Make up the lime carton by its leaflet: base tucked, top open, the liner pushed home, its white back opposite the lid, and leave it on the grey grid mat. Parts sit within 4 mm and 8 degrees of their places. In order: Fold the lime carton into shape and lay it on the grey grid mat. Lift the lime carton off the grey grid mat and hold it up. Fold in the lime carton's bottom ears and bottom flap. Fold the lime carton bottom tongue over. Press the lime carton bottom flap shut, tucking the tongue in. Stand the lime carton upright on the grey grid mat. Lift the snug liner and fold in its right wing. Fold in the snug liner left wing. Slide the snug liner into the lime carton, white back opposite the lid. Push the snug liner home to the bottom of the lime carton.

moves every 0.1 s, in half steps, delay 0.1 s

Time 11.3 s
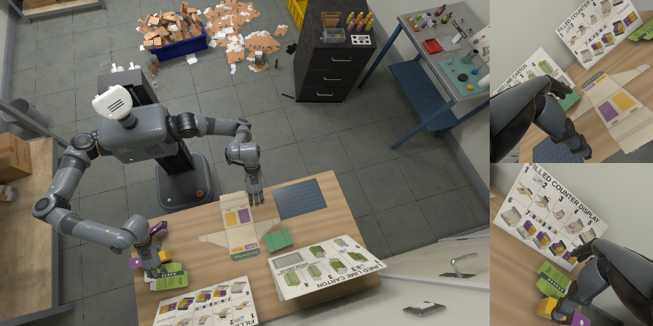C569 R416772249500600500521500402096t517487622i529606624m506607625r482607621e323731290 L507773320499600500478500598096t517513622i529394623m506393625r482393621e495787407

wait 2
R500502504502500496500
R503504510506500494500
R503504514510502490500
R506506519514502485500e488506500
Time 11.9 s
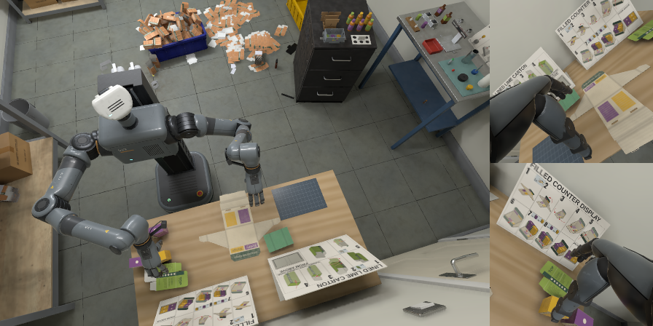C569 R417772251504600504521503402096t517487622i529606623m506607625r482607621e322732290 L507773320499600500478500598096t517513622i529394623m506393625r482393621e495787407

R508506526519502480500e482506501
R512504533525504475500e478512501
R512500537530506472500e473518501
R512496541532506468500e467520503
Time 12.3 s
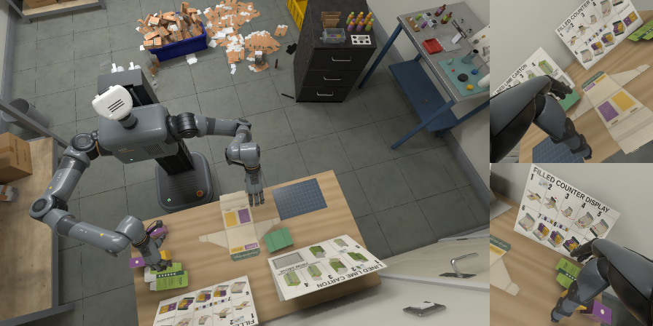C569 R420773257519596518520514403096t517487622i529606623m506607625r482607621e319734290 L507773320499600500479500598096t517513622i529394623m506393625r482393621e495788407

R511490544537508463500e465520504
R511482547542512460500e462522506
R509470548548516459500e457524509
R505460545553518456500e458524510
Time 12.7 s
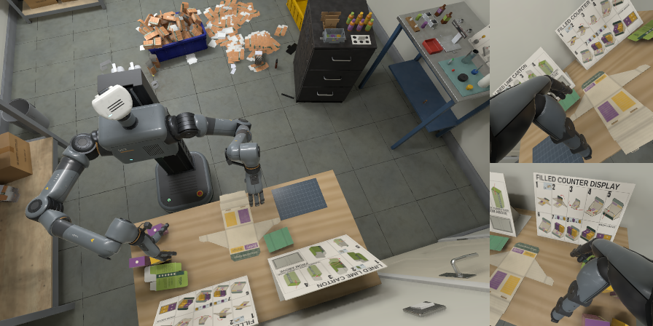C569 R423769269549575544520540410096t517487622i529606623m506607625r482607621e309739292 L507773320499600500479500598096t517513622i529394623m506393625r482393621e495787407

R501448538557520454500e452530513
R496436530561524454500e452528516
R489428520567526453500e449528520
R480420509572530452500e445524524
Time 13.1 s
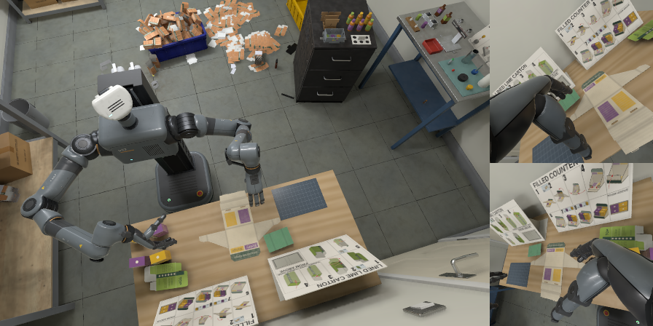C569 R424754276577529557524569432096t517487622i529606623m506607625r482607621e299745295 L507773320499600500479500598096t517513622i529394623m506393625r482393621e495788407

R471416493576532452500e444524527
R462414478579534453500e448526530
R453416462583536453500e449522531
R448416449590536451500e453522534
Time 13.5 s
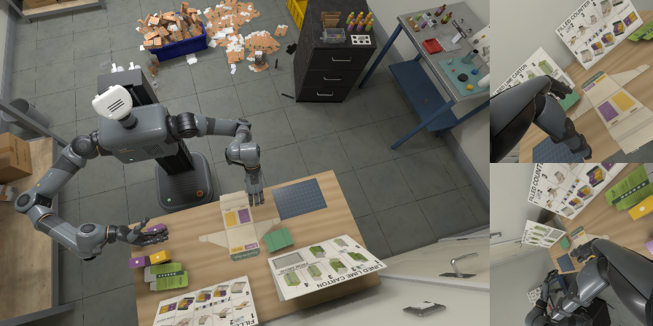C569 R417733272589471534539588472096t517487622i529606623m506607625r482607621e287749301 L507773320499600500479500598096t517513622i529394623m506393625r482393621e495787407

R444416438592536448500e459526533
R441418428596538446500e467526528
R434428420599538444500e474528524
R426448413604538443500e475530525
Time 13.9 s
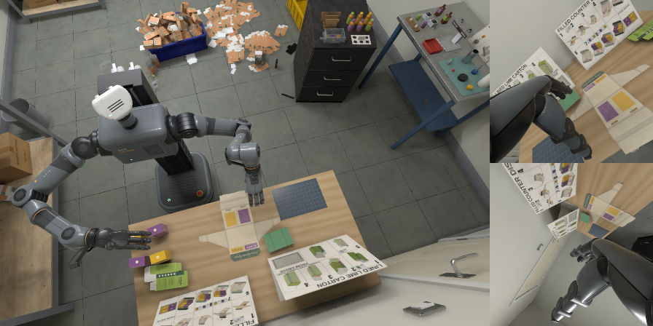C569 R403714254572435475569570516096t517487622i529606623m506607625r482607621e280753307 L507773320499600500479500598096t517513622i529394623m506393625r482393621e495787407

R419480410607538446500
R416514417612538450500
R420550433613536456500e483532523
R429580455614532463500e485530522
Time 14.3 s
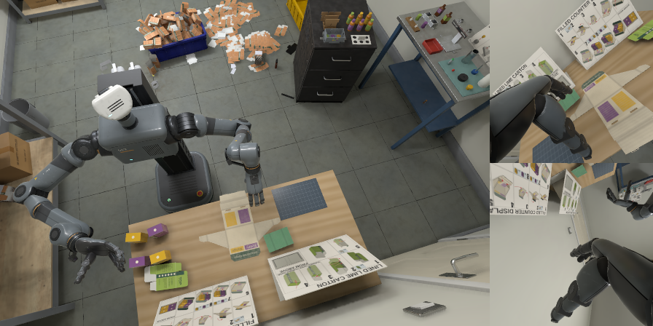C569 R387715236540457419592525531096t517487622i529606623m506607625r482607621e276757311 L507773320499600500479500598096t517513622i529394623m506393625r482393621e495787407

R438608484614528470500e484530525
R445620508611526473500e484524525
R455622526607522478500e483516526
R466610533599516480500e486506520
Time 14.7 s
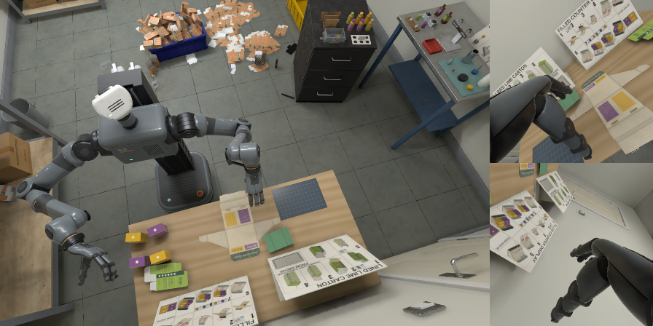C569 R372744234518538409597481511096t517487622i529606623m506607625r482607621e271764318 L507773320499600500479500598096t517513622i529394623m506393625r482393621e495787407

R476588530592512475500e489496513
R479566519583512469500e490486510
R482544508574512465500e488482511
R483526503568512461500e488480511
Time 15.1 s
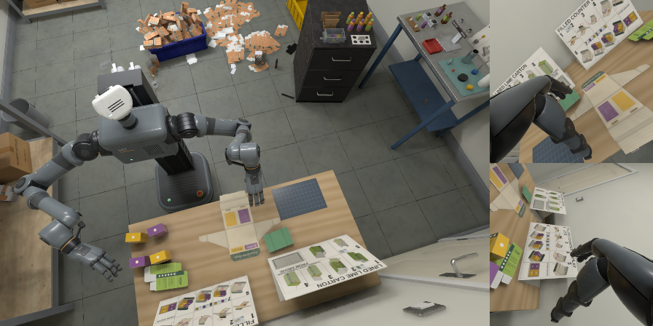C569 R368760239523578441592463487096t517487622i529606623m506607625r482607621e269763320 L507773320499600500479500598096t517513622i529394623m506393625r482393621e495788407

R485512502565514461500e492480507
R486500503561514461500e494480506
R488492502556514461500e492482509
R487486501553514463500e492482509
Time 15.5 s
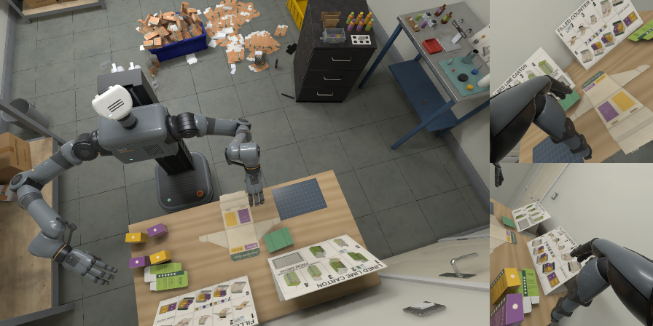C569 R365763241543588478577452458096t517487622i529606623m506607625r482607621e267759322 L507773320499600500479500598096t517513622i529394623m506393625r482393621e495787407

R486480499547512466500e496484505
R487476498543510466500e493486508
R489474497540510468500e493488508
R489476497535510473500e498490504
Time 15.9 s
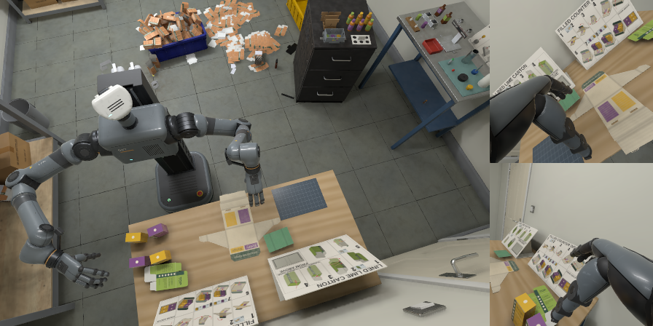C569 R363757242566575505557455432096t517487622i529606623m506607625r482607621e265754324 L507773320499600500479500598096t517513622i529394623m506393625r482393621e495787407

R489474497530508476500e498490504
R489476497527506478500e498492504
R491478496521506481500e498494504
R494482497518504483500e496492505
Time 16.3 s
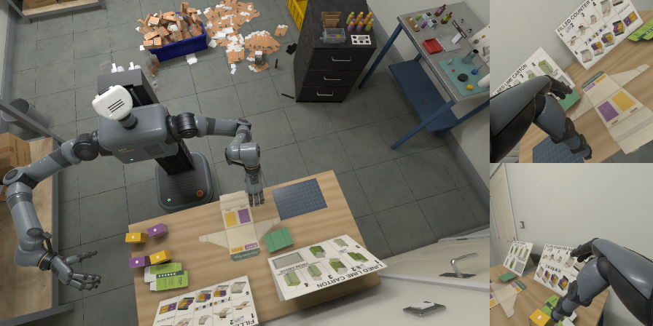C569 R361752241578561516546461420096t517487622i529606623m506607625r482607621e265753325 L507773320499600500479500598096t517513622i529394623m506393625r482393621e496788407

R495486498514502488500
R495490498509502492500
hold
hold
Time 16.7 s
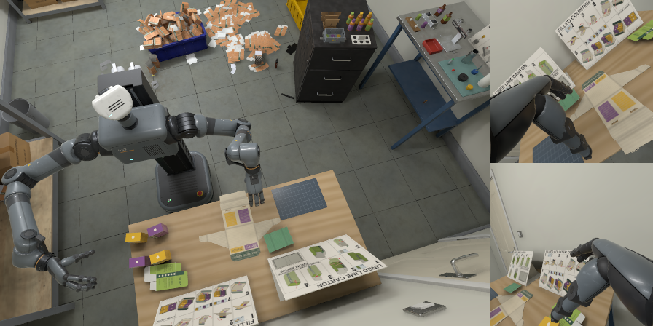C569 R360749241582555519543465417096t517487622i529606623m506607625r482607621e264752326 L507773320499600500479500598096t517513622i529394623m506393625r482393621e495788407

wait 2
Lr501511502
Lr504542495
Lr505563468
Lr504552450
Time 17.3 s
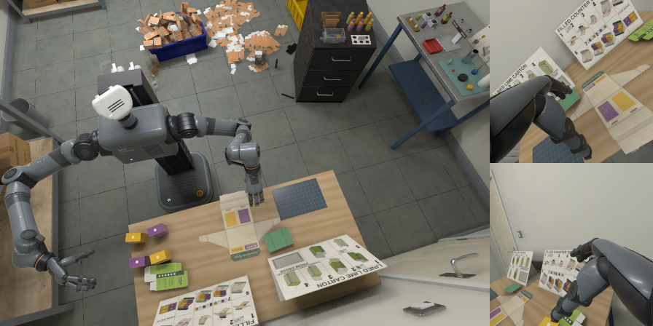C569 R360749241582555519543465417096t517487622i529606623m506607625r482607621e264752326 L507773320499600500479500598096t517513622i529394623m506393625r485422620e495788407

Lr501524457
hold
Lr500501493
Lm500501500r500499494
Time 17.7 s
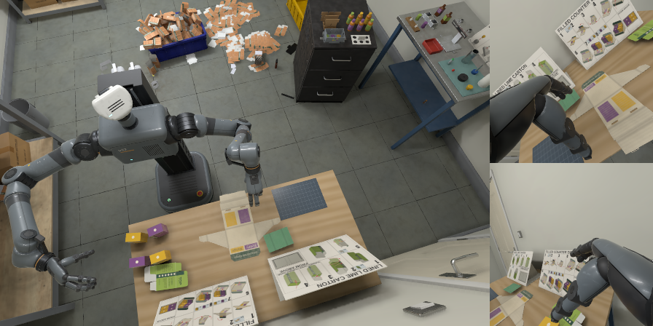C569 R361749241582555519543465417096t517487622i529606623m506607625r482607621e264752326 L507773320499600500479500598096t517513622i529394623m506393625r487461572e495788407

L480506486496504500500t500494502i499506501m500506500
L449514462487510501500t500489502i499511501m500512500
L428520446482514501500t500488502i499511501m500512500
L423522442480516502500t500489500i499512500m500512500
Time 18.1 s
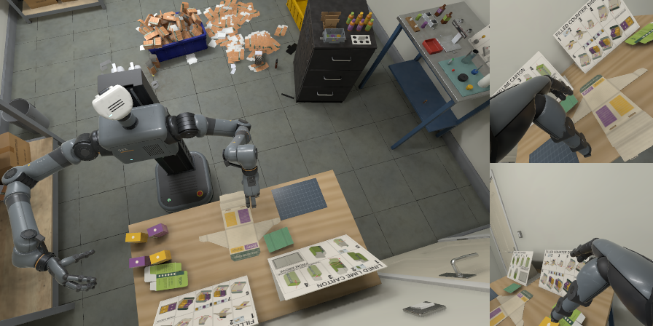C569 R361749241582555519543465417096t517487622i529606623m506607625r482607621e264752326 L500775315499600494483506598086t517505624i528403625m506402625r487460566e494791406

L423524442480516502500t500491499i499512500m500512500
L424524444479516503500t500491500i499511500m500512500
L433522451480514502500t500489500i499511500m500512500
L447518459485512502500t500488500i499512500m500512500
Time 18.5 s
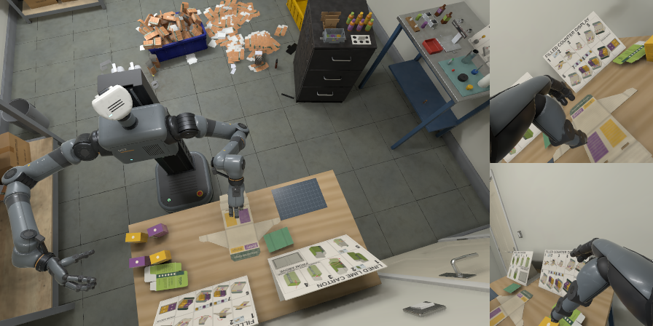C569 R361749241582555519543465417096t517487622i529606623m506607625r482607621e264752326 L483779302496598480495520598060t517493624i527417625m506417625r487460566e491795403

L457516465487510501500t500490500i499510500m500510500e457556457
L455516466487510501500t500491500m500505500e409600416
L440518456485512502500t500499500e405588425
L428522446482514501500t501488498i499508498m500507498r500500498e439546461
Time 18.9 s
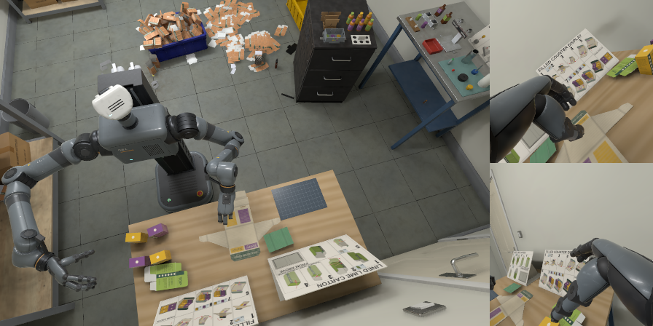C569 R361749241581555519543465417096t517487622i529606623m506607625r482607621e264752326 L473782293493595470502531595037t517481624i526428625m506427625r487460566e477811391

L424526444482514501500t500497500i500501500m500501500r500500501e464524486
L425526446480516502500t500492498i500503499m500504499r500500499e469518490
L426526443480516502500t499502501i500496501m500498501r500500501
L426528443480516502500
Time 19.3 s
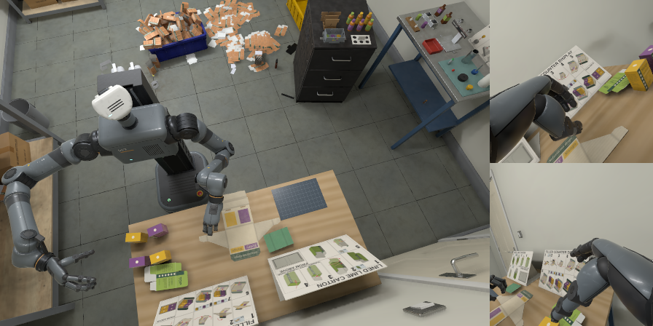C569 R360749241582555519543465417096t517487622i529606623m506607625r482607621e264752326 L459787282489591460511542590028t517475623i525431624m506430624r487460566e471814388

L426530443480516502500
L426532443480516502500
L429534444480514502500
L433538444480514502500
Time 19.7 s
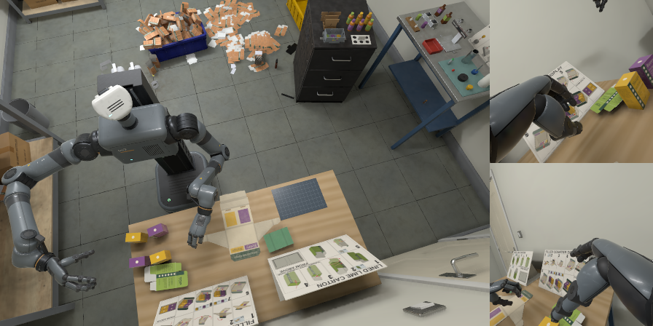C569 R360749241582555519543465417096t517487622i529606623m506607625r482607621e264752326 L441793267482583448522555580032t517477624i526429625m506429625r487460566e463818383

L438548443483512503500
L448558449488510502500
L470558464
L491548480
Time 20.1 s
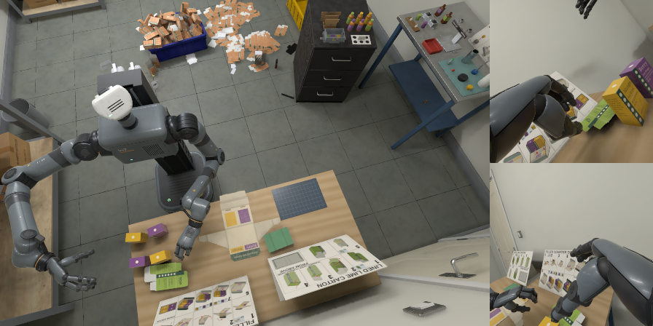C569 R360749241582555519543465417096t517487622i529606623m506607625r482607621e264752326 L428803255477577441528564572032t517477624i526429625m506429625r487460566e458820380

L501526493498500501500
L502510499
hold
hold
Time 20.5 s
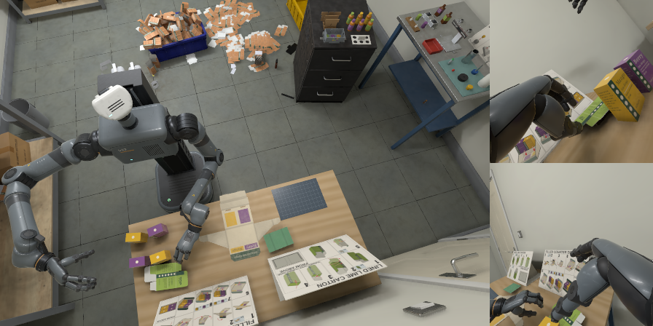C569 R361749241582555519543465417096t517487622i529606623m506607625r482607621e264752326 L427808253476576440528565571032t517477624i526429625m506429625r487460566e458820380

L494524490500504500500e498500497
L486550480500508500500
L483560475500510500500
L485556474500510500500
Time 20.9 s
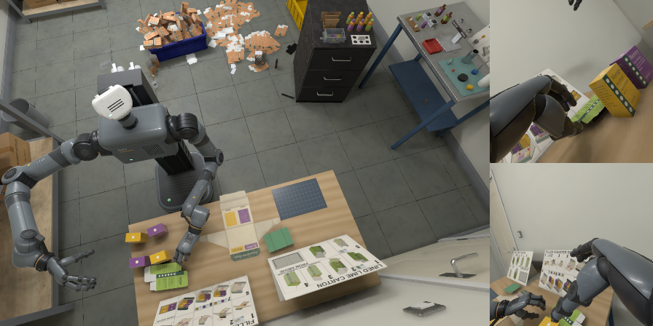C569 R360749241582555519543465417096t517487622i529606623m506607625r482607621e264752326 L425815250474577441530564570032t517477624i526429625m506429625r487460566e459819379

L485538474500506500500
L485520474
L486506476
L487500477
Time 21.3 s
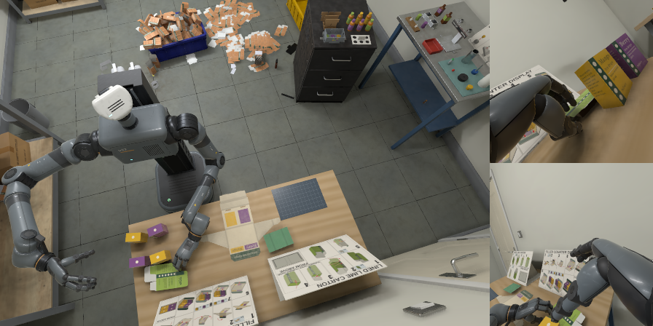C569 R361749241582555519543465417096t517487622i529606623m506607625r482607621e264752326 L422822244472576442533564569031t517477624i526429625m506429625r487460566e459818373

L490500478
L491500480t500496500i500504500m500503500
L494502490t500495499i500502499m500501499
L499502498t501488498i500506499m500505499r500500498
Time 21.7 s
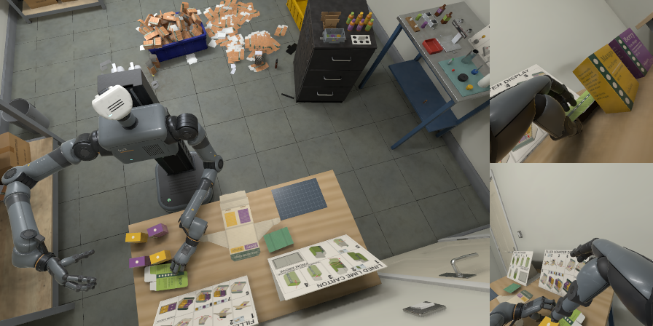C569 R360749241582555519543465417096t517487622i529606623m506607625r482607621e264752326 L420822240472577442533564569030t517476624i526429625m506430625r487460566e457818370

L502502503t502483495i499508498m500508497r500500497
L503500505t500501501i500500501m500501501r500500501
L502498503t499502502i500502501m500502502r500500502
L501496502t500501500i500500501m500500501
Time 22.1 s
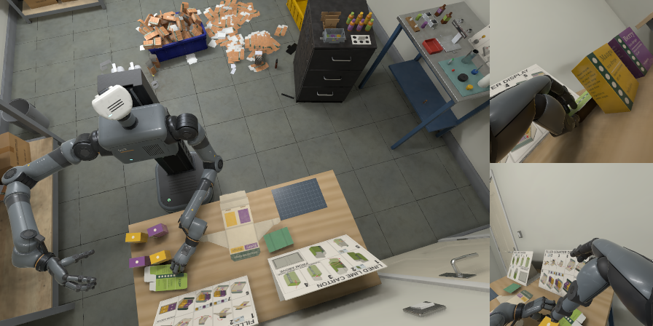C569 R360749241582555519543465417096t517487622i529606623m506607625r482607621e264752326 L420822240472576442533564569015t517466622i525435624m506435624r487460565e457818370

L500492500t502483494i499510497m500509496r500500498
L500490500t500499500i500503500m500503500r500500501
L499490498t499506502m500498501r500500501
L499490498t500497499i500503499m500504499r500500499
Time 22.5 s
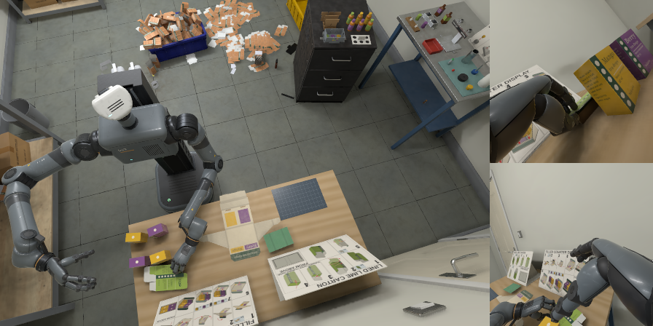C569 R360749241582555519543465417096t517487622i529606623m506607625r482607621e264752326 L420821240472576442533565569008t518463622i525439624m506438624r487460566e457818370

L498484497t502479492i499512496m500511495r500500497
L498478497t504470486i499515494m500515493
L496474493t500505502i500498501m500499501r500500502
L496472489t501497499i500503499m500505499r500500501
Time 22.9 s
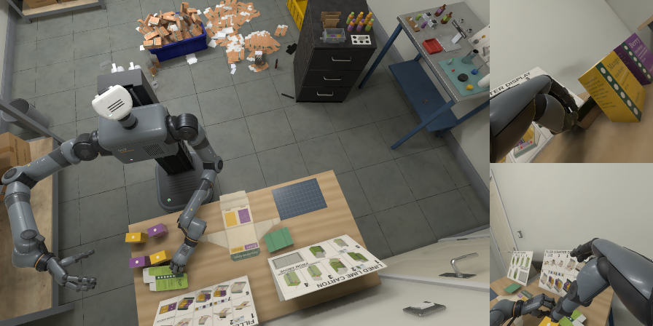C569 R360749241582555519543465417096t517487622i529606623m506607625r482607621e264752326 L419817239472576442533565569000t517457620i524443623m506441623r487460564e457817369

L493468483t502486494i499510496m500510496r500499498
L491466480t503477489i499513495m500511495r500500497
L489468476r500500497
L489466476t503479490i499513495m500510495r500500497
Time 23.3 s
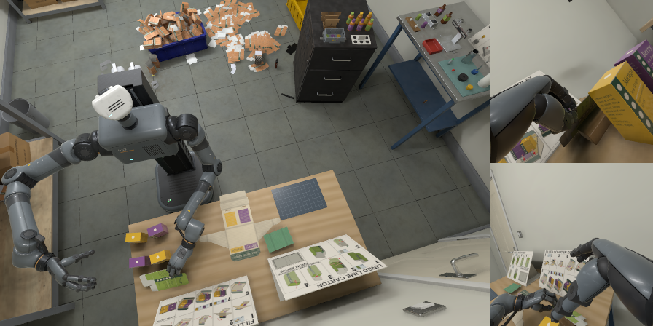C569 R361749241582555519543465417096t517487622i529606623m506607625r482607621e264752326 L418810236472577442533564569000t517456620i524444623m506444622r487459563e456815362

L491442484m500511495
L497414495t503479490i499515494r500500497
L502398503503500501500m500512495e503480464
L508398509506500503500t503478489m500512494r500499497e503476461
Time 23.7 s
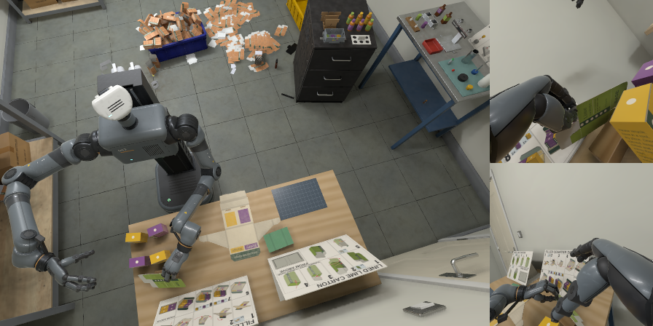C569 R360749241582555519543465417096t517487622i529606623m506607625r482607621e264752326 L416798233472577442533564569000t517455620i524444623m506445623r487459560e456813357

L516404523517498509500
L525414536528498514500
L532432548537498516500i499515494r500499499
L534448556540498518500
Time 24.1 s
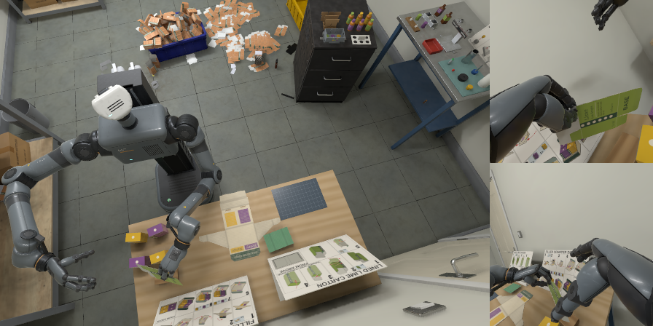C569 R360749241582555519543465417096t517487622i529606623m506607625r482607621e264752326 L420776240466582454528555579000t517455621i524444624m506445623r487458557e460806348

L534462556543496519500
L532472556545496518500
L526480554546498520500
L524486555544498521500
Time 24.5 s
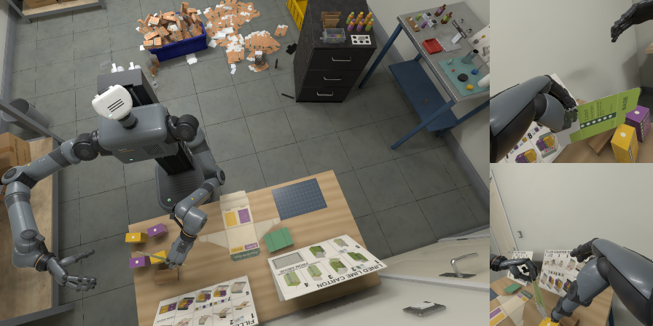C569 R360749241582555519543465417096t517487622i529606623m506607625r482607621e264752326 L427769253455587481520531593000t517455621i524444624m506445623r486457557e463802344

L522490554543498519500
L519494554545498518500e519488496
L517498555546498520500e539484508
L518500552543498519500e550482520
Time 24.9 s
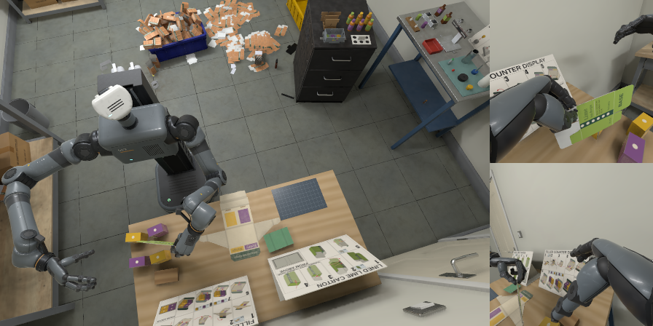C569 R360749241582555519543465417096t517487622i529606623m506607625r482607621e264752326 L430767266442581507516502599000t517455621i524444624m506445623r486457557e468799344

L515502542535498517500e547482522
L511500531526498513500e539486519
L504500516i499516492e522492510
L500500504505500502500
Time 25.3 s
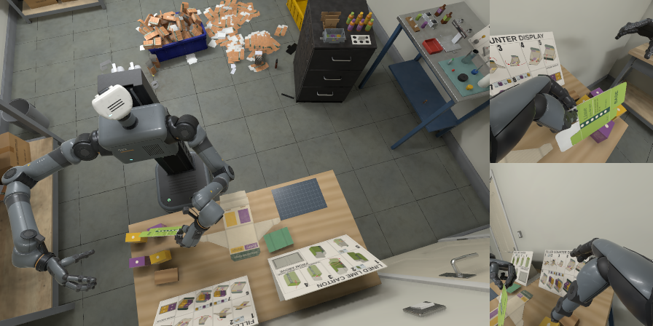C569 R361749241582555519543465417096t517487622i529606623m506607625r482607621e264752326 L433767275434571524515481597000t517455621i524444624m506445623r486457557e476796348

hold
hold
hold
hold
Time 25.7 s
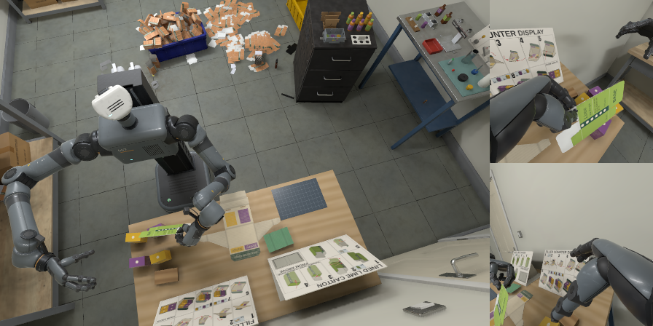C569 R360749241582555519543465417096t517487622i529606623m506607625r482607621e264752326 L433767275434571525515480597000t517456621i524444624m506445623r486457557e476796348

hold
B500500503
B499500509
B498500517
L503500501 B497500525
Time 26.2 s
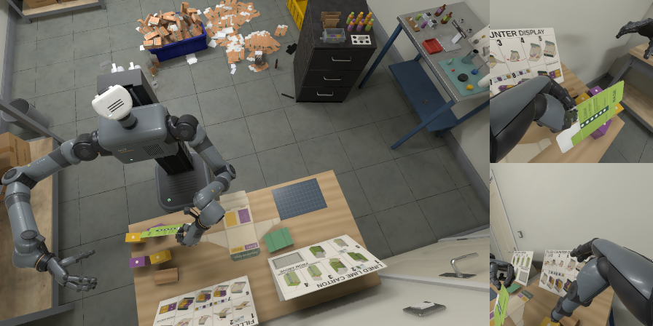C569 R362749241581555520544465417096t517487622i529606623m506607625r482607621e266752324 L434767276434571524514480597000t517456621i524444624m506445623r486457557e477796351

R504498502 B497500532
L503500501 B496500538
R502500499 L503500501t503479489i499516493 B495500543
R502500499 B494500549
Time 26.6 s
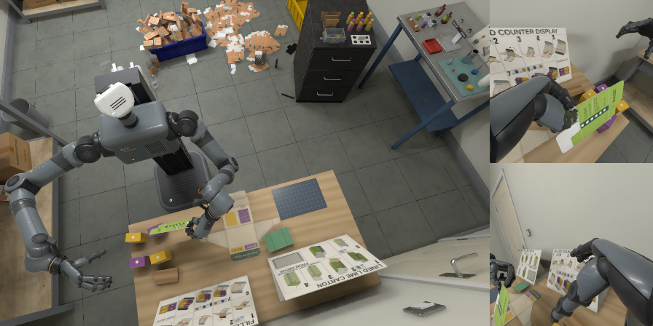C569 R375749242579555527551465421096t517487622i529606623m506607625r482607621e271752316 L444767283432571518506480598000t517456621i524444624m506445623r486457557e480796360

B494500555
B493500560
R503500501 L501500502 B493500565
B492499570
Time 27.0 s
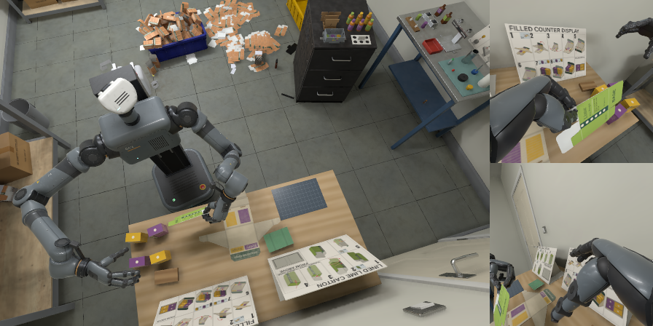C569 R403749247573555541564465432096t517487622i529606623m506607625r482607621e289752299 L463767300430571505488480597000t517456621i524444624m506445623r486457557e484796386

B492499574
L501500502 B492499577
B491499579
B490499582
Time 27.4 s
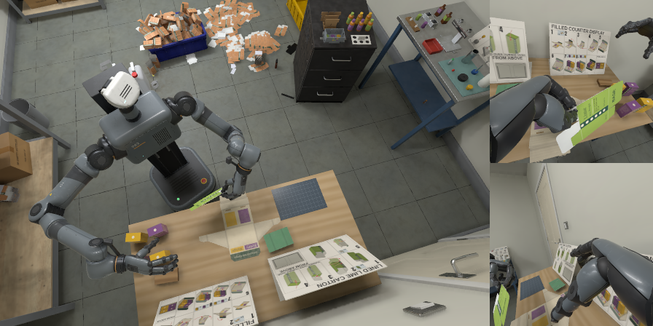C569 R435749260562555556578465448096t517487622i529606623m506607625r482607621e312752285 L481767325430571490466480592000t517456621i524444624m506445623r486457557e482796414

B491499584
R499498503 L499498503 B491499585
B490499585
B490499585
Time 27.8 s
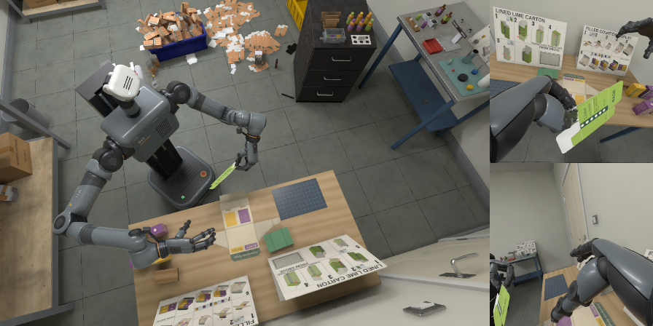C569 R465749283546555570588465469096t517487622i529606623m506607625r482607621e341752277 L494767358435571472444480581000t517456621i524444624m506445623r486457557e472796444

B491499585
B491499584
B491499581
B491499578
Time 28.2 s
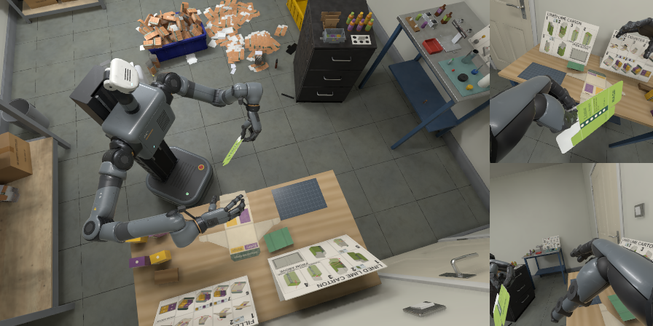C569 R489749313527555579593465493096t517487622i529606623m506607625r482607621e370752276 L498767392444571457426480564000t517456621i524444624m506445623r486457557e456796470

B492499575
R497500499 B492499572
L499500498t503479490m500512493 B492499568
B493499563
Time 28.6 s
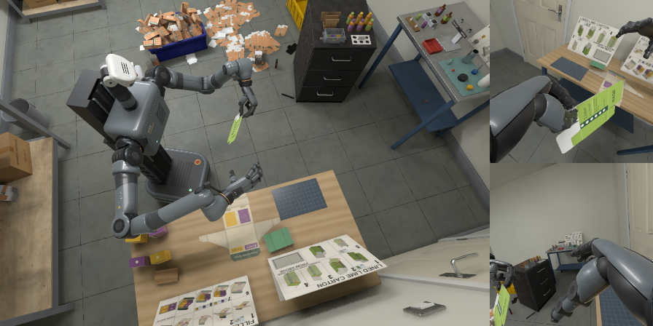C569 R503749344509555583593465514096t517487622i529606623m506607625r482607621e395752281 L494767423455571445413480546000t517456621i524444624m506445623r486457557e436796489

B494499558
R499500498 B494499552
B495499547
L499498498 B496499540
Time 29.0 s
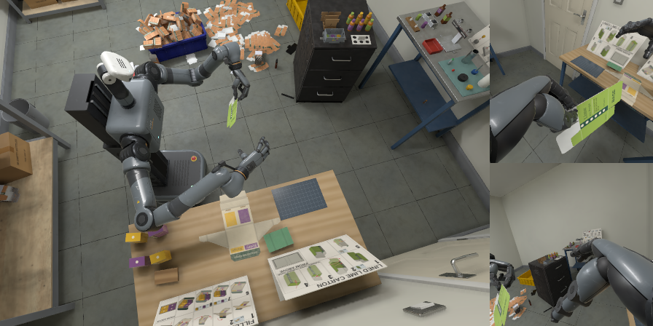C569 R509749369494555583589465529096t517487622i529606623m506607625r482607621e413752288 L487767445465571439407480530000t517456621i524444624m506445623r486457557e420796500

B496499534
R501500497 L501500497 B497499528
B498499521
B499499514
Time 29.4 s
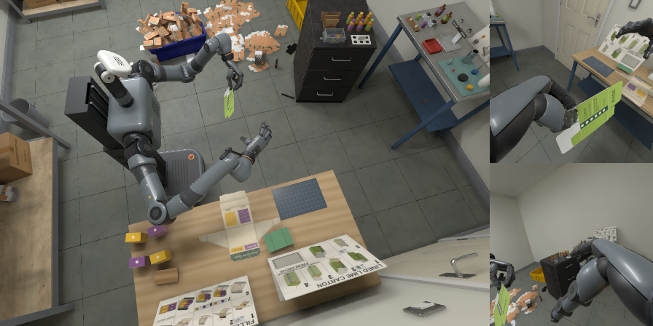C569 R511749383486555582586465538096t517487622i529606623m506607625r482607621e421752293 L481767457471571435404480521000t517456621i524444624m506445623r486457557e410796505

R501500497 L502500499 B499499507
B502499503
B507499501
L502500499 B513499502
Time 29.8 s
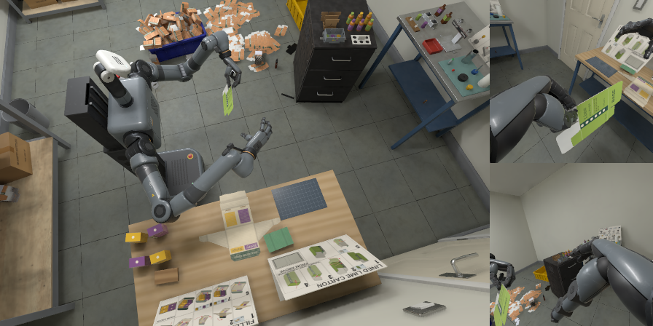C569 R511749386485555582585464539096t517487622i529606623m506607625r482607621e424752293 L480767459472571435404480519000t517456621i524444624m506445623r486457557e410796506

B520500504
B527500507
R503502501 B533500509
B538500511
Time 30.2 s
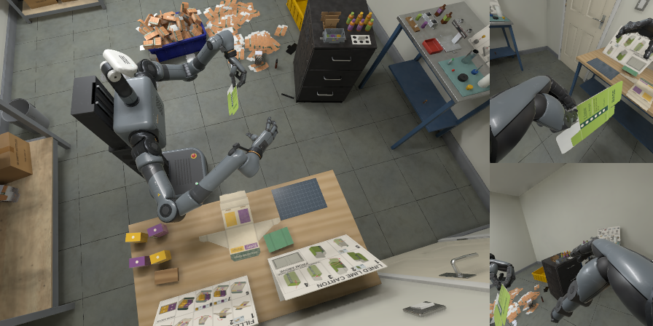C569 R519749387485555582585464539096t517487622i529606623m506607625r482607621e431752295 L488767460472571435404480519000t517456621i524444624m506445623r486457557e417796507

B544501512
B549501513
B554501511
B559501510
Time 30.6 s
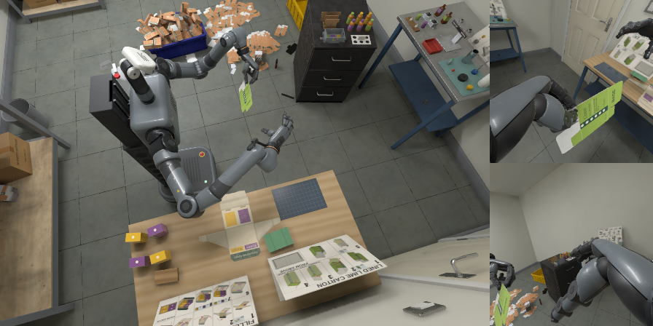C569 R540749394483555582584464541096t517487622i529606623m506607625r482607621e457752301 L508767467474571434404480517000t517456621i524444624m506445623r486457557e439796513

B563501511
B566502512
B568502511
B570502510
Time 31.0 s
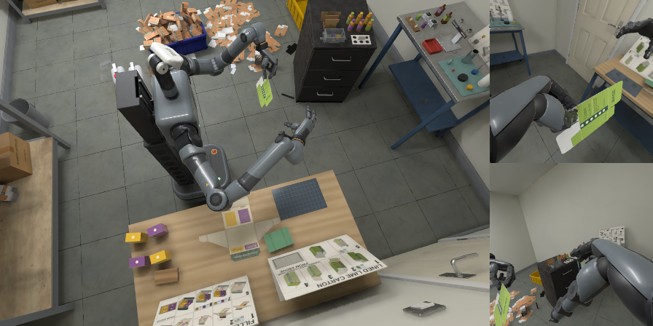C569 R568749404481555581583464543096t517487622i529606623m506607625r482607621e489752309 L534767476476571434403480514000t517456621i524444624m506445623r486457557e464796520

B572502508
B573502508
B574501507
B573501506
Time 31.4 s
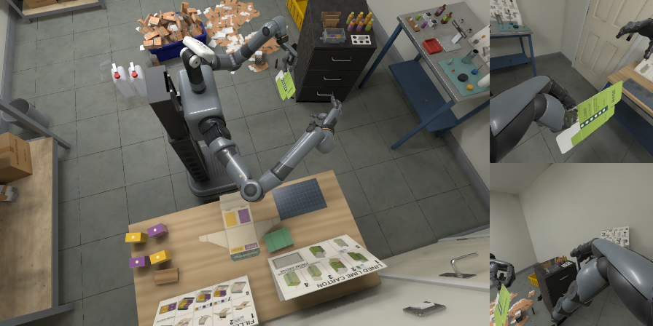C569 R599749417478555581582465546096t517487622i529606623m506607625r482607621e522752319 L562767487478571433403480512000t517456621i524444624m506445623r486457557e491796529

B572501507
B571501508
Lt503480490i499517492 B569501507
B566501507
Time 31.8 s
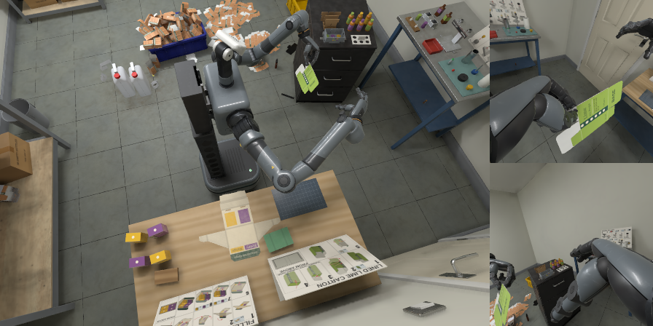C569 R629749429477555580580465548096t517487622i529606623m506607625r482607621e555752329 L591767499479571433402480509000t517456621i524444624m506445623r486457557e519796538

B562501506
B558501506
B554501505
B550501504
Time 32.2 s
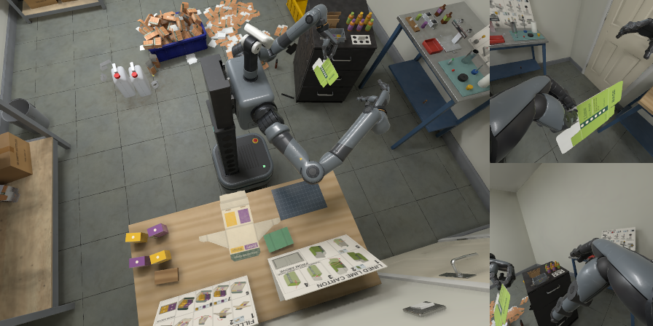C569 R655749440475555580579465550096t517487622i529606623m506607625r482607621e582752338 L615767509481571432402480507000t517456621i524445624m506445623r486457557e541796547

B544501503
B538501503
B533500502
B527500502
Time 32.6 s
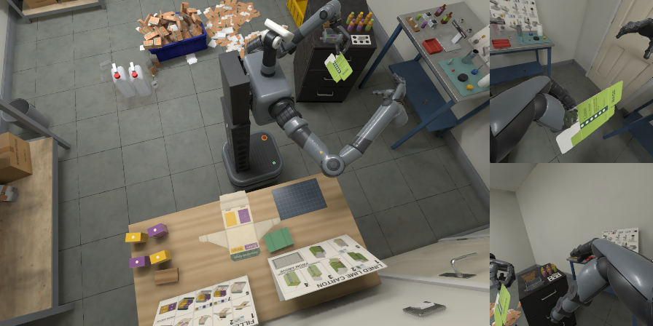C569 R673750448473555579579465551096t517487622i529606623m506607625r482607621e599752345 L632767516482571432402480506000t517456621i524445624m506446623r486457557e556796553

B520500502
B513500502
B507500502
B502500500
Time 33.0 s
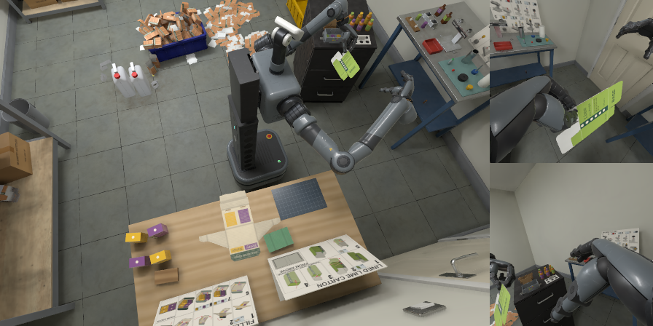C569 R680750451473555579579465551096t517487622i529606623m506607625r482607621e606752347 L639768519482571432402480506000t517456621i524445624m506445623r486457557e562796555

B500500495
B499500487
B499500479
R501500497 L501500497 B500500472
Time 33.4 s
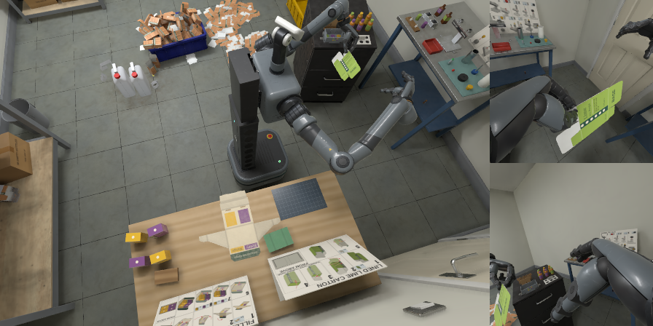C569 R680749448475555580579465550096t517487622i529606623m506607625r482607621e604752345 L640767517481571432402480507000t517456621i524445624m506446623r486457557e564796554

B500500466
B500500459
R499500498 B500500453
L499500498 B500500448
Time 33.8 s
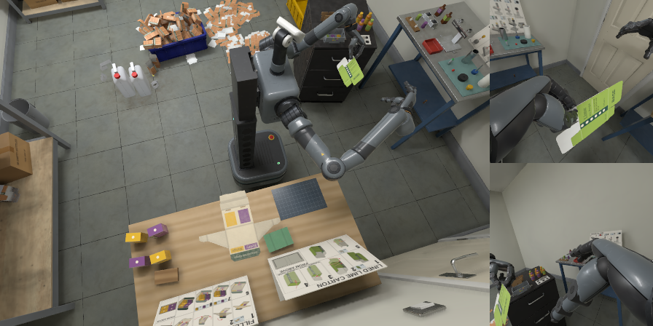C569 R679749430484555582585465540096t517487622i529606623m506607625r482607621e588752335 L647767503473571435404480519000t517456621i524445624m506446623r486457557e577796548

L501500497 B500500443
R499498498 B500500438
B500500433
R499500498 B500500428
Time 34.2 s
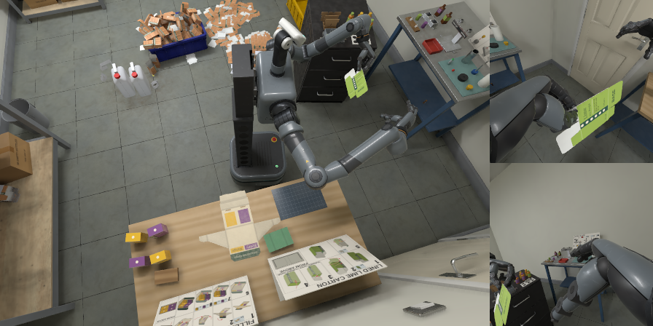C569 R672749403499555584590465524096t517487622i529606623m506607625r482607621e566752326 L654767481462571441409480535000t517456621i524445624m506445623r486457557e594796536

B500500424
L499498498500502500500 B500501422
B501501419
B501501417
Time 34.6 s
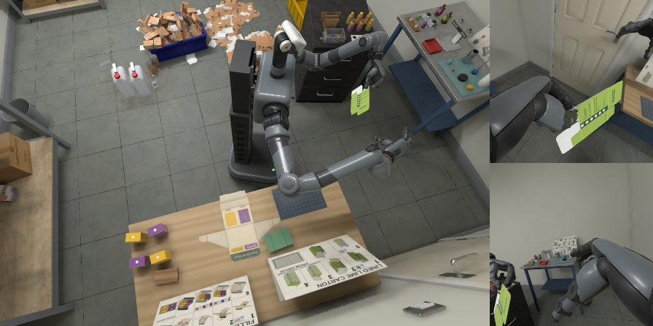C569 R660749375515555582593465506096t517487622i529606623m506607625r482607621e544752321 L658767454450571450418480553000t517456621i524445624m506445623r486457557e608796523

B500501415
R497498499 B500501414
B500501414
Lt503481491 B500501414
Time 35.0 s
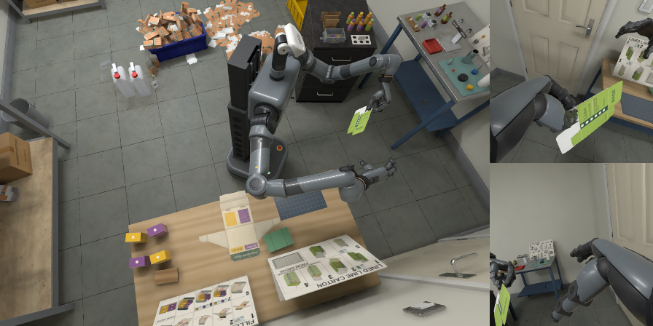C569 R636749343535555576592465483096t517487622i529606623m506607625r482607621e511752320 L654767421439571464434480572000t517456621i524445624m506445623r486457557e623796500

B500501415
B501501416
B501501419
B500501421
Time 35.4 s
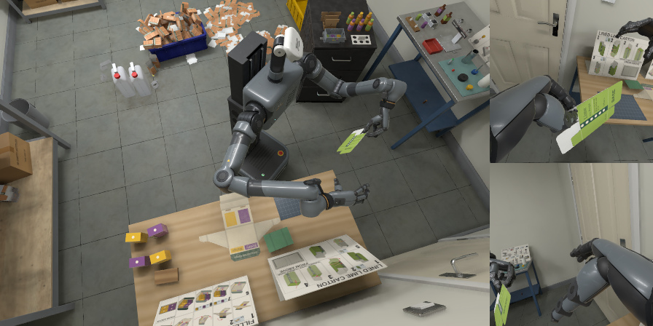C569 R601749316555555563583465457096t517487622i529606623m506607625r482607621e470752331 L640767386431571482457480588000t517456621i524445624m506446623r486457557e634796467

R501500502 B500501424
B501501428
B501501432
B501501436
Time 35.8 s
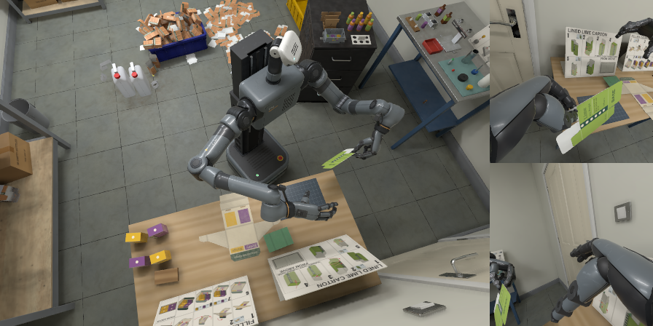C569 R569749302568555549572465440096t517487622i529606623m506607625r482607621e446752346 L623767362429571498477480595000t517456621i524445624m506446623r486457557e635796443

B501501441
L501500502 B500501447
B500501453
B501501459
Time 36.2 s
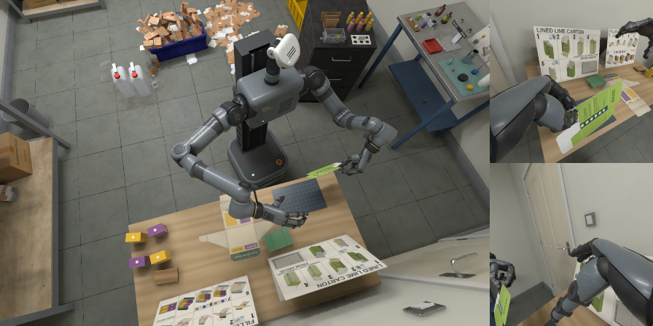C569 R543749297576555536560465428096t517487622i529606623m506607625r482607621e429752360 L606767346430571511494480598000t517456621i524445624m506446623r486457557e632796425

R503500501 B501501466
L503500501 B501501471
R503500501 B500501478
B500501484
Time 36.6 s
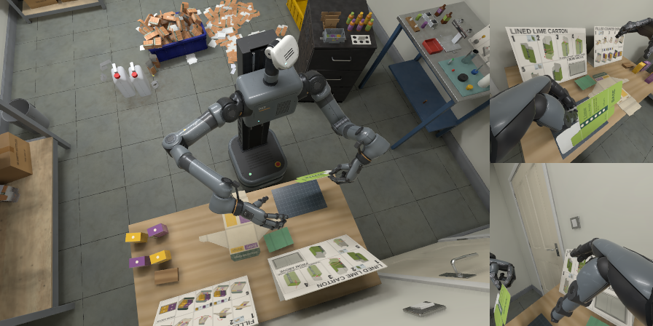C569 R529749296578555529553465423096t517487622i529606623m506607625r482607621e423752367 L596767339431571517503480598000t517456621i524445624m506446623r486457557e629796417

R503498501 L502500503500498500500 B500501492
hold
hold
hold
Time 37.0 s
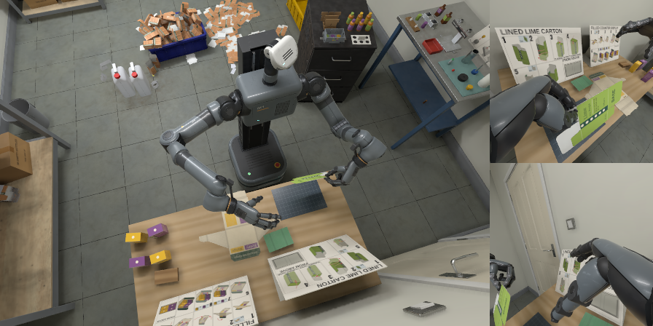C569 R524749296579555527551465422096t517487622i529606623m506607625r482607621e420752370 L593767337432571518505480598000t517456621i524445624m506446623r486457557e628796414

hold
hold
L490534499497496495500e518506531 B500500500
L480570497494494490500e515520551
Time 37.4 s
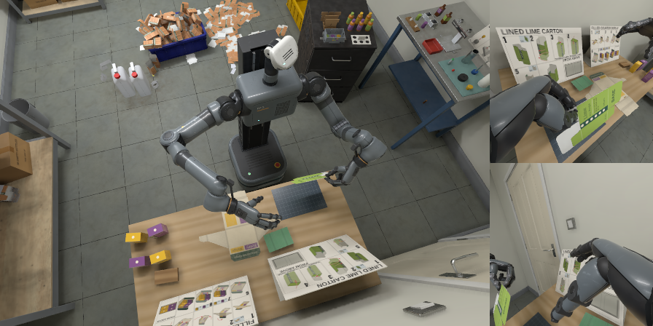C569 R525749296579555527551465422096t517487622i529606623m506607625r482607621e420752370 L593768337432571518505480598000t517456621i524445624m506446623r486457557e630796417

L476584498493494488500
L476582498491492489500
L475584496490492487500
L476582498493494488500
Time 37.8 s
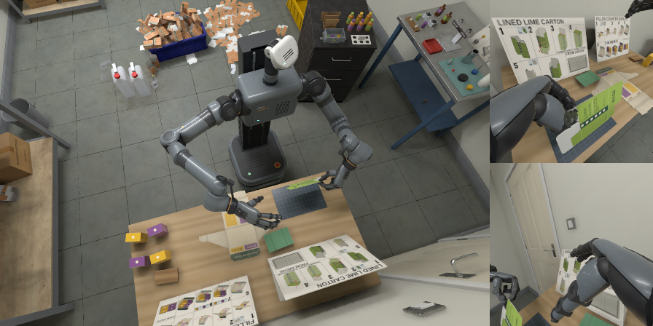C569 R525749296579555527551465422096t517487622i529606623m506607625r482607621e421752370 L588786336438578510498485599000t517456621i524445624m506446623r486457557e628803427

L486570499496496493500i499518491
L496558500
L501552502
L500550500499500498500
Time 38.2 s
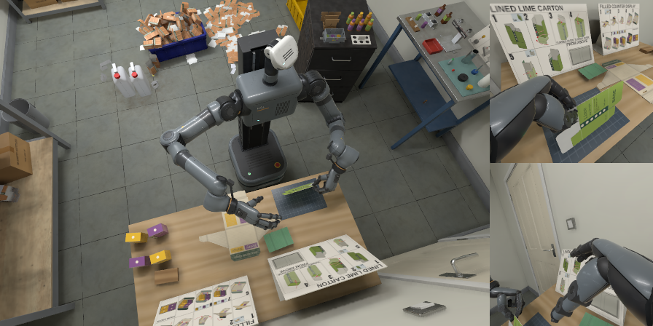C569 R525749296579555527551465422096t517487622i529606623m506607625r482607621e421752370 L585800335441580506495488599000t517456621i524445624m506446623r486457557e626808434

L504536491494500497500
L506520483489500497500
L507514480488500495500
L507516480488500495500
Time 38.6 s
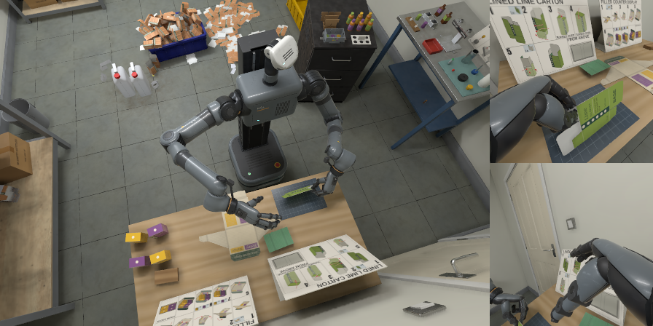C569 R525749296579555527551465422096t517487622i529606623m506607625r482607621e420752370 L586807332442582502495494600000t517456621i524445624m506446623r486457557e625809436

L508518482488500495500
L506520483488500495500
L505522485486500496500
L504524486486500496500
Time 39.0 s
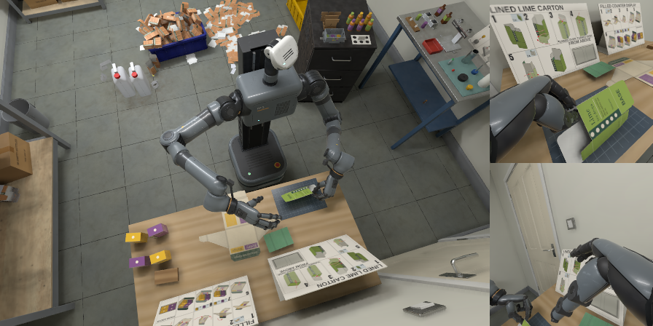C569 R525749296579555527551465422096t517487622i529606623m506607625r482607621e420752370 L588811328445584495495503600000t517456621i524445624m506446623r486457557e623810437

L505524488486500496500
L504524491488500495500
L502526492488500495500
L502528495486500496500
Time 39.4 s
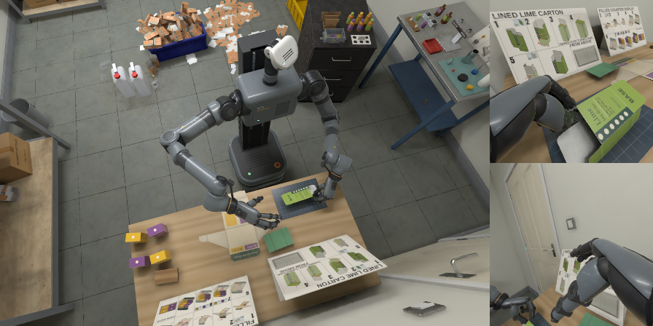C569 R525749296579555527551465422096t517487622i529606623m506607625r482607621e420752370 L589816325448584487495512599000t517456621i524445624m506446623r486457557e622812440

L501528497486500496500
L500526500486500496500
L499516503483500494500
L498506508478500494500
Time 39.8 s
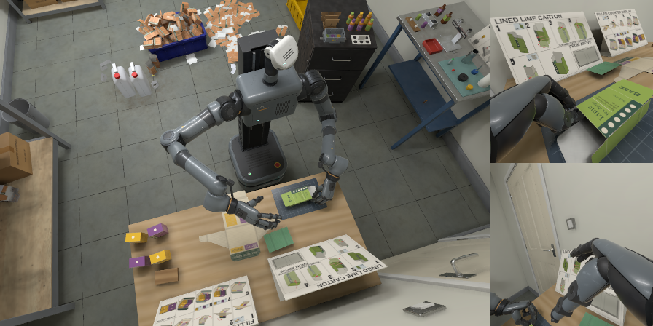C569 R525749296579555527551465422096t517487622i529606623m506607625r482607621e420752370 L589822324451584478496523597000t517456621i524445623m506446623r486457557e619814445

L497504506485500495500
Lt501486494i499513494m500509495
Lt500495498i500505498m500503498
L500504500t500501500i500499500m500499500
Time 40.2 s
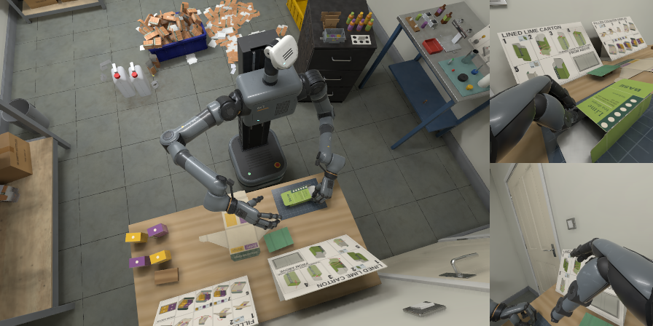C569 R525749296579555527551464422096t517487622i529606623m506607625r482607621e421752370 L589822325454583470496532595000t517456621i524445624m506446623r486457557e618815448

Lt500501500i500499500m500499500
Lt500502500i500499500m500499500
Lt500502500i500498500m500498500
Lt500504500i500496500m500496500
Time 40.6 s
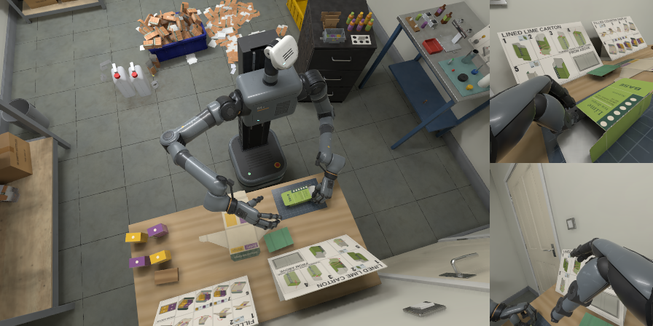C569 R525749296579555527551465422096t517487622i529606623m506607625r482607621e420752370 L589822325454584471496531595000t517458621i524442624m506444623r486457557e618815448

Lt500504500
Lt500505501i500499500r500501502
Lt500505502i500499501m500498501r500501505
L501496502t500505502i500499501m500498501r500502506
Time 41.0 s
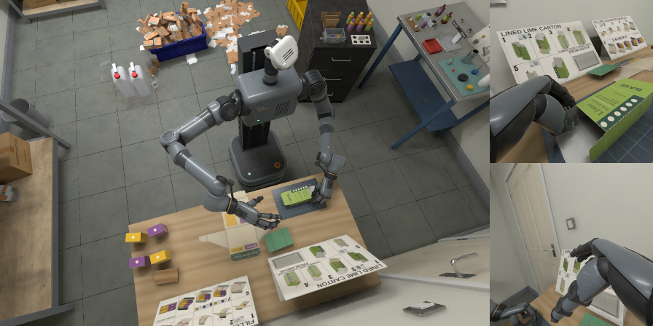C569 R525749296579555527551465422096t517487622i529606623m506607625r482607621e420752370 L589822325453584471496531595007t517463622i525439624m506440623r487458558e618815448

L512476509501498502500t500505501i500498500m500498501r500501506
L521458516504496507500r500501505
L516456521510490517500i500499500m500499500
L507464521517484525500r500500502
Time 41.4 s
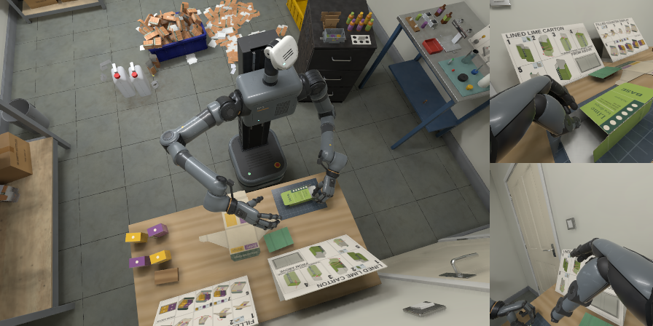C569 R525749296579555527551465422096t517487622i529606623m506607625r482607621e420752370 L592816327451582471493529595015t517469623i525437624m506438624r487460565e619814450

L498472517520482528500m500499500
L495480515520482528500
L491488517520482528500
L490494515519482529500
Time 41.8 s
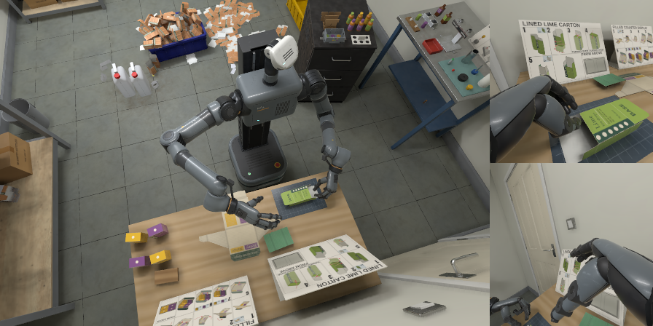C569 R525749296579555527551465422096t517487622i529606623m506607625r482607621e420752370 L591811331438574475476512596016t517469623i525437625m506437624r487460566e616816450

L489506509514488520500
L488518502507494508500
L490516499502498503500
hold
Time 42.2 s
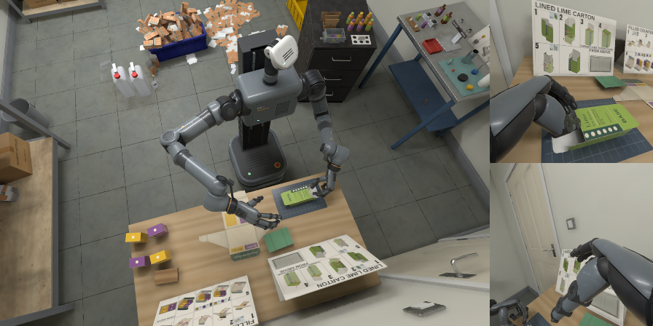C569 R525749296579555527551465422096t517487622i529606623m506607625r482607621e420752370 L588813333431568476467500595016t517469623i525437625m506437624r487460566e612818451

hold
hold
Lt500506500i501494500m500494500
Lt500512500i501489500m500489500
Lt500516500i501484500m500484500
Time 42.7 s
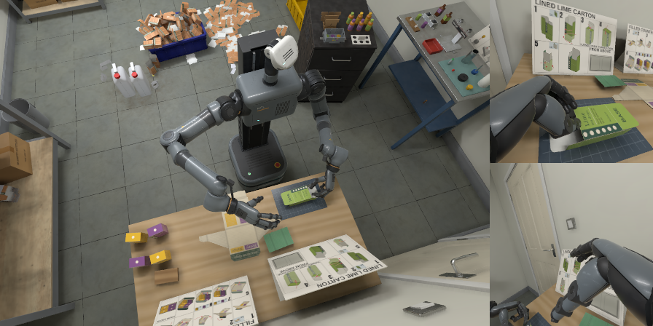C569 R525749296579555527551465422096t517487622i529606623m506607625r482607621e420752370 L588813333431568476468500595021t517472623i525434625m506434624r487460566e612818451

Lt500518500i502483500m500483500
Lt500518500i502483500m500483500
Lt500518500i502483500m500483500
Lt500516500i502483500m500482500
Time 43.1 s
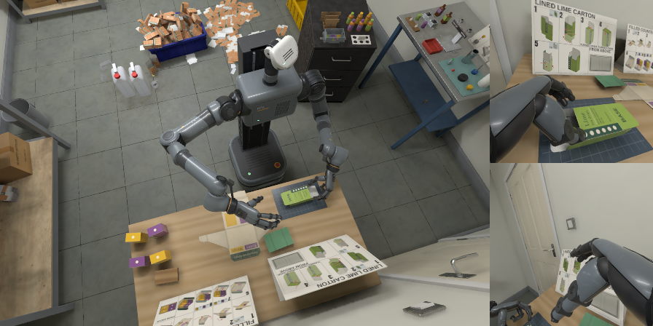C569 R525749296579555527551465422096t517487622i529606623m506607625r482607621e420752370 L588813333431568476468500595070t517496623i528410625m506410625r487460566e612818451

Lt500515499i502484499m500483500
Lt500511498
hold
Lt500503499
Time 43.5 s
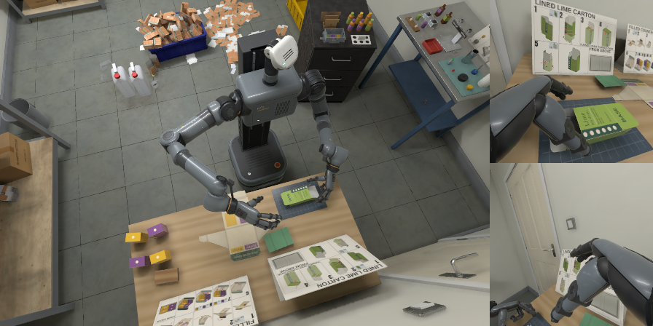C569 R525749296579555527551465422096t517487622i529606623m506607625r482607621e420752370 L588813333431568476468500595096t517511622i529396624m506393625r487460566e612818451

hold
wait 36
L488512500500502500500t500493502i500505501m500505500
L476524498500504500500
L472528495i500503500m500505500
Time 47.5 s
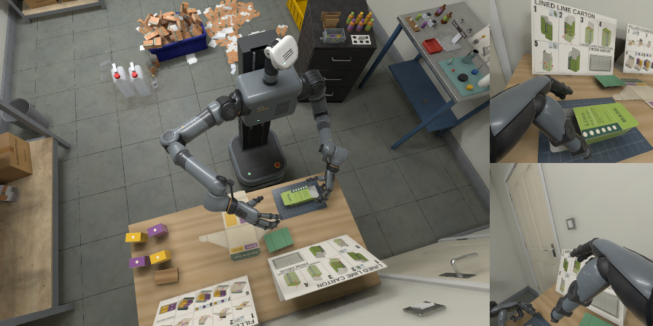C569 R525749296579555527551465422096t517487622i529606623m506607625r482607621e420752370 L587814333430568476468500595096t517512622i529397625m506394625r487460566e612818451

L471528493500502500500t500496501i500496499m500501500
L471528493t500492501i500497499m500502500r500500499
L471528493t500499500m500501500r500500501
L478522494t500496501i500499500m500503501r500500499
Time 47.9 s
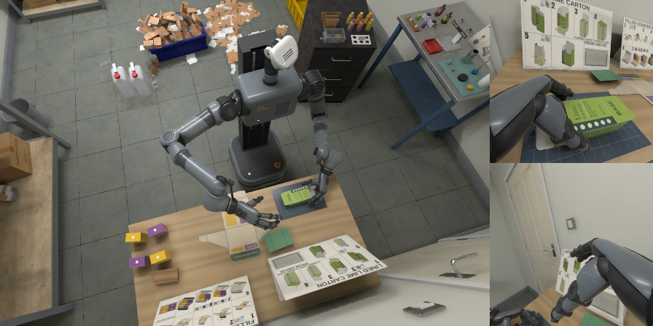C569 R525749296579555527551465422096t517487622i529606623m506607625r482607621e420752370 L580820331430568478470500595086t517502624i528401626m506399625r487460566e608820451

L484516495t500504499i500500499m500502500r500500501
hold
L497502499
hold
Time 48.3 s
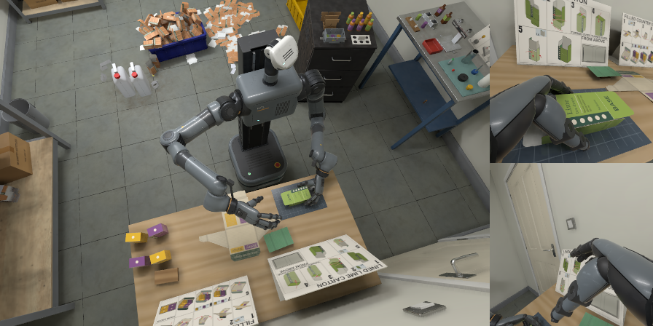C569 R525749296579555527551465422096t517487622i529606623m506607625r482607621e420752370 L577823330430568477470500595087t517505623i528402625m506401625r487460567e606820451

L500500500t500494500i500505500m500505500
Lt500488500i499510500m500511500
Lt500487500i499512500m500512500
Lt500487500i499511500m500512500
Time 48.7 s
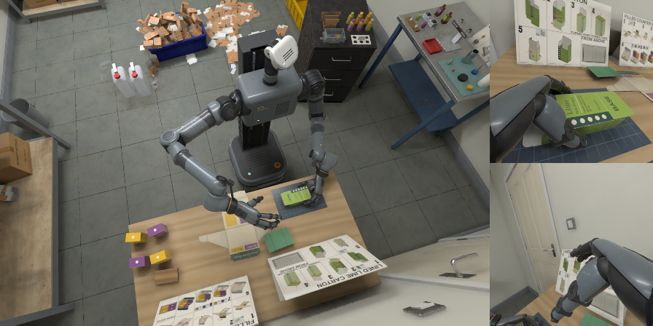C569 R525749296579555527551465422096t517487622i529606623m506607625r482607621e420752370 L577823330430568477470500595069t517496623i527411625m506410625r487460567e606820451

Lt500496500i500501500m500501500
Lt500486500i500503500m500504499r500500498
Lt501476499i500508500m500508499r500500497
Lt502475498i499511500m500511498
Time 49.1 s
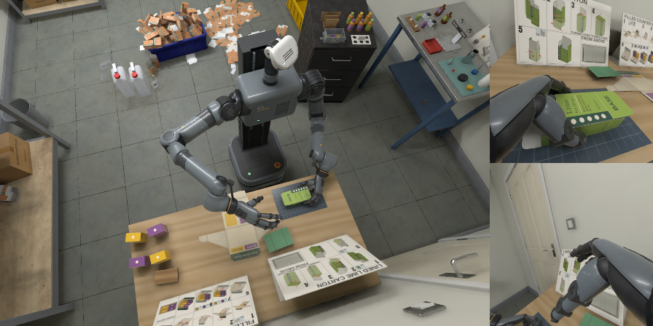C569 R525749296579555527551465422096t517487622i529606623m506607625r482607621e420752370 L577823330430568477470500595067t516494623i527411625m506411624r487460565e606820451

Lt502474498i499514500m500514499r500500497
Lr500500497
Lr500500497
Lm500513498r500500497
hold
Lr500499497
hold
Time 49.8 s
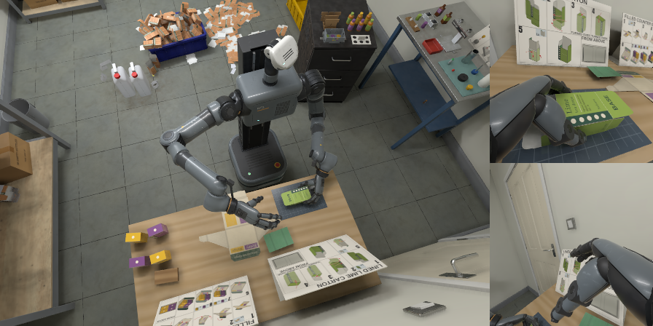C569 R525749296579555527551465422096t517487622i529606623m506607625r482607621e420752370 L577823330430568477470500595066t516494624i527411625m506412625r487460560e606820451

Rt500504501i500496501m500495500r500495500 L500480500
L501444497498500501500r500499498
Ri500496501m500495500r500495500 L500422488490498506500
Rt500506501i499495500m500495500r500495500 L500424479480494514500
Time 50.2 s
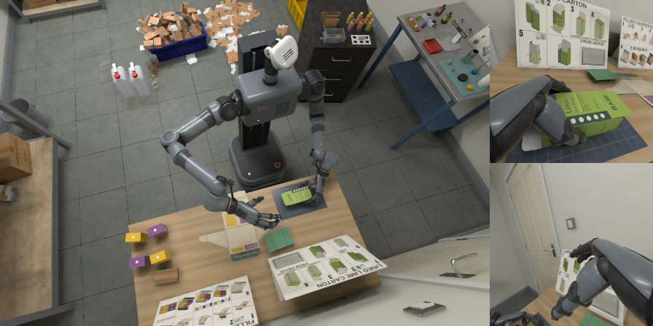C569 R525749296579555527551465422095t517491623i529602625m506603625r482602621e420752370 L577815329430567476469502595064t516493624i527412625m506414624r487458557e607820448

Ri500498500m500499500 L500436472473492522500t504474497i499513500m500507500r500499500
Rt500511502i500495501m500498500 L500448468468492525500
R513510502t500502500i500499500 L500458468466492526500
R533530506t500507501i500495501m500497500 L500460468466490526500
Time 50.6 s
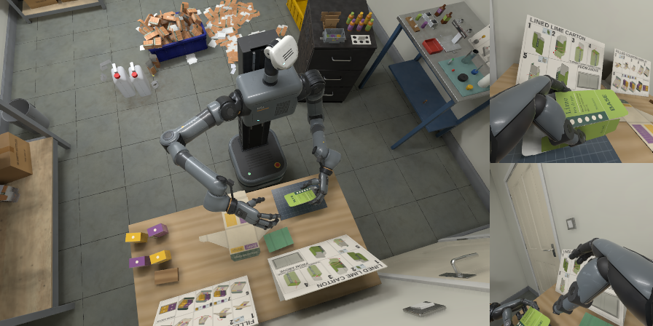C569 R525749296579555527551465422086t517497624i528599625m506600625r483598621e420752370 L577803324423552462464514592062t516493624i527412625m506416624r486457557e603821447

R549546509t500496499i500500499m500498500 L499460466468490525500e485504497
R553550509 L499462466467490523500e493502492
R554548511 L499466470471492521500e497500490
R553548512 L499472478476492518500e507498492
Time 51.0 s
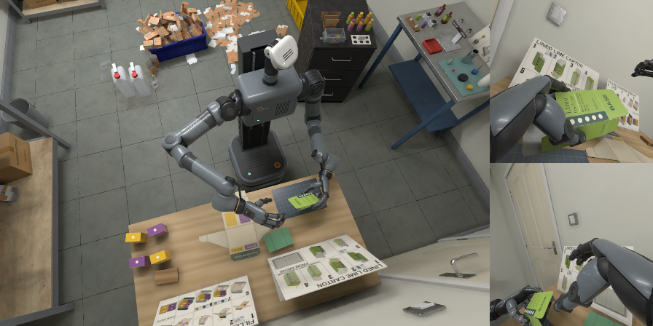C569 R535759298579555527551465422084t517497624i528596625m506598625r483598621e424756367 L577792315419523446453530583062t516493624i527412625m506416624r486457557e600822445

R554546513 L498482485485496513500e512496493
R556544517 L499494494494498506500e505498497
R550536515
R539528512
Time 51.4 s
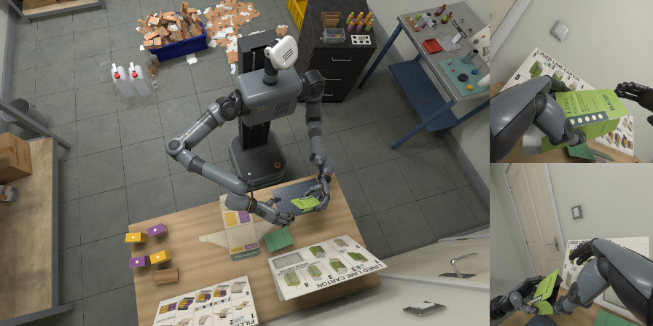C569 R545768301579555527551464422085t517496624i528597624m506598625r483598621e427757364 L577789312419512442448534579062t516493624i527412625m506416624r486457557e601821444

R524516509500500500500
R509506504
hold
hold
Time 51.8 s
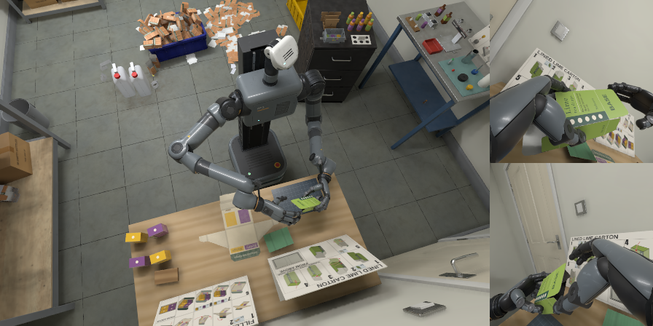C569 R551772302579555527551464422085t517496624i528597624m506598625r483598621e429758361 L577789312419512442448534579062t516493624i527412625m506416624r486457557e601821444

hold
hold
R475484493 Lt505474497
R453466485
R442460482
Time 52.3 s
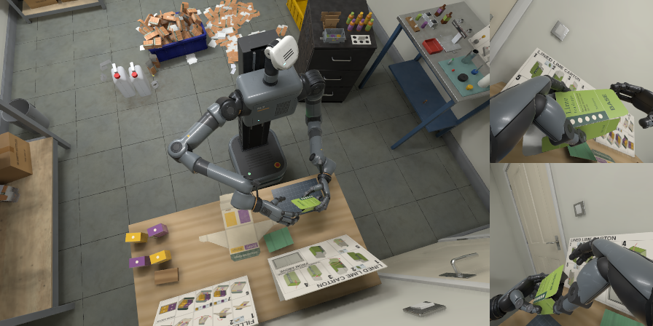C569 R548769301579555527551464422085t517496624i528597624m506598625r483598621e428758362 L577789312419512442448533579062t517493624i527412625m506416624r486457557e601822444

R442462482 L499502503502502499500
R454470485 L502514512517506493500
R469478490 L503528521532508484500
R484486495e496496505 L504538528539510480500
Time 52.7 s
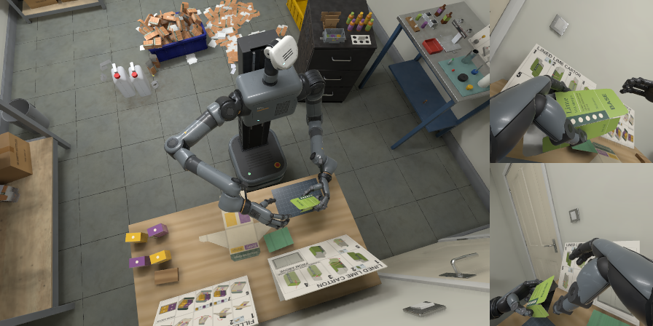C569 R536762297579555527551464422085t517496624i528597624m506598625r483598621e424757366 L577792315418523447453526584062t518493624i527412625m506416624r486457557e603821445

Re498494501 L504540528539512480500
L503540526540512482500
L503542526540512482500
L503546526541512479500t502474497
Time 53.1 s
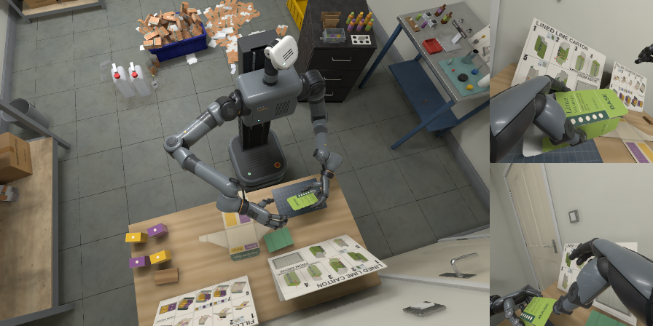C569 R536761297579555527551465422085t517496624i528597624m506598625r483598621e424757367 L577803321419548465463505593062t518493624i527412625m506416624r486457557e611818445

L502550524539512480500
L501562522536510482500
L502570520529510486500
L501562511517506493500
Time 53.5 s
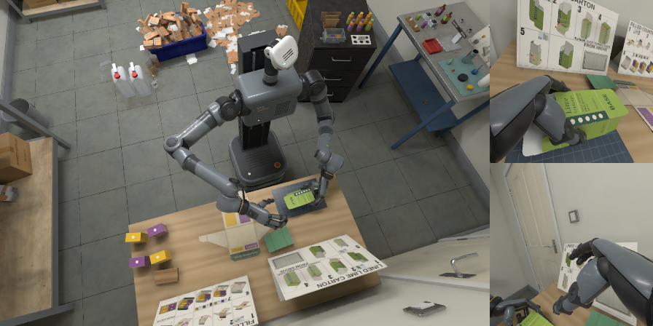C569 R535761297579555527551465422085t517496624i528597624m506598625r483598621e424757367 L578816327425564486470485594062t517493624i527412625m506416624r486457557e618815442

L500546504505502497500t502480498i499510500m500505499
L498526501t501493500i500503500m500502500
Lt500501500i500499500m500499500
L500504500502500499500t500501500
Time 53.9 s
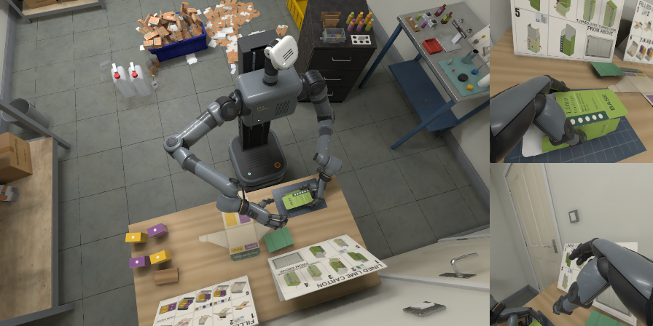C569 R535761297579555527551464422085t517496624i528597624m506598625r483598621e424757367 L578822327425566488471483594065t517495624i527412624m506416624r486457557e617815443

Lt500501500i500498500m500497500
Lt500501500i500497500m500496500
Lt500504500i501494500m500490501r500501501
Lt500511500i501492501m500482501r500501505
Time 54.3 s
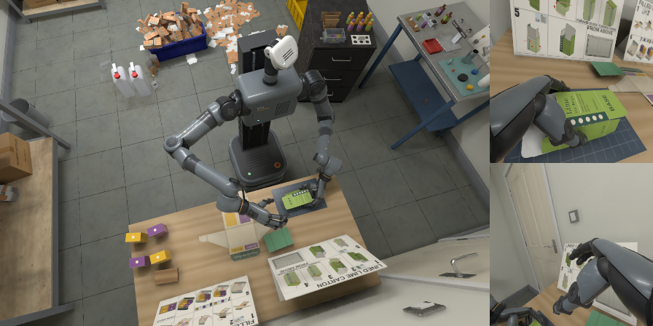C569 R535761297579555527551464422085t517496624i528597624m506598625r483598621e424757367 L577822327426566489471483594070t517498624i528408625m506415624r486457557e617815443

Lt500509500i501493500m500479500r500503507
L502506499t500505500m500480500r500502507
Lm500483499r500501505
Lt500499500m500486499
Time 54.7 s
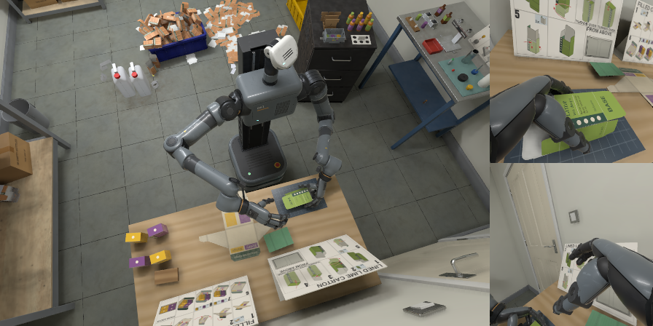C569 R535761298579555527551464422085t517496624i528597624m506598625r483598621e424757367 L577822328426566488471484594089t517507624i528401625m506402625r487460565e617815443

hold
Lm500489499r500500501
Lm500490499
Lm500491499
Lm500492499
hold
Lm500493500
R502502495
R503504494 Lm500494500
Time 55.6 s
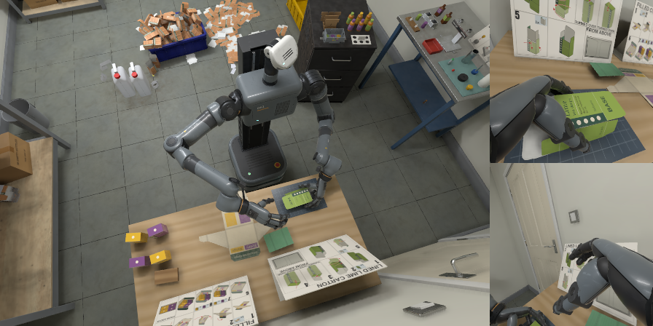C569 R535761298579555527551464422085t517496624i528597624m506598625r483598621e424757366 L577821328426566488471484594089t517505624i528401625m506398624r487460567e617815443

hold
Lm500495500
hold
Lm500495499
L502512499500500500500m500496499
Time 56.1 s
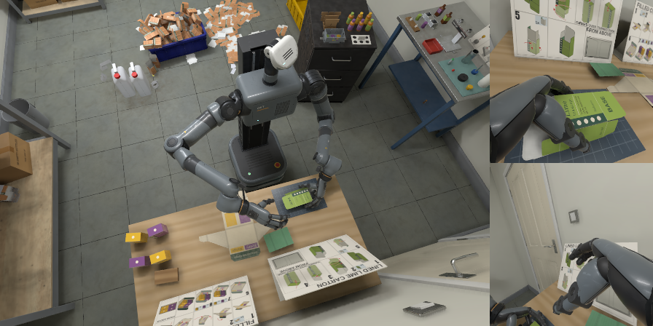C569 R536761297579555527551464422085t517496624i528597624m506598625r483598621e424757366 L577821328426566488471484594089t517505624i528401625m506399625r487460567e617815443

L501512502494498497500
L500510504487498494500m500496500
L500510504486498492500
L498506505487498494500m500498500
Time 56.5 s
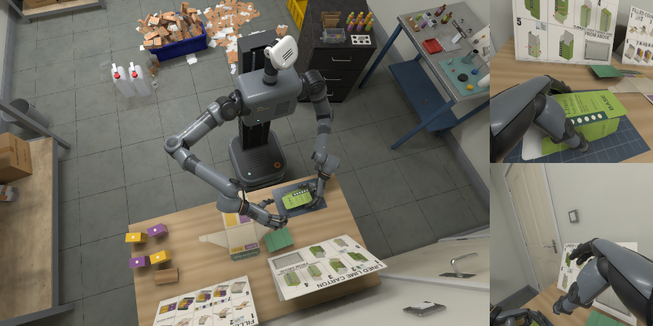C569 R536761297579555527551465422085t517496624i528597624m506598625r483598621e424757366 L577823328429568481469495595090t517505624i528401625m506397624r487460567e616816447

L498504504488498495500m500499500
Lm500501500
L500500500497500499500m500503501
Lm500504500
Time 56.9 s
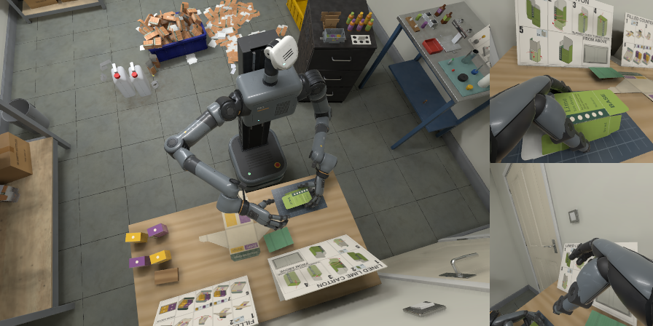C569 R536761297579555527551465422085t517496624i528597624m506598625r483598621e424757366 L577823328431568477468500595090t517505624i528401625m506397624r487460567e614817450

Lt500495500i499506500m500506500
Lt500489500i499512500m500510500
Lt500489500i499512500m500512500
Lt500502500i500499500m500512500
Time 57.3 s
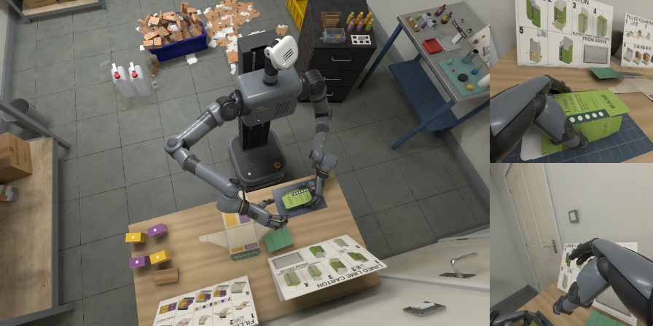C569 R536761297579555527551465422085t517496624i528597624m506598625r483598621e424757366 L577823328431568476468501595073t517498624i528410625m506408625r487460567e615817450

Lt500505500m500512500
L500500500t500492500i500505500m500501500r500500499
Lt501479500i499513500m500502500r500500497
Lt501472499i499516500m500505499
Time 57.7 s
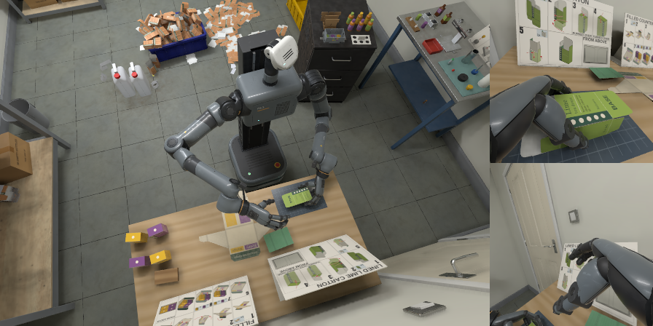C569 R536761297579555527551465422085t517496624i528597624m506598625r483598621e424757366 L577823328431568476468501595068t517496624i527412625m506413625r487460565e615817450

Lt501477499m500511498r500500497
Lt502477498i499513499m500514497r500500497
Lr500500497
Lm500513498r500500497
Li499512500m500512499r500500497
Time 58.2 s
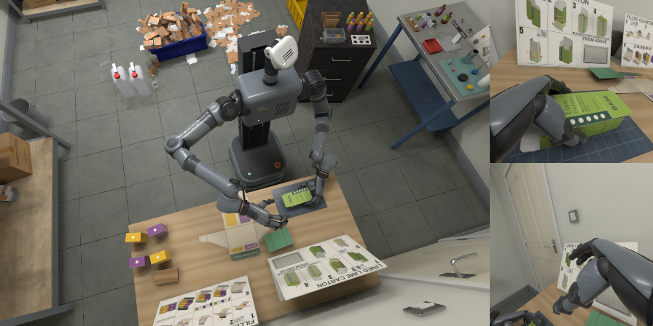C569 R536761297579555527551465422085t517496624i528597624m506598625r483598621e424757366 L577823328431568476468501595066t516496624i527413624m506414624r487460561e615817450

hold
Lr500499498
L500480500
L501444497498498501500
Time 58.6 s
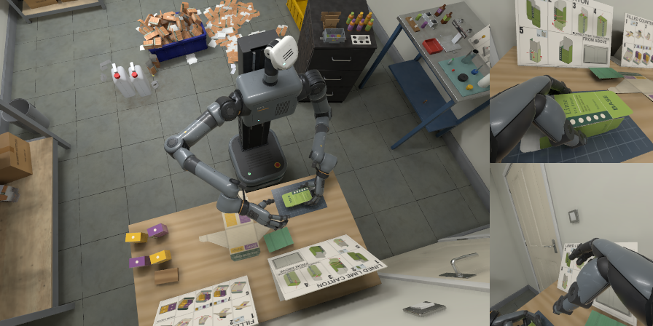C569 R536761297579555527551465422085t517496624i528597624m506598625r483598621e424757366 L577823328431568477468500595066t516496624i527413625m506414625r487459558e615817449

L500422491490496506500m500512498r500499499
L498422480478496515500
L499436473471496521500
L499448470468494525500
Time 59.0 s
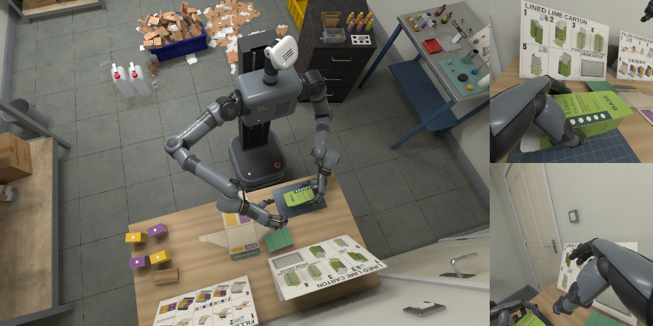C569 R536761297579555527551465422085t517496624i528597624m506598625r483598621e424757366 L577807325427560468466509594066t516496624i527413625m506414625r487458557e613818447

R506504503 L500456468466492526500
R520512507 L498458469466492526500
R528520509 L498460469465492524500
R533522509 L498460469466492526500
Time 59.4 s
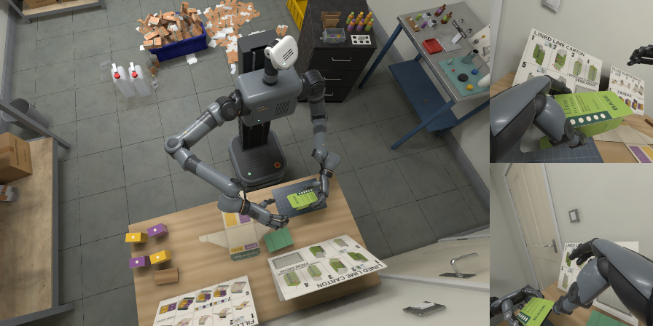C569 R538763298579555527551465422085t517496624i528597624m506598625r483598621e424757366 L577798319420539453459522588066t516496624i527413625m506414624r487458557e608820447

R534522511 L499464470470494524500
R532522512 L499472478478496517500
R532520512 L499484487485496511500
R532522512 L499494494
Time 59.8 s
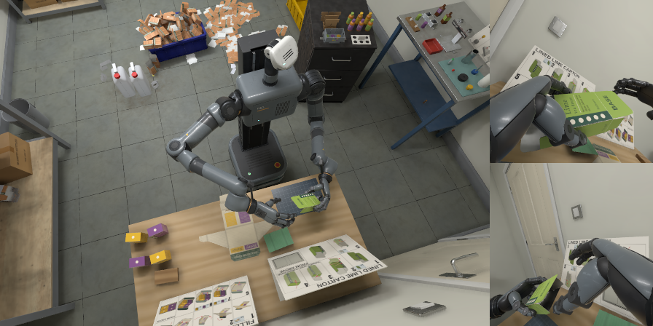C569 R545768300579555527551465422085t517496624i528597624m506598625r483598621e427759363 L577789312418513444450534580066t516496624i527413625m506414624r487458557e604821444

R528518509e508498491
R521514509e508492491
R513508506
hold
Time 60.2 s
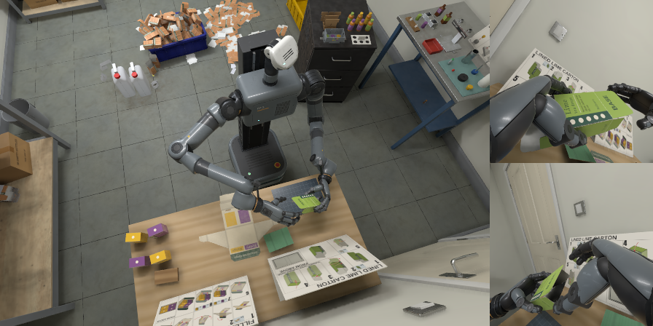C569 R551772302579555527551464422085t517496624i528597624m506598625r483598621e429758361 L577788311419511443449535579066t516496624i527413625m506414624r487458557e604821443

R500500500
hold
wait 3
R499498503
hold
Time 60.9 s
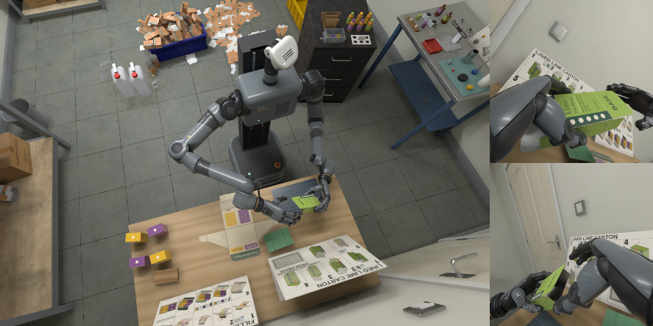C569 R551772302579555527551464422085t517496624i528597624m506598625r483598621e429758361 L577788311419511443449535579066t516496624i527413625m506414624r487458557e604821443

hold
hold
R511516503t500501500m500499500r500499500
R525530507502502499500
R534534511503502501500r500499500
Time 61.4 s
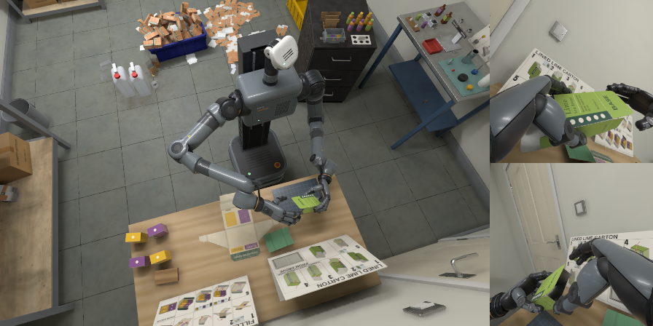C569 R553774303579555527551465422084t517496624i528597624m506597625r483598621e430758360 L577788311419511443449535579066t516496624i527413625m506414624r487458557e604821443

R534528511t500503500i500495500m500497500r500498500
R524518509t500508500i499490500m500492500r501492500 L501498502
R510508506t500512500i499486500m500488500r501488500
R504502502t500512500i499486500m500488500r501488500
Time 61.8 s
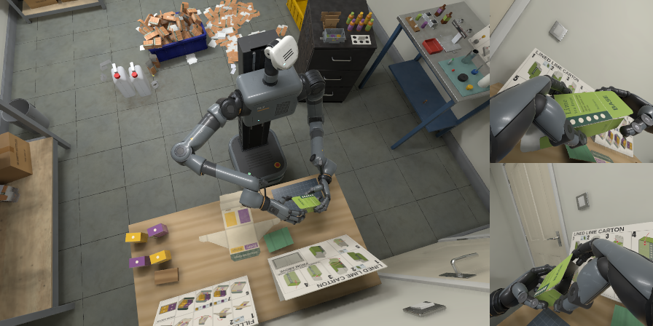C569 R558779305579555527551465421076t517500624i528592624m506594625r483594621e432757358 L577788311419511443449535579066t516496624i527413625m506414624r487458557e604821443

R503502501t500511500i499487500m500488500r501488500
Rt500511500i499488500m500488500r501488500
Rt500510500i499490500m500488500r501488500
R503500501t500509500i500496500m500495500r500495500
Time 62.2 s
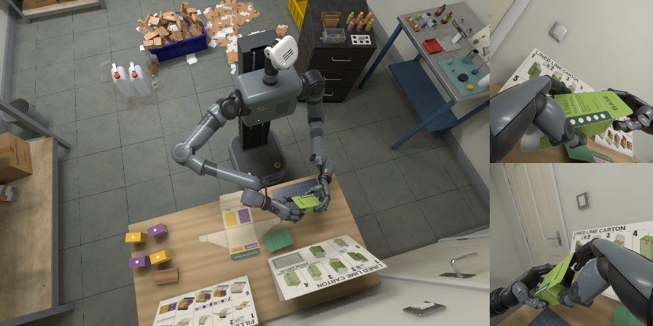C569 R559779305579555527551465421043t517515624i526574624m506576625r485576621e432757358 L577788311419511443449535579066t516496624i527413625m506414624r487458557e604821443

R503502501t500508500i500497500m500495500r500495500
R503502501t500505499i500496499
R503502501t500504499i500495500m500496500
R504502502t500504499m500497499
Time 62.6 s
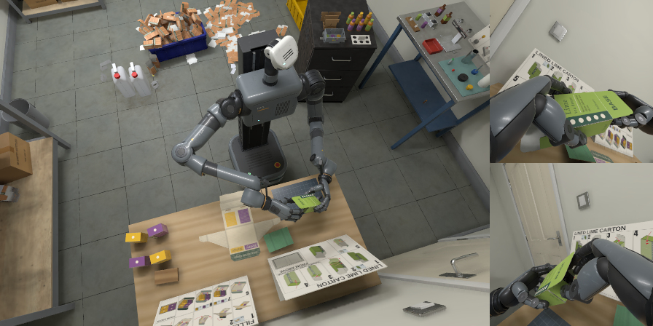C569 R559780305579555527551465421030t517523624i526569624m506570625r485571621e433757358 L577788311419511443449535579066t516496624i527413625m506414624r487458557e604821443

R504502502i500498500
R503502501t500505499i500498499m500498499
R503502501t500505499i500498499
R503502501t500505499i500498500
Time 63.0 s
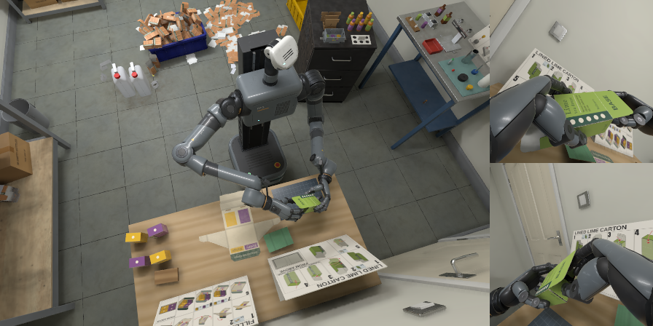C569 R560780306579555527551465421021t517528622i525565624m506567624r485570621e433757357 L577788311419511443449535579066t516496624i527413625m506414624r487458557e604821443

R504502502t500501500i500500501
R504502502t500498501i500502501m500501501
R503502501t500496501
Ri500502500
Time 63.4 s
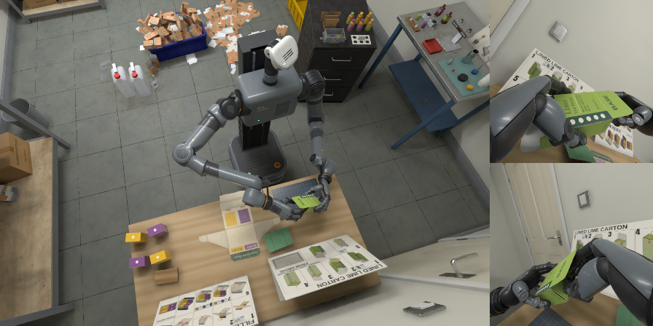C569 R561781306579555527551465421020t517530622i525565624m506567624r485570621e434757357 L577788311419511443449535579066t516496624i527413625m506414624r487458557e604821443

Rt500497501i500502500m500501500
R491492496e493488504
R478484494t500498500e487486510
R466476489t500498500i500502500m500501500e481490515
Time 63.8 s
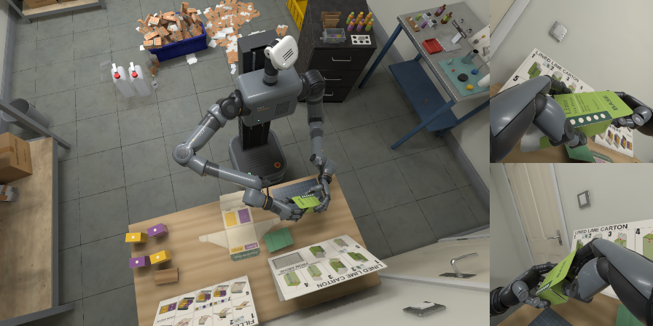C569 R560780306579555527551465421025t517526623i525567624m506568624r485570621e433757357 L577788311419511443449535579066t516496624i527413625m506414624r487458557e604821443

R459472489502502499500t500503500i500498500m500498500r500497500e480496518
R455466486513506502500t500503500i500499500m500499500r500495500
R459466489524510505500t501513497i499493498m500497499
R473474492534514508500t500502500i500497500m500497500
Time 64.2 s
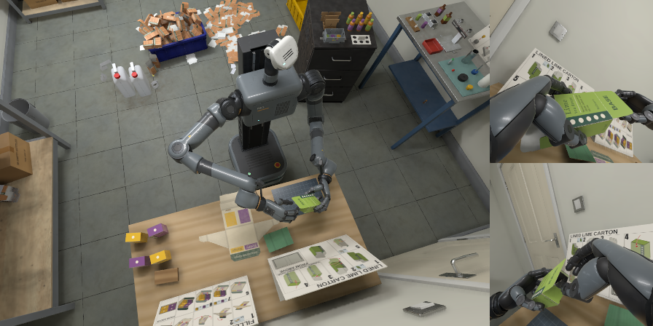C569 R552775303580554527549469419023t517528623i525567624m506567624r486567621e429754361 L577788311419511443449535579066t516496624i527413625m506414624r487458557e604821443

R488486495543518508500t500507498i500496499m500498499r500499500
R498490497546520508500t499496502i500502501m500500501
R502492499547522510500t500501500i500499500m500499500
R500494500547522510500t501508498i500495499m500497500
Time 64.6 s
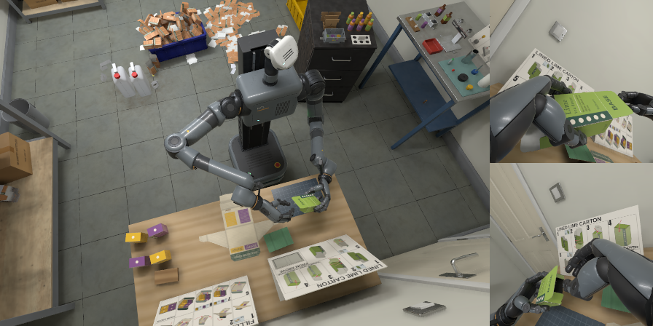C569 R548770302581550532539497408014t517534622i525563624m506565624r486565621e428744362 L577788311419511443449535579066t516496624i527413625m506414624r487458557e604821443

R500494500547520510500t500497500i500501500m500499500
R503494501547520510500i500502501
R503494501546522508500t499493502
R504494502546522508500
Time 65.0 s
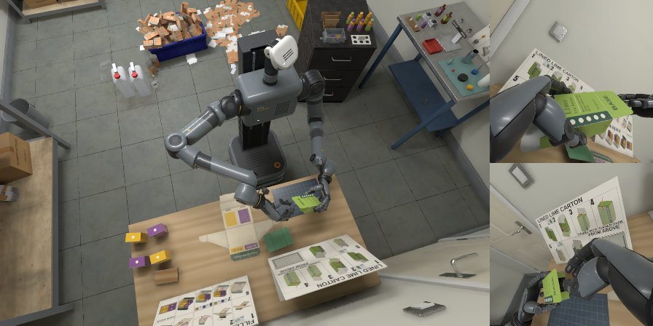C569 R549769302583543536520537409016t517531623i525563624m506564624r486565621e430740360 L577788311419511443449535579066t516496624i527413625m506414625r487458557e604821443

R504492502547520510500
R504494502547520510500
R505496502547520510500
R506496503546520508500
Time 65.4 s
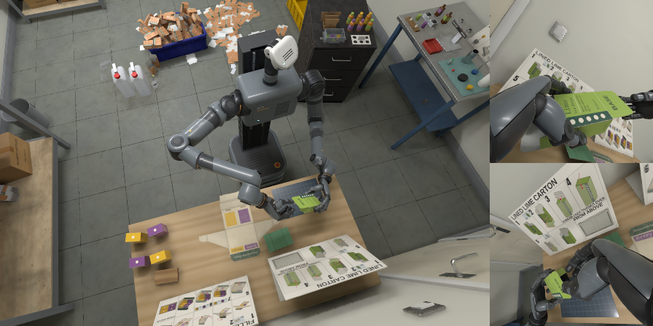C569 R549767302586536536503568426018t517530624i525564625m506564624r486565621e434738357 L577788311419511443449535579066t516496624i527413625m506414625r487458557e604821443

R505494502544518509500
R504496502536516507500e520488486
R503496501526512506500
R501498502514506504500
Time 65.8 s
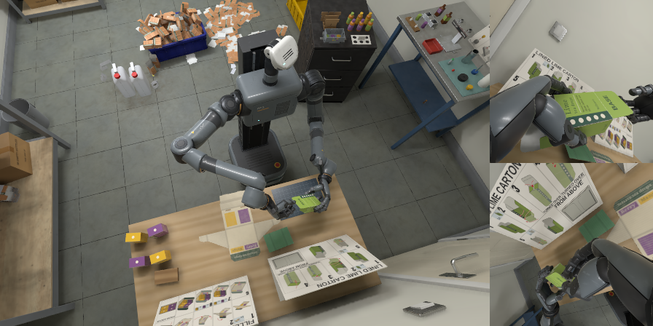C569 R551766302589531534490586450018t517530624i525564625m506564624r486565621e438737354 L577788311419511443449535579066t516496624i527413625m506414624r487458557e604821443

hold
hold
hold
R516508505
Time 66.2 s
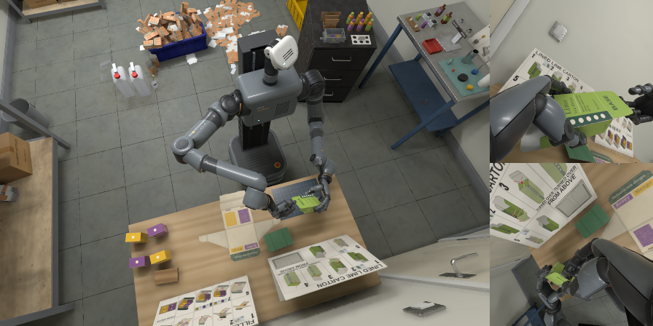C569 R551766302589530534488588454018t517530624i525564625m506564624r486565621e439736354 L577788311419511443449535579066t516496624i527413625m506414624r487458557e604821443

R530518508
R533524509
R530524508
R526524506
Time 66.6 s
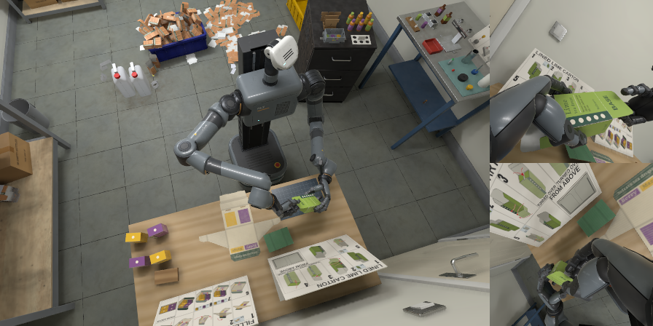C569 R556770304589530534488588454018t517530624i525564625m506564624r486565621e441738352 L577788311419511443449535579066t516496624i527413625m506414624r487458557e604821443

R521524504
R520522503
R518520504
R513516502502500499500
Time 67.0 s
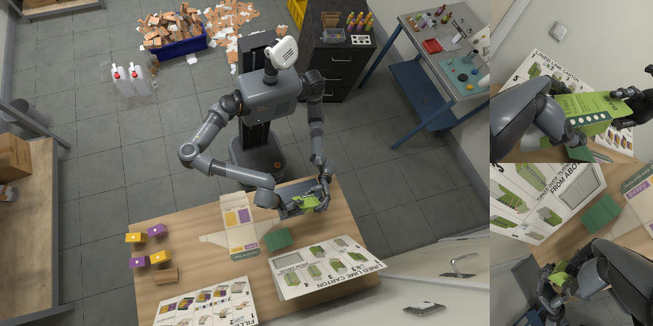C569 R562775305589530534488588454018t517530624i525564625m506564624r486565621e445740349 L577788311419511443449535579066t516496624i527413625m506414624r487458557e604821443

R507512501502500496500
R501510497503498494500 Lt504475499i500511500m499512498r500499499
R497508495503496494500i500501500
R496508493504498495500
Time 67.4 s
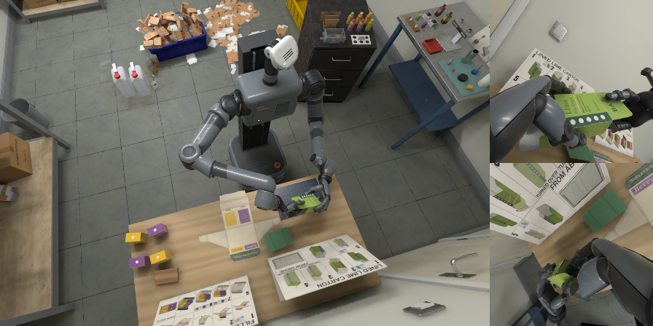C569 R562777305589527536491589455017t517530624i525563625m506563624r486564621e445742349 L577788312419511443449535579066t516496624i527414625m506414624r486457556e604821444

R494510494502498496500m500501501
R494508494502498496500
R494506494502498496500
R492506493501500497500 L500500500
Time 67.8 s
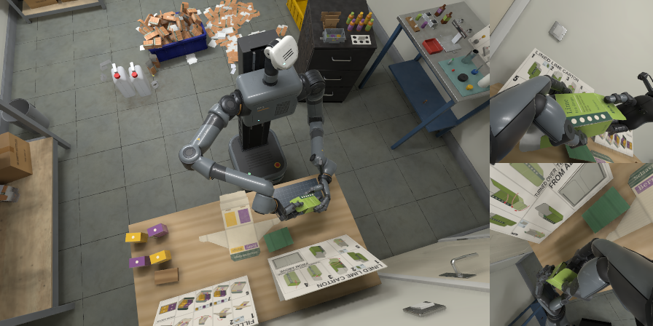C569 R561779303590523538495590458018t517529624i525564625m506564625r486564621e445744349 L577788311419511443449535579066t517496624i527413625m506414624r486457556e604821443

R491510492m500501500
R492512491498502504500
R498512492497502506500
R501512493494504510500
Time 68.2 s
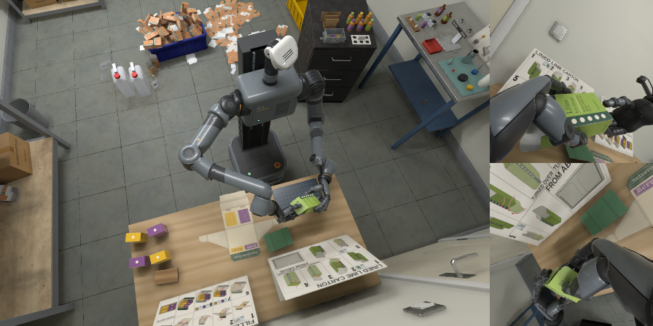C569 R559781301589525537493590456019t517529624i525564625m506565625r486564621e445745349 L577788311419511443449535579066t518496624i527413625m506414624r486457556e604821443

R502512495492506514500t500499500i500502500m500501500r500502500
R502512499490506515500t500498500 Lt501475498i500511499m499511498
R503508501490506515500i500502500m500502500r500502500
R504506500490508515500t500497500i500502500m500503500r500503500
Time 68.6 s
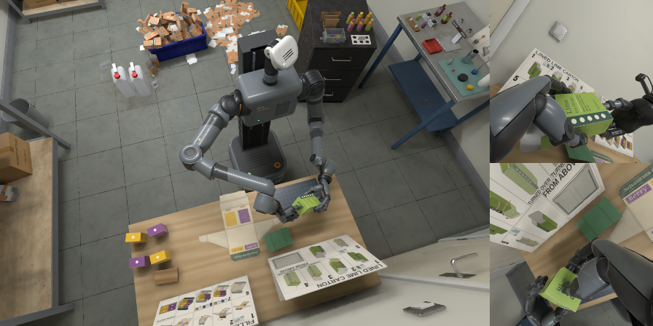C569 R560784300588537531482585451022t516527624i525566625m506566625r486566621e446743348 L577788311419511443449535579066t517496624i527413625m506414624r486457556e604821443

R505502502492508514500i500502500r500502500e510480497
R505500502494504510500
R501496502497502506500t500498500i500502500m500502500r500502500
R481484495t500493500i501507500m500507500r499507500
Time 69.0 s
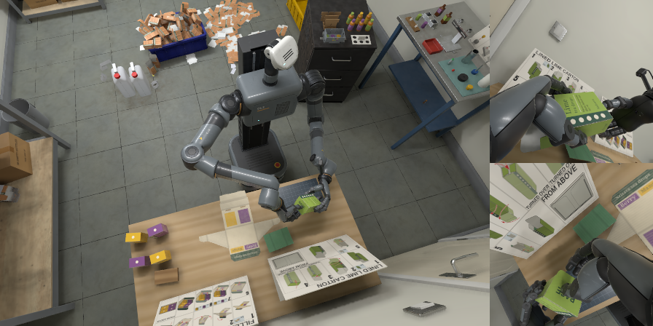C569 R561785300586545526474581448027t516525624i525568625m506569625r485569621e448740348 L577788311419511443449535579066t517496624i527413625m506414624r486457556e604821443

R459464489499500498500t500488500i501512500m500512500r499511500
R455450493502498496500r499510500
R460446502504496495500
R480446518503494498500
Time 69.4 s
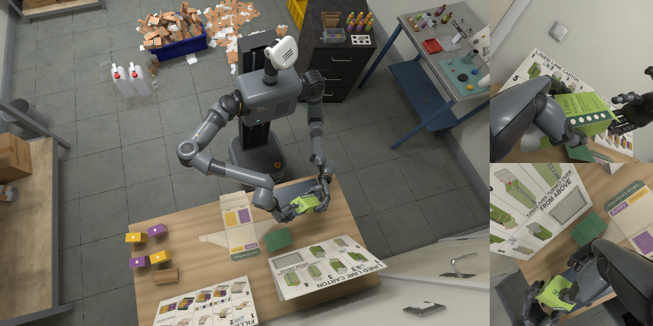C569 R553777299586543527475582449048t516515624i526579625m506580625r485579621e443738350 L577788311419511443449535579066t517496624i527413625m506414624r486457556e604821443

R498452533504490502500
R510462534503492505500 Lt501476499i500512500
R511474528502494503500
R507486517501496502500
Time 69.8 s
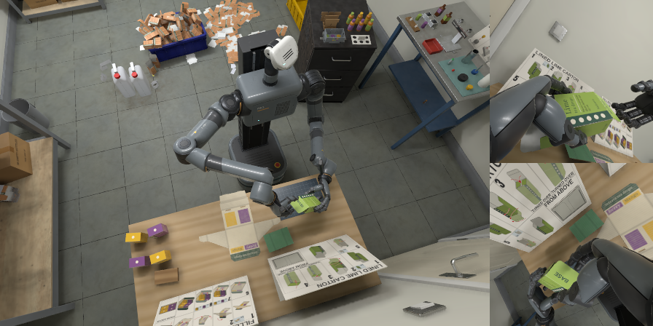C569 R553767306584544532476583449050t516513624i527580625m506580625r484580621e442734352 L577788311419511443449535579066t517496624i527413625m506414624r486457556e604821443

Li500511500
Li500511500
Li500511499m499512498
Li500512499m499512498
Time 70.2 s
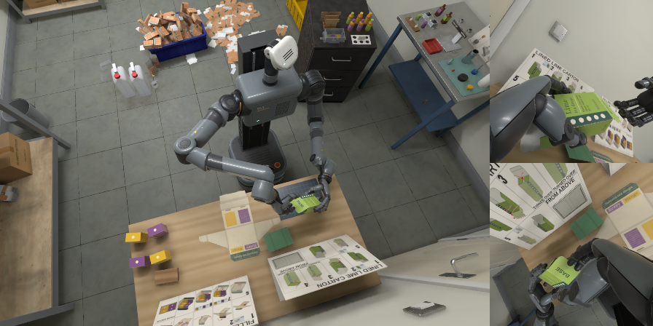C569 R553766306583544533476583449050t516513624i527580625m506580625r484580621e442734352 L577788311419511443449535579066t516496624i527413625m506414624r486457556e604821443

Li500511499m499512498
R504502502 Li500511500
R522508510
R539516517499500503500
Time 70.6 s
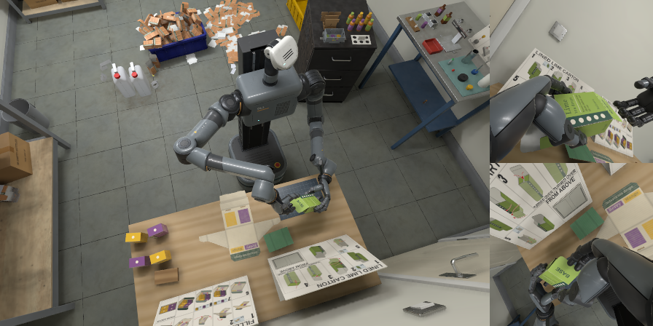C569 R554767307583544533476583449050t516513624i527580625m506580625r484580621e442734352 L577788311419511443449535579066t516496624i527413624m506414624r486457556e604821443

R533522509e520502486 Li500511500
R514524497e510500494 Li500511500
R505526493 Li500511500
R506526494 Li500512500
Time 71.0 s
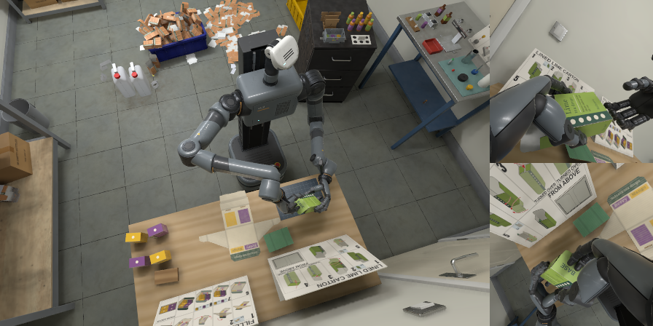C569 R559772308583545533476582449050t516513624i527580625m506580625r484580621e446735349 L577788311419511443449535579066t516496624i527413625m506414624r486457556e604821443

R511524496 Li500512500
R515524498 Li500511500
R510520497 Li500511499m499511498
R502518496 Li500511499m499511498
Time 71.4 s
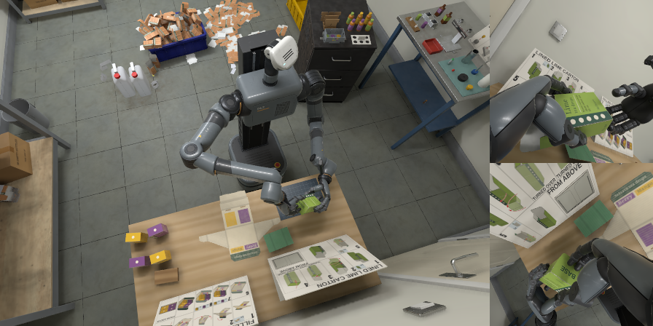C569 R562777307583545533476582449050t516513624i527580625m506580625r484580621e448737348 L577788311419511443449535579066t516496624i527413625m506414624r486457556e604821443

R500516496498500501500 Li500511500m499512499
R502516496498502504500i500501500 Li500511500m499511499
R508514498497504506500 Li500511500m499511499
R513512502493504508500m500501500 Li500511500m499512499
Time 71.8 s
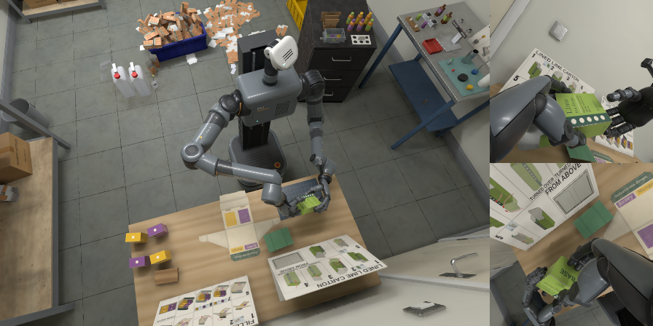C569 R562781306582548531473581448050t516513624i527580625m506579624r484580621e449738347 L577788311419512443449535579066t515496624i527413625m506414624r486457556e604821443

R512508505493504511500 Lt504476499i500511500m499512499
R513506506494504510500 Li500511500m499512499
R511502507494504510500m500502500 Li500511499m499512498
R507500505494504510500m500501500 Li500511499m499512498
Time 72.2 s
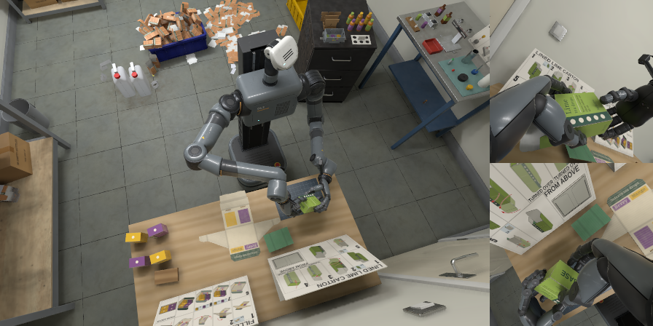C569 R564782306579555527466576445051t516513624i527581625m506581624r484580621e451737346 L577788311419511443449535579066t516496624i527413625m506414624r486457556e604821443

Li500511499m499511498
Li500511500m499511499
Rm500499500
Rt500505500m500495500r500495500
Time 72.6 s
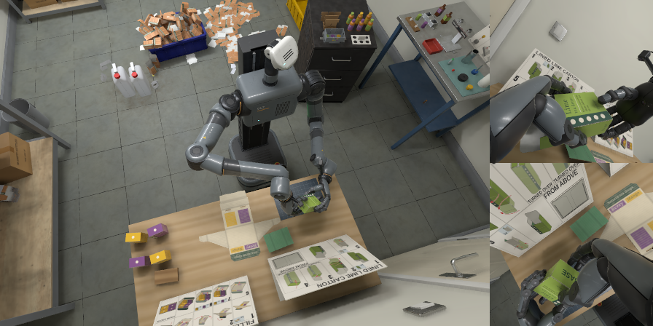C569 R564782307578558524462574444052t516513624i527581625m506581624r484580621e453736346 L577788311419511443449535579066t516496624i527413625m506414624r486457556e604821443

Li500511500m499511498
Rt500505500m500501500r500495500 Li500512500m499512498
Rt501502499i500498500m500499500 Li500512500m499512498
Rt501505499i500496500 Li500511499m499511498
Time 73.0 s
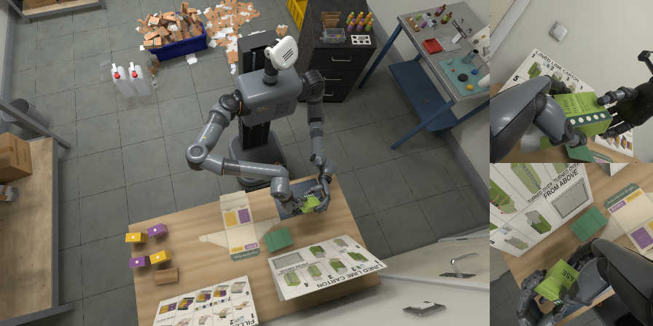C569 R564782307578558524462574444047t516517624i527581625m506580624r485576621e453736346 L577788311419511443449535579066t516496624i527413625m506414624r486457556e604821443

Rt501506499i500496500m500497500 Li500511499m499511498
R501500502498502501500t500508499i500495499m500496499 Li500511499m499511498
R501498502498502504500t500509499i500495499m500496499r500498499 Li500511500m499511498
R501498502497502506500t500510499i500494500m500495500 Li500511500m499511498
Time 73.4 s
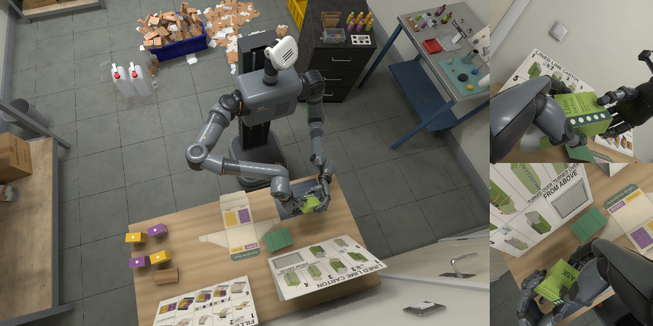C569 R564782307577559523461573443043t517518623i526578624m506578624r485576621e453735346 L577788311419511443449535579066t517496624i527413624m506414624r486457556e604821443

R498496501493504511500t501511499 Li500511500m499511498
R498494501490506515500t501512498i500493499m500495499 Li500511500m499511499
R497494502489508518500t501514498i499492499m500494499r500498500 Li500511500m499511499
R498494501490510519500 Li500511500m499511499
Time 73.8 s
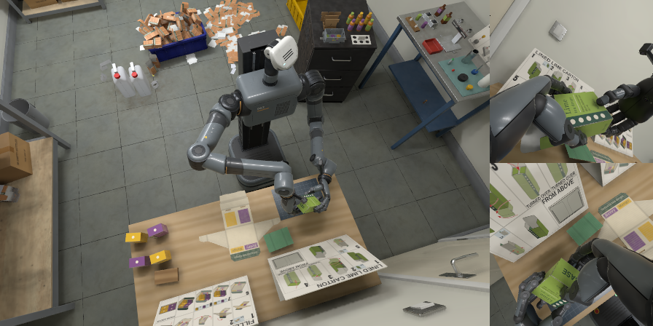C569 R564781307572568516452564440040t517520623i526576624m506576625r485575621e456733345 L577788311419511443449535579066t517496624i527413625m506414625r486457556e604821443

R498494501489510520500t501511498i500494499 Li500512500m499512498
R498494501488508519500t501509499i500496500m500496499 Li500512500m499512498
R499496503490506515500t501506499i500498500m500498499r500499500 Li500512500m499512498
R498496501493506511500t500504500i500499500m500499500 Li500511500m499512498
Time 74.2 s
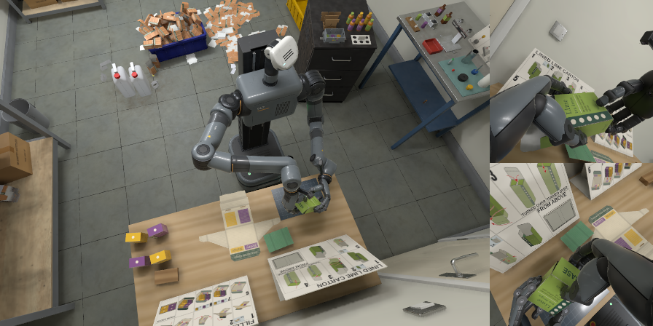C569 R564780307564577507442554439037t517521623i526574625m506574624r485575621e460731344 L577788311419511443449535579066t517496624i527413625m506414625r486457556e604821443

Rt500502500i500501500 Li500511499m499512498
R500500500499500503500t500502500m500499500 Li500512499m499512498
Rt500501500i500499500m500499500r500499500 Li500511499m499512498
Rt500500499i500501500m500501500r500501500 Li500511500m499511498
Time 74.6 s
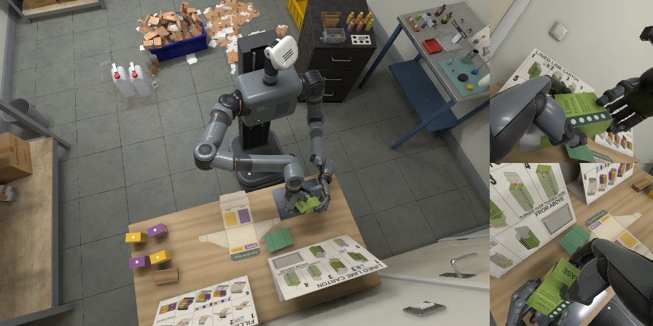C569 R563780307560580504439550439039t516519624i526575625m506575625r485575621e462729344 L577788311419511443449535579066t517496624i527413625m506414624r486457556e604821443

Rt500499500m500502500r500502500 Lt501476498i500511500m499511498
Rt500499500i500503500m500503500r500503500 Li500511500m499511498
Rt500498500i500503500m500503500r500504500 Li500511499m499512498
Rt500496500i500504500m500504500 Li500512500m499512499
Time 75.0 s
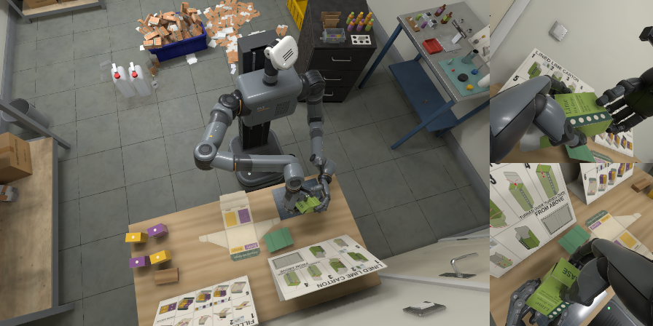C569 R563780307560580504438550439044t516517624i526578625m506577625r485577621e462729344 L577788311419511443449535579066t516496624i527413625m506414624r486457556e604821443

Lt502476499i500511500m499512498
Rm500501500r500501500 Li500511500m499512498
Rt501500500 Li500511500m499512498
R500500500501500497500 Li500511500m499512498
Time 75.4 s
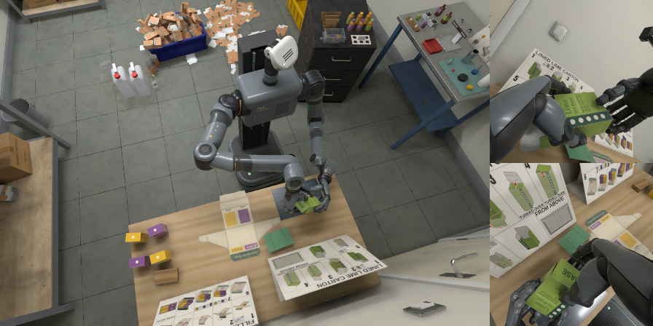C569 R563780307560580504438550439050t516514624i527580625m506580625r485579621e462729344 L577788311419511443449535579066t516496624i527413625m506414624r486457556e604821443

R500500500504498495500t501500500 Li500511500m499512498
R493500495507494489500 Li500512500m499512498
R481498490513490479500e457504513 Lt503476499i500511500m499512498
R469494486518488471500t499500500e442510519 Li500511499m499512498
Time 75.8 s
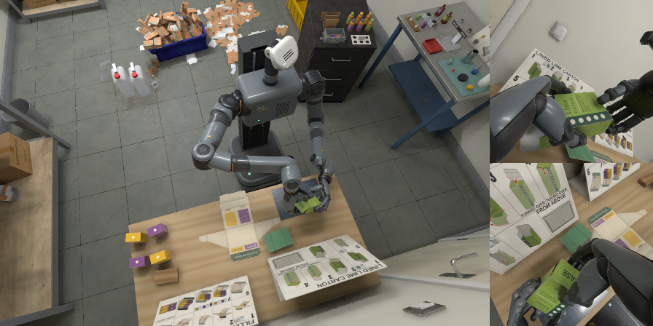C569 R562780306567574511446559440049t517514624i527580625m506580625r485579621e457731345 L577788311419511443449535579066t516496624i527413625m506414624r486457556e604821443

R463486484519488469500t499499500r500501500 Li500511499m499512498
R466486485516490475500t500506500i499494500m500494500r500495500 Li500511499m499512498
R475488489509494483500t500511500i499489500m500489500r501489500 Li500511500m499512498
R484490493504496491500t500512500i499488500m500488500r501488500 Li500511500m499512498
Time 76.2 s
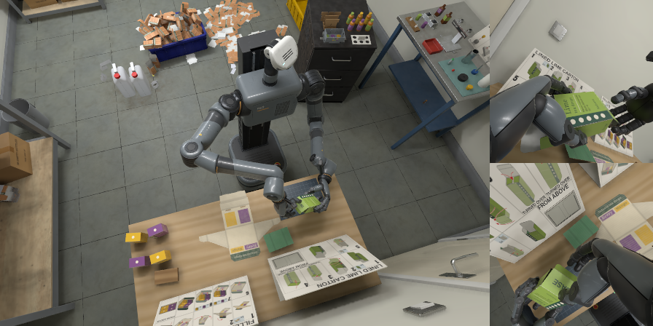C569 R555777303578558524462574444039t517519624i526575625m506574625r485575621e447733349 L577788311419511443449535579066t517496624i527413624m506414624r486457556e604821443

R486490496t500511500i499488500m500489500r501489500 Li501511500m499512498
R489494497t500503500i499495500m500494500r500495500 Lt501476498i501512500m499512498
R492496498498502505500t500503500i500496500m500496500r500496500 Li501512500m499512498
R496498498495502507500t500501500i500499500m500499500 Li501512500m499512499
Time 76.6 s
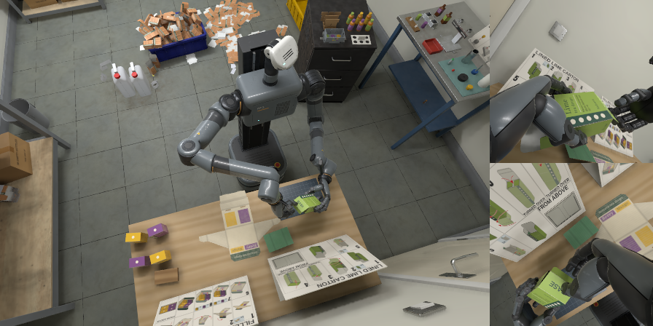C569 R553776302578557525463574444021t517527624i525565625m506564625r486565621e446733350 L577788311419511443449535579066t517496624i527413625m506414624r486457556e604821443

R500500500497502506500t500503499i500496499m500498499 Li501511500m499512499
R501500502498502504500t500502500i500499500m500499500 Lt502476499i501511500m499512498
Rt500503499i500498499 Li501512500m499512498
Rt500506498i500497499m500498499 Li501512500m499512498
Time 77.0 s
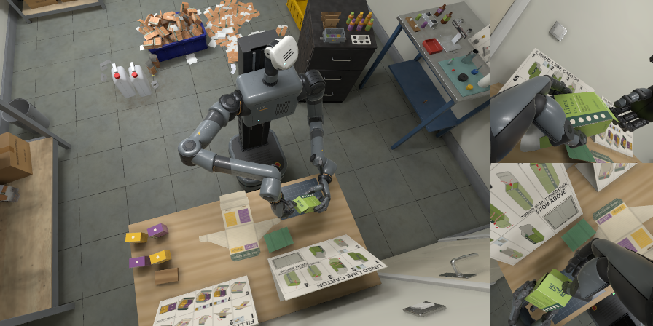C569 R553776302576561522459571443016t517530623i525562624m506563625r486563621e446732350 L577788311419511443449535579066t516496624i527413625m506414625r486457556e604821443

Rt500501500i500501500m500501500 Li501511500m499512498
Rt500498501m500501500 Li501511500m499512498
Li501511500m499512498
Li501511500m499512498
Li501511500m499512498
Li501511500m499512498
Li501511500m499512498
Li501511500m499512498
Li501511500m499512498
Li501511500m499512498
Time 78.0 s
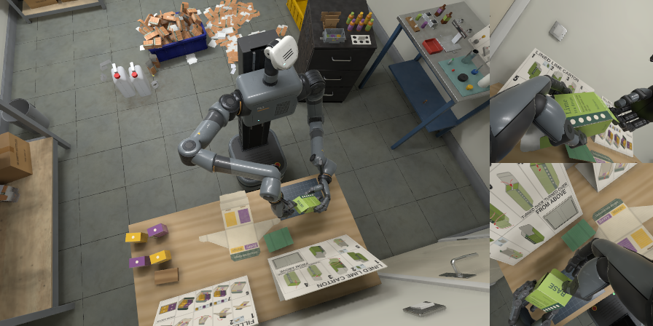C569 R553776302576561522459571443016t517530624i525563624m506563624r486563621e446732350 L577788311419511443449535579066t516496624i527413625m506414625r486457556e604821443

R508504502497502506500 Li501511500m499512498
R521514509489508518500 Li501511500m499512498
R524520509495504507500 Li501511500m499512498
R518522504513492479500 Li501511500m499512498
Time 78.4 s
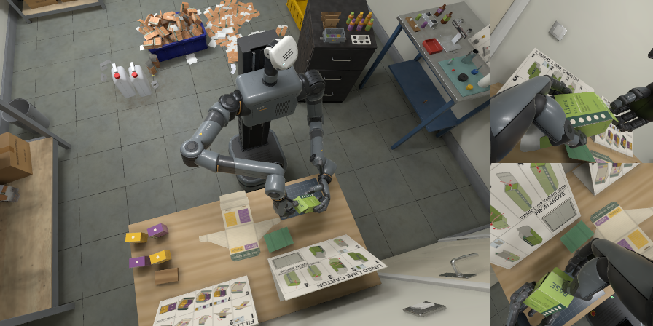C569 R555778303572567517453566441017t517530624i525563624m506563624r486563621e449732348 L577788311419511443449535579066t516496624i527413625m506414625r486457556e604821443

R507520496524484461500 Li501511500m499512498
R501518493522484462500 Li501511500m499512498
R505510497514490476500e490514503 Li501511500m499512498
R511504503e500500500 Li501511500m499512498
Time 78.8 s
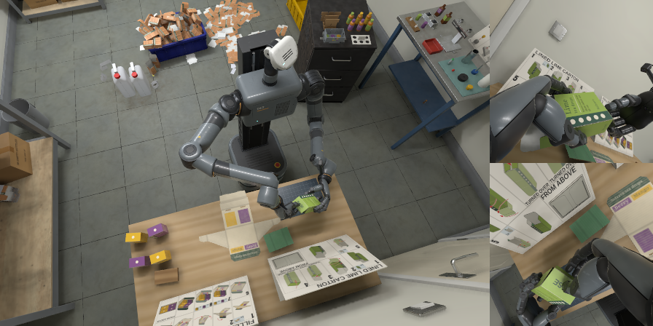C569 R558781303583544534477583449017t517530624i525563624m506563625r486563621e446738349 L576788311419511443449535579066t516496624i527413625m506414625r486457556e604821443

R512498509498502504500e507498496 Li501511500m499512498
R509496508493504511500e510490497 Li501511500m499512498
R506496506494504510500 Li501511500m499512498
R506500503 Li501511500m499512498
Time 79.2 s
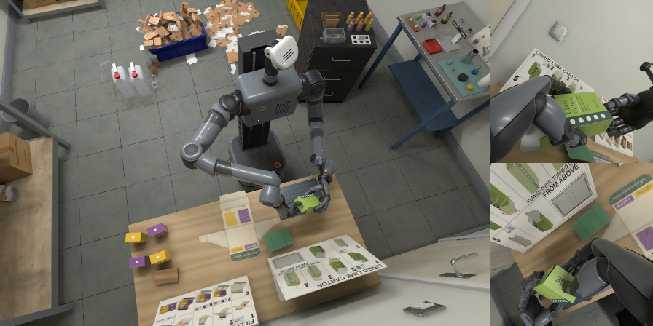C569 R560781305582549531472580447017t517530624i525563624m506563625r486563621e448737348 L577788311419511443449535579066t517496624i527413625m506414625r486457556e604821443

R505502502500500500500 Li501511500m499512498
R503504501t500501500 Li501511500m499512498
R502506499 Li501511500m499512498
R501506497501500497500 Li501511500m499512498
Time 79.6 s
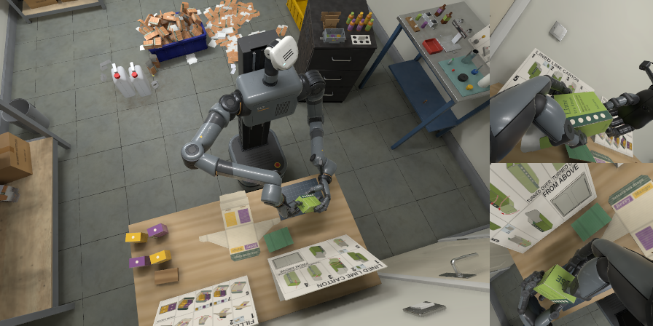C569 R561782305582549531472580447017t517530624i525564624m506563625r486563621e449737348 L577788311419511443449535579066t516496624i527413625m506414625r486457556e604821443

R501508497 Li501511500m499512498
R500510496 Li501511500m499512498
R500512496 Li501511500m499512498
R500512496499500503500 Li501511500m499512498
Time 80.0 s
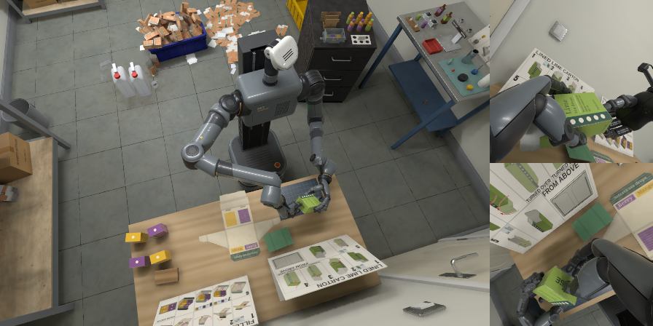C569 R560784304582548531473581448017t517530624i525564624m506563625r486563621e448738348 L577788311419511443449535579066t516496624i527413625m506414625r486457556e604821443

R501512497498500504500 Li501511500m499512498
R502510499497502506500 Li501511500m499512498
R503508501497504506500 Li501511499m499512498
Li501511499m499512498
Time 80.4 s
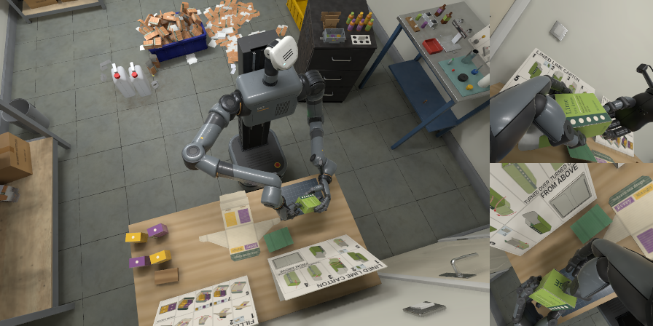C569 R560785303581551529470579446018t516529624i525564624m506563625r486563621e449738347 L577789311419512443449535579066t515496624i527413625m506414624r486457556e604821444

R489496497502498499500 Lt505476499i501511500m499512499
R462478489507494492500t501503499 Li501511500m499511499
R439460482508494486500 Li501511500m499511499
R434452480506496490500t501500500 Lt502476498i501511499m499511498
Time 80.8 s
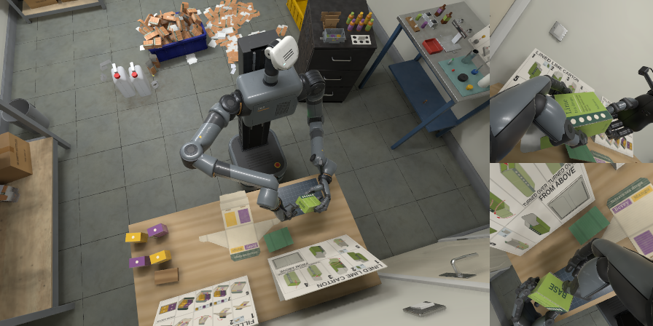C569 R553781301583545533476582449015t517532623i525564624m506563625r486563621e444738350 L577788311419511443449535579066t518496624i527413625m506414625r486457556e604821443

R442456482504498495500t500499500 Li501511500m499511498
R458466487 Lt501476499i501511500m499512498
R475478493501498497500 Li501511500m499512498
R489490497 Li501512500m499512498
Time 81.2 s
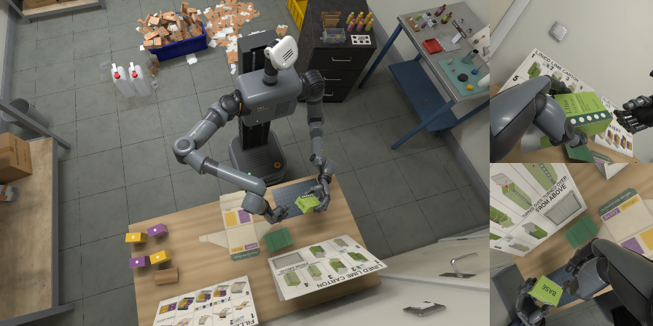C569 R544773298584542535478584450016t517531623i525564624m506563625r486563621e439736353 L577788311419511443449535579066t517496624i527413625m506414624r486457556e604821443

R497498499500500500500 Li501511500m499512498
Li501511500m499512498
Li501511499m499512498
Lt501476498i501511499m499512498
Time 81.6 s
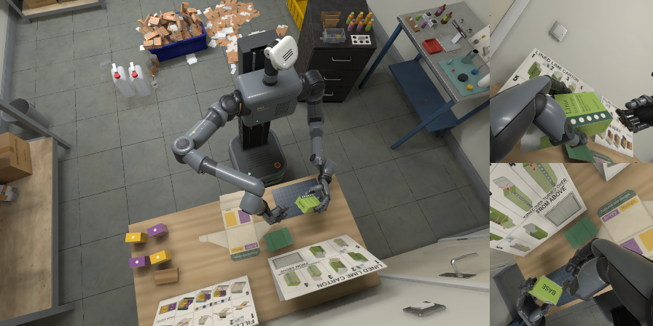C569 R543773297584542535479584450016t517531623i525564624m506563625r486563621e439736354 L577788311419511443449535579066t517496624i527413625m506414624r486457556e604821443

Li501511500m499512498
Rt499495502i501506502m500502501r500499500 Li501511500m499512498
Rt499483503i501516503m500513503r501489493 Li501511500m499512498
Rt500471502i503530502m500525503r501480476 Li501511500m499512498
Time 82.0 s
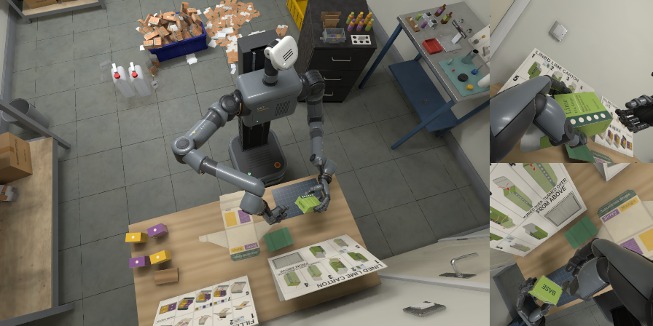C569 R543773297584542535479584450022t517528624i525567626m506565625r486562621e439736353 L577788311419511443449535579066t517496624i527413625m506414624r486457556e604821443

Rt501466498i503530499m500536500r501478457 Li501511500m499512498
Rt501474496i502523496r500489457 Li501511500m499512498
Rt500484496i501514496m500517497r500498472 Lt501476499i501511500m499512498
Rm500509498r500501489 Li501511500m499512498
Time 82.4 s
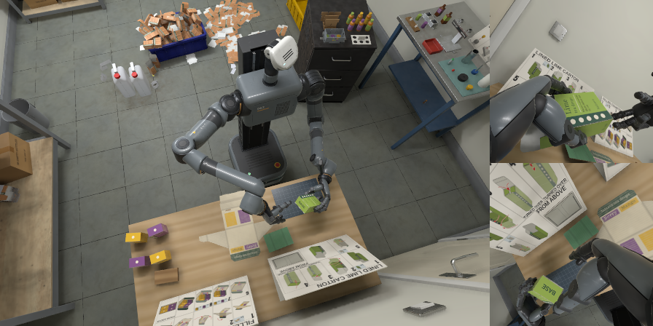C569 R543773297584542535479584450091t517493623i528599626m506601626r487539574e439736353 L577788311419511443449535579066t517496624i527413625m506414624r486457556e604821443

Rt500496499r500500496 Li501511500m499512498
Li501511500m499512498
Li501511500m499512498
R498500501498500501500t500502501i500498501m500498500 L500500500499500498500i501511500m499512498
R497502499486494508500t500507502i499493501m500492500 L499500503497504483500i501511500m499512498
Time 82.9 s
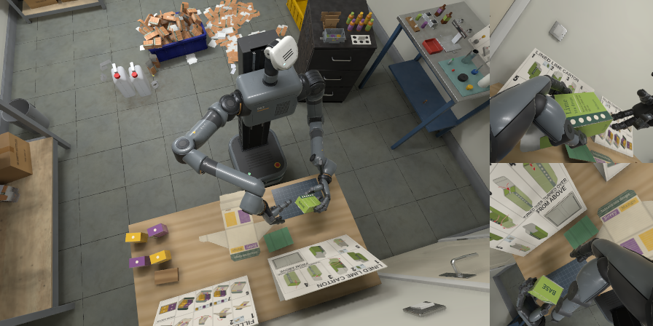C569 R543773297584542535478584450096t517487622i529604624m506607625r487540567e439736354 L577788311419511443449535579066t516496624i527413625m506414624r486457556e604821443

R497506495471488514500t500511502i499489501m500488500 L499500507495510466500i501511500m499512498
R497508495462486519500t500510501i499489500m500489500e498488504 L502498508492512458500i501511500m499512498
R497510495462486519500t500512500i499491499m500489500e498488504 L502498508491512457500i501511500m499512498
R495510496462486519500t500510500i499491500m500489500e498492504 L498498508491512457500i501511500m499512498
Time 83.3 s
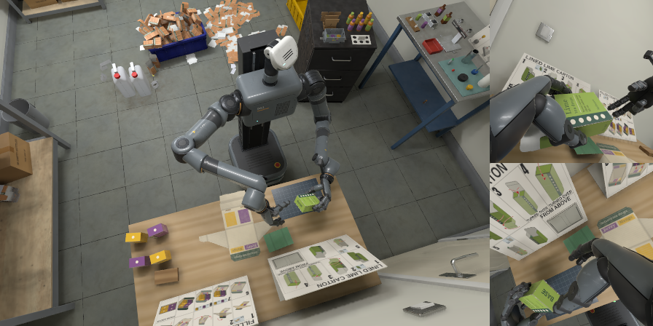C569 R542775296575558531475568431078t517498624i528591625m506595625r487540567e439734354 L577789313420529447465549580066t516496624i527413625m506414624r486457556e619814442

R495510496462486519500t500511500i499489500m500488500 L498500508493512456500i501511500m499512498
R496510498462486519500t500512500i499488500m500488500 L498500508493512456500i501511499m499512498
R496514498463486521500t500510500i499489500m500488500 L498500508493512456500i501511499m498512498
R496516498463486521500t500510500i500495500m500489500 L498500508493512456500i501511500m498512498
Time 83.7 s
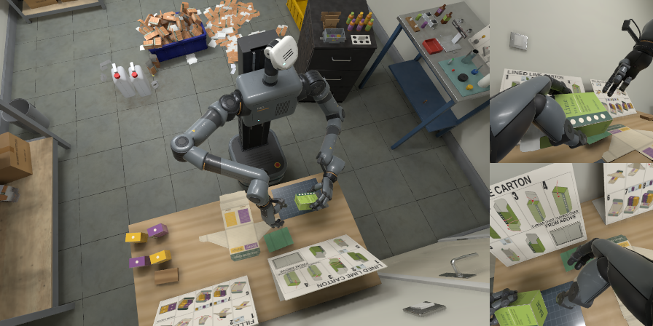C569 R541778295563575519476542413050t517512624i526578625m506580625r487540567e438734355 L576790315430552451491561579066t516496624i527413625m506414624r486457556e632804440

R496516498462484519500t500509500i500495500m500494500 L498500508492512458500i501511500m498512498
R495518496462484519500t500501499i500496499m500498499 L495502507492512458500i501511500m498512498
R494522497462486519500t500510498i499491499m500493498r500501498 L493504508493512456500i501511500m498512498
R496524498462486519500t500502500i500499500m500499500r500501500 L496504509493512456500i501511500m498512498
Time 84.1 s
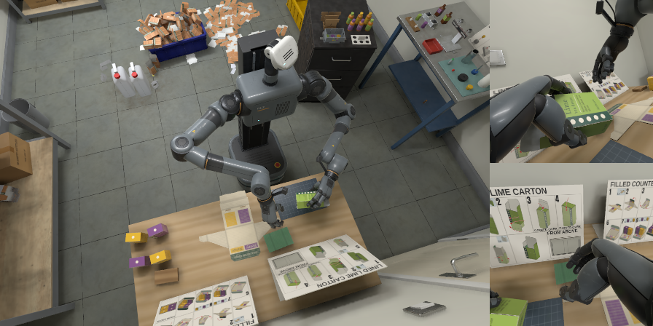C569 R540781294551586505482517403035t517521624i526572625m506572625r487540567e437735355 L576791316443568454514564576066t516496624i527413625m506414624r486457556e639797438

R496528498462486519500t500507499i500498499m500497499r500500499 L496506509494512457500i501511500m498512498
R496530498462486519500t500498501i500503501m500503501r500500501 L496508509494512457500i501511500m498512498
R496532498462486519500i500502500 L496508509493512456500i501511500m498512498
R495534498462484519500 L493510508491512457500i501511500m498512498
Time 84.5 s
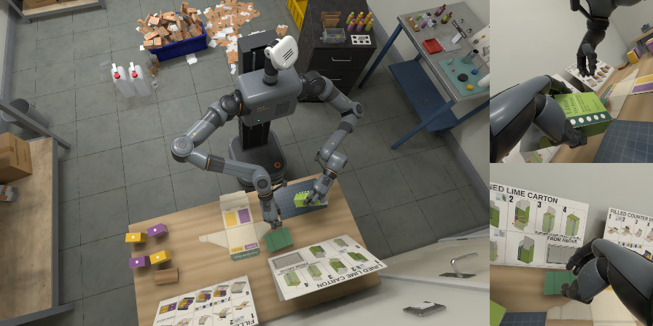C569 R538787293539591485492486401027t517525623i526569624m506569624r487540566e436739355 L575793318464581454541558570066t516496624i527413625m506414624r486457556e644789435

R495536498462484519500e496524500 L493510508491512457500i501511500m498512498
R495536496462486517500e499526498 L494512510494512457500i501511500m498512498e505482484
R495538496462486517500 L494514510494512457500i501511500m498512498e504482482
R494540497462484519500 L493516511494512457500i501511499m498512498e503484480
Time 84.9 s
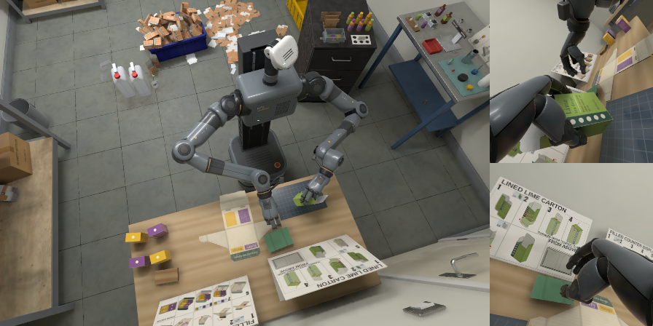C569 R537795291528587460509456411032t517523624i526571624m506571625r487541566e435747355 L575797321491587451567542562066t516496624i527413625m506414624r486457556e646783430

R494538497464484518500 L494516510493512456500i501511499m498512498e501486481
R496532498469488515500 L494518510491512457500i501511500m498512498e498488480
R497524499478492510500 L493520511491512457500i501511500m498512498e498490480
R499512498488496507500 L494528510493512456500i501511500m498512498e495494480
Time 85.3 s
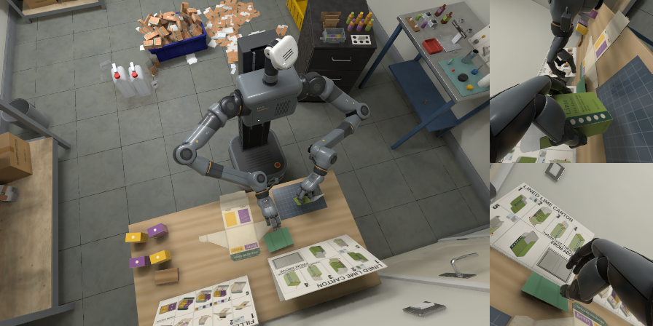C569 R536803290523578442524438426032t517523624i526571624m506571625r487541566e436752355 L575801322515583446582520553066t516496624i527413625m506414624r486457556e646780426

R500504500 L494534510495510459500i501511500m498512498e492500482
L495540507496506472500i501511500m498512498e493508492
L498542504498504488500i501511500m498512498e494514501
L501528502i501511500m498512498
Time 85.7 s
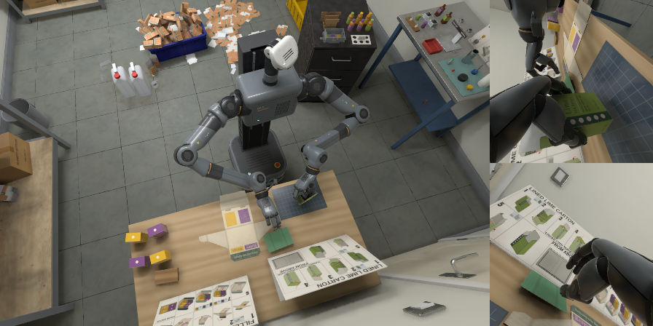C569 R535804290522577440526436428032t517523624i526571624m506571625r487541566e436753355 L574808324532575442588500548066t516496624i527413625m506414624r486457556e645781424

Li501511500m498512498
L500500500500500500500i501511500m498512498
Lt502476499i501511500m498512498
R499502498 L498500501t502472498i501513500m498513498
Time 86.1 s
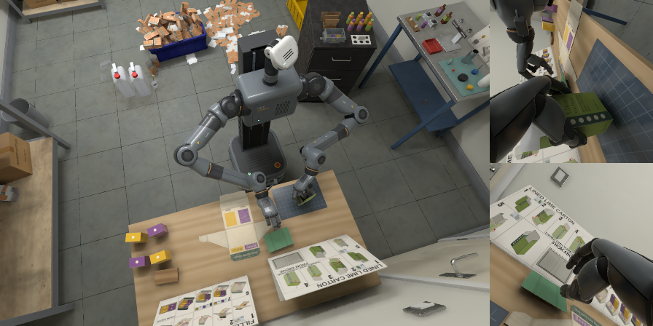C569 R536804290522577440526436428032t517523624i526571624m506571625r487541566e436753355 L574810324532574441588499547066t516496624i527413625m506414624r486457556e644782424

R502522495 L498504501t503466496i501516499m499516497
R503546489500498500500 L497510499498500501500t503465496i501516499m499517497
R504558486 L497512499t503464495i500518498m499518496
R504560486 L497512499498500501500i500518498m499518496
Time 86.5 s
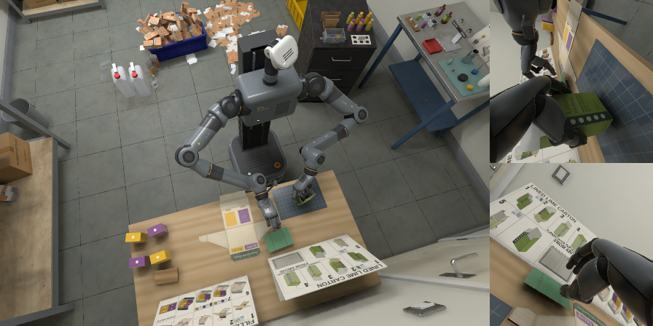C569 R536810288522577440527436428032t517523624i526571624m506571625r487541566e438758354 L574812324532574441588500547065t516496624i527413625m506414624r486457556e644783425

R505558488e520528491 L497512499i500517499m499518497
R504556486e520524491 L498512501499500503500i500517499m499518497
R507540480 Li500517499m499518497
R509522474 L500502500i500518499m499518496
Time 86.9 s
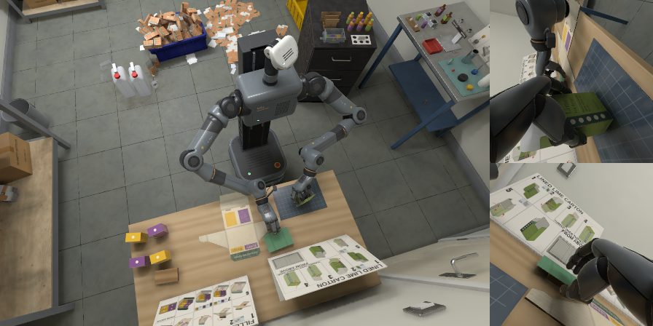C569 R537821286522577440527436428032t517523624i526571624m506571625r487541566e441762352 L573814324531574440588501547065t516495624i527413625m506414624r486457556e643785426

R510506473 Li500518499m499518496
R509502476 Li500518499m499518496
R508500477 Li500518499m499518497
R508500477 Li500518499m499518497
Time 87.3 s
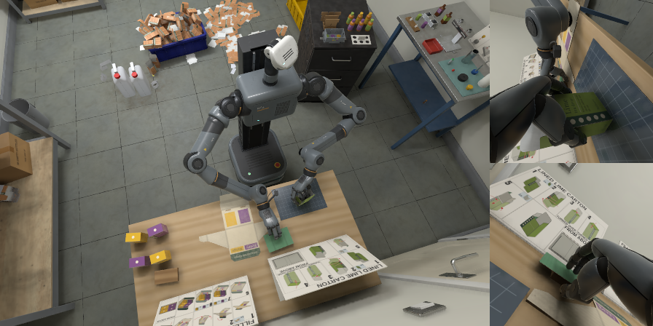C569 R539824280522577440527436428031t517524624i526571624m506571625r487541566e445765351 L573814324531574440588502547065t516495624i527413625m506414624r486457556e643785426

R505494485t499498500 Li500518499m499518497
R502486496 Li500518498m499518496
R500480500 Li500518498m499518496
R498480501t500503500i500499500m500497500 Lt503471497i500514499m499515497
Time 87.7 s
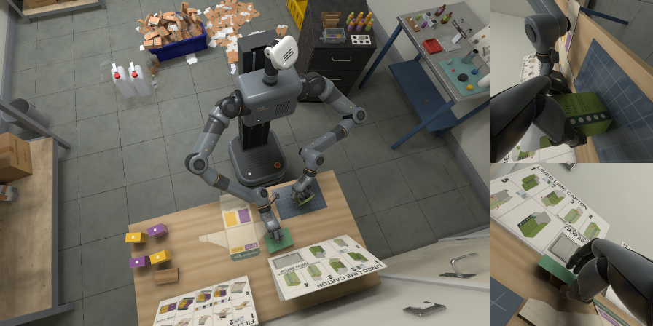C569 R540822277522577440527436428033t517522624i526571624m506571625r487541566e446764350 L573814324530574440588502547065t516495624i527413625m506414624r486457556e643785426

R498486501t500509500i499493500m500492500e496488500 Lt501489500i500505500m499506499
R500494500t500512500i499489500m500488500e501490497 Lt500501500i500499500m500499500
Rt500510500i499489500m500494500 Li500499500
Rt500504500i500495500m500494500 Lt500501500i500498500m500498500
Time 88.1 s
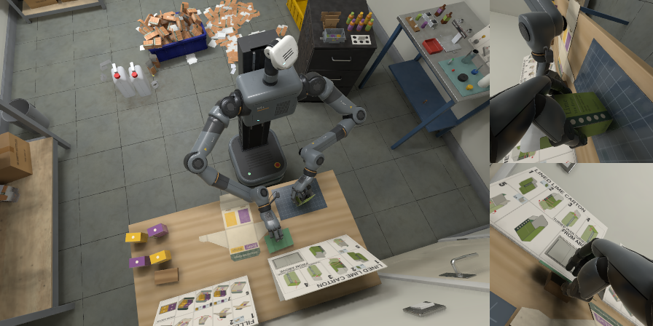C569 R540820277522577440527436428019t516529624i525565625m506564625r487541566e445763350 L573814324531574440588502547068t516497624i527413625m506413624r486457556e643785426

Ri500499500m500498499 Lt500501500i500498500m500498500
Rt501508498i500497499m500494498r500500499 Lt500504500i500495500m500494500r500500501
Rt502514495i499494498m500492497r500500497 Lt500509500i501490500m500488500r500501505
Rt500501500i500499500m500500501r500500501 Lt501513498i501487499m500485500r500503506
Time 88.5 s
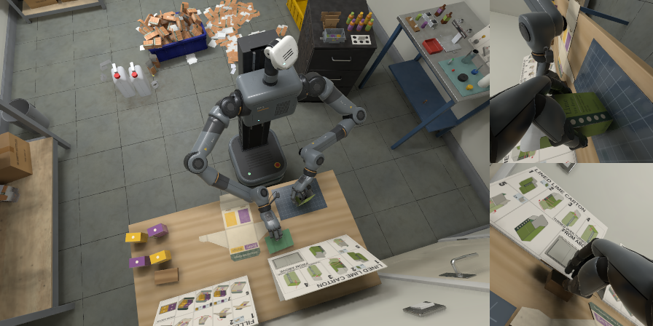C569 R540820277522577440527436428007t517535623i525559624m506558624r487541566e445762350 L573814324531574440588502547073t516500624i528410625m506410624r486457556e643785426

Rt500499500m500501500r500500501 Lt501510498i501489499m500487500r500502507
Rt500502499i500499500m500499499r500500499 Lr500501505
Rm500498499r500500497 Li500497500r500500504
Li500499500
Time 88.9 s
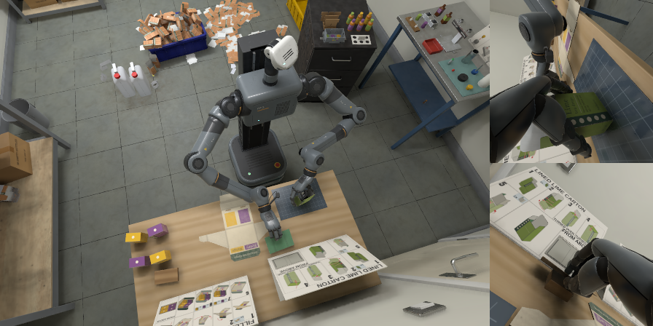C569 R540820277522577440527436428002t517539622i524557624m506557623r487541565e445762350 L573814324531574440588502547096t517512622i529395624m506394625r487460565e643785426

Rt500503500r500500497
Rr500500497 Lr500500501
hold
Rt500502500r500500497
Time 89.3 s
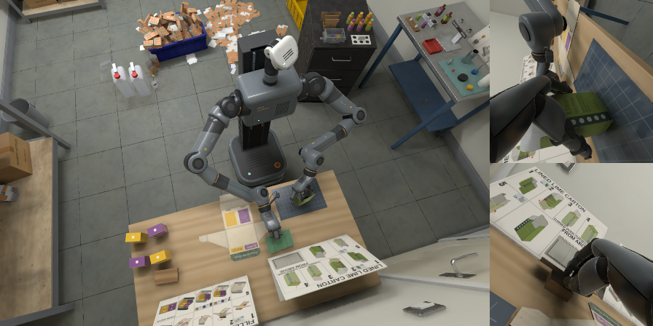C569 R540820277522577440527436428001t517540623i524557624m506557624r487541561e445762350 L573814324531574440588502547096t517513622i529394624m506393625r487460566e643785426

Rt500501500r500501498
Rt500499500i500499500m500499500r500501499
Ri500501500r500500502
Rt500502499i500499500r500500503
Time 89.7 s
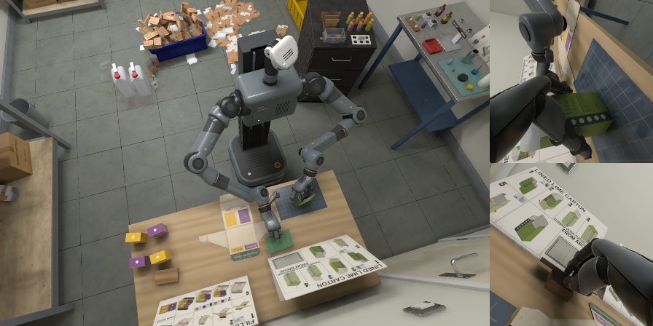C569 R540820277522577440527436428002t517538623i524557624m506557624r487541559e445763350 L573814324531574440588502547096t517513622i529394624m506393625r487460567e643785426

R500496500t502512496i500495498m500495498
R502490499t503522491i499489496m500489495r500501500 L499496503
R502484495t504528486i499486494m500485492r500501498 L489474520
R502482492i499486494r500500497 L477448541
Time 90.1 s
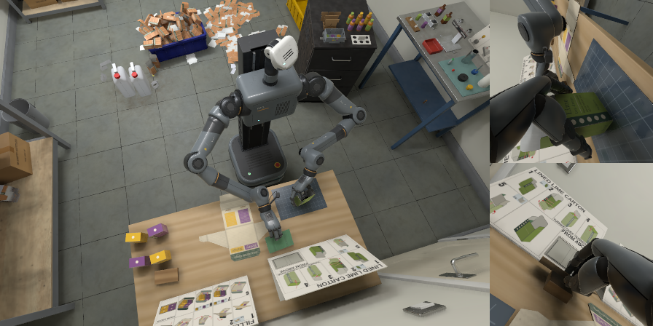C569 R540819277522577440527436428000t517542622i524556624m506555624r487542561e445762350 L573814324531574441588502547096t517513622i529394624m506393625r487460567e644784426

R503478489i499486494r500501497 L473434550
R504476486 L475430549500498500500
R506474483t504524488r500501498 L477426545
R508470482i499485493 L480424537500500500500e499488482
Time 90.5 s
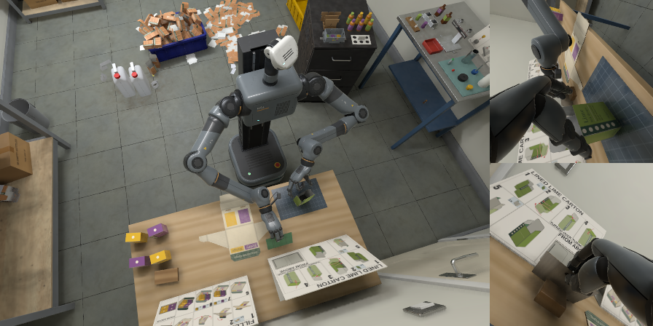C569 R541814274522577440527436428000t517544621i524556624m506554623r486543558e446760349 L567799335531574440588502548096t517513622i529394624m506393625r487460567e646780425

R506464487 L483434526e453568485
R502460495 L488448516e405632490
R499458498 L495460512e384628490
R498458501 L496460509502498499500e391590482
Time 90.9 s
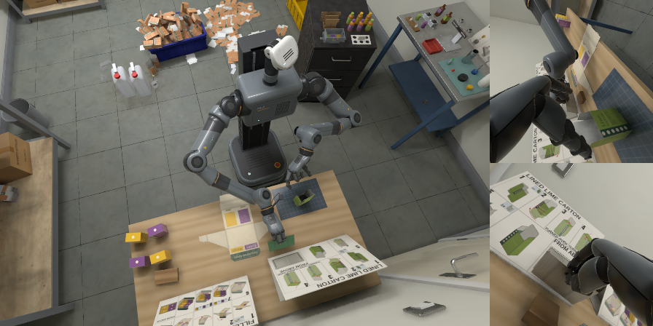C569 R542806272522577440527436428000t517544621i524556624m506554623r486543557e445756349 L564786340530574440588502547096t517513622i529394624m506393625r487460567e630800422

R500444504501498497500 L501456506509492511500e416546470
R501426506502496495500 L509452504517486525500e444516463
R503420514503492489500 L514460501521482534500
R506418522505488484500e470462520 L515470498522482536500e483502482
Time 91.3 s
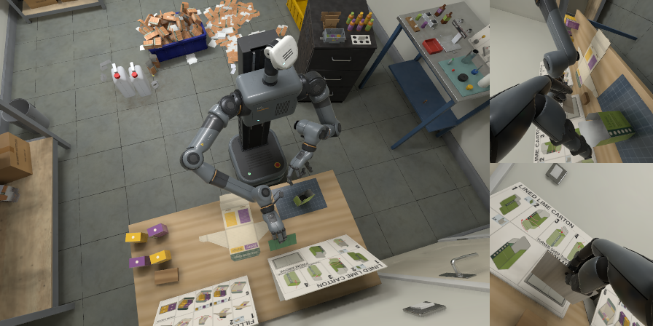C569 R542795273525577441527436428000t517544621i524556624m506554623r486543557e443751350 L565778342526580446585507551096t517513622i529394624m506393625r487460567e618806417

R506422531508484477500e465466524 L514480497521482537500e469508486
R507426537508482470500e466476529 L516486496521482537500
R506438538509480467500 L518490495523482537500
R507442537509478467500 L518492495523482537500
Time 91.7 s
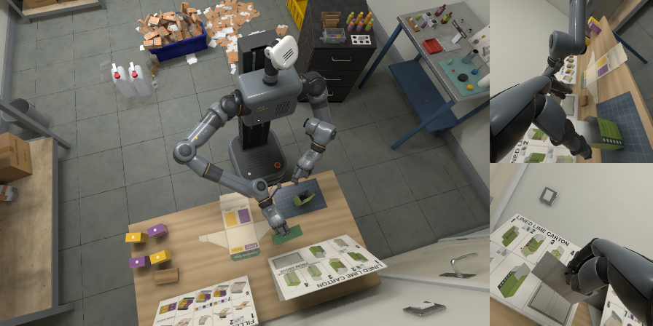C569 R544776280547573450523435428000t517544621i524556624m506554623r486543557e434743357 L568773342505593464572522566096t517513622i529394624m506393625r487460567e609808412

R508448539510478469500 L518494495522482536500e487502505
R509452541509478467500t503523488m500486492 L520496495522482536500e504498511
R510456538509478467500 L520498495521480537500e514500513
R510464538509478467500 L520500495521482537500e504506511
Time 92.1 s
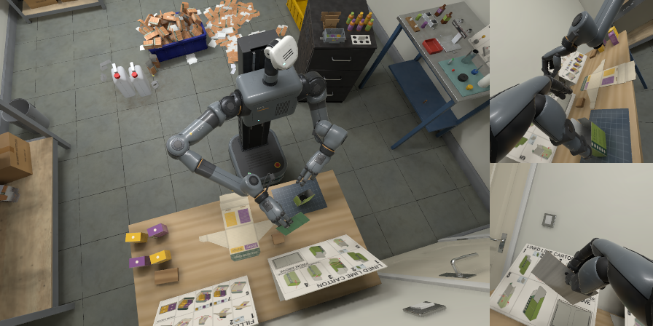C569 R547765290570562464520435426000t517544621i524556624m506554623r486543557e428746362 L571772341482596480555527579096t517513622i529394624m506393625r487460567e609809414

R510470538509478467500e487580517 L519500494522482536500e507506512
R511476540509478467500e496614518 L518502495522482536500e509506516
R510482538509478467500e508636523 L519504496521482537500e497510515
R509488536509478467500e525642527 L519502496521482537500e495512516
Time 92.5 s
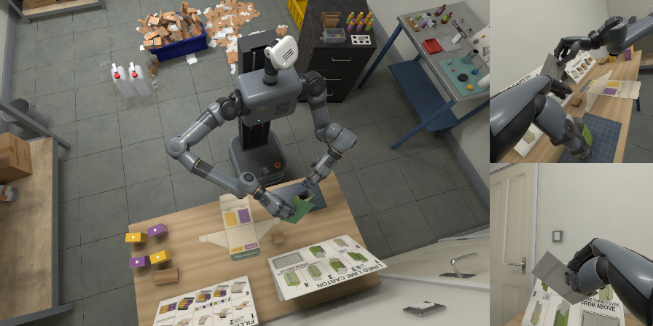C569 R550758299587546481517437425000t517544621i524556624m506554623r486543557e426766366 L575772341458590491537526589096t517513622i529394624m506393625r487460567e609810416

R509496536509478467500 L519504496522482538500e507508521
R511504535509478467500 L520506495522482538500
R512510537509480467500 L521506497521482537500
R512512537509480467500t504522489 L517506497522482536500e502510524
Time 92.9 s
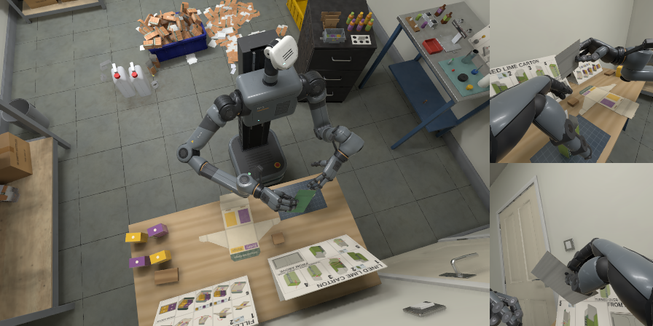C569 R552757308597525499515439422000t517544621i524556624m506554623r486543557e436794374 L578772340434575497518519597096t517513622i529394624m506393625r487460567e608813420

R511510531507482471500 L515506498522482536500e509508527
R509508525506486478500 L520506498521482537500e492512523
R506506515505492488500 L517508497521484537500e494512526
L514508497522482536500e503510530
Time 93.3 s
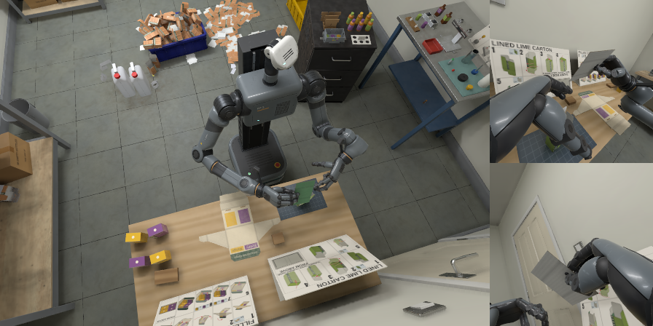C569 R554758314599506511513440421000t517544621i524556624m506554623r486543557e446807382 L581773339416555498501505600096t517513622i529394624m506393625r487460567e608815426

L515508498523482537500e492514527
L515506498522482538500e488514528
L515506498521482537500e498510533
L513508499521482537500e493510532
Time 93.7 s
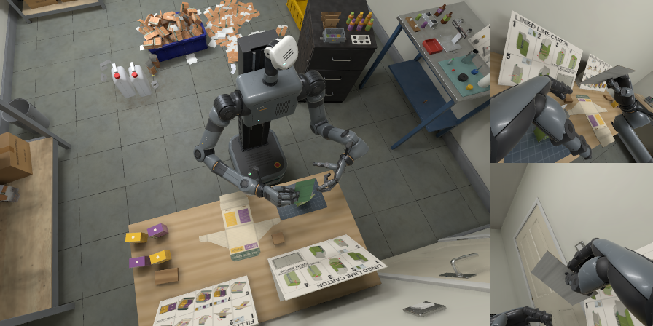C569 R554759314599506512513441420000t517544621i524556624m506554623r486543557e446807382 L584773339405530494489487599096t517513622i529394624m506393625r487460567e607817433

L513508499522482536500e484512528
L511506499522482536500e494510533
R500500500499500498500 L509506500521482537500e494510533
L509506500521482537500e491510533
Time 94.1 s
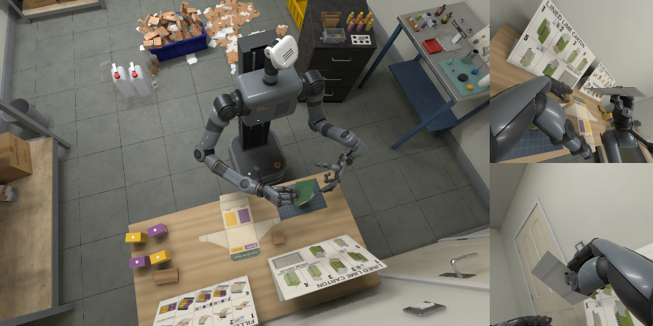C569 R554759315599506512513441421000t517544621i524556624m506554623r486543557e446807382 L586774338401508485483470594096t517513622i529394624m506393625r487460567e606819438

L505504497521482537500e496506534
L498504497521484537500
L485502495515488526500
L473496490508492514500e495502507
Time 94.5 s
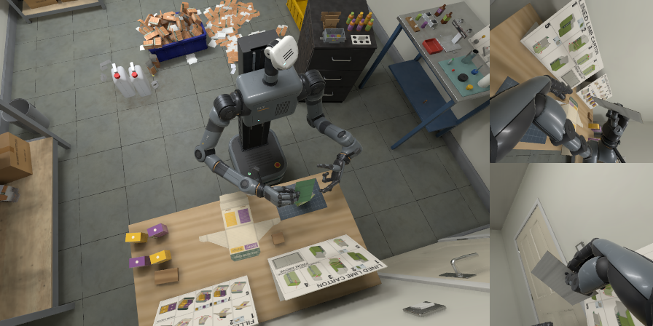C569 R555758315599505512512440421000t517544621i524556624m506554623r486543557e446808382 L588774337405484472483451585096t517513622i529394624m506393625r487460567e603821444

L477496492e509498504
L492498498503500501500e505498502
Le500498500
L500500500500500500500
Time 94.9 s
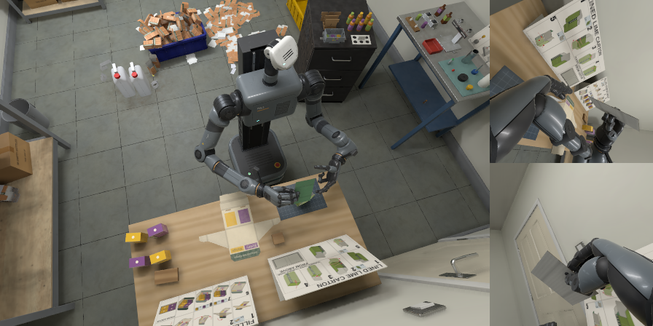C569 R554758315599505512512440421000t517544621i524556624m506554623r486543557e446808382 L584773336407479468484446583096t517513622i529394624m506393625r487460567e603821445

Rt503521490i499484493
hold
hold
hold
hold
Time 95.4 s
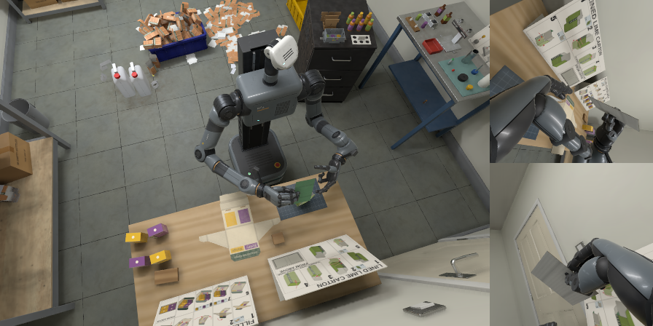C569 R554759315599505512512440421000t517544621i524555624m506554623r486543557e446808382 L584773335407479468484446583096t517513622i529394624m506393625r487460567e602821445

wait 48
Rt502521490m500486491
hold
hold
hold
hold
hold
hold
hold
hold
hold
hold
hold
hold
hold
hold
hold
hold
hold
hold
hold
hold
hold
hold
hold
Ri499483492
hold
hold
hold
hold
hold
hold
Rt503520490
hold
hold
hold
hold
hold
hold
hold
hold
hold
hold
hold
hold
hold
hold
hold
hold
hold
hold
hold
hold
hold
hold
hold
hold
hold
hold
hold
hold
hold
hold
hold
hold
hold
hold
hold
hold
hold
Rt503520492
hold
hold
hold
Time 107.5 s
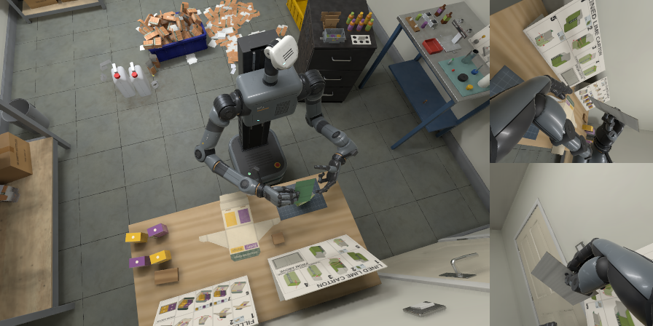C569 R554759315599505512512440421000t517543622i524555624m506554623r486543557e446808382 L584773335407479468484446583096t517513622i529394624m506393625r487460567e602821445

hold
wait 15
Rt503521490m500486492
hold
hold
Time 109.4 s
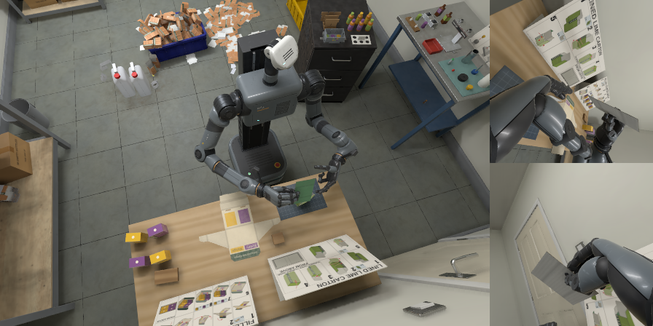C569 R554759315599505512512440421000t517543622i524555624m506554623r486543557e446808382 L584773335407479468484446583096t517513622i529394624m506393625r487460567e602821445

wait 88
L497498499
L482484492503506498500
L462468482509510495500
L454462476510510494500
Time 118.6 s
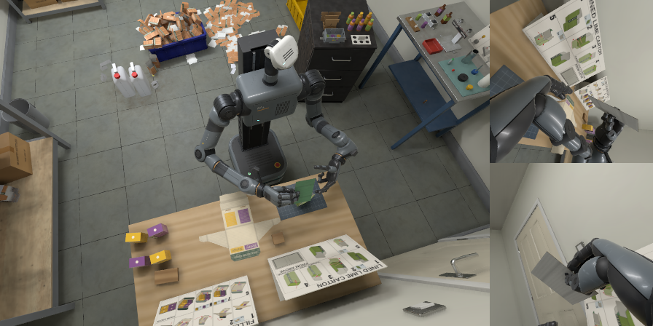C569 R555758315599505512512440421000t517543622i524555624m506554623r486543557e446808382 L581771334406481471486445582096t517513622i529394624m506393625r487460567e605820441

L452462477508510493500
L450468478504508495500
L453474474503504498500
L474476471
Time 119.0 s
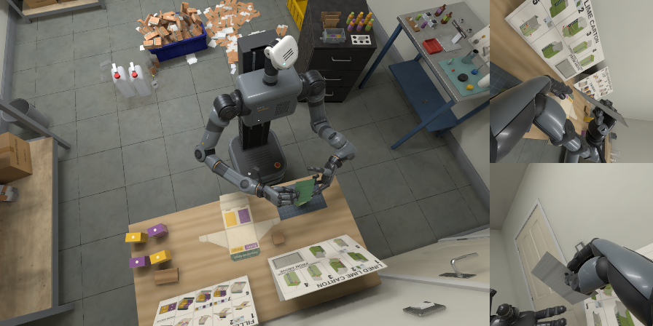C569 R554759314599505512512440421000t517543622i524555624m506554623r486543557e446808382 L572765330404486476489441580096t517513622i529394624m506393625r487460567e607817432

L498476469
L510482469
L511484471i500499500
L509480476
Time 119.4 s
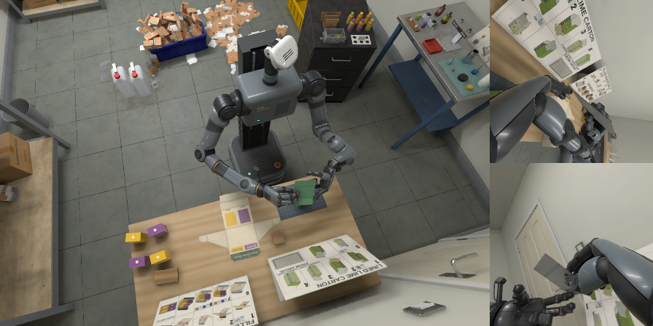C569 R554759314599505512512440421000t517543622i524554623m506554623r486543557e446808382 L569760323404486476489440579096t517513622i529395624m506393625r487460567e608814423

L508478482
L507476489
L506474494i500498499
L504474502
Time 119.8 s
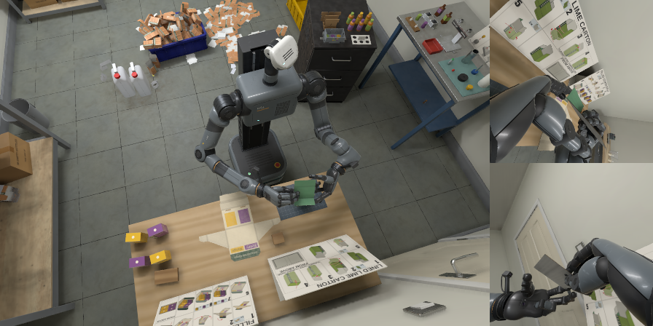C569 R554758314599505512512440421000t517542622i524554623m506554623r486543557e447808382 L571756319404486476489440579096t517513622i529395624m506393625r487460567e610811418

L500476509
L500480512i500497499
L498482513i500496499
R500500500501500502500 L498486513
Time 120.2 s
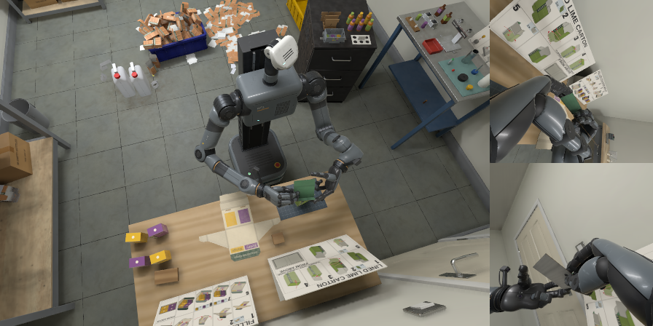C569 R554758315599505512512440421000t517542622i524554623m506554623r486543557e447808382 L571750321404486476489440579096t517513622i529394623m506393625r487460567e611809416

L498488513
Ri499485493m500485490
L498500501
L499514487
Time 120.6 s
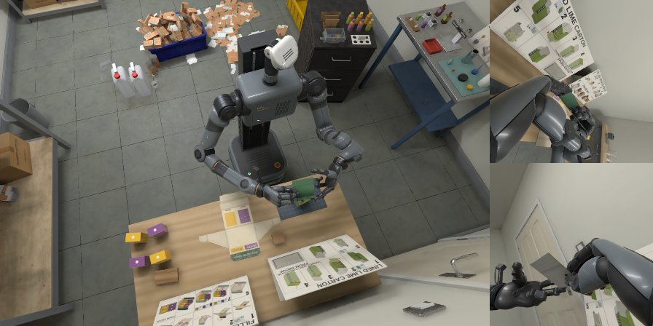C569 R554758315599505512513440421000t517542622i524554623m506554623r486543557e446807382 L571749323404486476488440579096t517513622i529393623m506391624r487460567e612809416

L501528474m500503501
L499544470i500501500
L498554476503500501500m500501500
L498542492515500503500m500499500
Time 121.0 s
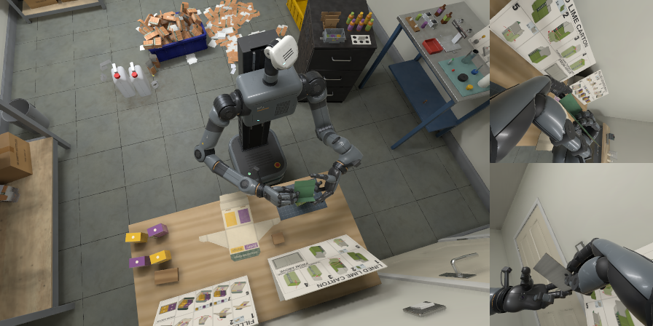C569 R554759314599505512513441421000t517542622i524554623m506553622r486543557e446807382 L571756317404486476489440579096t517513622i529395624m506394625r487460567e610810417

L498522508526502506500
L497508511519502505500
hold
L500500500502500499500
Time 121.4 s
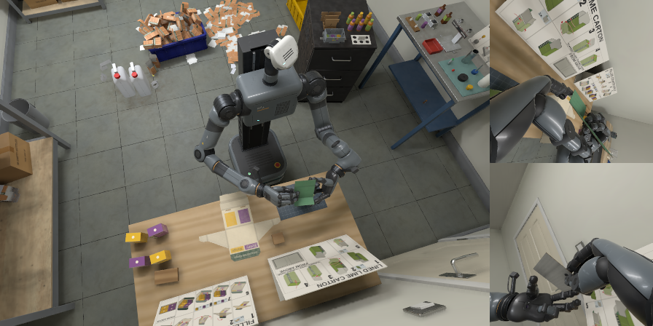C569 R554759315599506512513441421000t517542622i524554623m506553622r486543557e446807382 L571760318404486476492430571096t517513622i529398625m506393625r487460567e610810418

hold
Rm500487492
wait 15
Rt504523489i499485493m500487493
hold
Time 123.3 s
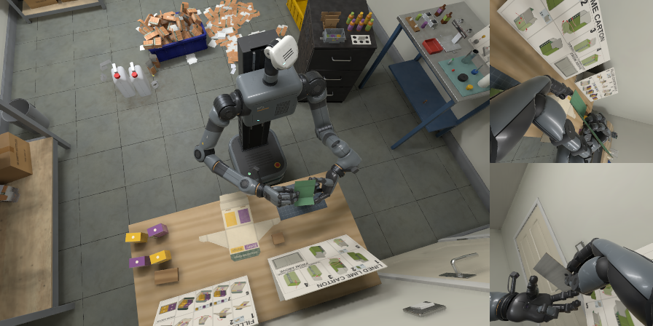C569 R554759315599506512513441421000t517542622i524554623m506553622r486543557e446807382 L571760318404486475492430571096t517513622i529398625m506393625r487460567e611810417

hold
hold
hold
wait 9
L498490504515514489500
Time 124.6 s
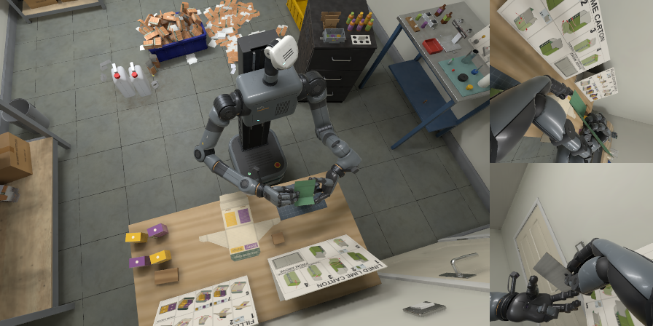C569 R554759315599506512513441421000t517542622i524554623m506553623r486543557e446807382 L571760318404486475492430571096t517513622i529397625m506393625r487460567e611810417

L498480504529524481500
L501474493522518485500
L503478480
L504484475
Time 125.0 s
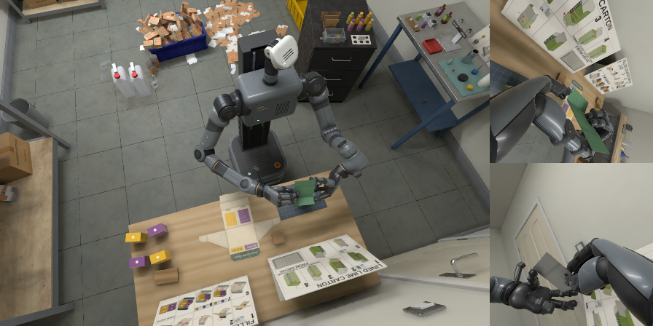C569 R554759314599506512513441421000t517542622i524554623m506553623r486543557e446807382 L570757318401498486493421562096t517513622i529397625m506393625r487460567e616801409

L504490475
L503498473
R500500500 L501506474
L502512478
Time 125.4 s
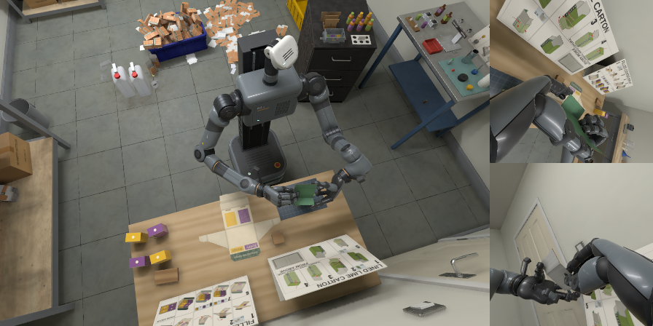C569 R554759314599505512513441420000t517542622i524555624m506552623r486543557e446807382 L571755312401498486493421561096t517513622i529397625m506393625r487460567e616797404

L502516483
L502518487
Rm500489493 L502520492
L502518495t501498501
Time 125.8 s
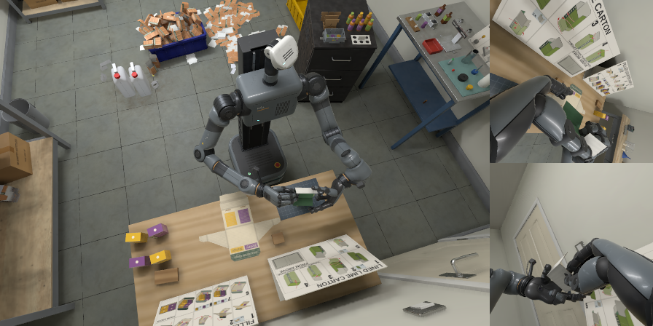C569 R554759314599506512513441420000t517542622i524555624m506552622r486543557e446807382 L571759308401498486493421561096t517514621i529397625m506393625r487460567e616797404

L500516496
L499510498
Rt503524488m500490494 L498500501
L498480508t499497501
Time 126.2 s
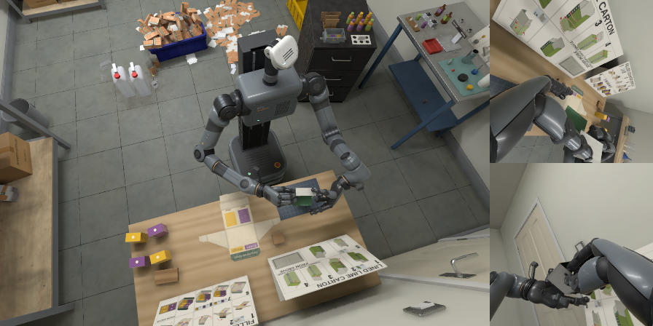C569 R554759314599506512513441421000t517542622i524555624m506552622r486543557e446807382 L572761308401498486493421561096t518514621i529397625m506393625r487460567e615798404

L502464515
L513466523t499497501
L530476529t500499500
L554488529t500501500
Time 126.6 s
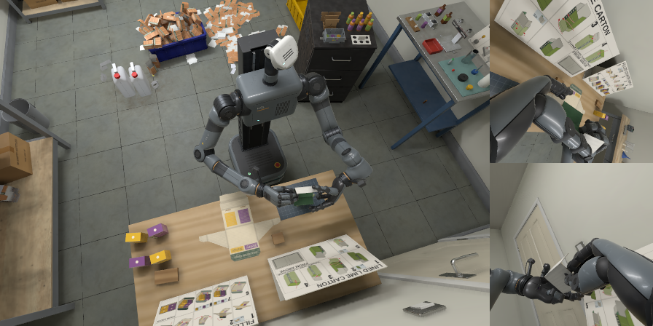C569 R554758315599506512513441421000t517542622i524555624m506553622r486543557e446807382 L573756311401498486493421561096t517512622i529397625m506393625r487460567e617797404

L572494526499500498500t500497501i500501500m500503500
L579508522494500494500t500491501i499506500m500508499
L576522524487498489500t500486501i499510500m500512500
L555536528478496482500t500488500i499509499m500512500e511528544
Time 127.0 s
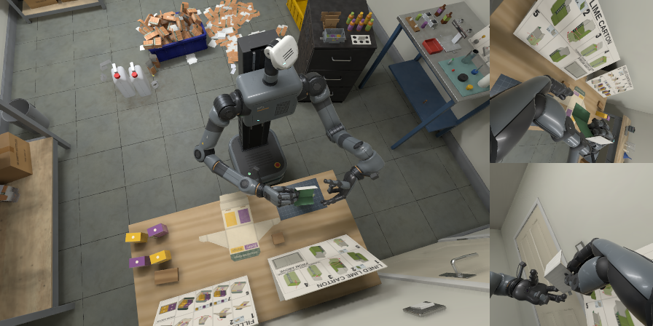C569 R554758315599506512513441421000t517542622i524555624m506553622r486543557e446807382 L586755316401500486491423563093t517508623i528400626m506396625r487460567e622797408

L535546533472494475500t500497500m500507500
L520552535468494472500t500491500i500504500m500507500r500500499
R501500502498502501500 L515554535467494470500t500497500i500502500m500502500r500501500
R508500509495506515500 L513554534467494470500t500497500m500501500r500501500
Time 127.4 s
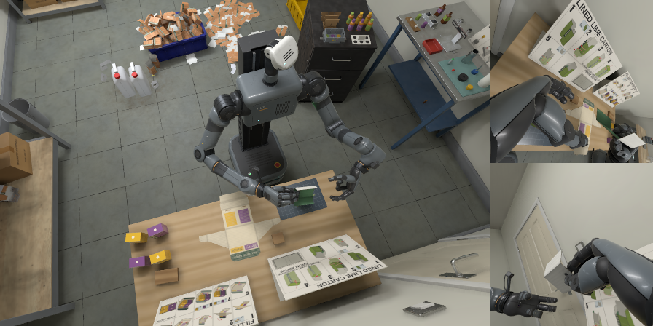C569 R554758314599506512513440421000t517542622i524555624m506553622r486543557e446807382 L596767324404515479474442577068t517495624i527410625m506409625r487460566e623807425

R513502518492512527500 L510556534466494473500t500490500i499507500m500506500r500500498
R515502522489514534500 L508558535466494473500t500501500i500501500m500502500r500499500
R516500523489514534500 L505562534468494472500
R517500522489514534500 L504568532468494472500
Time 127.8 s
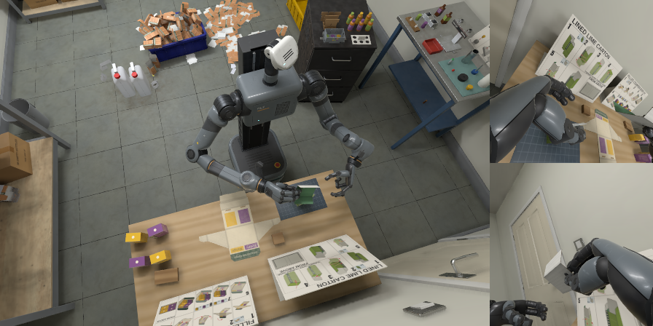C569 R557760318597525502518438424000t517543622i524555624m506553622r486543557e432789373 L599780331410529468460470587061t517490624i527414625m506413625r487460566e617815442

R517504522490514535500e456350451 L502576529469494474500r500500501
R516506521490516535500 L497586523474494478500
R516506521488516536500 L486590512481496483500
R516506521488516536500 L477590499491498492500
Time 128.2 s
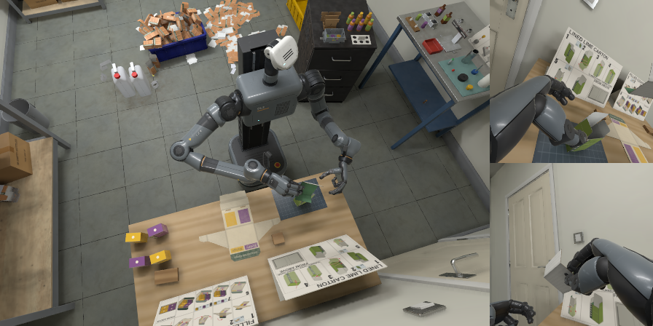C569 R560761322587548489525437426000t517543622i524555624m506553622r486543557e427759363 L599797336418537457452497588066t517494624i527412625m506412625r487459567e607820459

R516510521490516535500 L471584489
R516516521490514535500 L467562482
R519518521488514536500 L468538484
R520520523488514536500i499484492m500490495 L481516490
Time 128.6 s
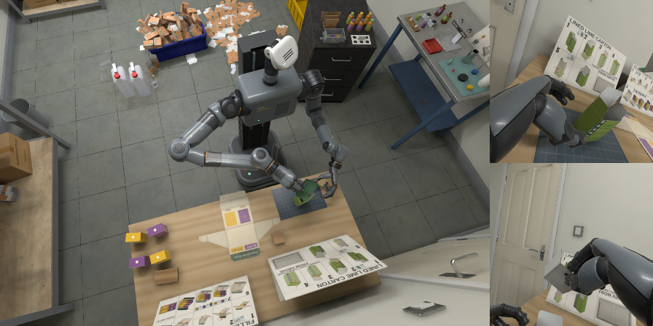C569 R563764326570567475533439428000t517543622i524555624m506553622r486543557e433747357 L592812333419537455452501588066t517495624i527412625m506412625r487459567e601822461

R520524523490514535500 L494504497
R520528523490514535500
R520530523488516536500e576488455
R520532523488516535500
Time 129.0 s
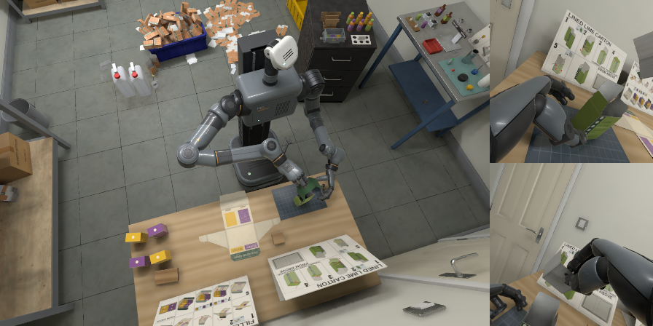C569 R566770330547580462541443429000t517543622i524555623m506553623r486543557e447745348 L591813332419538455452500588066t517495624i527412625m506412625r487459567e600822460

R521534520489514534500
R516528516492512527500
R511520512495508519500
R504510507497504511500
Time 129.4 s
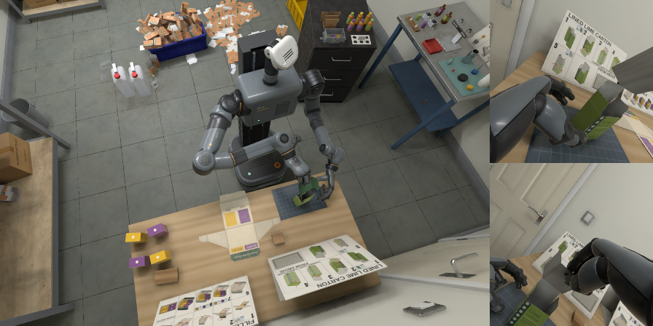C569 R569776334527584453546446429000t517543622i524555623m506553623r486543557e459745343 L591813332419538455452500587066t517495624i527412625m506412625r487459567e600822461

R501502502
hold
hold
L486506492
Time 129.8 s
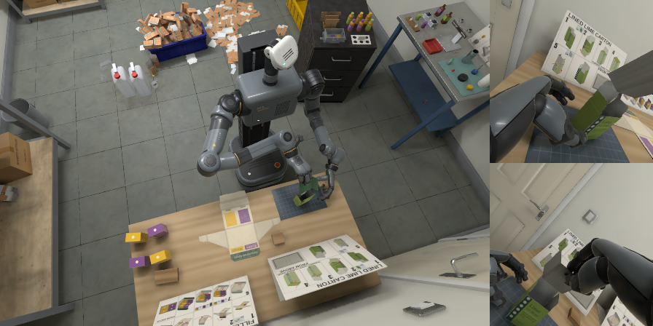C569 R570778335522585452547447429000t517543622i524555623m506553623r486543557e463745342 L591813332419538455452500588066t517495624i527412625m506412625r487459567e600822461

L473510485500502500500
L467514482
L467516482
L467514482e489504488
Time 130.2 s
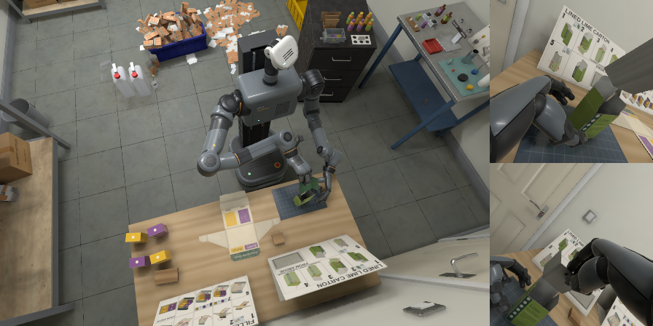C569 R570778335522585452547447429000t517543622i524555623m506553623r486543557e463745342 L586815329418538456453500588066t517495624i527412625m506412625r487459567e598822458

L468512484e502500492
L474512487e502500495
L482510492
L488504495
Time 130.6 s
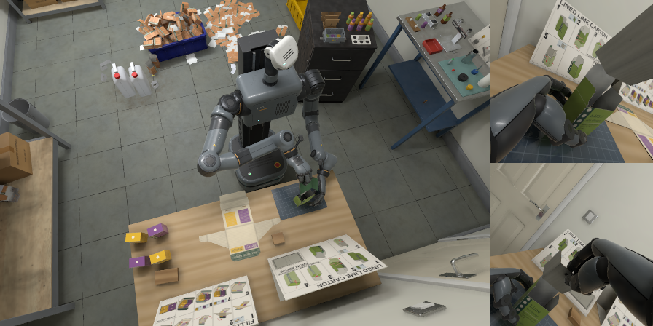C569 R570778335522585452547447429000t517543622i524555623m506553623r486543557e463745342 L579818325418538456452500588066t517495624i527412625m506412625r487459567e597823456

L496500498
hold
Lt500498500i500503500m500503500
Lt500492500i499508500m500508500
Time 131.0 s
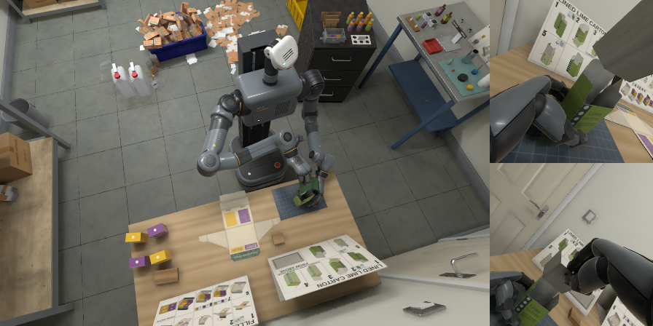C569 R570778335522585452547447429000t517543622i524555623m506553623r486543557e463745342 L578819325419538456452500588066t517495624i527412625m506412625r487459567e597823456

Lt500488500i499512500m500512500
Lt500489500i499512500m500512500
Lt500490500i499510500m500511500
Lt500492500i499505500m500505500
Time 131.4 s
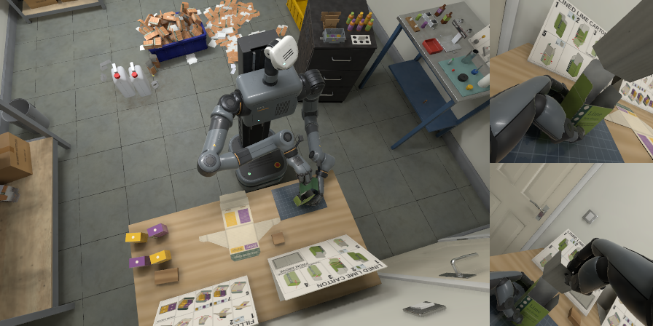C569 R570778335522585452547447429000t517543622i524555623m506553623r486543557e463745342 L578819325419538456452500588042t517483624i526425625m506425625r487459567e597823456

Lt500500499i500501500m500501500
Lt500494499i500504499m500503499r500500498
Lt501488498i499507499m500506498r500500497
Lt501485497i499507498m500507497
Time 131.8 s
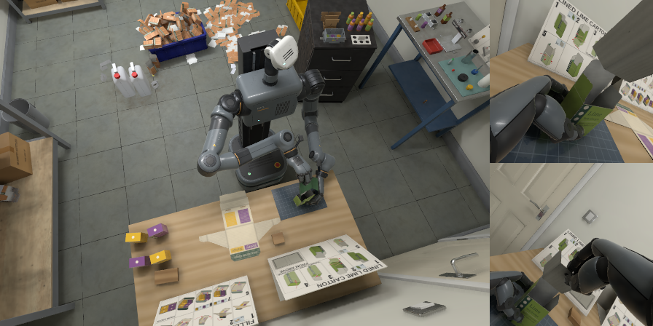C569 R570778335522585452547447429000t517543622i524555623m506553623r486543557e463745342 L578819325419538456452500588040t517483624i526427625m506426625r487459566e597823456

Lt501483497i499509498m500509498r500500497
Lr500500497
Lr500500497
Lr500500497
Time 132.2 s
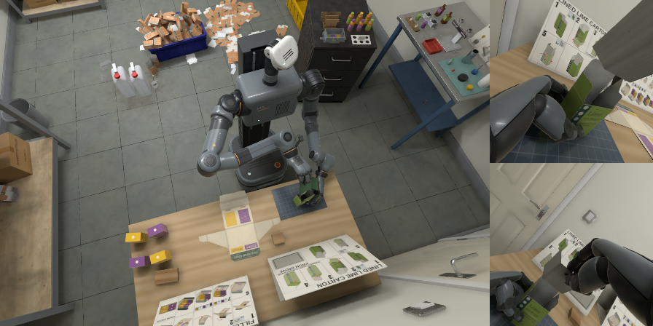C569 R570778335522585452547447429000t517543622i524555623m506553623r486543557e463745342 L578819325419538456452500588038t517482623i526428624m506427625r487459562e597823456

hold
Lr500499497
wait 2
R498506501502500487500 Lt502483497r500499498
R496512500506500474500
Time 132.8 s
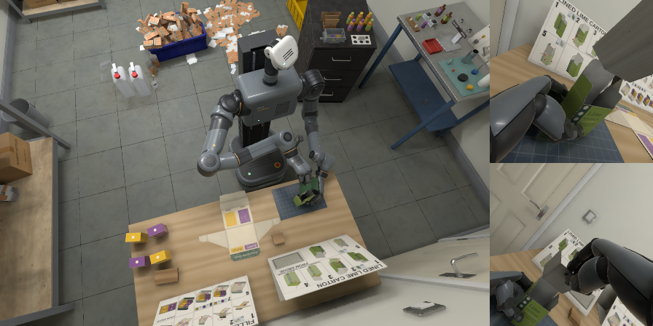C569 R570778335525584452545446429000t517543622i524555623m506553623r486543557e462746342 L578819325419537456452500588038t517482623i526428624m506427625r487458558e597823456

R493516499508500470500e468526509
R493516499507500471500
R496514500507500471500
R497516502508500473500
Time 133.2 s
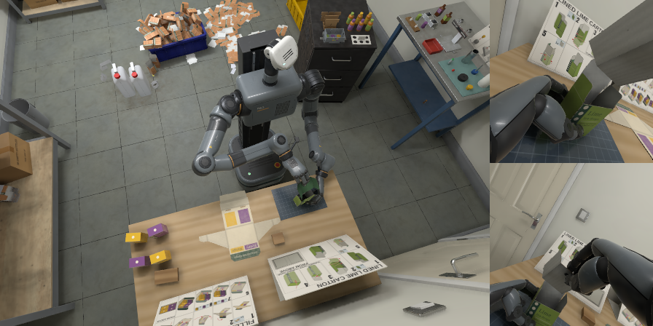C569 R569781335543579457533442425000t517543622i524555623m506553623r486543557e455753344 L578819325419538456452500588038t517482623i526428624m506427625r486458556e597823455

R495520498504500482500
R491524496
R486520492
R481514490
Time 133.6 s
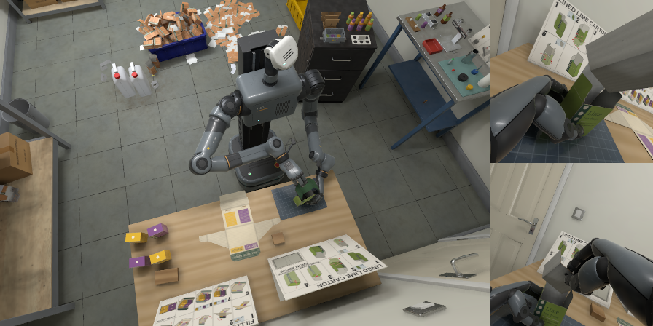C569 R568785334549577458528441424000t517543622i524555623m506553623r486543557e452757346 L578819325419538456452500588038t517482623i526428624m506428625r486458556e597823455

R476510491497502499500e476496511
R476510495495502498500e481500511
R490514503487502505500e504508500
R507516512482502513500e534514487
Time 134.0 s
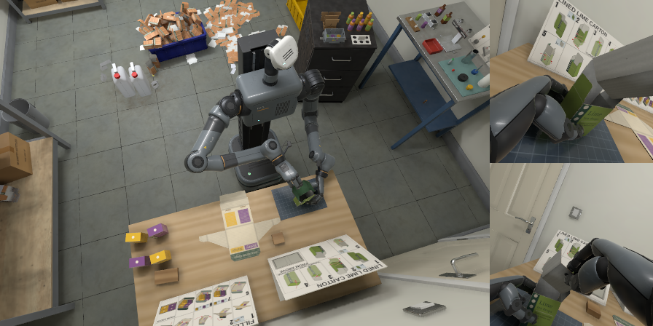C569 R563788333548575454528437427000t517543622i524555623m506553623r486543557e448757348 L578819325419538456452500588038t517482623i526428624m506428625r486458556e597823456

R515516514480504518500
R517516513481502520500
R513516511485502518500
R510514510488500519500
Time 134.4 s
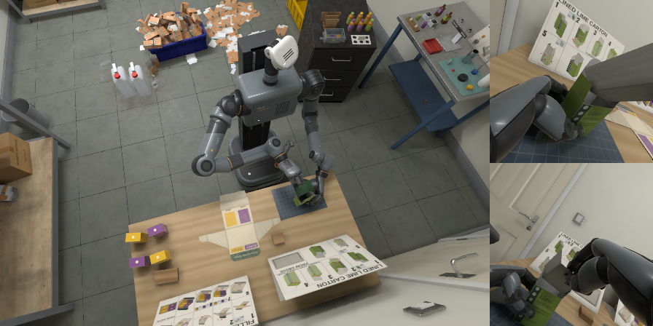C569 R566792336537573443535432436000t517543622i524555623m506553623r486543557e457761345 L578819325419538456452500588038t517482623i526428624m506428625r486458556e597823456

R511512507488500519500
R511512507489500518500
R507512505497500511500
R503510501503500505500
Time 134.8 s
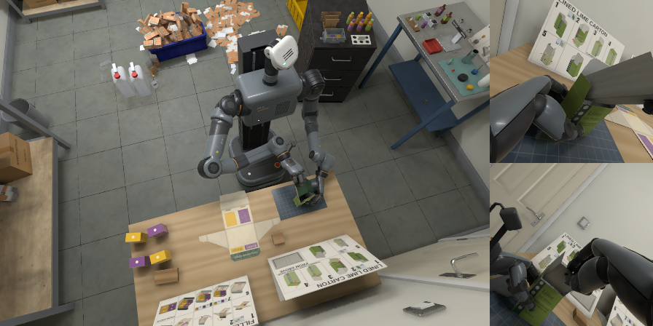C569 R568794337529573438543432440000t517543622i524555623m506553623r486543557e463762343 L578819325419538456452500588038t517482623i526428624m506428625r486458556e597823456

R502502495510500506500e501486497
R505494488519500510500
R506488487523500512500t502523489i499485493m500488494
R507488489523500512500
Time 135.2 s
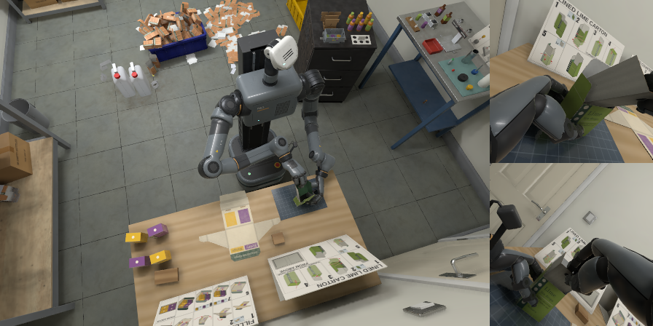C569 R569794335524581447547443433000t517543622i524555623m506553623r486543557e462758343 L578819325419538456452500588038t517482623i526428624m506428625r486458556e597823455

R506490487525500511500
R505492485525500511500
R507490484523500512500e507470496
R510490485526500513500e507470496
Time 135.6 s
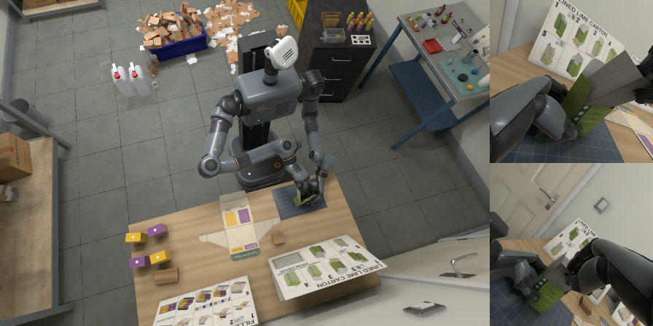C569 R570793333517590461551458425000t517543622i524555623m506553624r486543557e462755342 L578819325419538456452500588038t517482623i526428624m506428625r486458556e597823455

R511496482528500514500e511474496
R511506480529500515500
R510516481529500515500
R509522483526500513500
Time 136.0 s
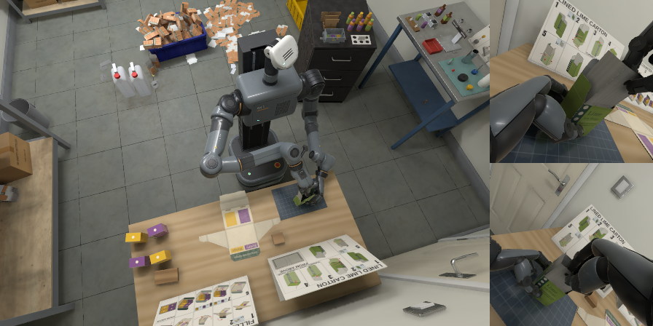C569 R572793329506598480554480418000t517543622i524555623m506553624r486543557e465749341 L578819325419538456452500588038t517482623i526428624m506428625r486458556e597823456

R505524488518500508500
R503522494512500505500
R502522495507500505500
R502524496506500503500
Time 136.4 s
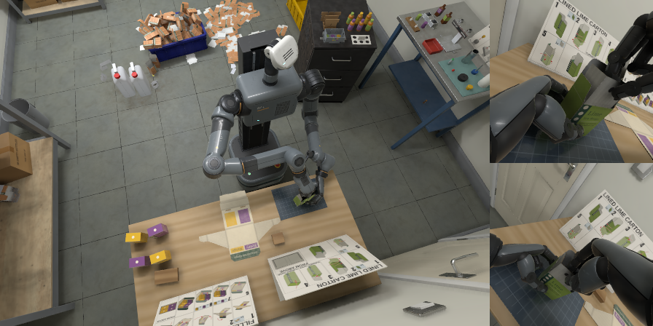C569 R573799327499600494555495417000t517543622i524555623m506553624r486543557e468750341 L578819325419538456452500588038t517482623i526428624m506428625r486458556e597823456

R500526500503500501500
R497526506499500498500
R497516506
Rt502518492i499489495m500491495
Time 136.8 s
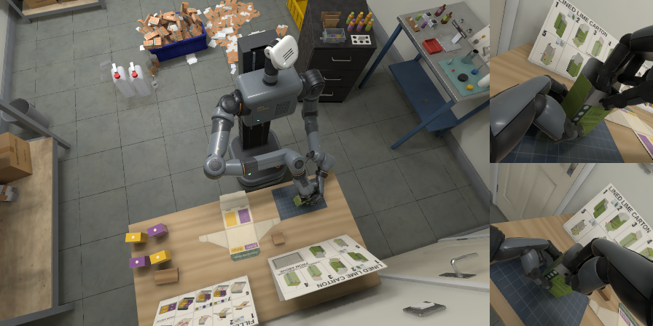C569 R572804328499600494555496417000t517543622i524555624m506553623r486543557e468753341 L578819325419538456452500588038t517482623i526428624m506428625r486458556e597823456

R500502500t501506498i500496499m500497499
R500502500t500499500i500501500m500501500
Rt500499500m500501500
Rt500499500i500501500m500502500
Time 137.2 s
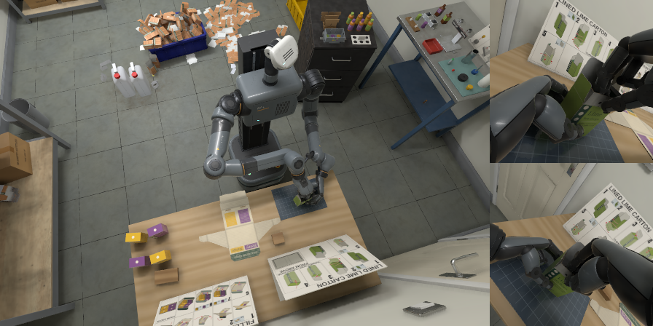C569 R572804328499600494555496417000t517540622i524557624m506555624r486543557e468753341 L578819325419538456452500588038t517482623i526428624m506428625r486458556e597823456

Rt500498500i500502500m500502500
Rt500494500i500505500m500506500r500499501
Rt500493500i501506500r500499505
Rt500494501r500498506
Rt500496501i500501501m500502501r500498506
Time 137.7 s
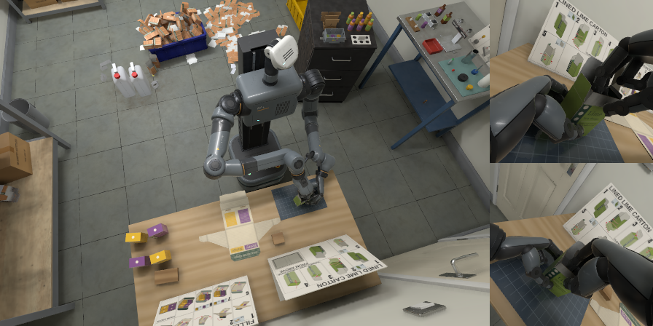C569 R572804328499600494555496417010t517535622i525562624m506560624r487542560e468753341 L578819325419538456452500588038t517482623i526428624m506428625r486458556e597823456

Rr500499505
hold
R500498500r500500502
R500492500r500500501
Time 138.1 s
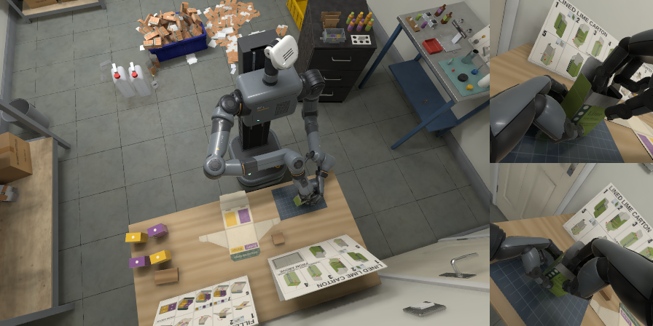C569 R572804328499600494555496417014t517532623i525562625m506562625r487540566e468753341 L578819325419538456452500588038t517482623i526428624m506428625r486458556e597823456

R500484500497500499500e502488499
R502474503491506492500e496490500
R505466504485512486500e500498500
R504476507484512484500e500502500
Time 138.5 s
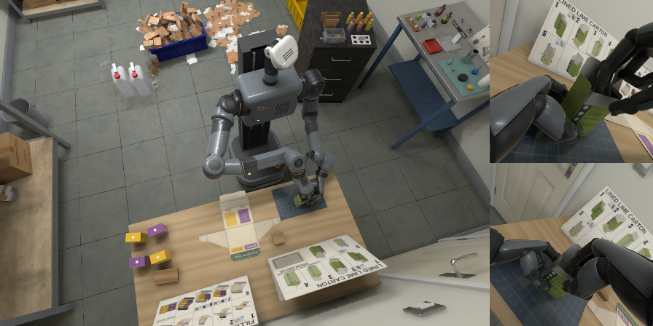C569 R573801328502600491554492416014t517532623i525562625m506562625r487540566e468751341 L578819325419538456452500588038t517482623i526428624m506428625r486458556e597823456

R503490510486510487500e500508500
R501498506492506493500
hold
hold
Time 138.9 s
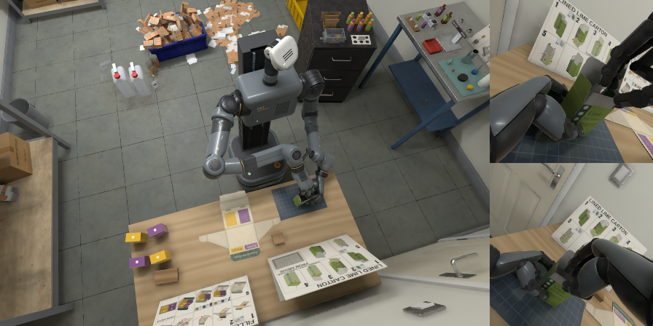C569 R574797329510598482546479414014t517532623i525562625m506562625r487540566e468752341 L578819325419538456452500588038t517482623i526428624m506428625r486458556e597823455

R498508508500498500500
R495516515 Lt501484497m500509497
R494522510
R499524503
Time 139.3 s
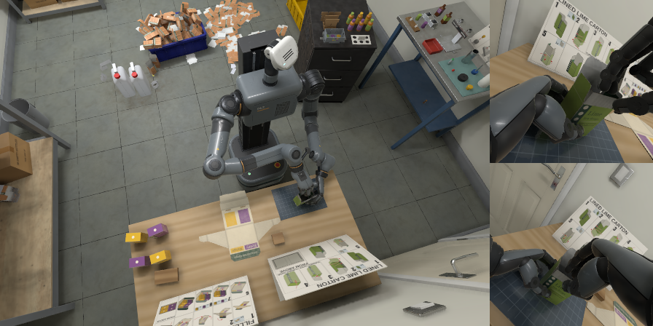C569 R573800331510598481547479414014t517532623i525562625m506562625r487540566e467754341 L578819325419538456452500588038t517483623i526428624m506428625r486458556e597823455

R500522500
R500518500
R500516500
R500514500
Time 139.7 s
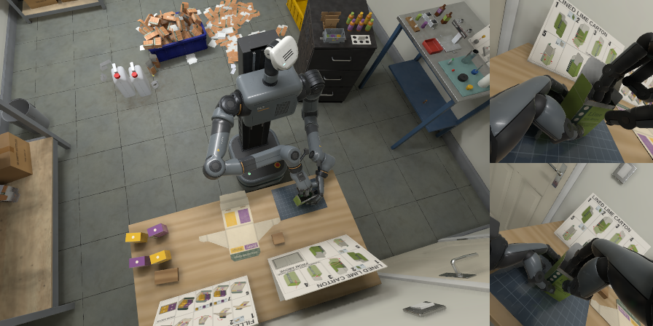C569 R573804331510598482547479414014t517532623i525562625m506562625r487540566e467757341 L578819325419538456452500588038t517483623i526428624m506428624r486458556e597823455

R500510500
R502508499i500500499
R501508497
R501508497
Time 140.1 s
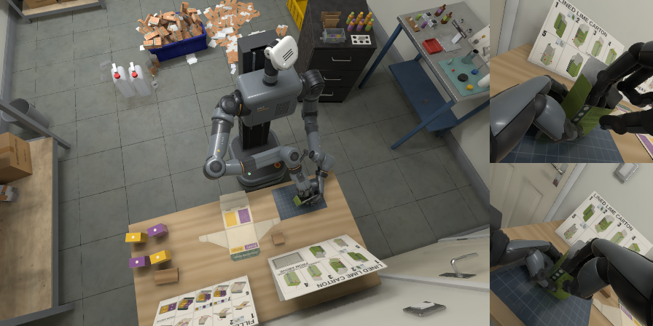C569 R573806331510598482547479414014t517532623i525562625m506562625r487540566e468757341 L578819325419538456452500588038t517483623i526428624m506428624r486458556e597823455

R502508496
R502508496
R500510500
R498512501i500500501
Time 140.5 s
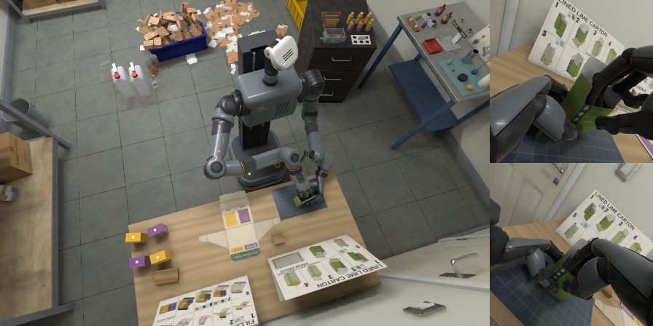C569 R574808330510598482547479414014t517532623i525562624m506562625r487540566e468759341 L578819325419538456452500588038t517483623i526428624m506428624r486458556e597823455

R498510501
R500508500t500502500i500499500m500497500
R503506498t500504500i499494500
R504502495t500504500m500499500
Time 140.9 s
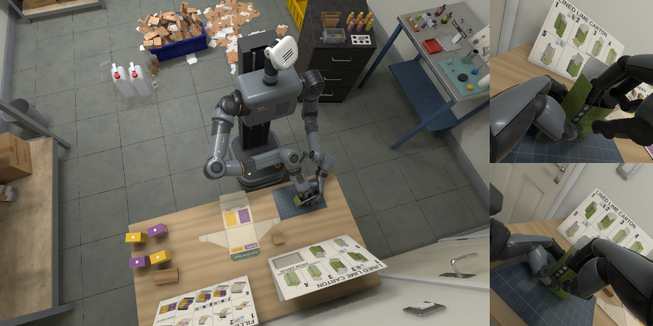C569 R573810330510598482547479414013t517532623i525562625m506562625r487540566e468760342 L578819325419538456452500588038t517483623i526428624m506428624r486458556e597823455

R502500496t500504500i499494500
R502500496t500504500i500500499
R502500496t500504500
R501500497t500504500
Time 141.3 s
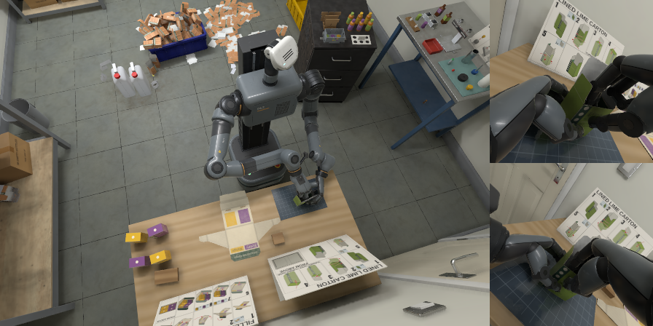C569 R574811329510598482547479414005t517538623i524558625m506561625r487540566e468760342 L578819325419538456452500588038t517483623i526428624m506428624r486458556e597823455

Rt500504500
Rt500504499i500498500m500497499
R500502500t501510496i500494498m500494497r500500498
R499506498t502517493i499491497m500491496r500500497e500496500
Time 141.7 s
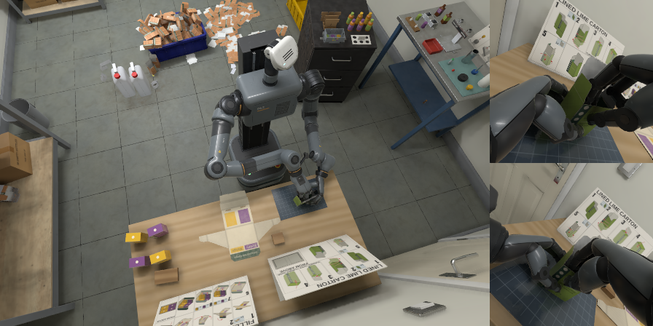C569 R574811329510598482547479414002t517540624i524558624m506559624r487540566e468760342 L578819325419538456452500588038t517483623i526428624m506428624r486458556e597823455

R499508498t502518492i499491497m500492496r500500497
R499508498i499491497r500500497
R501508497501500502500r500500497
R501506497r500500497
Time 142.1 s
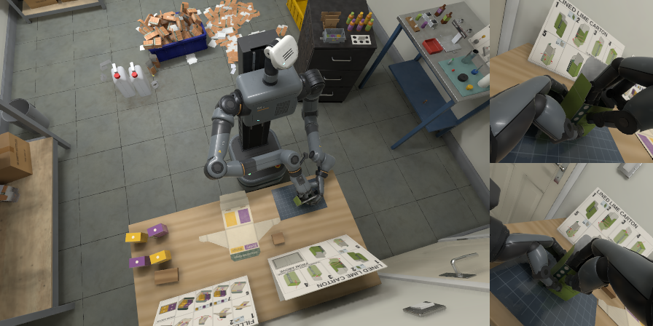C569 R574811329510598481547479414000t517543622i524556624m506556623r487540562e469760342 L578819325419538456452500588038t517482623i526428624m506428624r486458556e597823455

Rt503516493m500494498r500500497
hold
Rt502512495i500494498m500495498 Lt502480496i500509498m500510496
Rt501504498i500498499m500499499r500500501 Lt502475495i499512498m500512496
Rt500499500i500501500m500501500 Lt502474494m500513495
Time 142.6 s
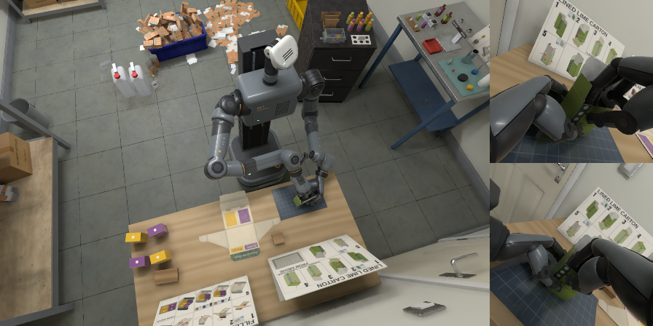C569 R574811329510598482547479414000t516542622i524556624m506556623r487540560e469759341 L578819325419538456452500588038t517482623i526428625m506428624r486458556e597823455

Rt500499500i500502500m500502500 Li499513497
Rt500499500i500502500m500502500 Lt503476494
Rt500498500i500503500m500503500 Lt502477495i499512498m500512496
Rt500497500i500503500m500503500
Ri500501500m500501500 Lt502478495i499511498
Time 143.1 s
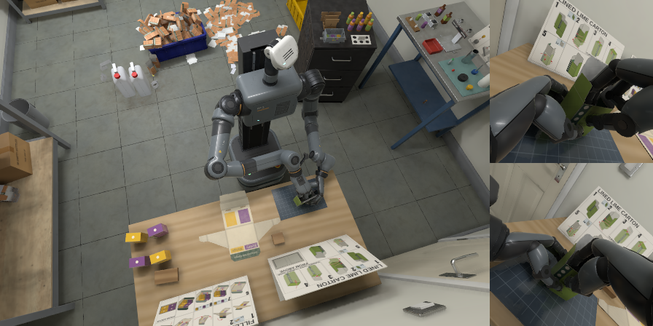C569 R574812329510598482547480414002t516539623i525558624m506558623r487540560e469760342 L578819325419537456452500588038t517482623i526428625m506428624r486458556e597823456

Rm500499500 Lm500511496
Rt500497500i500501500m500500501r500500502 Lt502479496i499510498
Rt500496501i500502501m500501501r500500504 Lt502480496m500510497
Rt501496501m500502501r500500505 Lt502481496
Rt501497501m500502501r500500504 Li500509498
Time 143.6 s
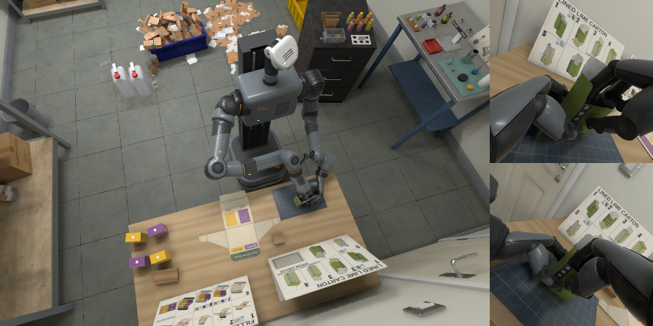C569 R574812329510598482547480414008t516535623i525560624m506560624r487540562e469760342 L578819325419537456452500588038t517482624i526428625m506428624r486458556e597823456

Rt500498500
R500498500t500498500
R500486500i500501500m500501500r500500501
R498468501 Lt501485498i500507499m500508498
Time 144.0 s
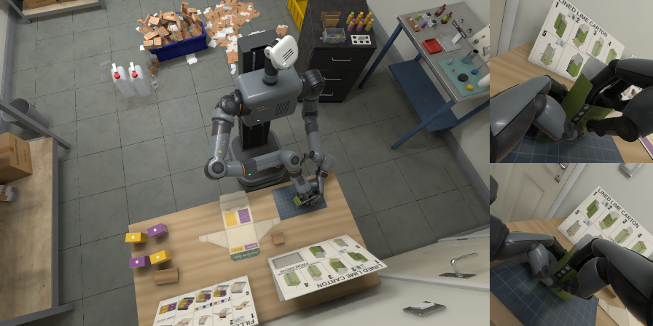C569 R574812329510598482547480414013t517532623i525562625m506561625r487540566e469760342 L578819325419537456452500588038t517482623i526428625m506428624r486458556e597823456

R498448501 Lt500495499i500503499m500503499
R498432501e494464497 Lt500501500i500499500m500499500
R491428500e487456498 Lt500501500
R478430501 Lt500501500i500498500m500498500
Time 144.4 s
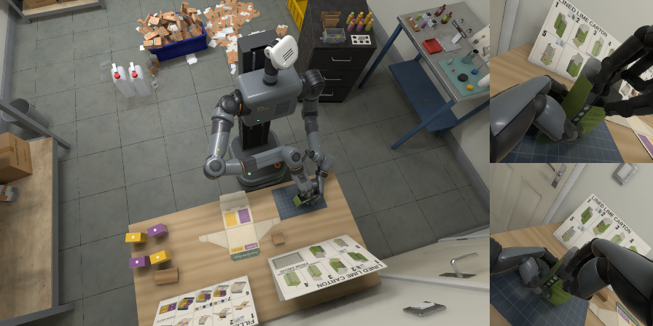C569 R573798329510598482547479414014t517531623i525562625m506562625r487540567e467752341 L578819325419537456452500588042t517485624i526427625m506427624r486458556e597823456

R462440501 Lt500502500i500497500m500498500
R446450498 Lt500505500i501493500m500494500r500501502
R436460497 Lt500509500i501488500m500489500r500501505
R433466499 L504498502t500511500i501486500m500486500r500501505
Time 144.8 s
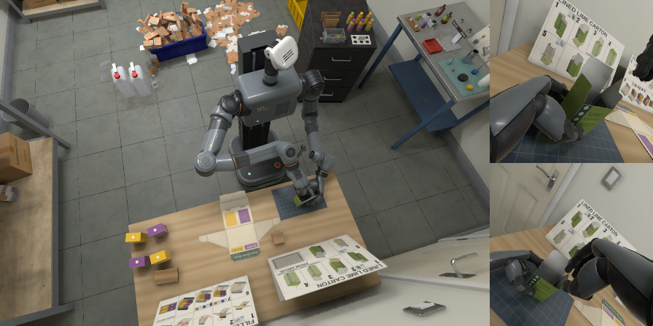C569 R562786329510598482547479414014t517531623i525563625m506562625r487540567e456746344 L578819325419538456452500588053t517489624i527419625m506420625r487459558e597824455

R433470499e425468534 L524488514t500507500r500501506
R436474500e431480537 L545478523r500501505
R455480502500498500500e456548523 L549476525i500499500r500501504
R471488502e482612513 L542478522
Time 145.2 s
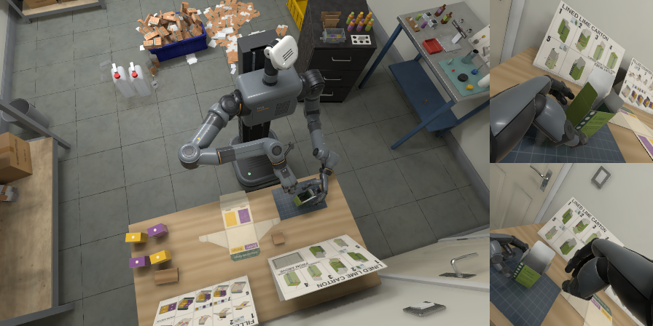C569 R550781329510598481548479415014t517531623i525562625m506562625r487540567e442747350 L586815329419538456452500588070t517496624i528410625m506410624r487460565e601822459

R476492495e506630510 L539476519r500500501
R483496494500502500500e508584509 L540468518r500500501
Re506530503 L544456521
L542448522
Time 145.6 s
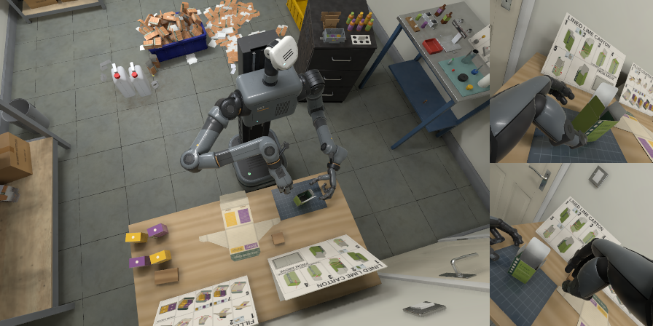C569 R546780328510598482547479414014t517531623i525562625m506562625r487540567e442764352 L594808333419538456452500588070t517496624i528410625m506410624r487460566e607820462

L536448519
L526456513
L518468508
L509484504
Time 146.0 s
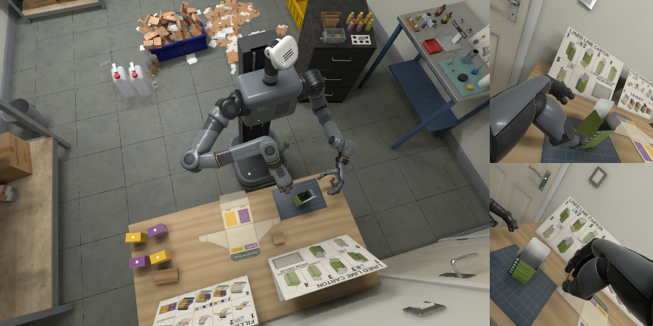C569 R546780328510598482547479414014t517531623i525562625m506562625r487540567e442764352 L600799337419538456452500588070t517496624i528410625m506410624r487460567e612818462

hold
L500500500
hold
hold
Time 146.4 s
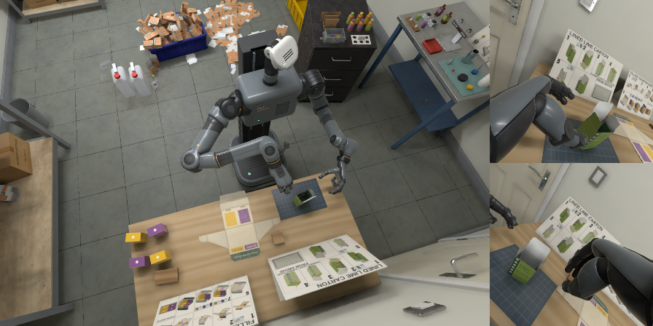C569 R546780328510598482547479414014t517531623i525562625m506562625r487540567e442764352 L601798337419538456453500588070t517496624i528410625m506410624r487460567e612817462

hold
hold
hold
hold
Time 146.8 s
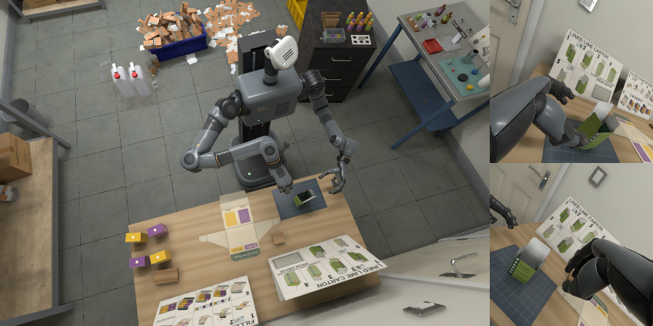C569 R546780328510598482547479414014t517531623i525562625m506562625r487540567e442764352 L601798337419538456453500588070t517496624i528410625m506410624r487460567e612817462

done
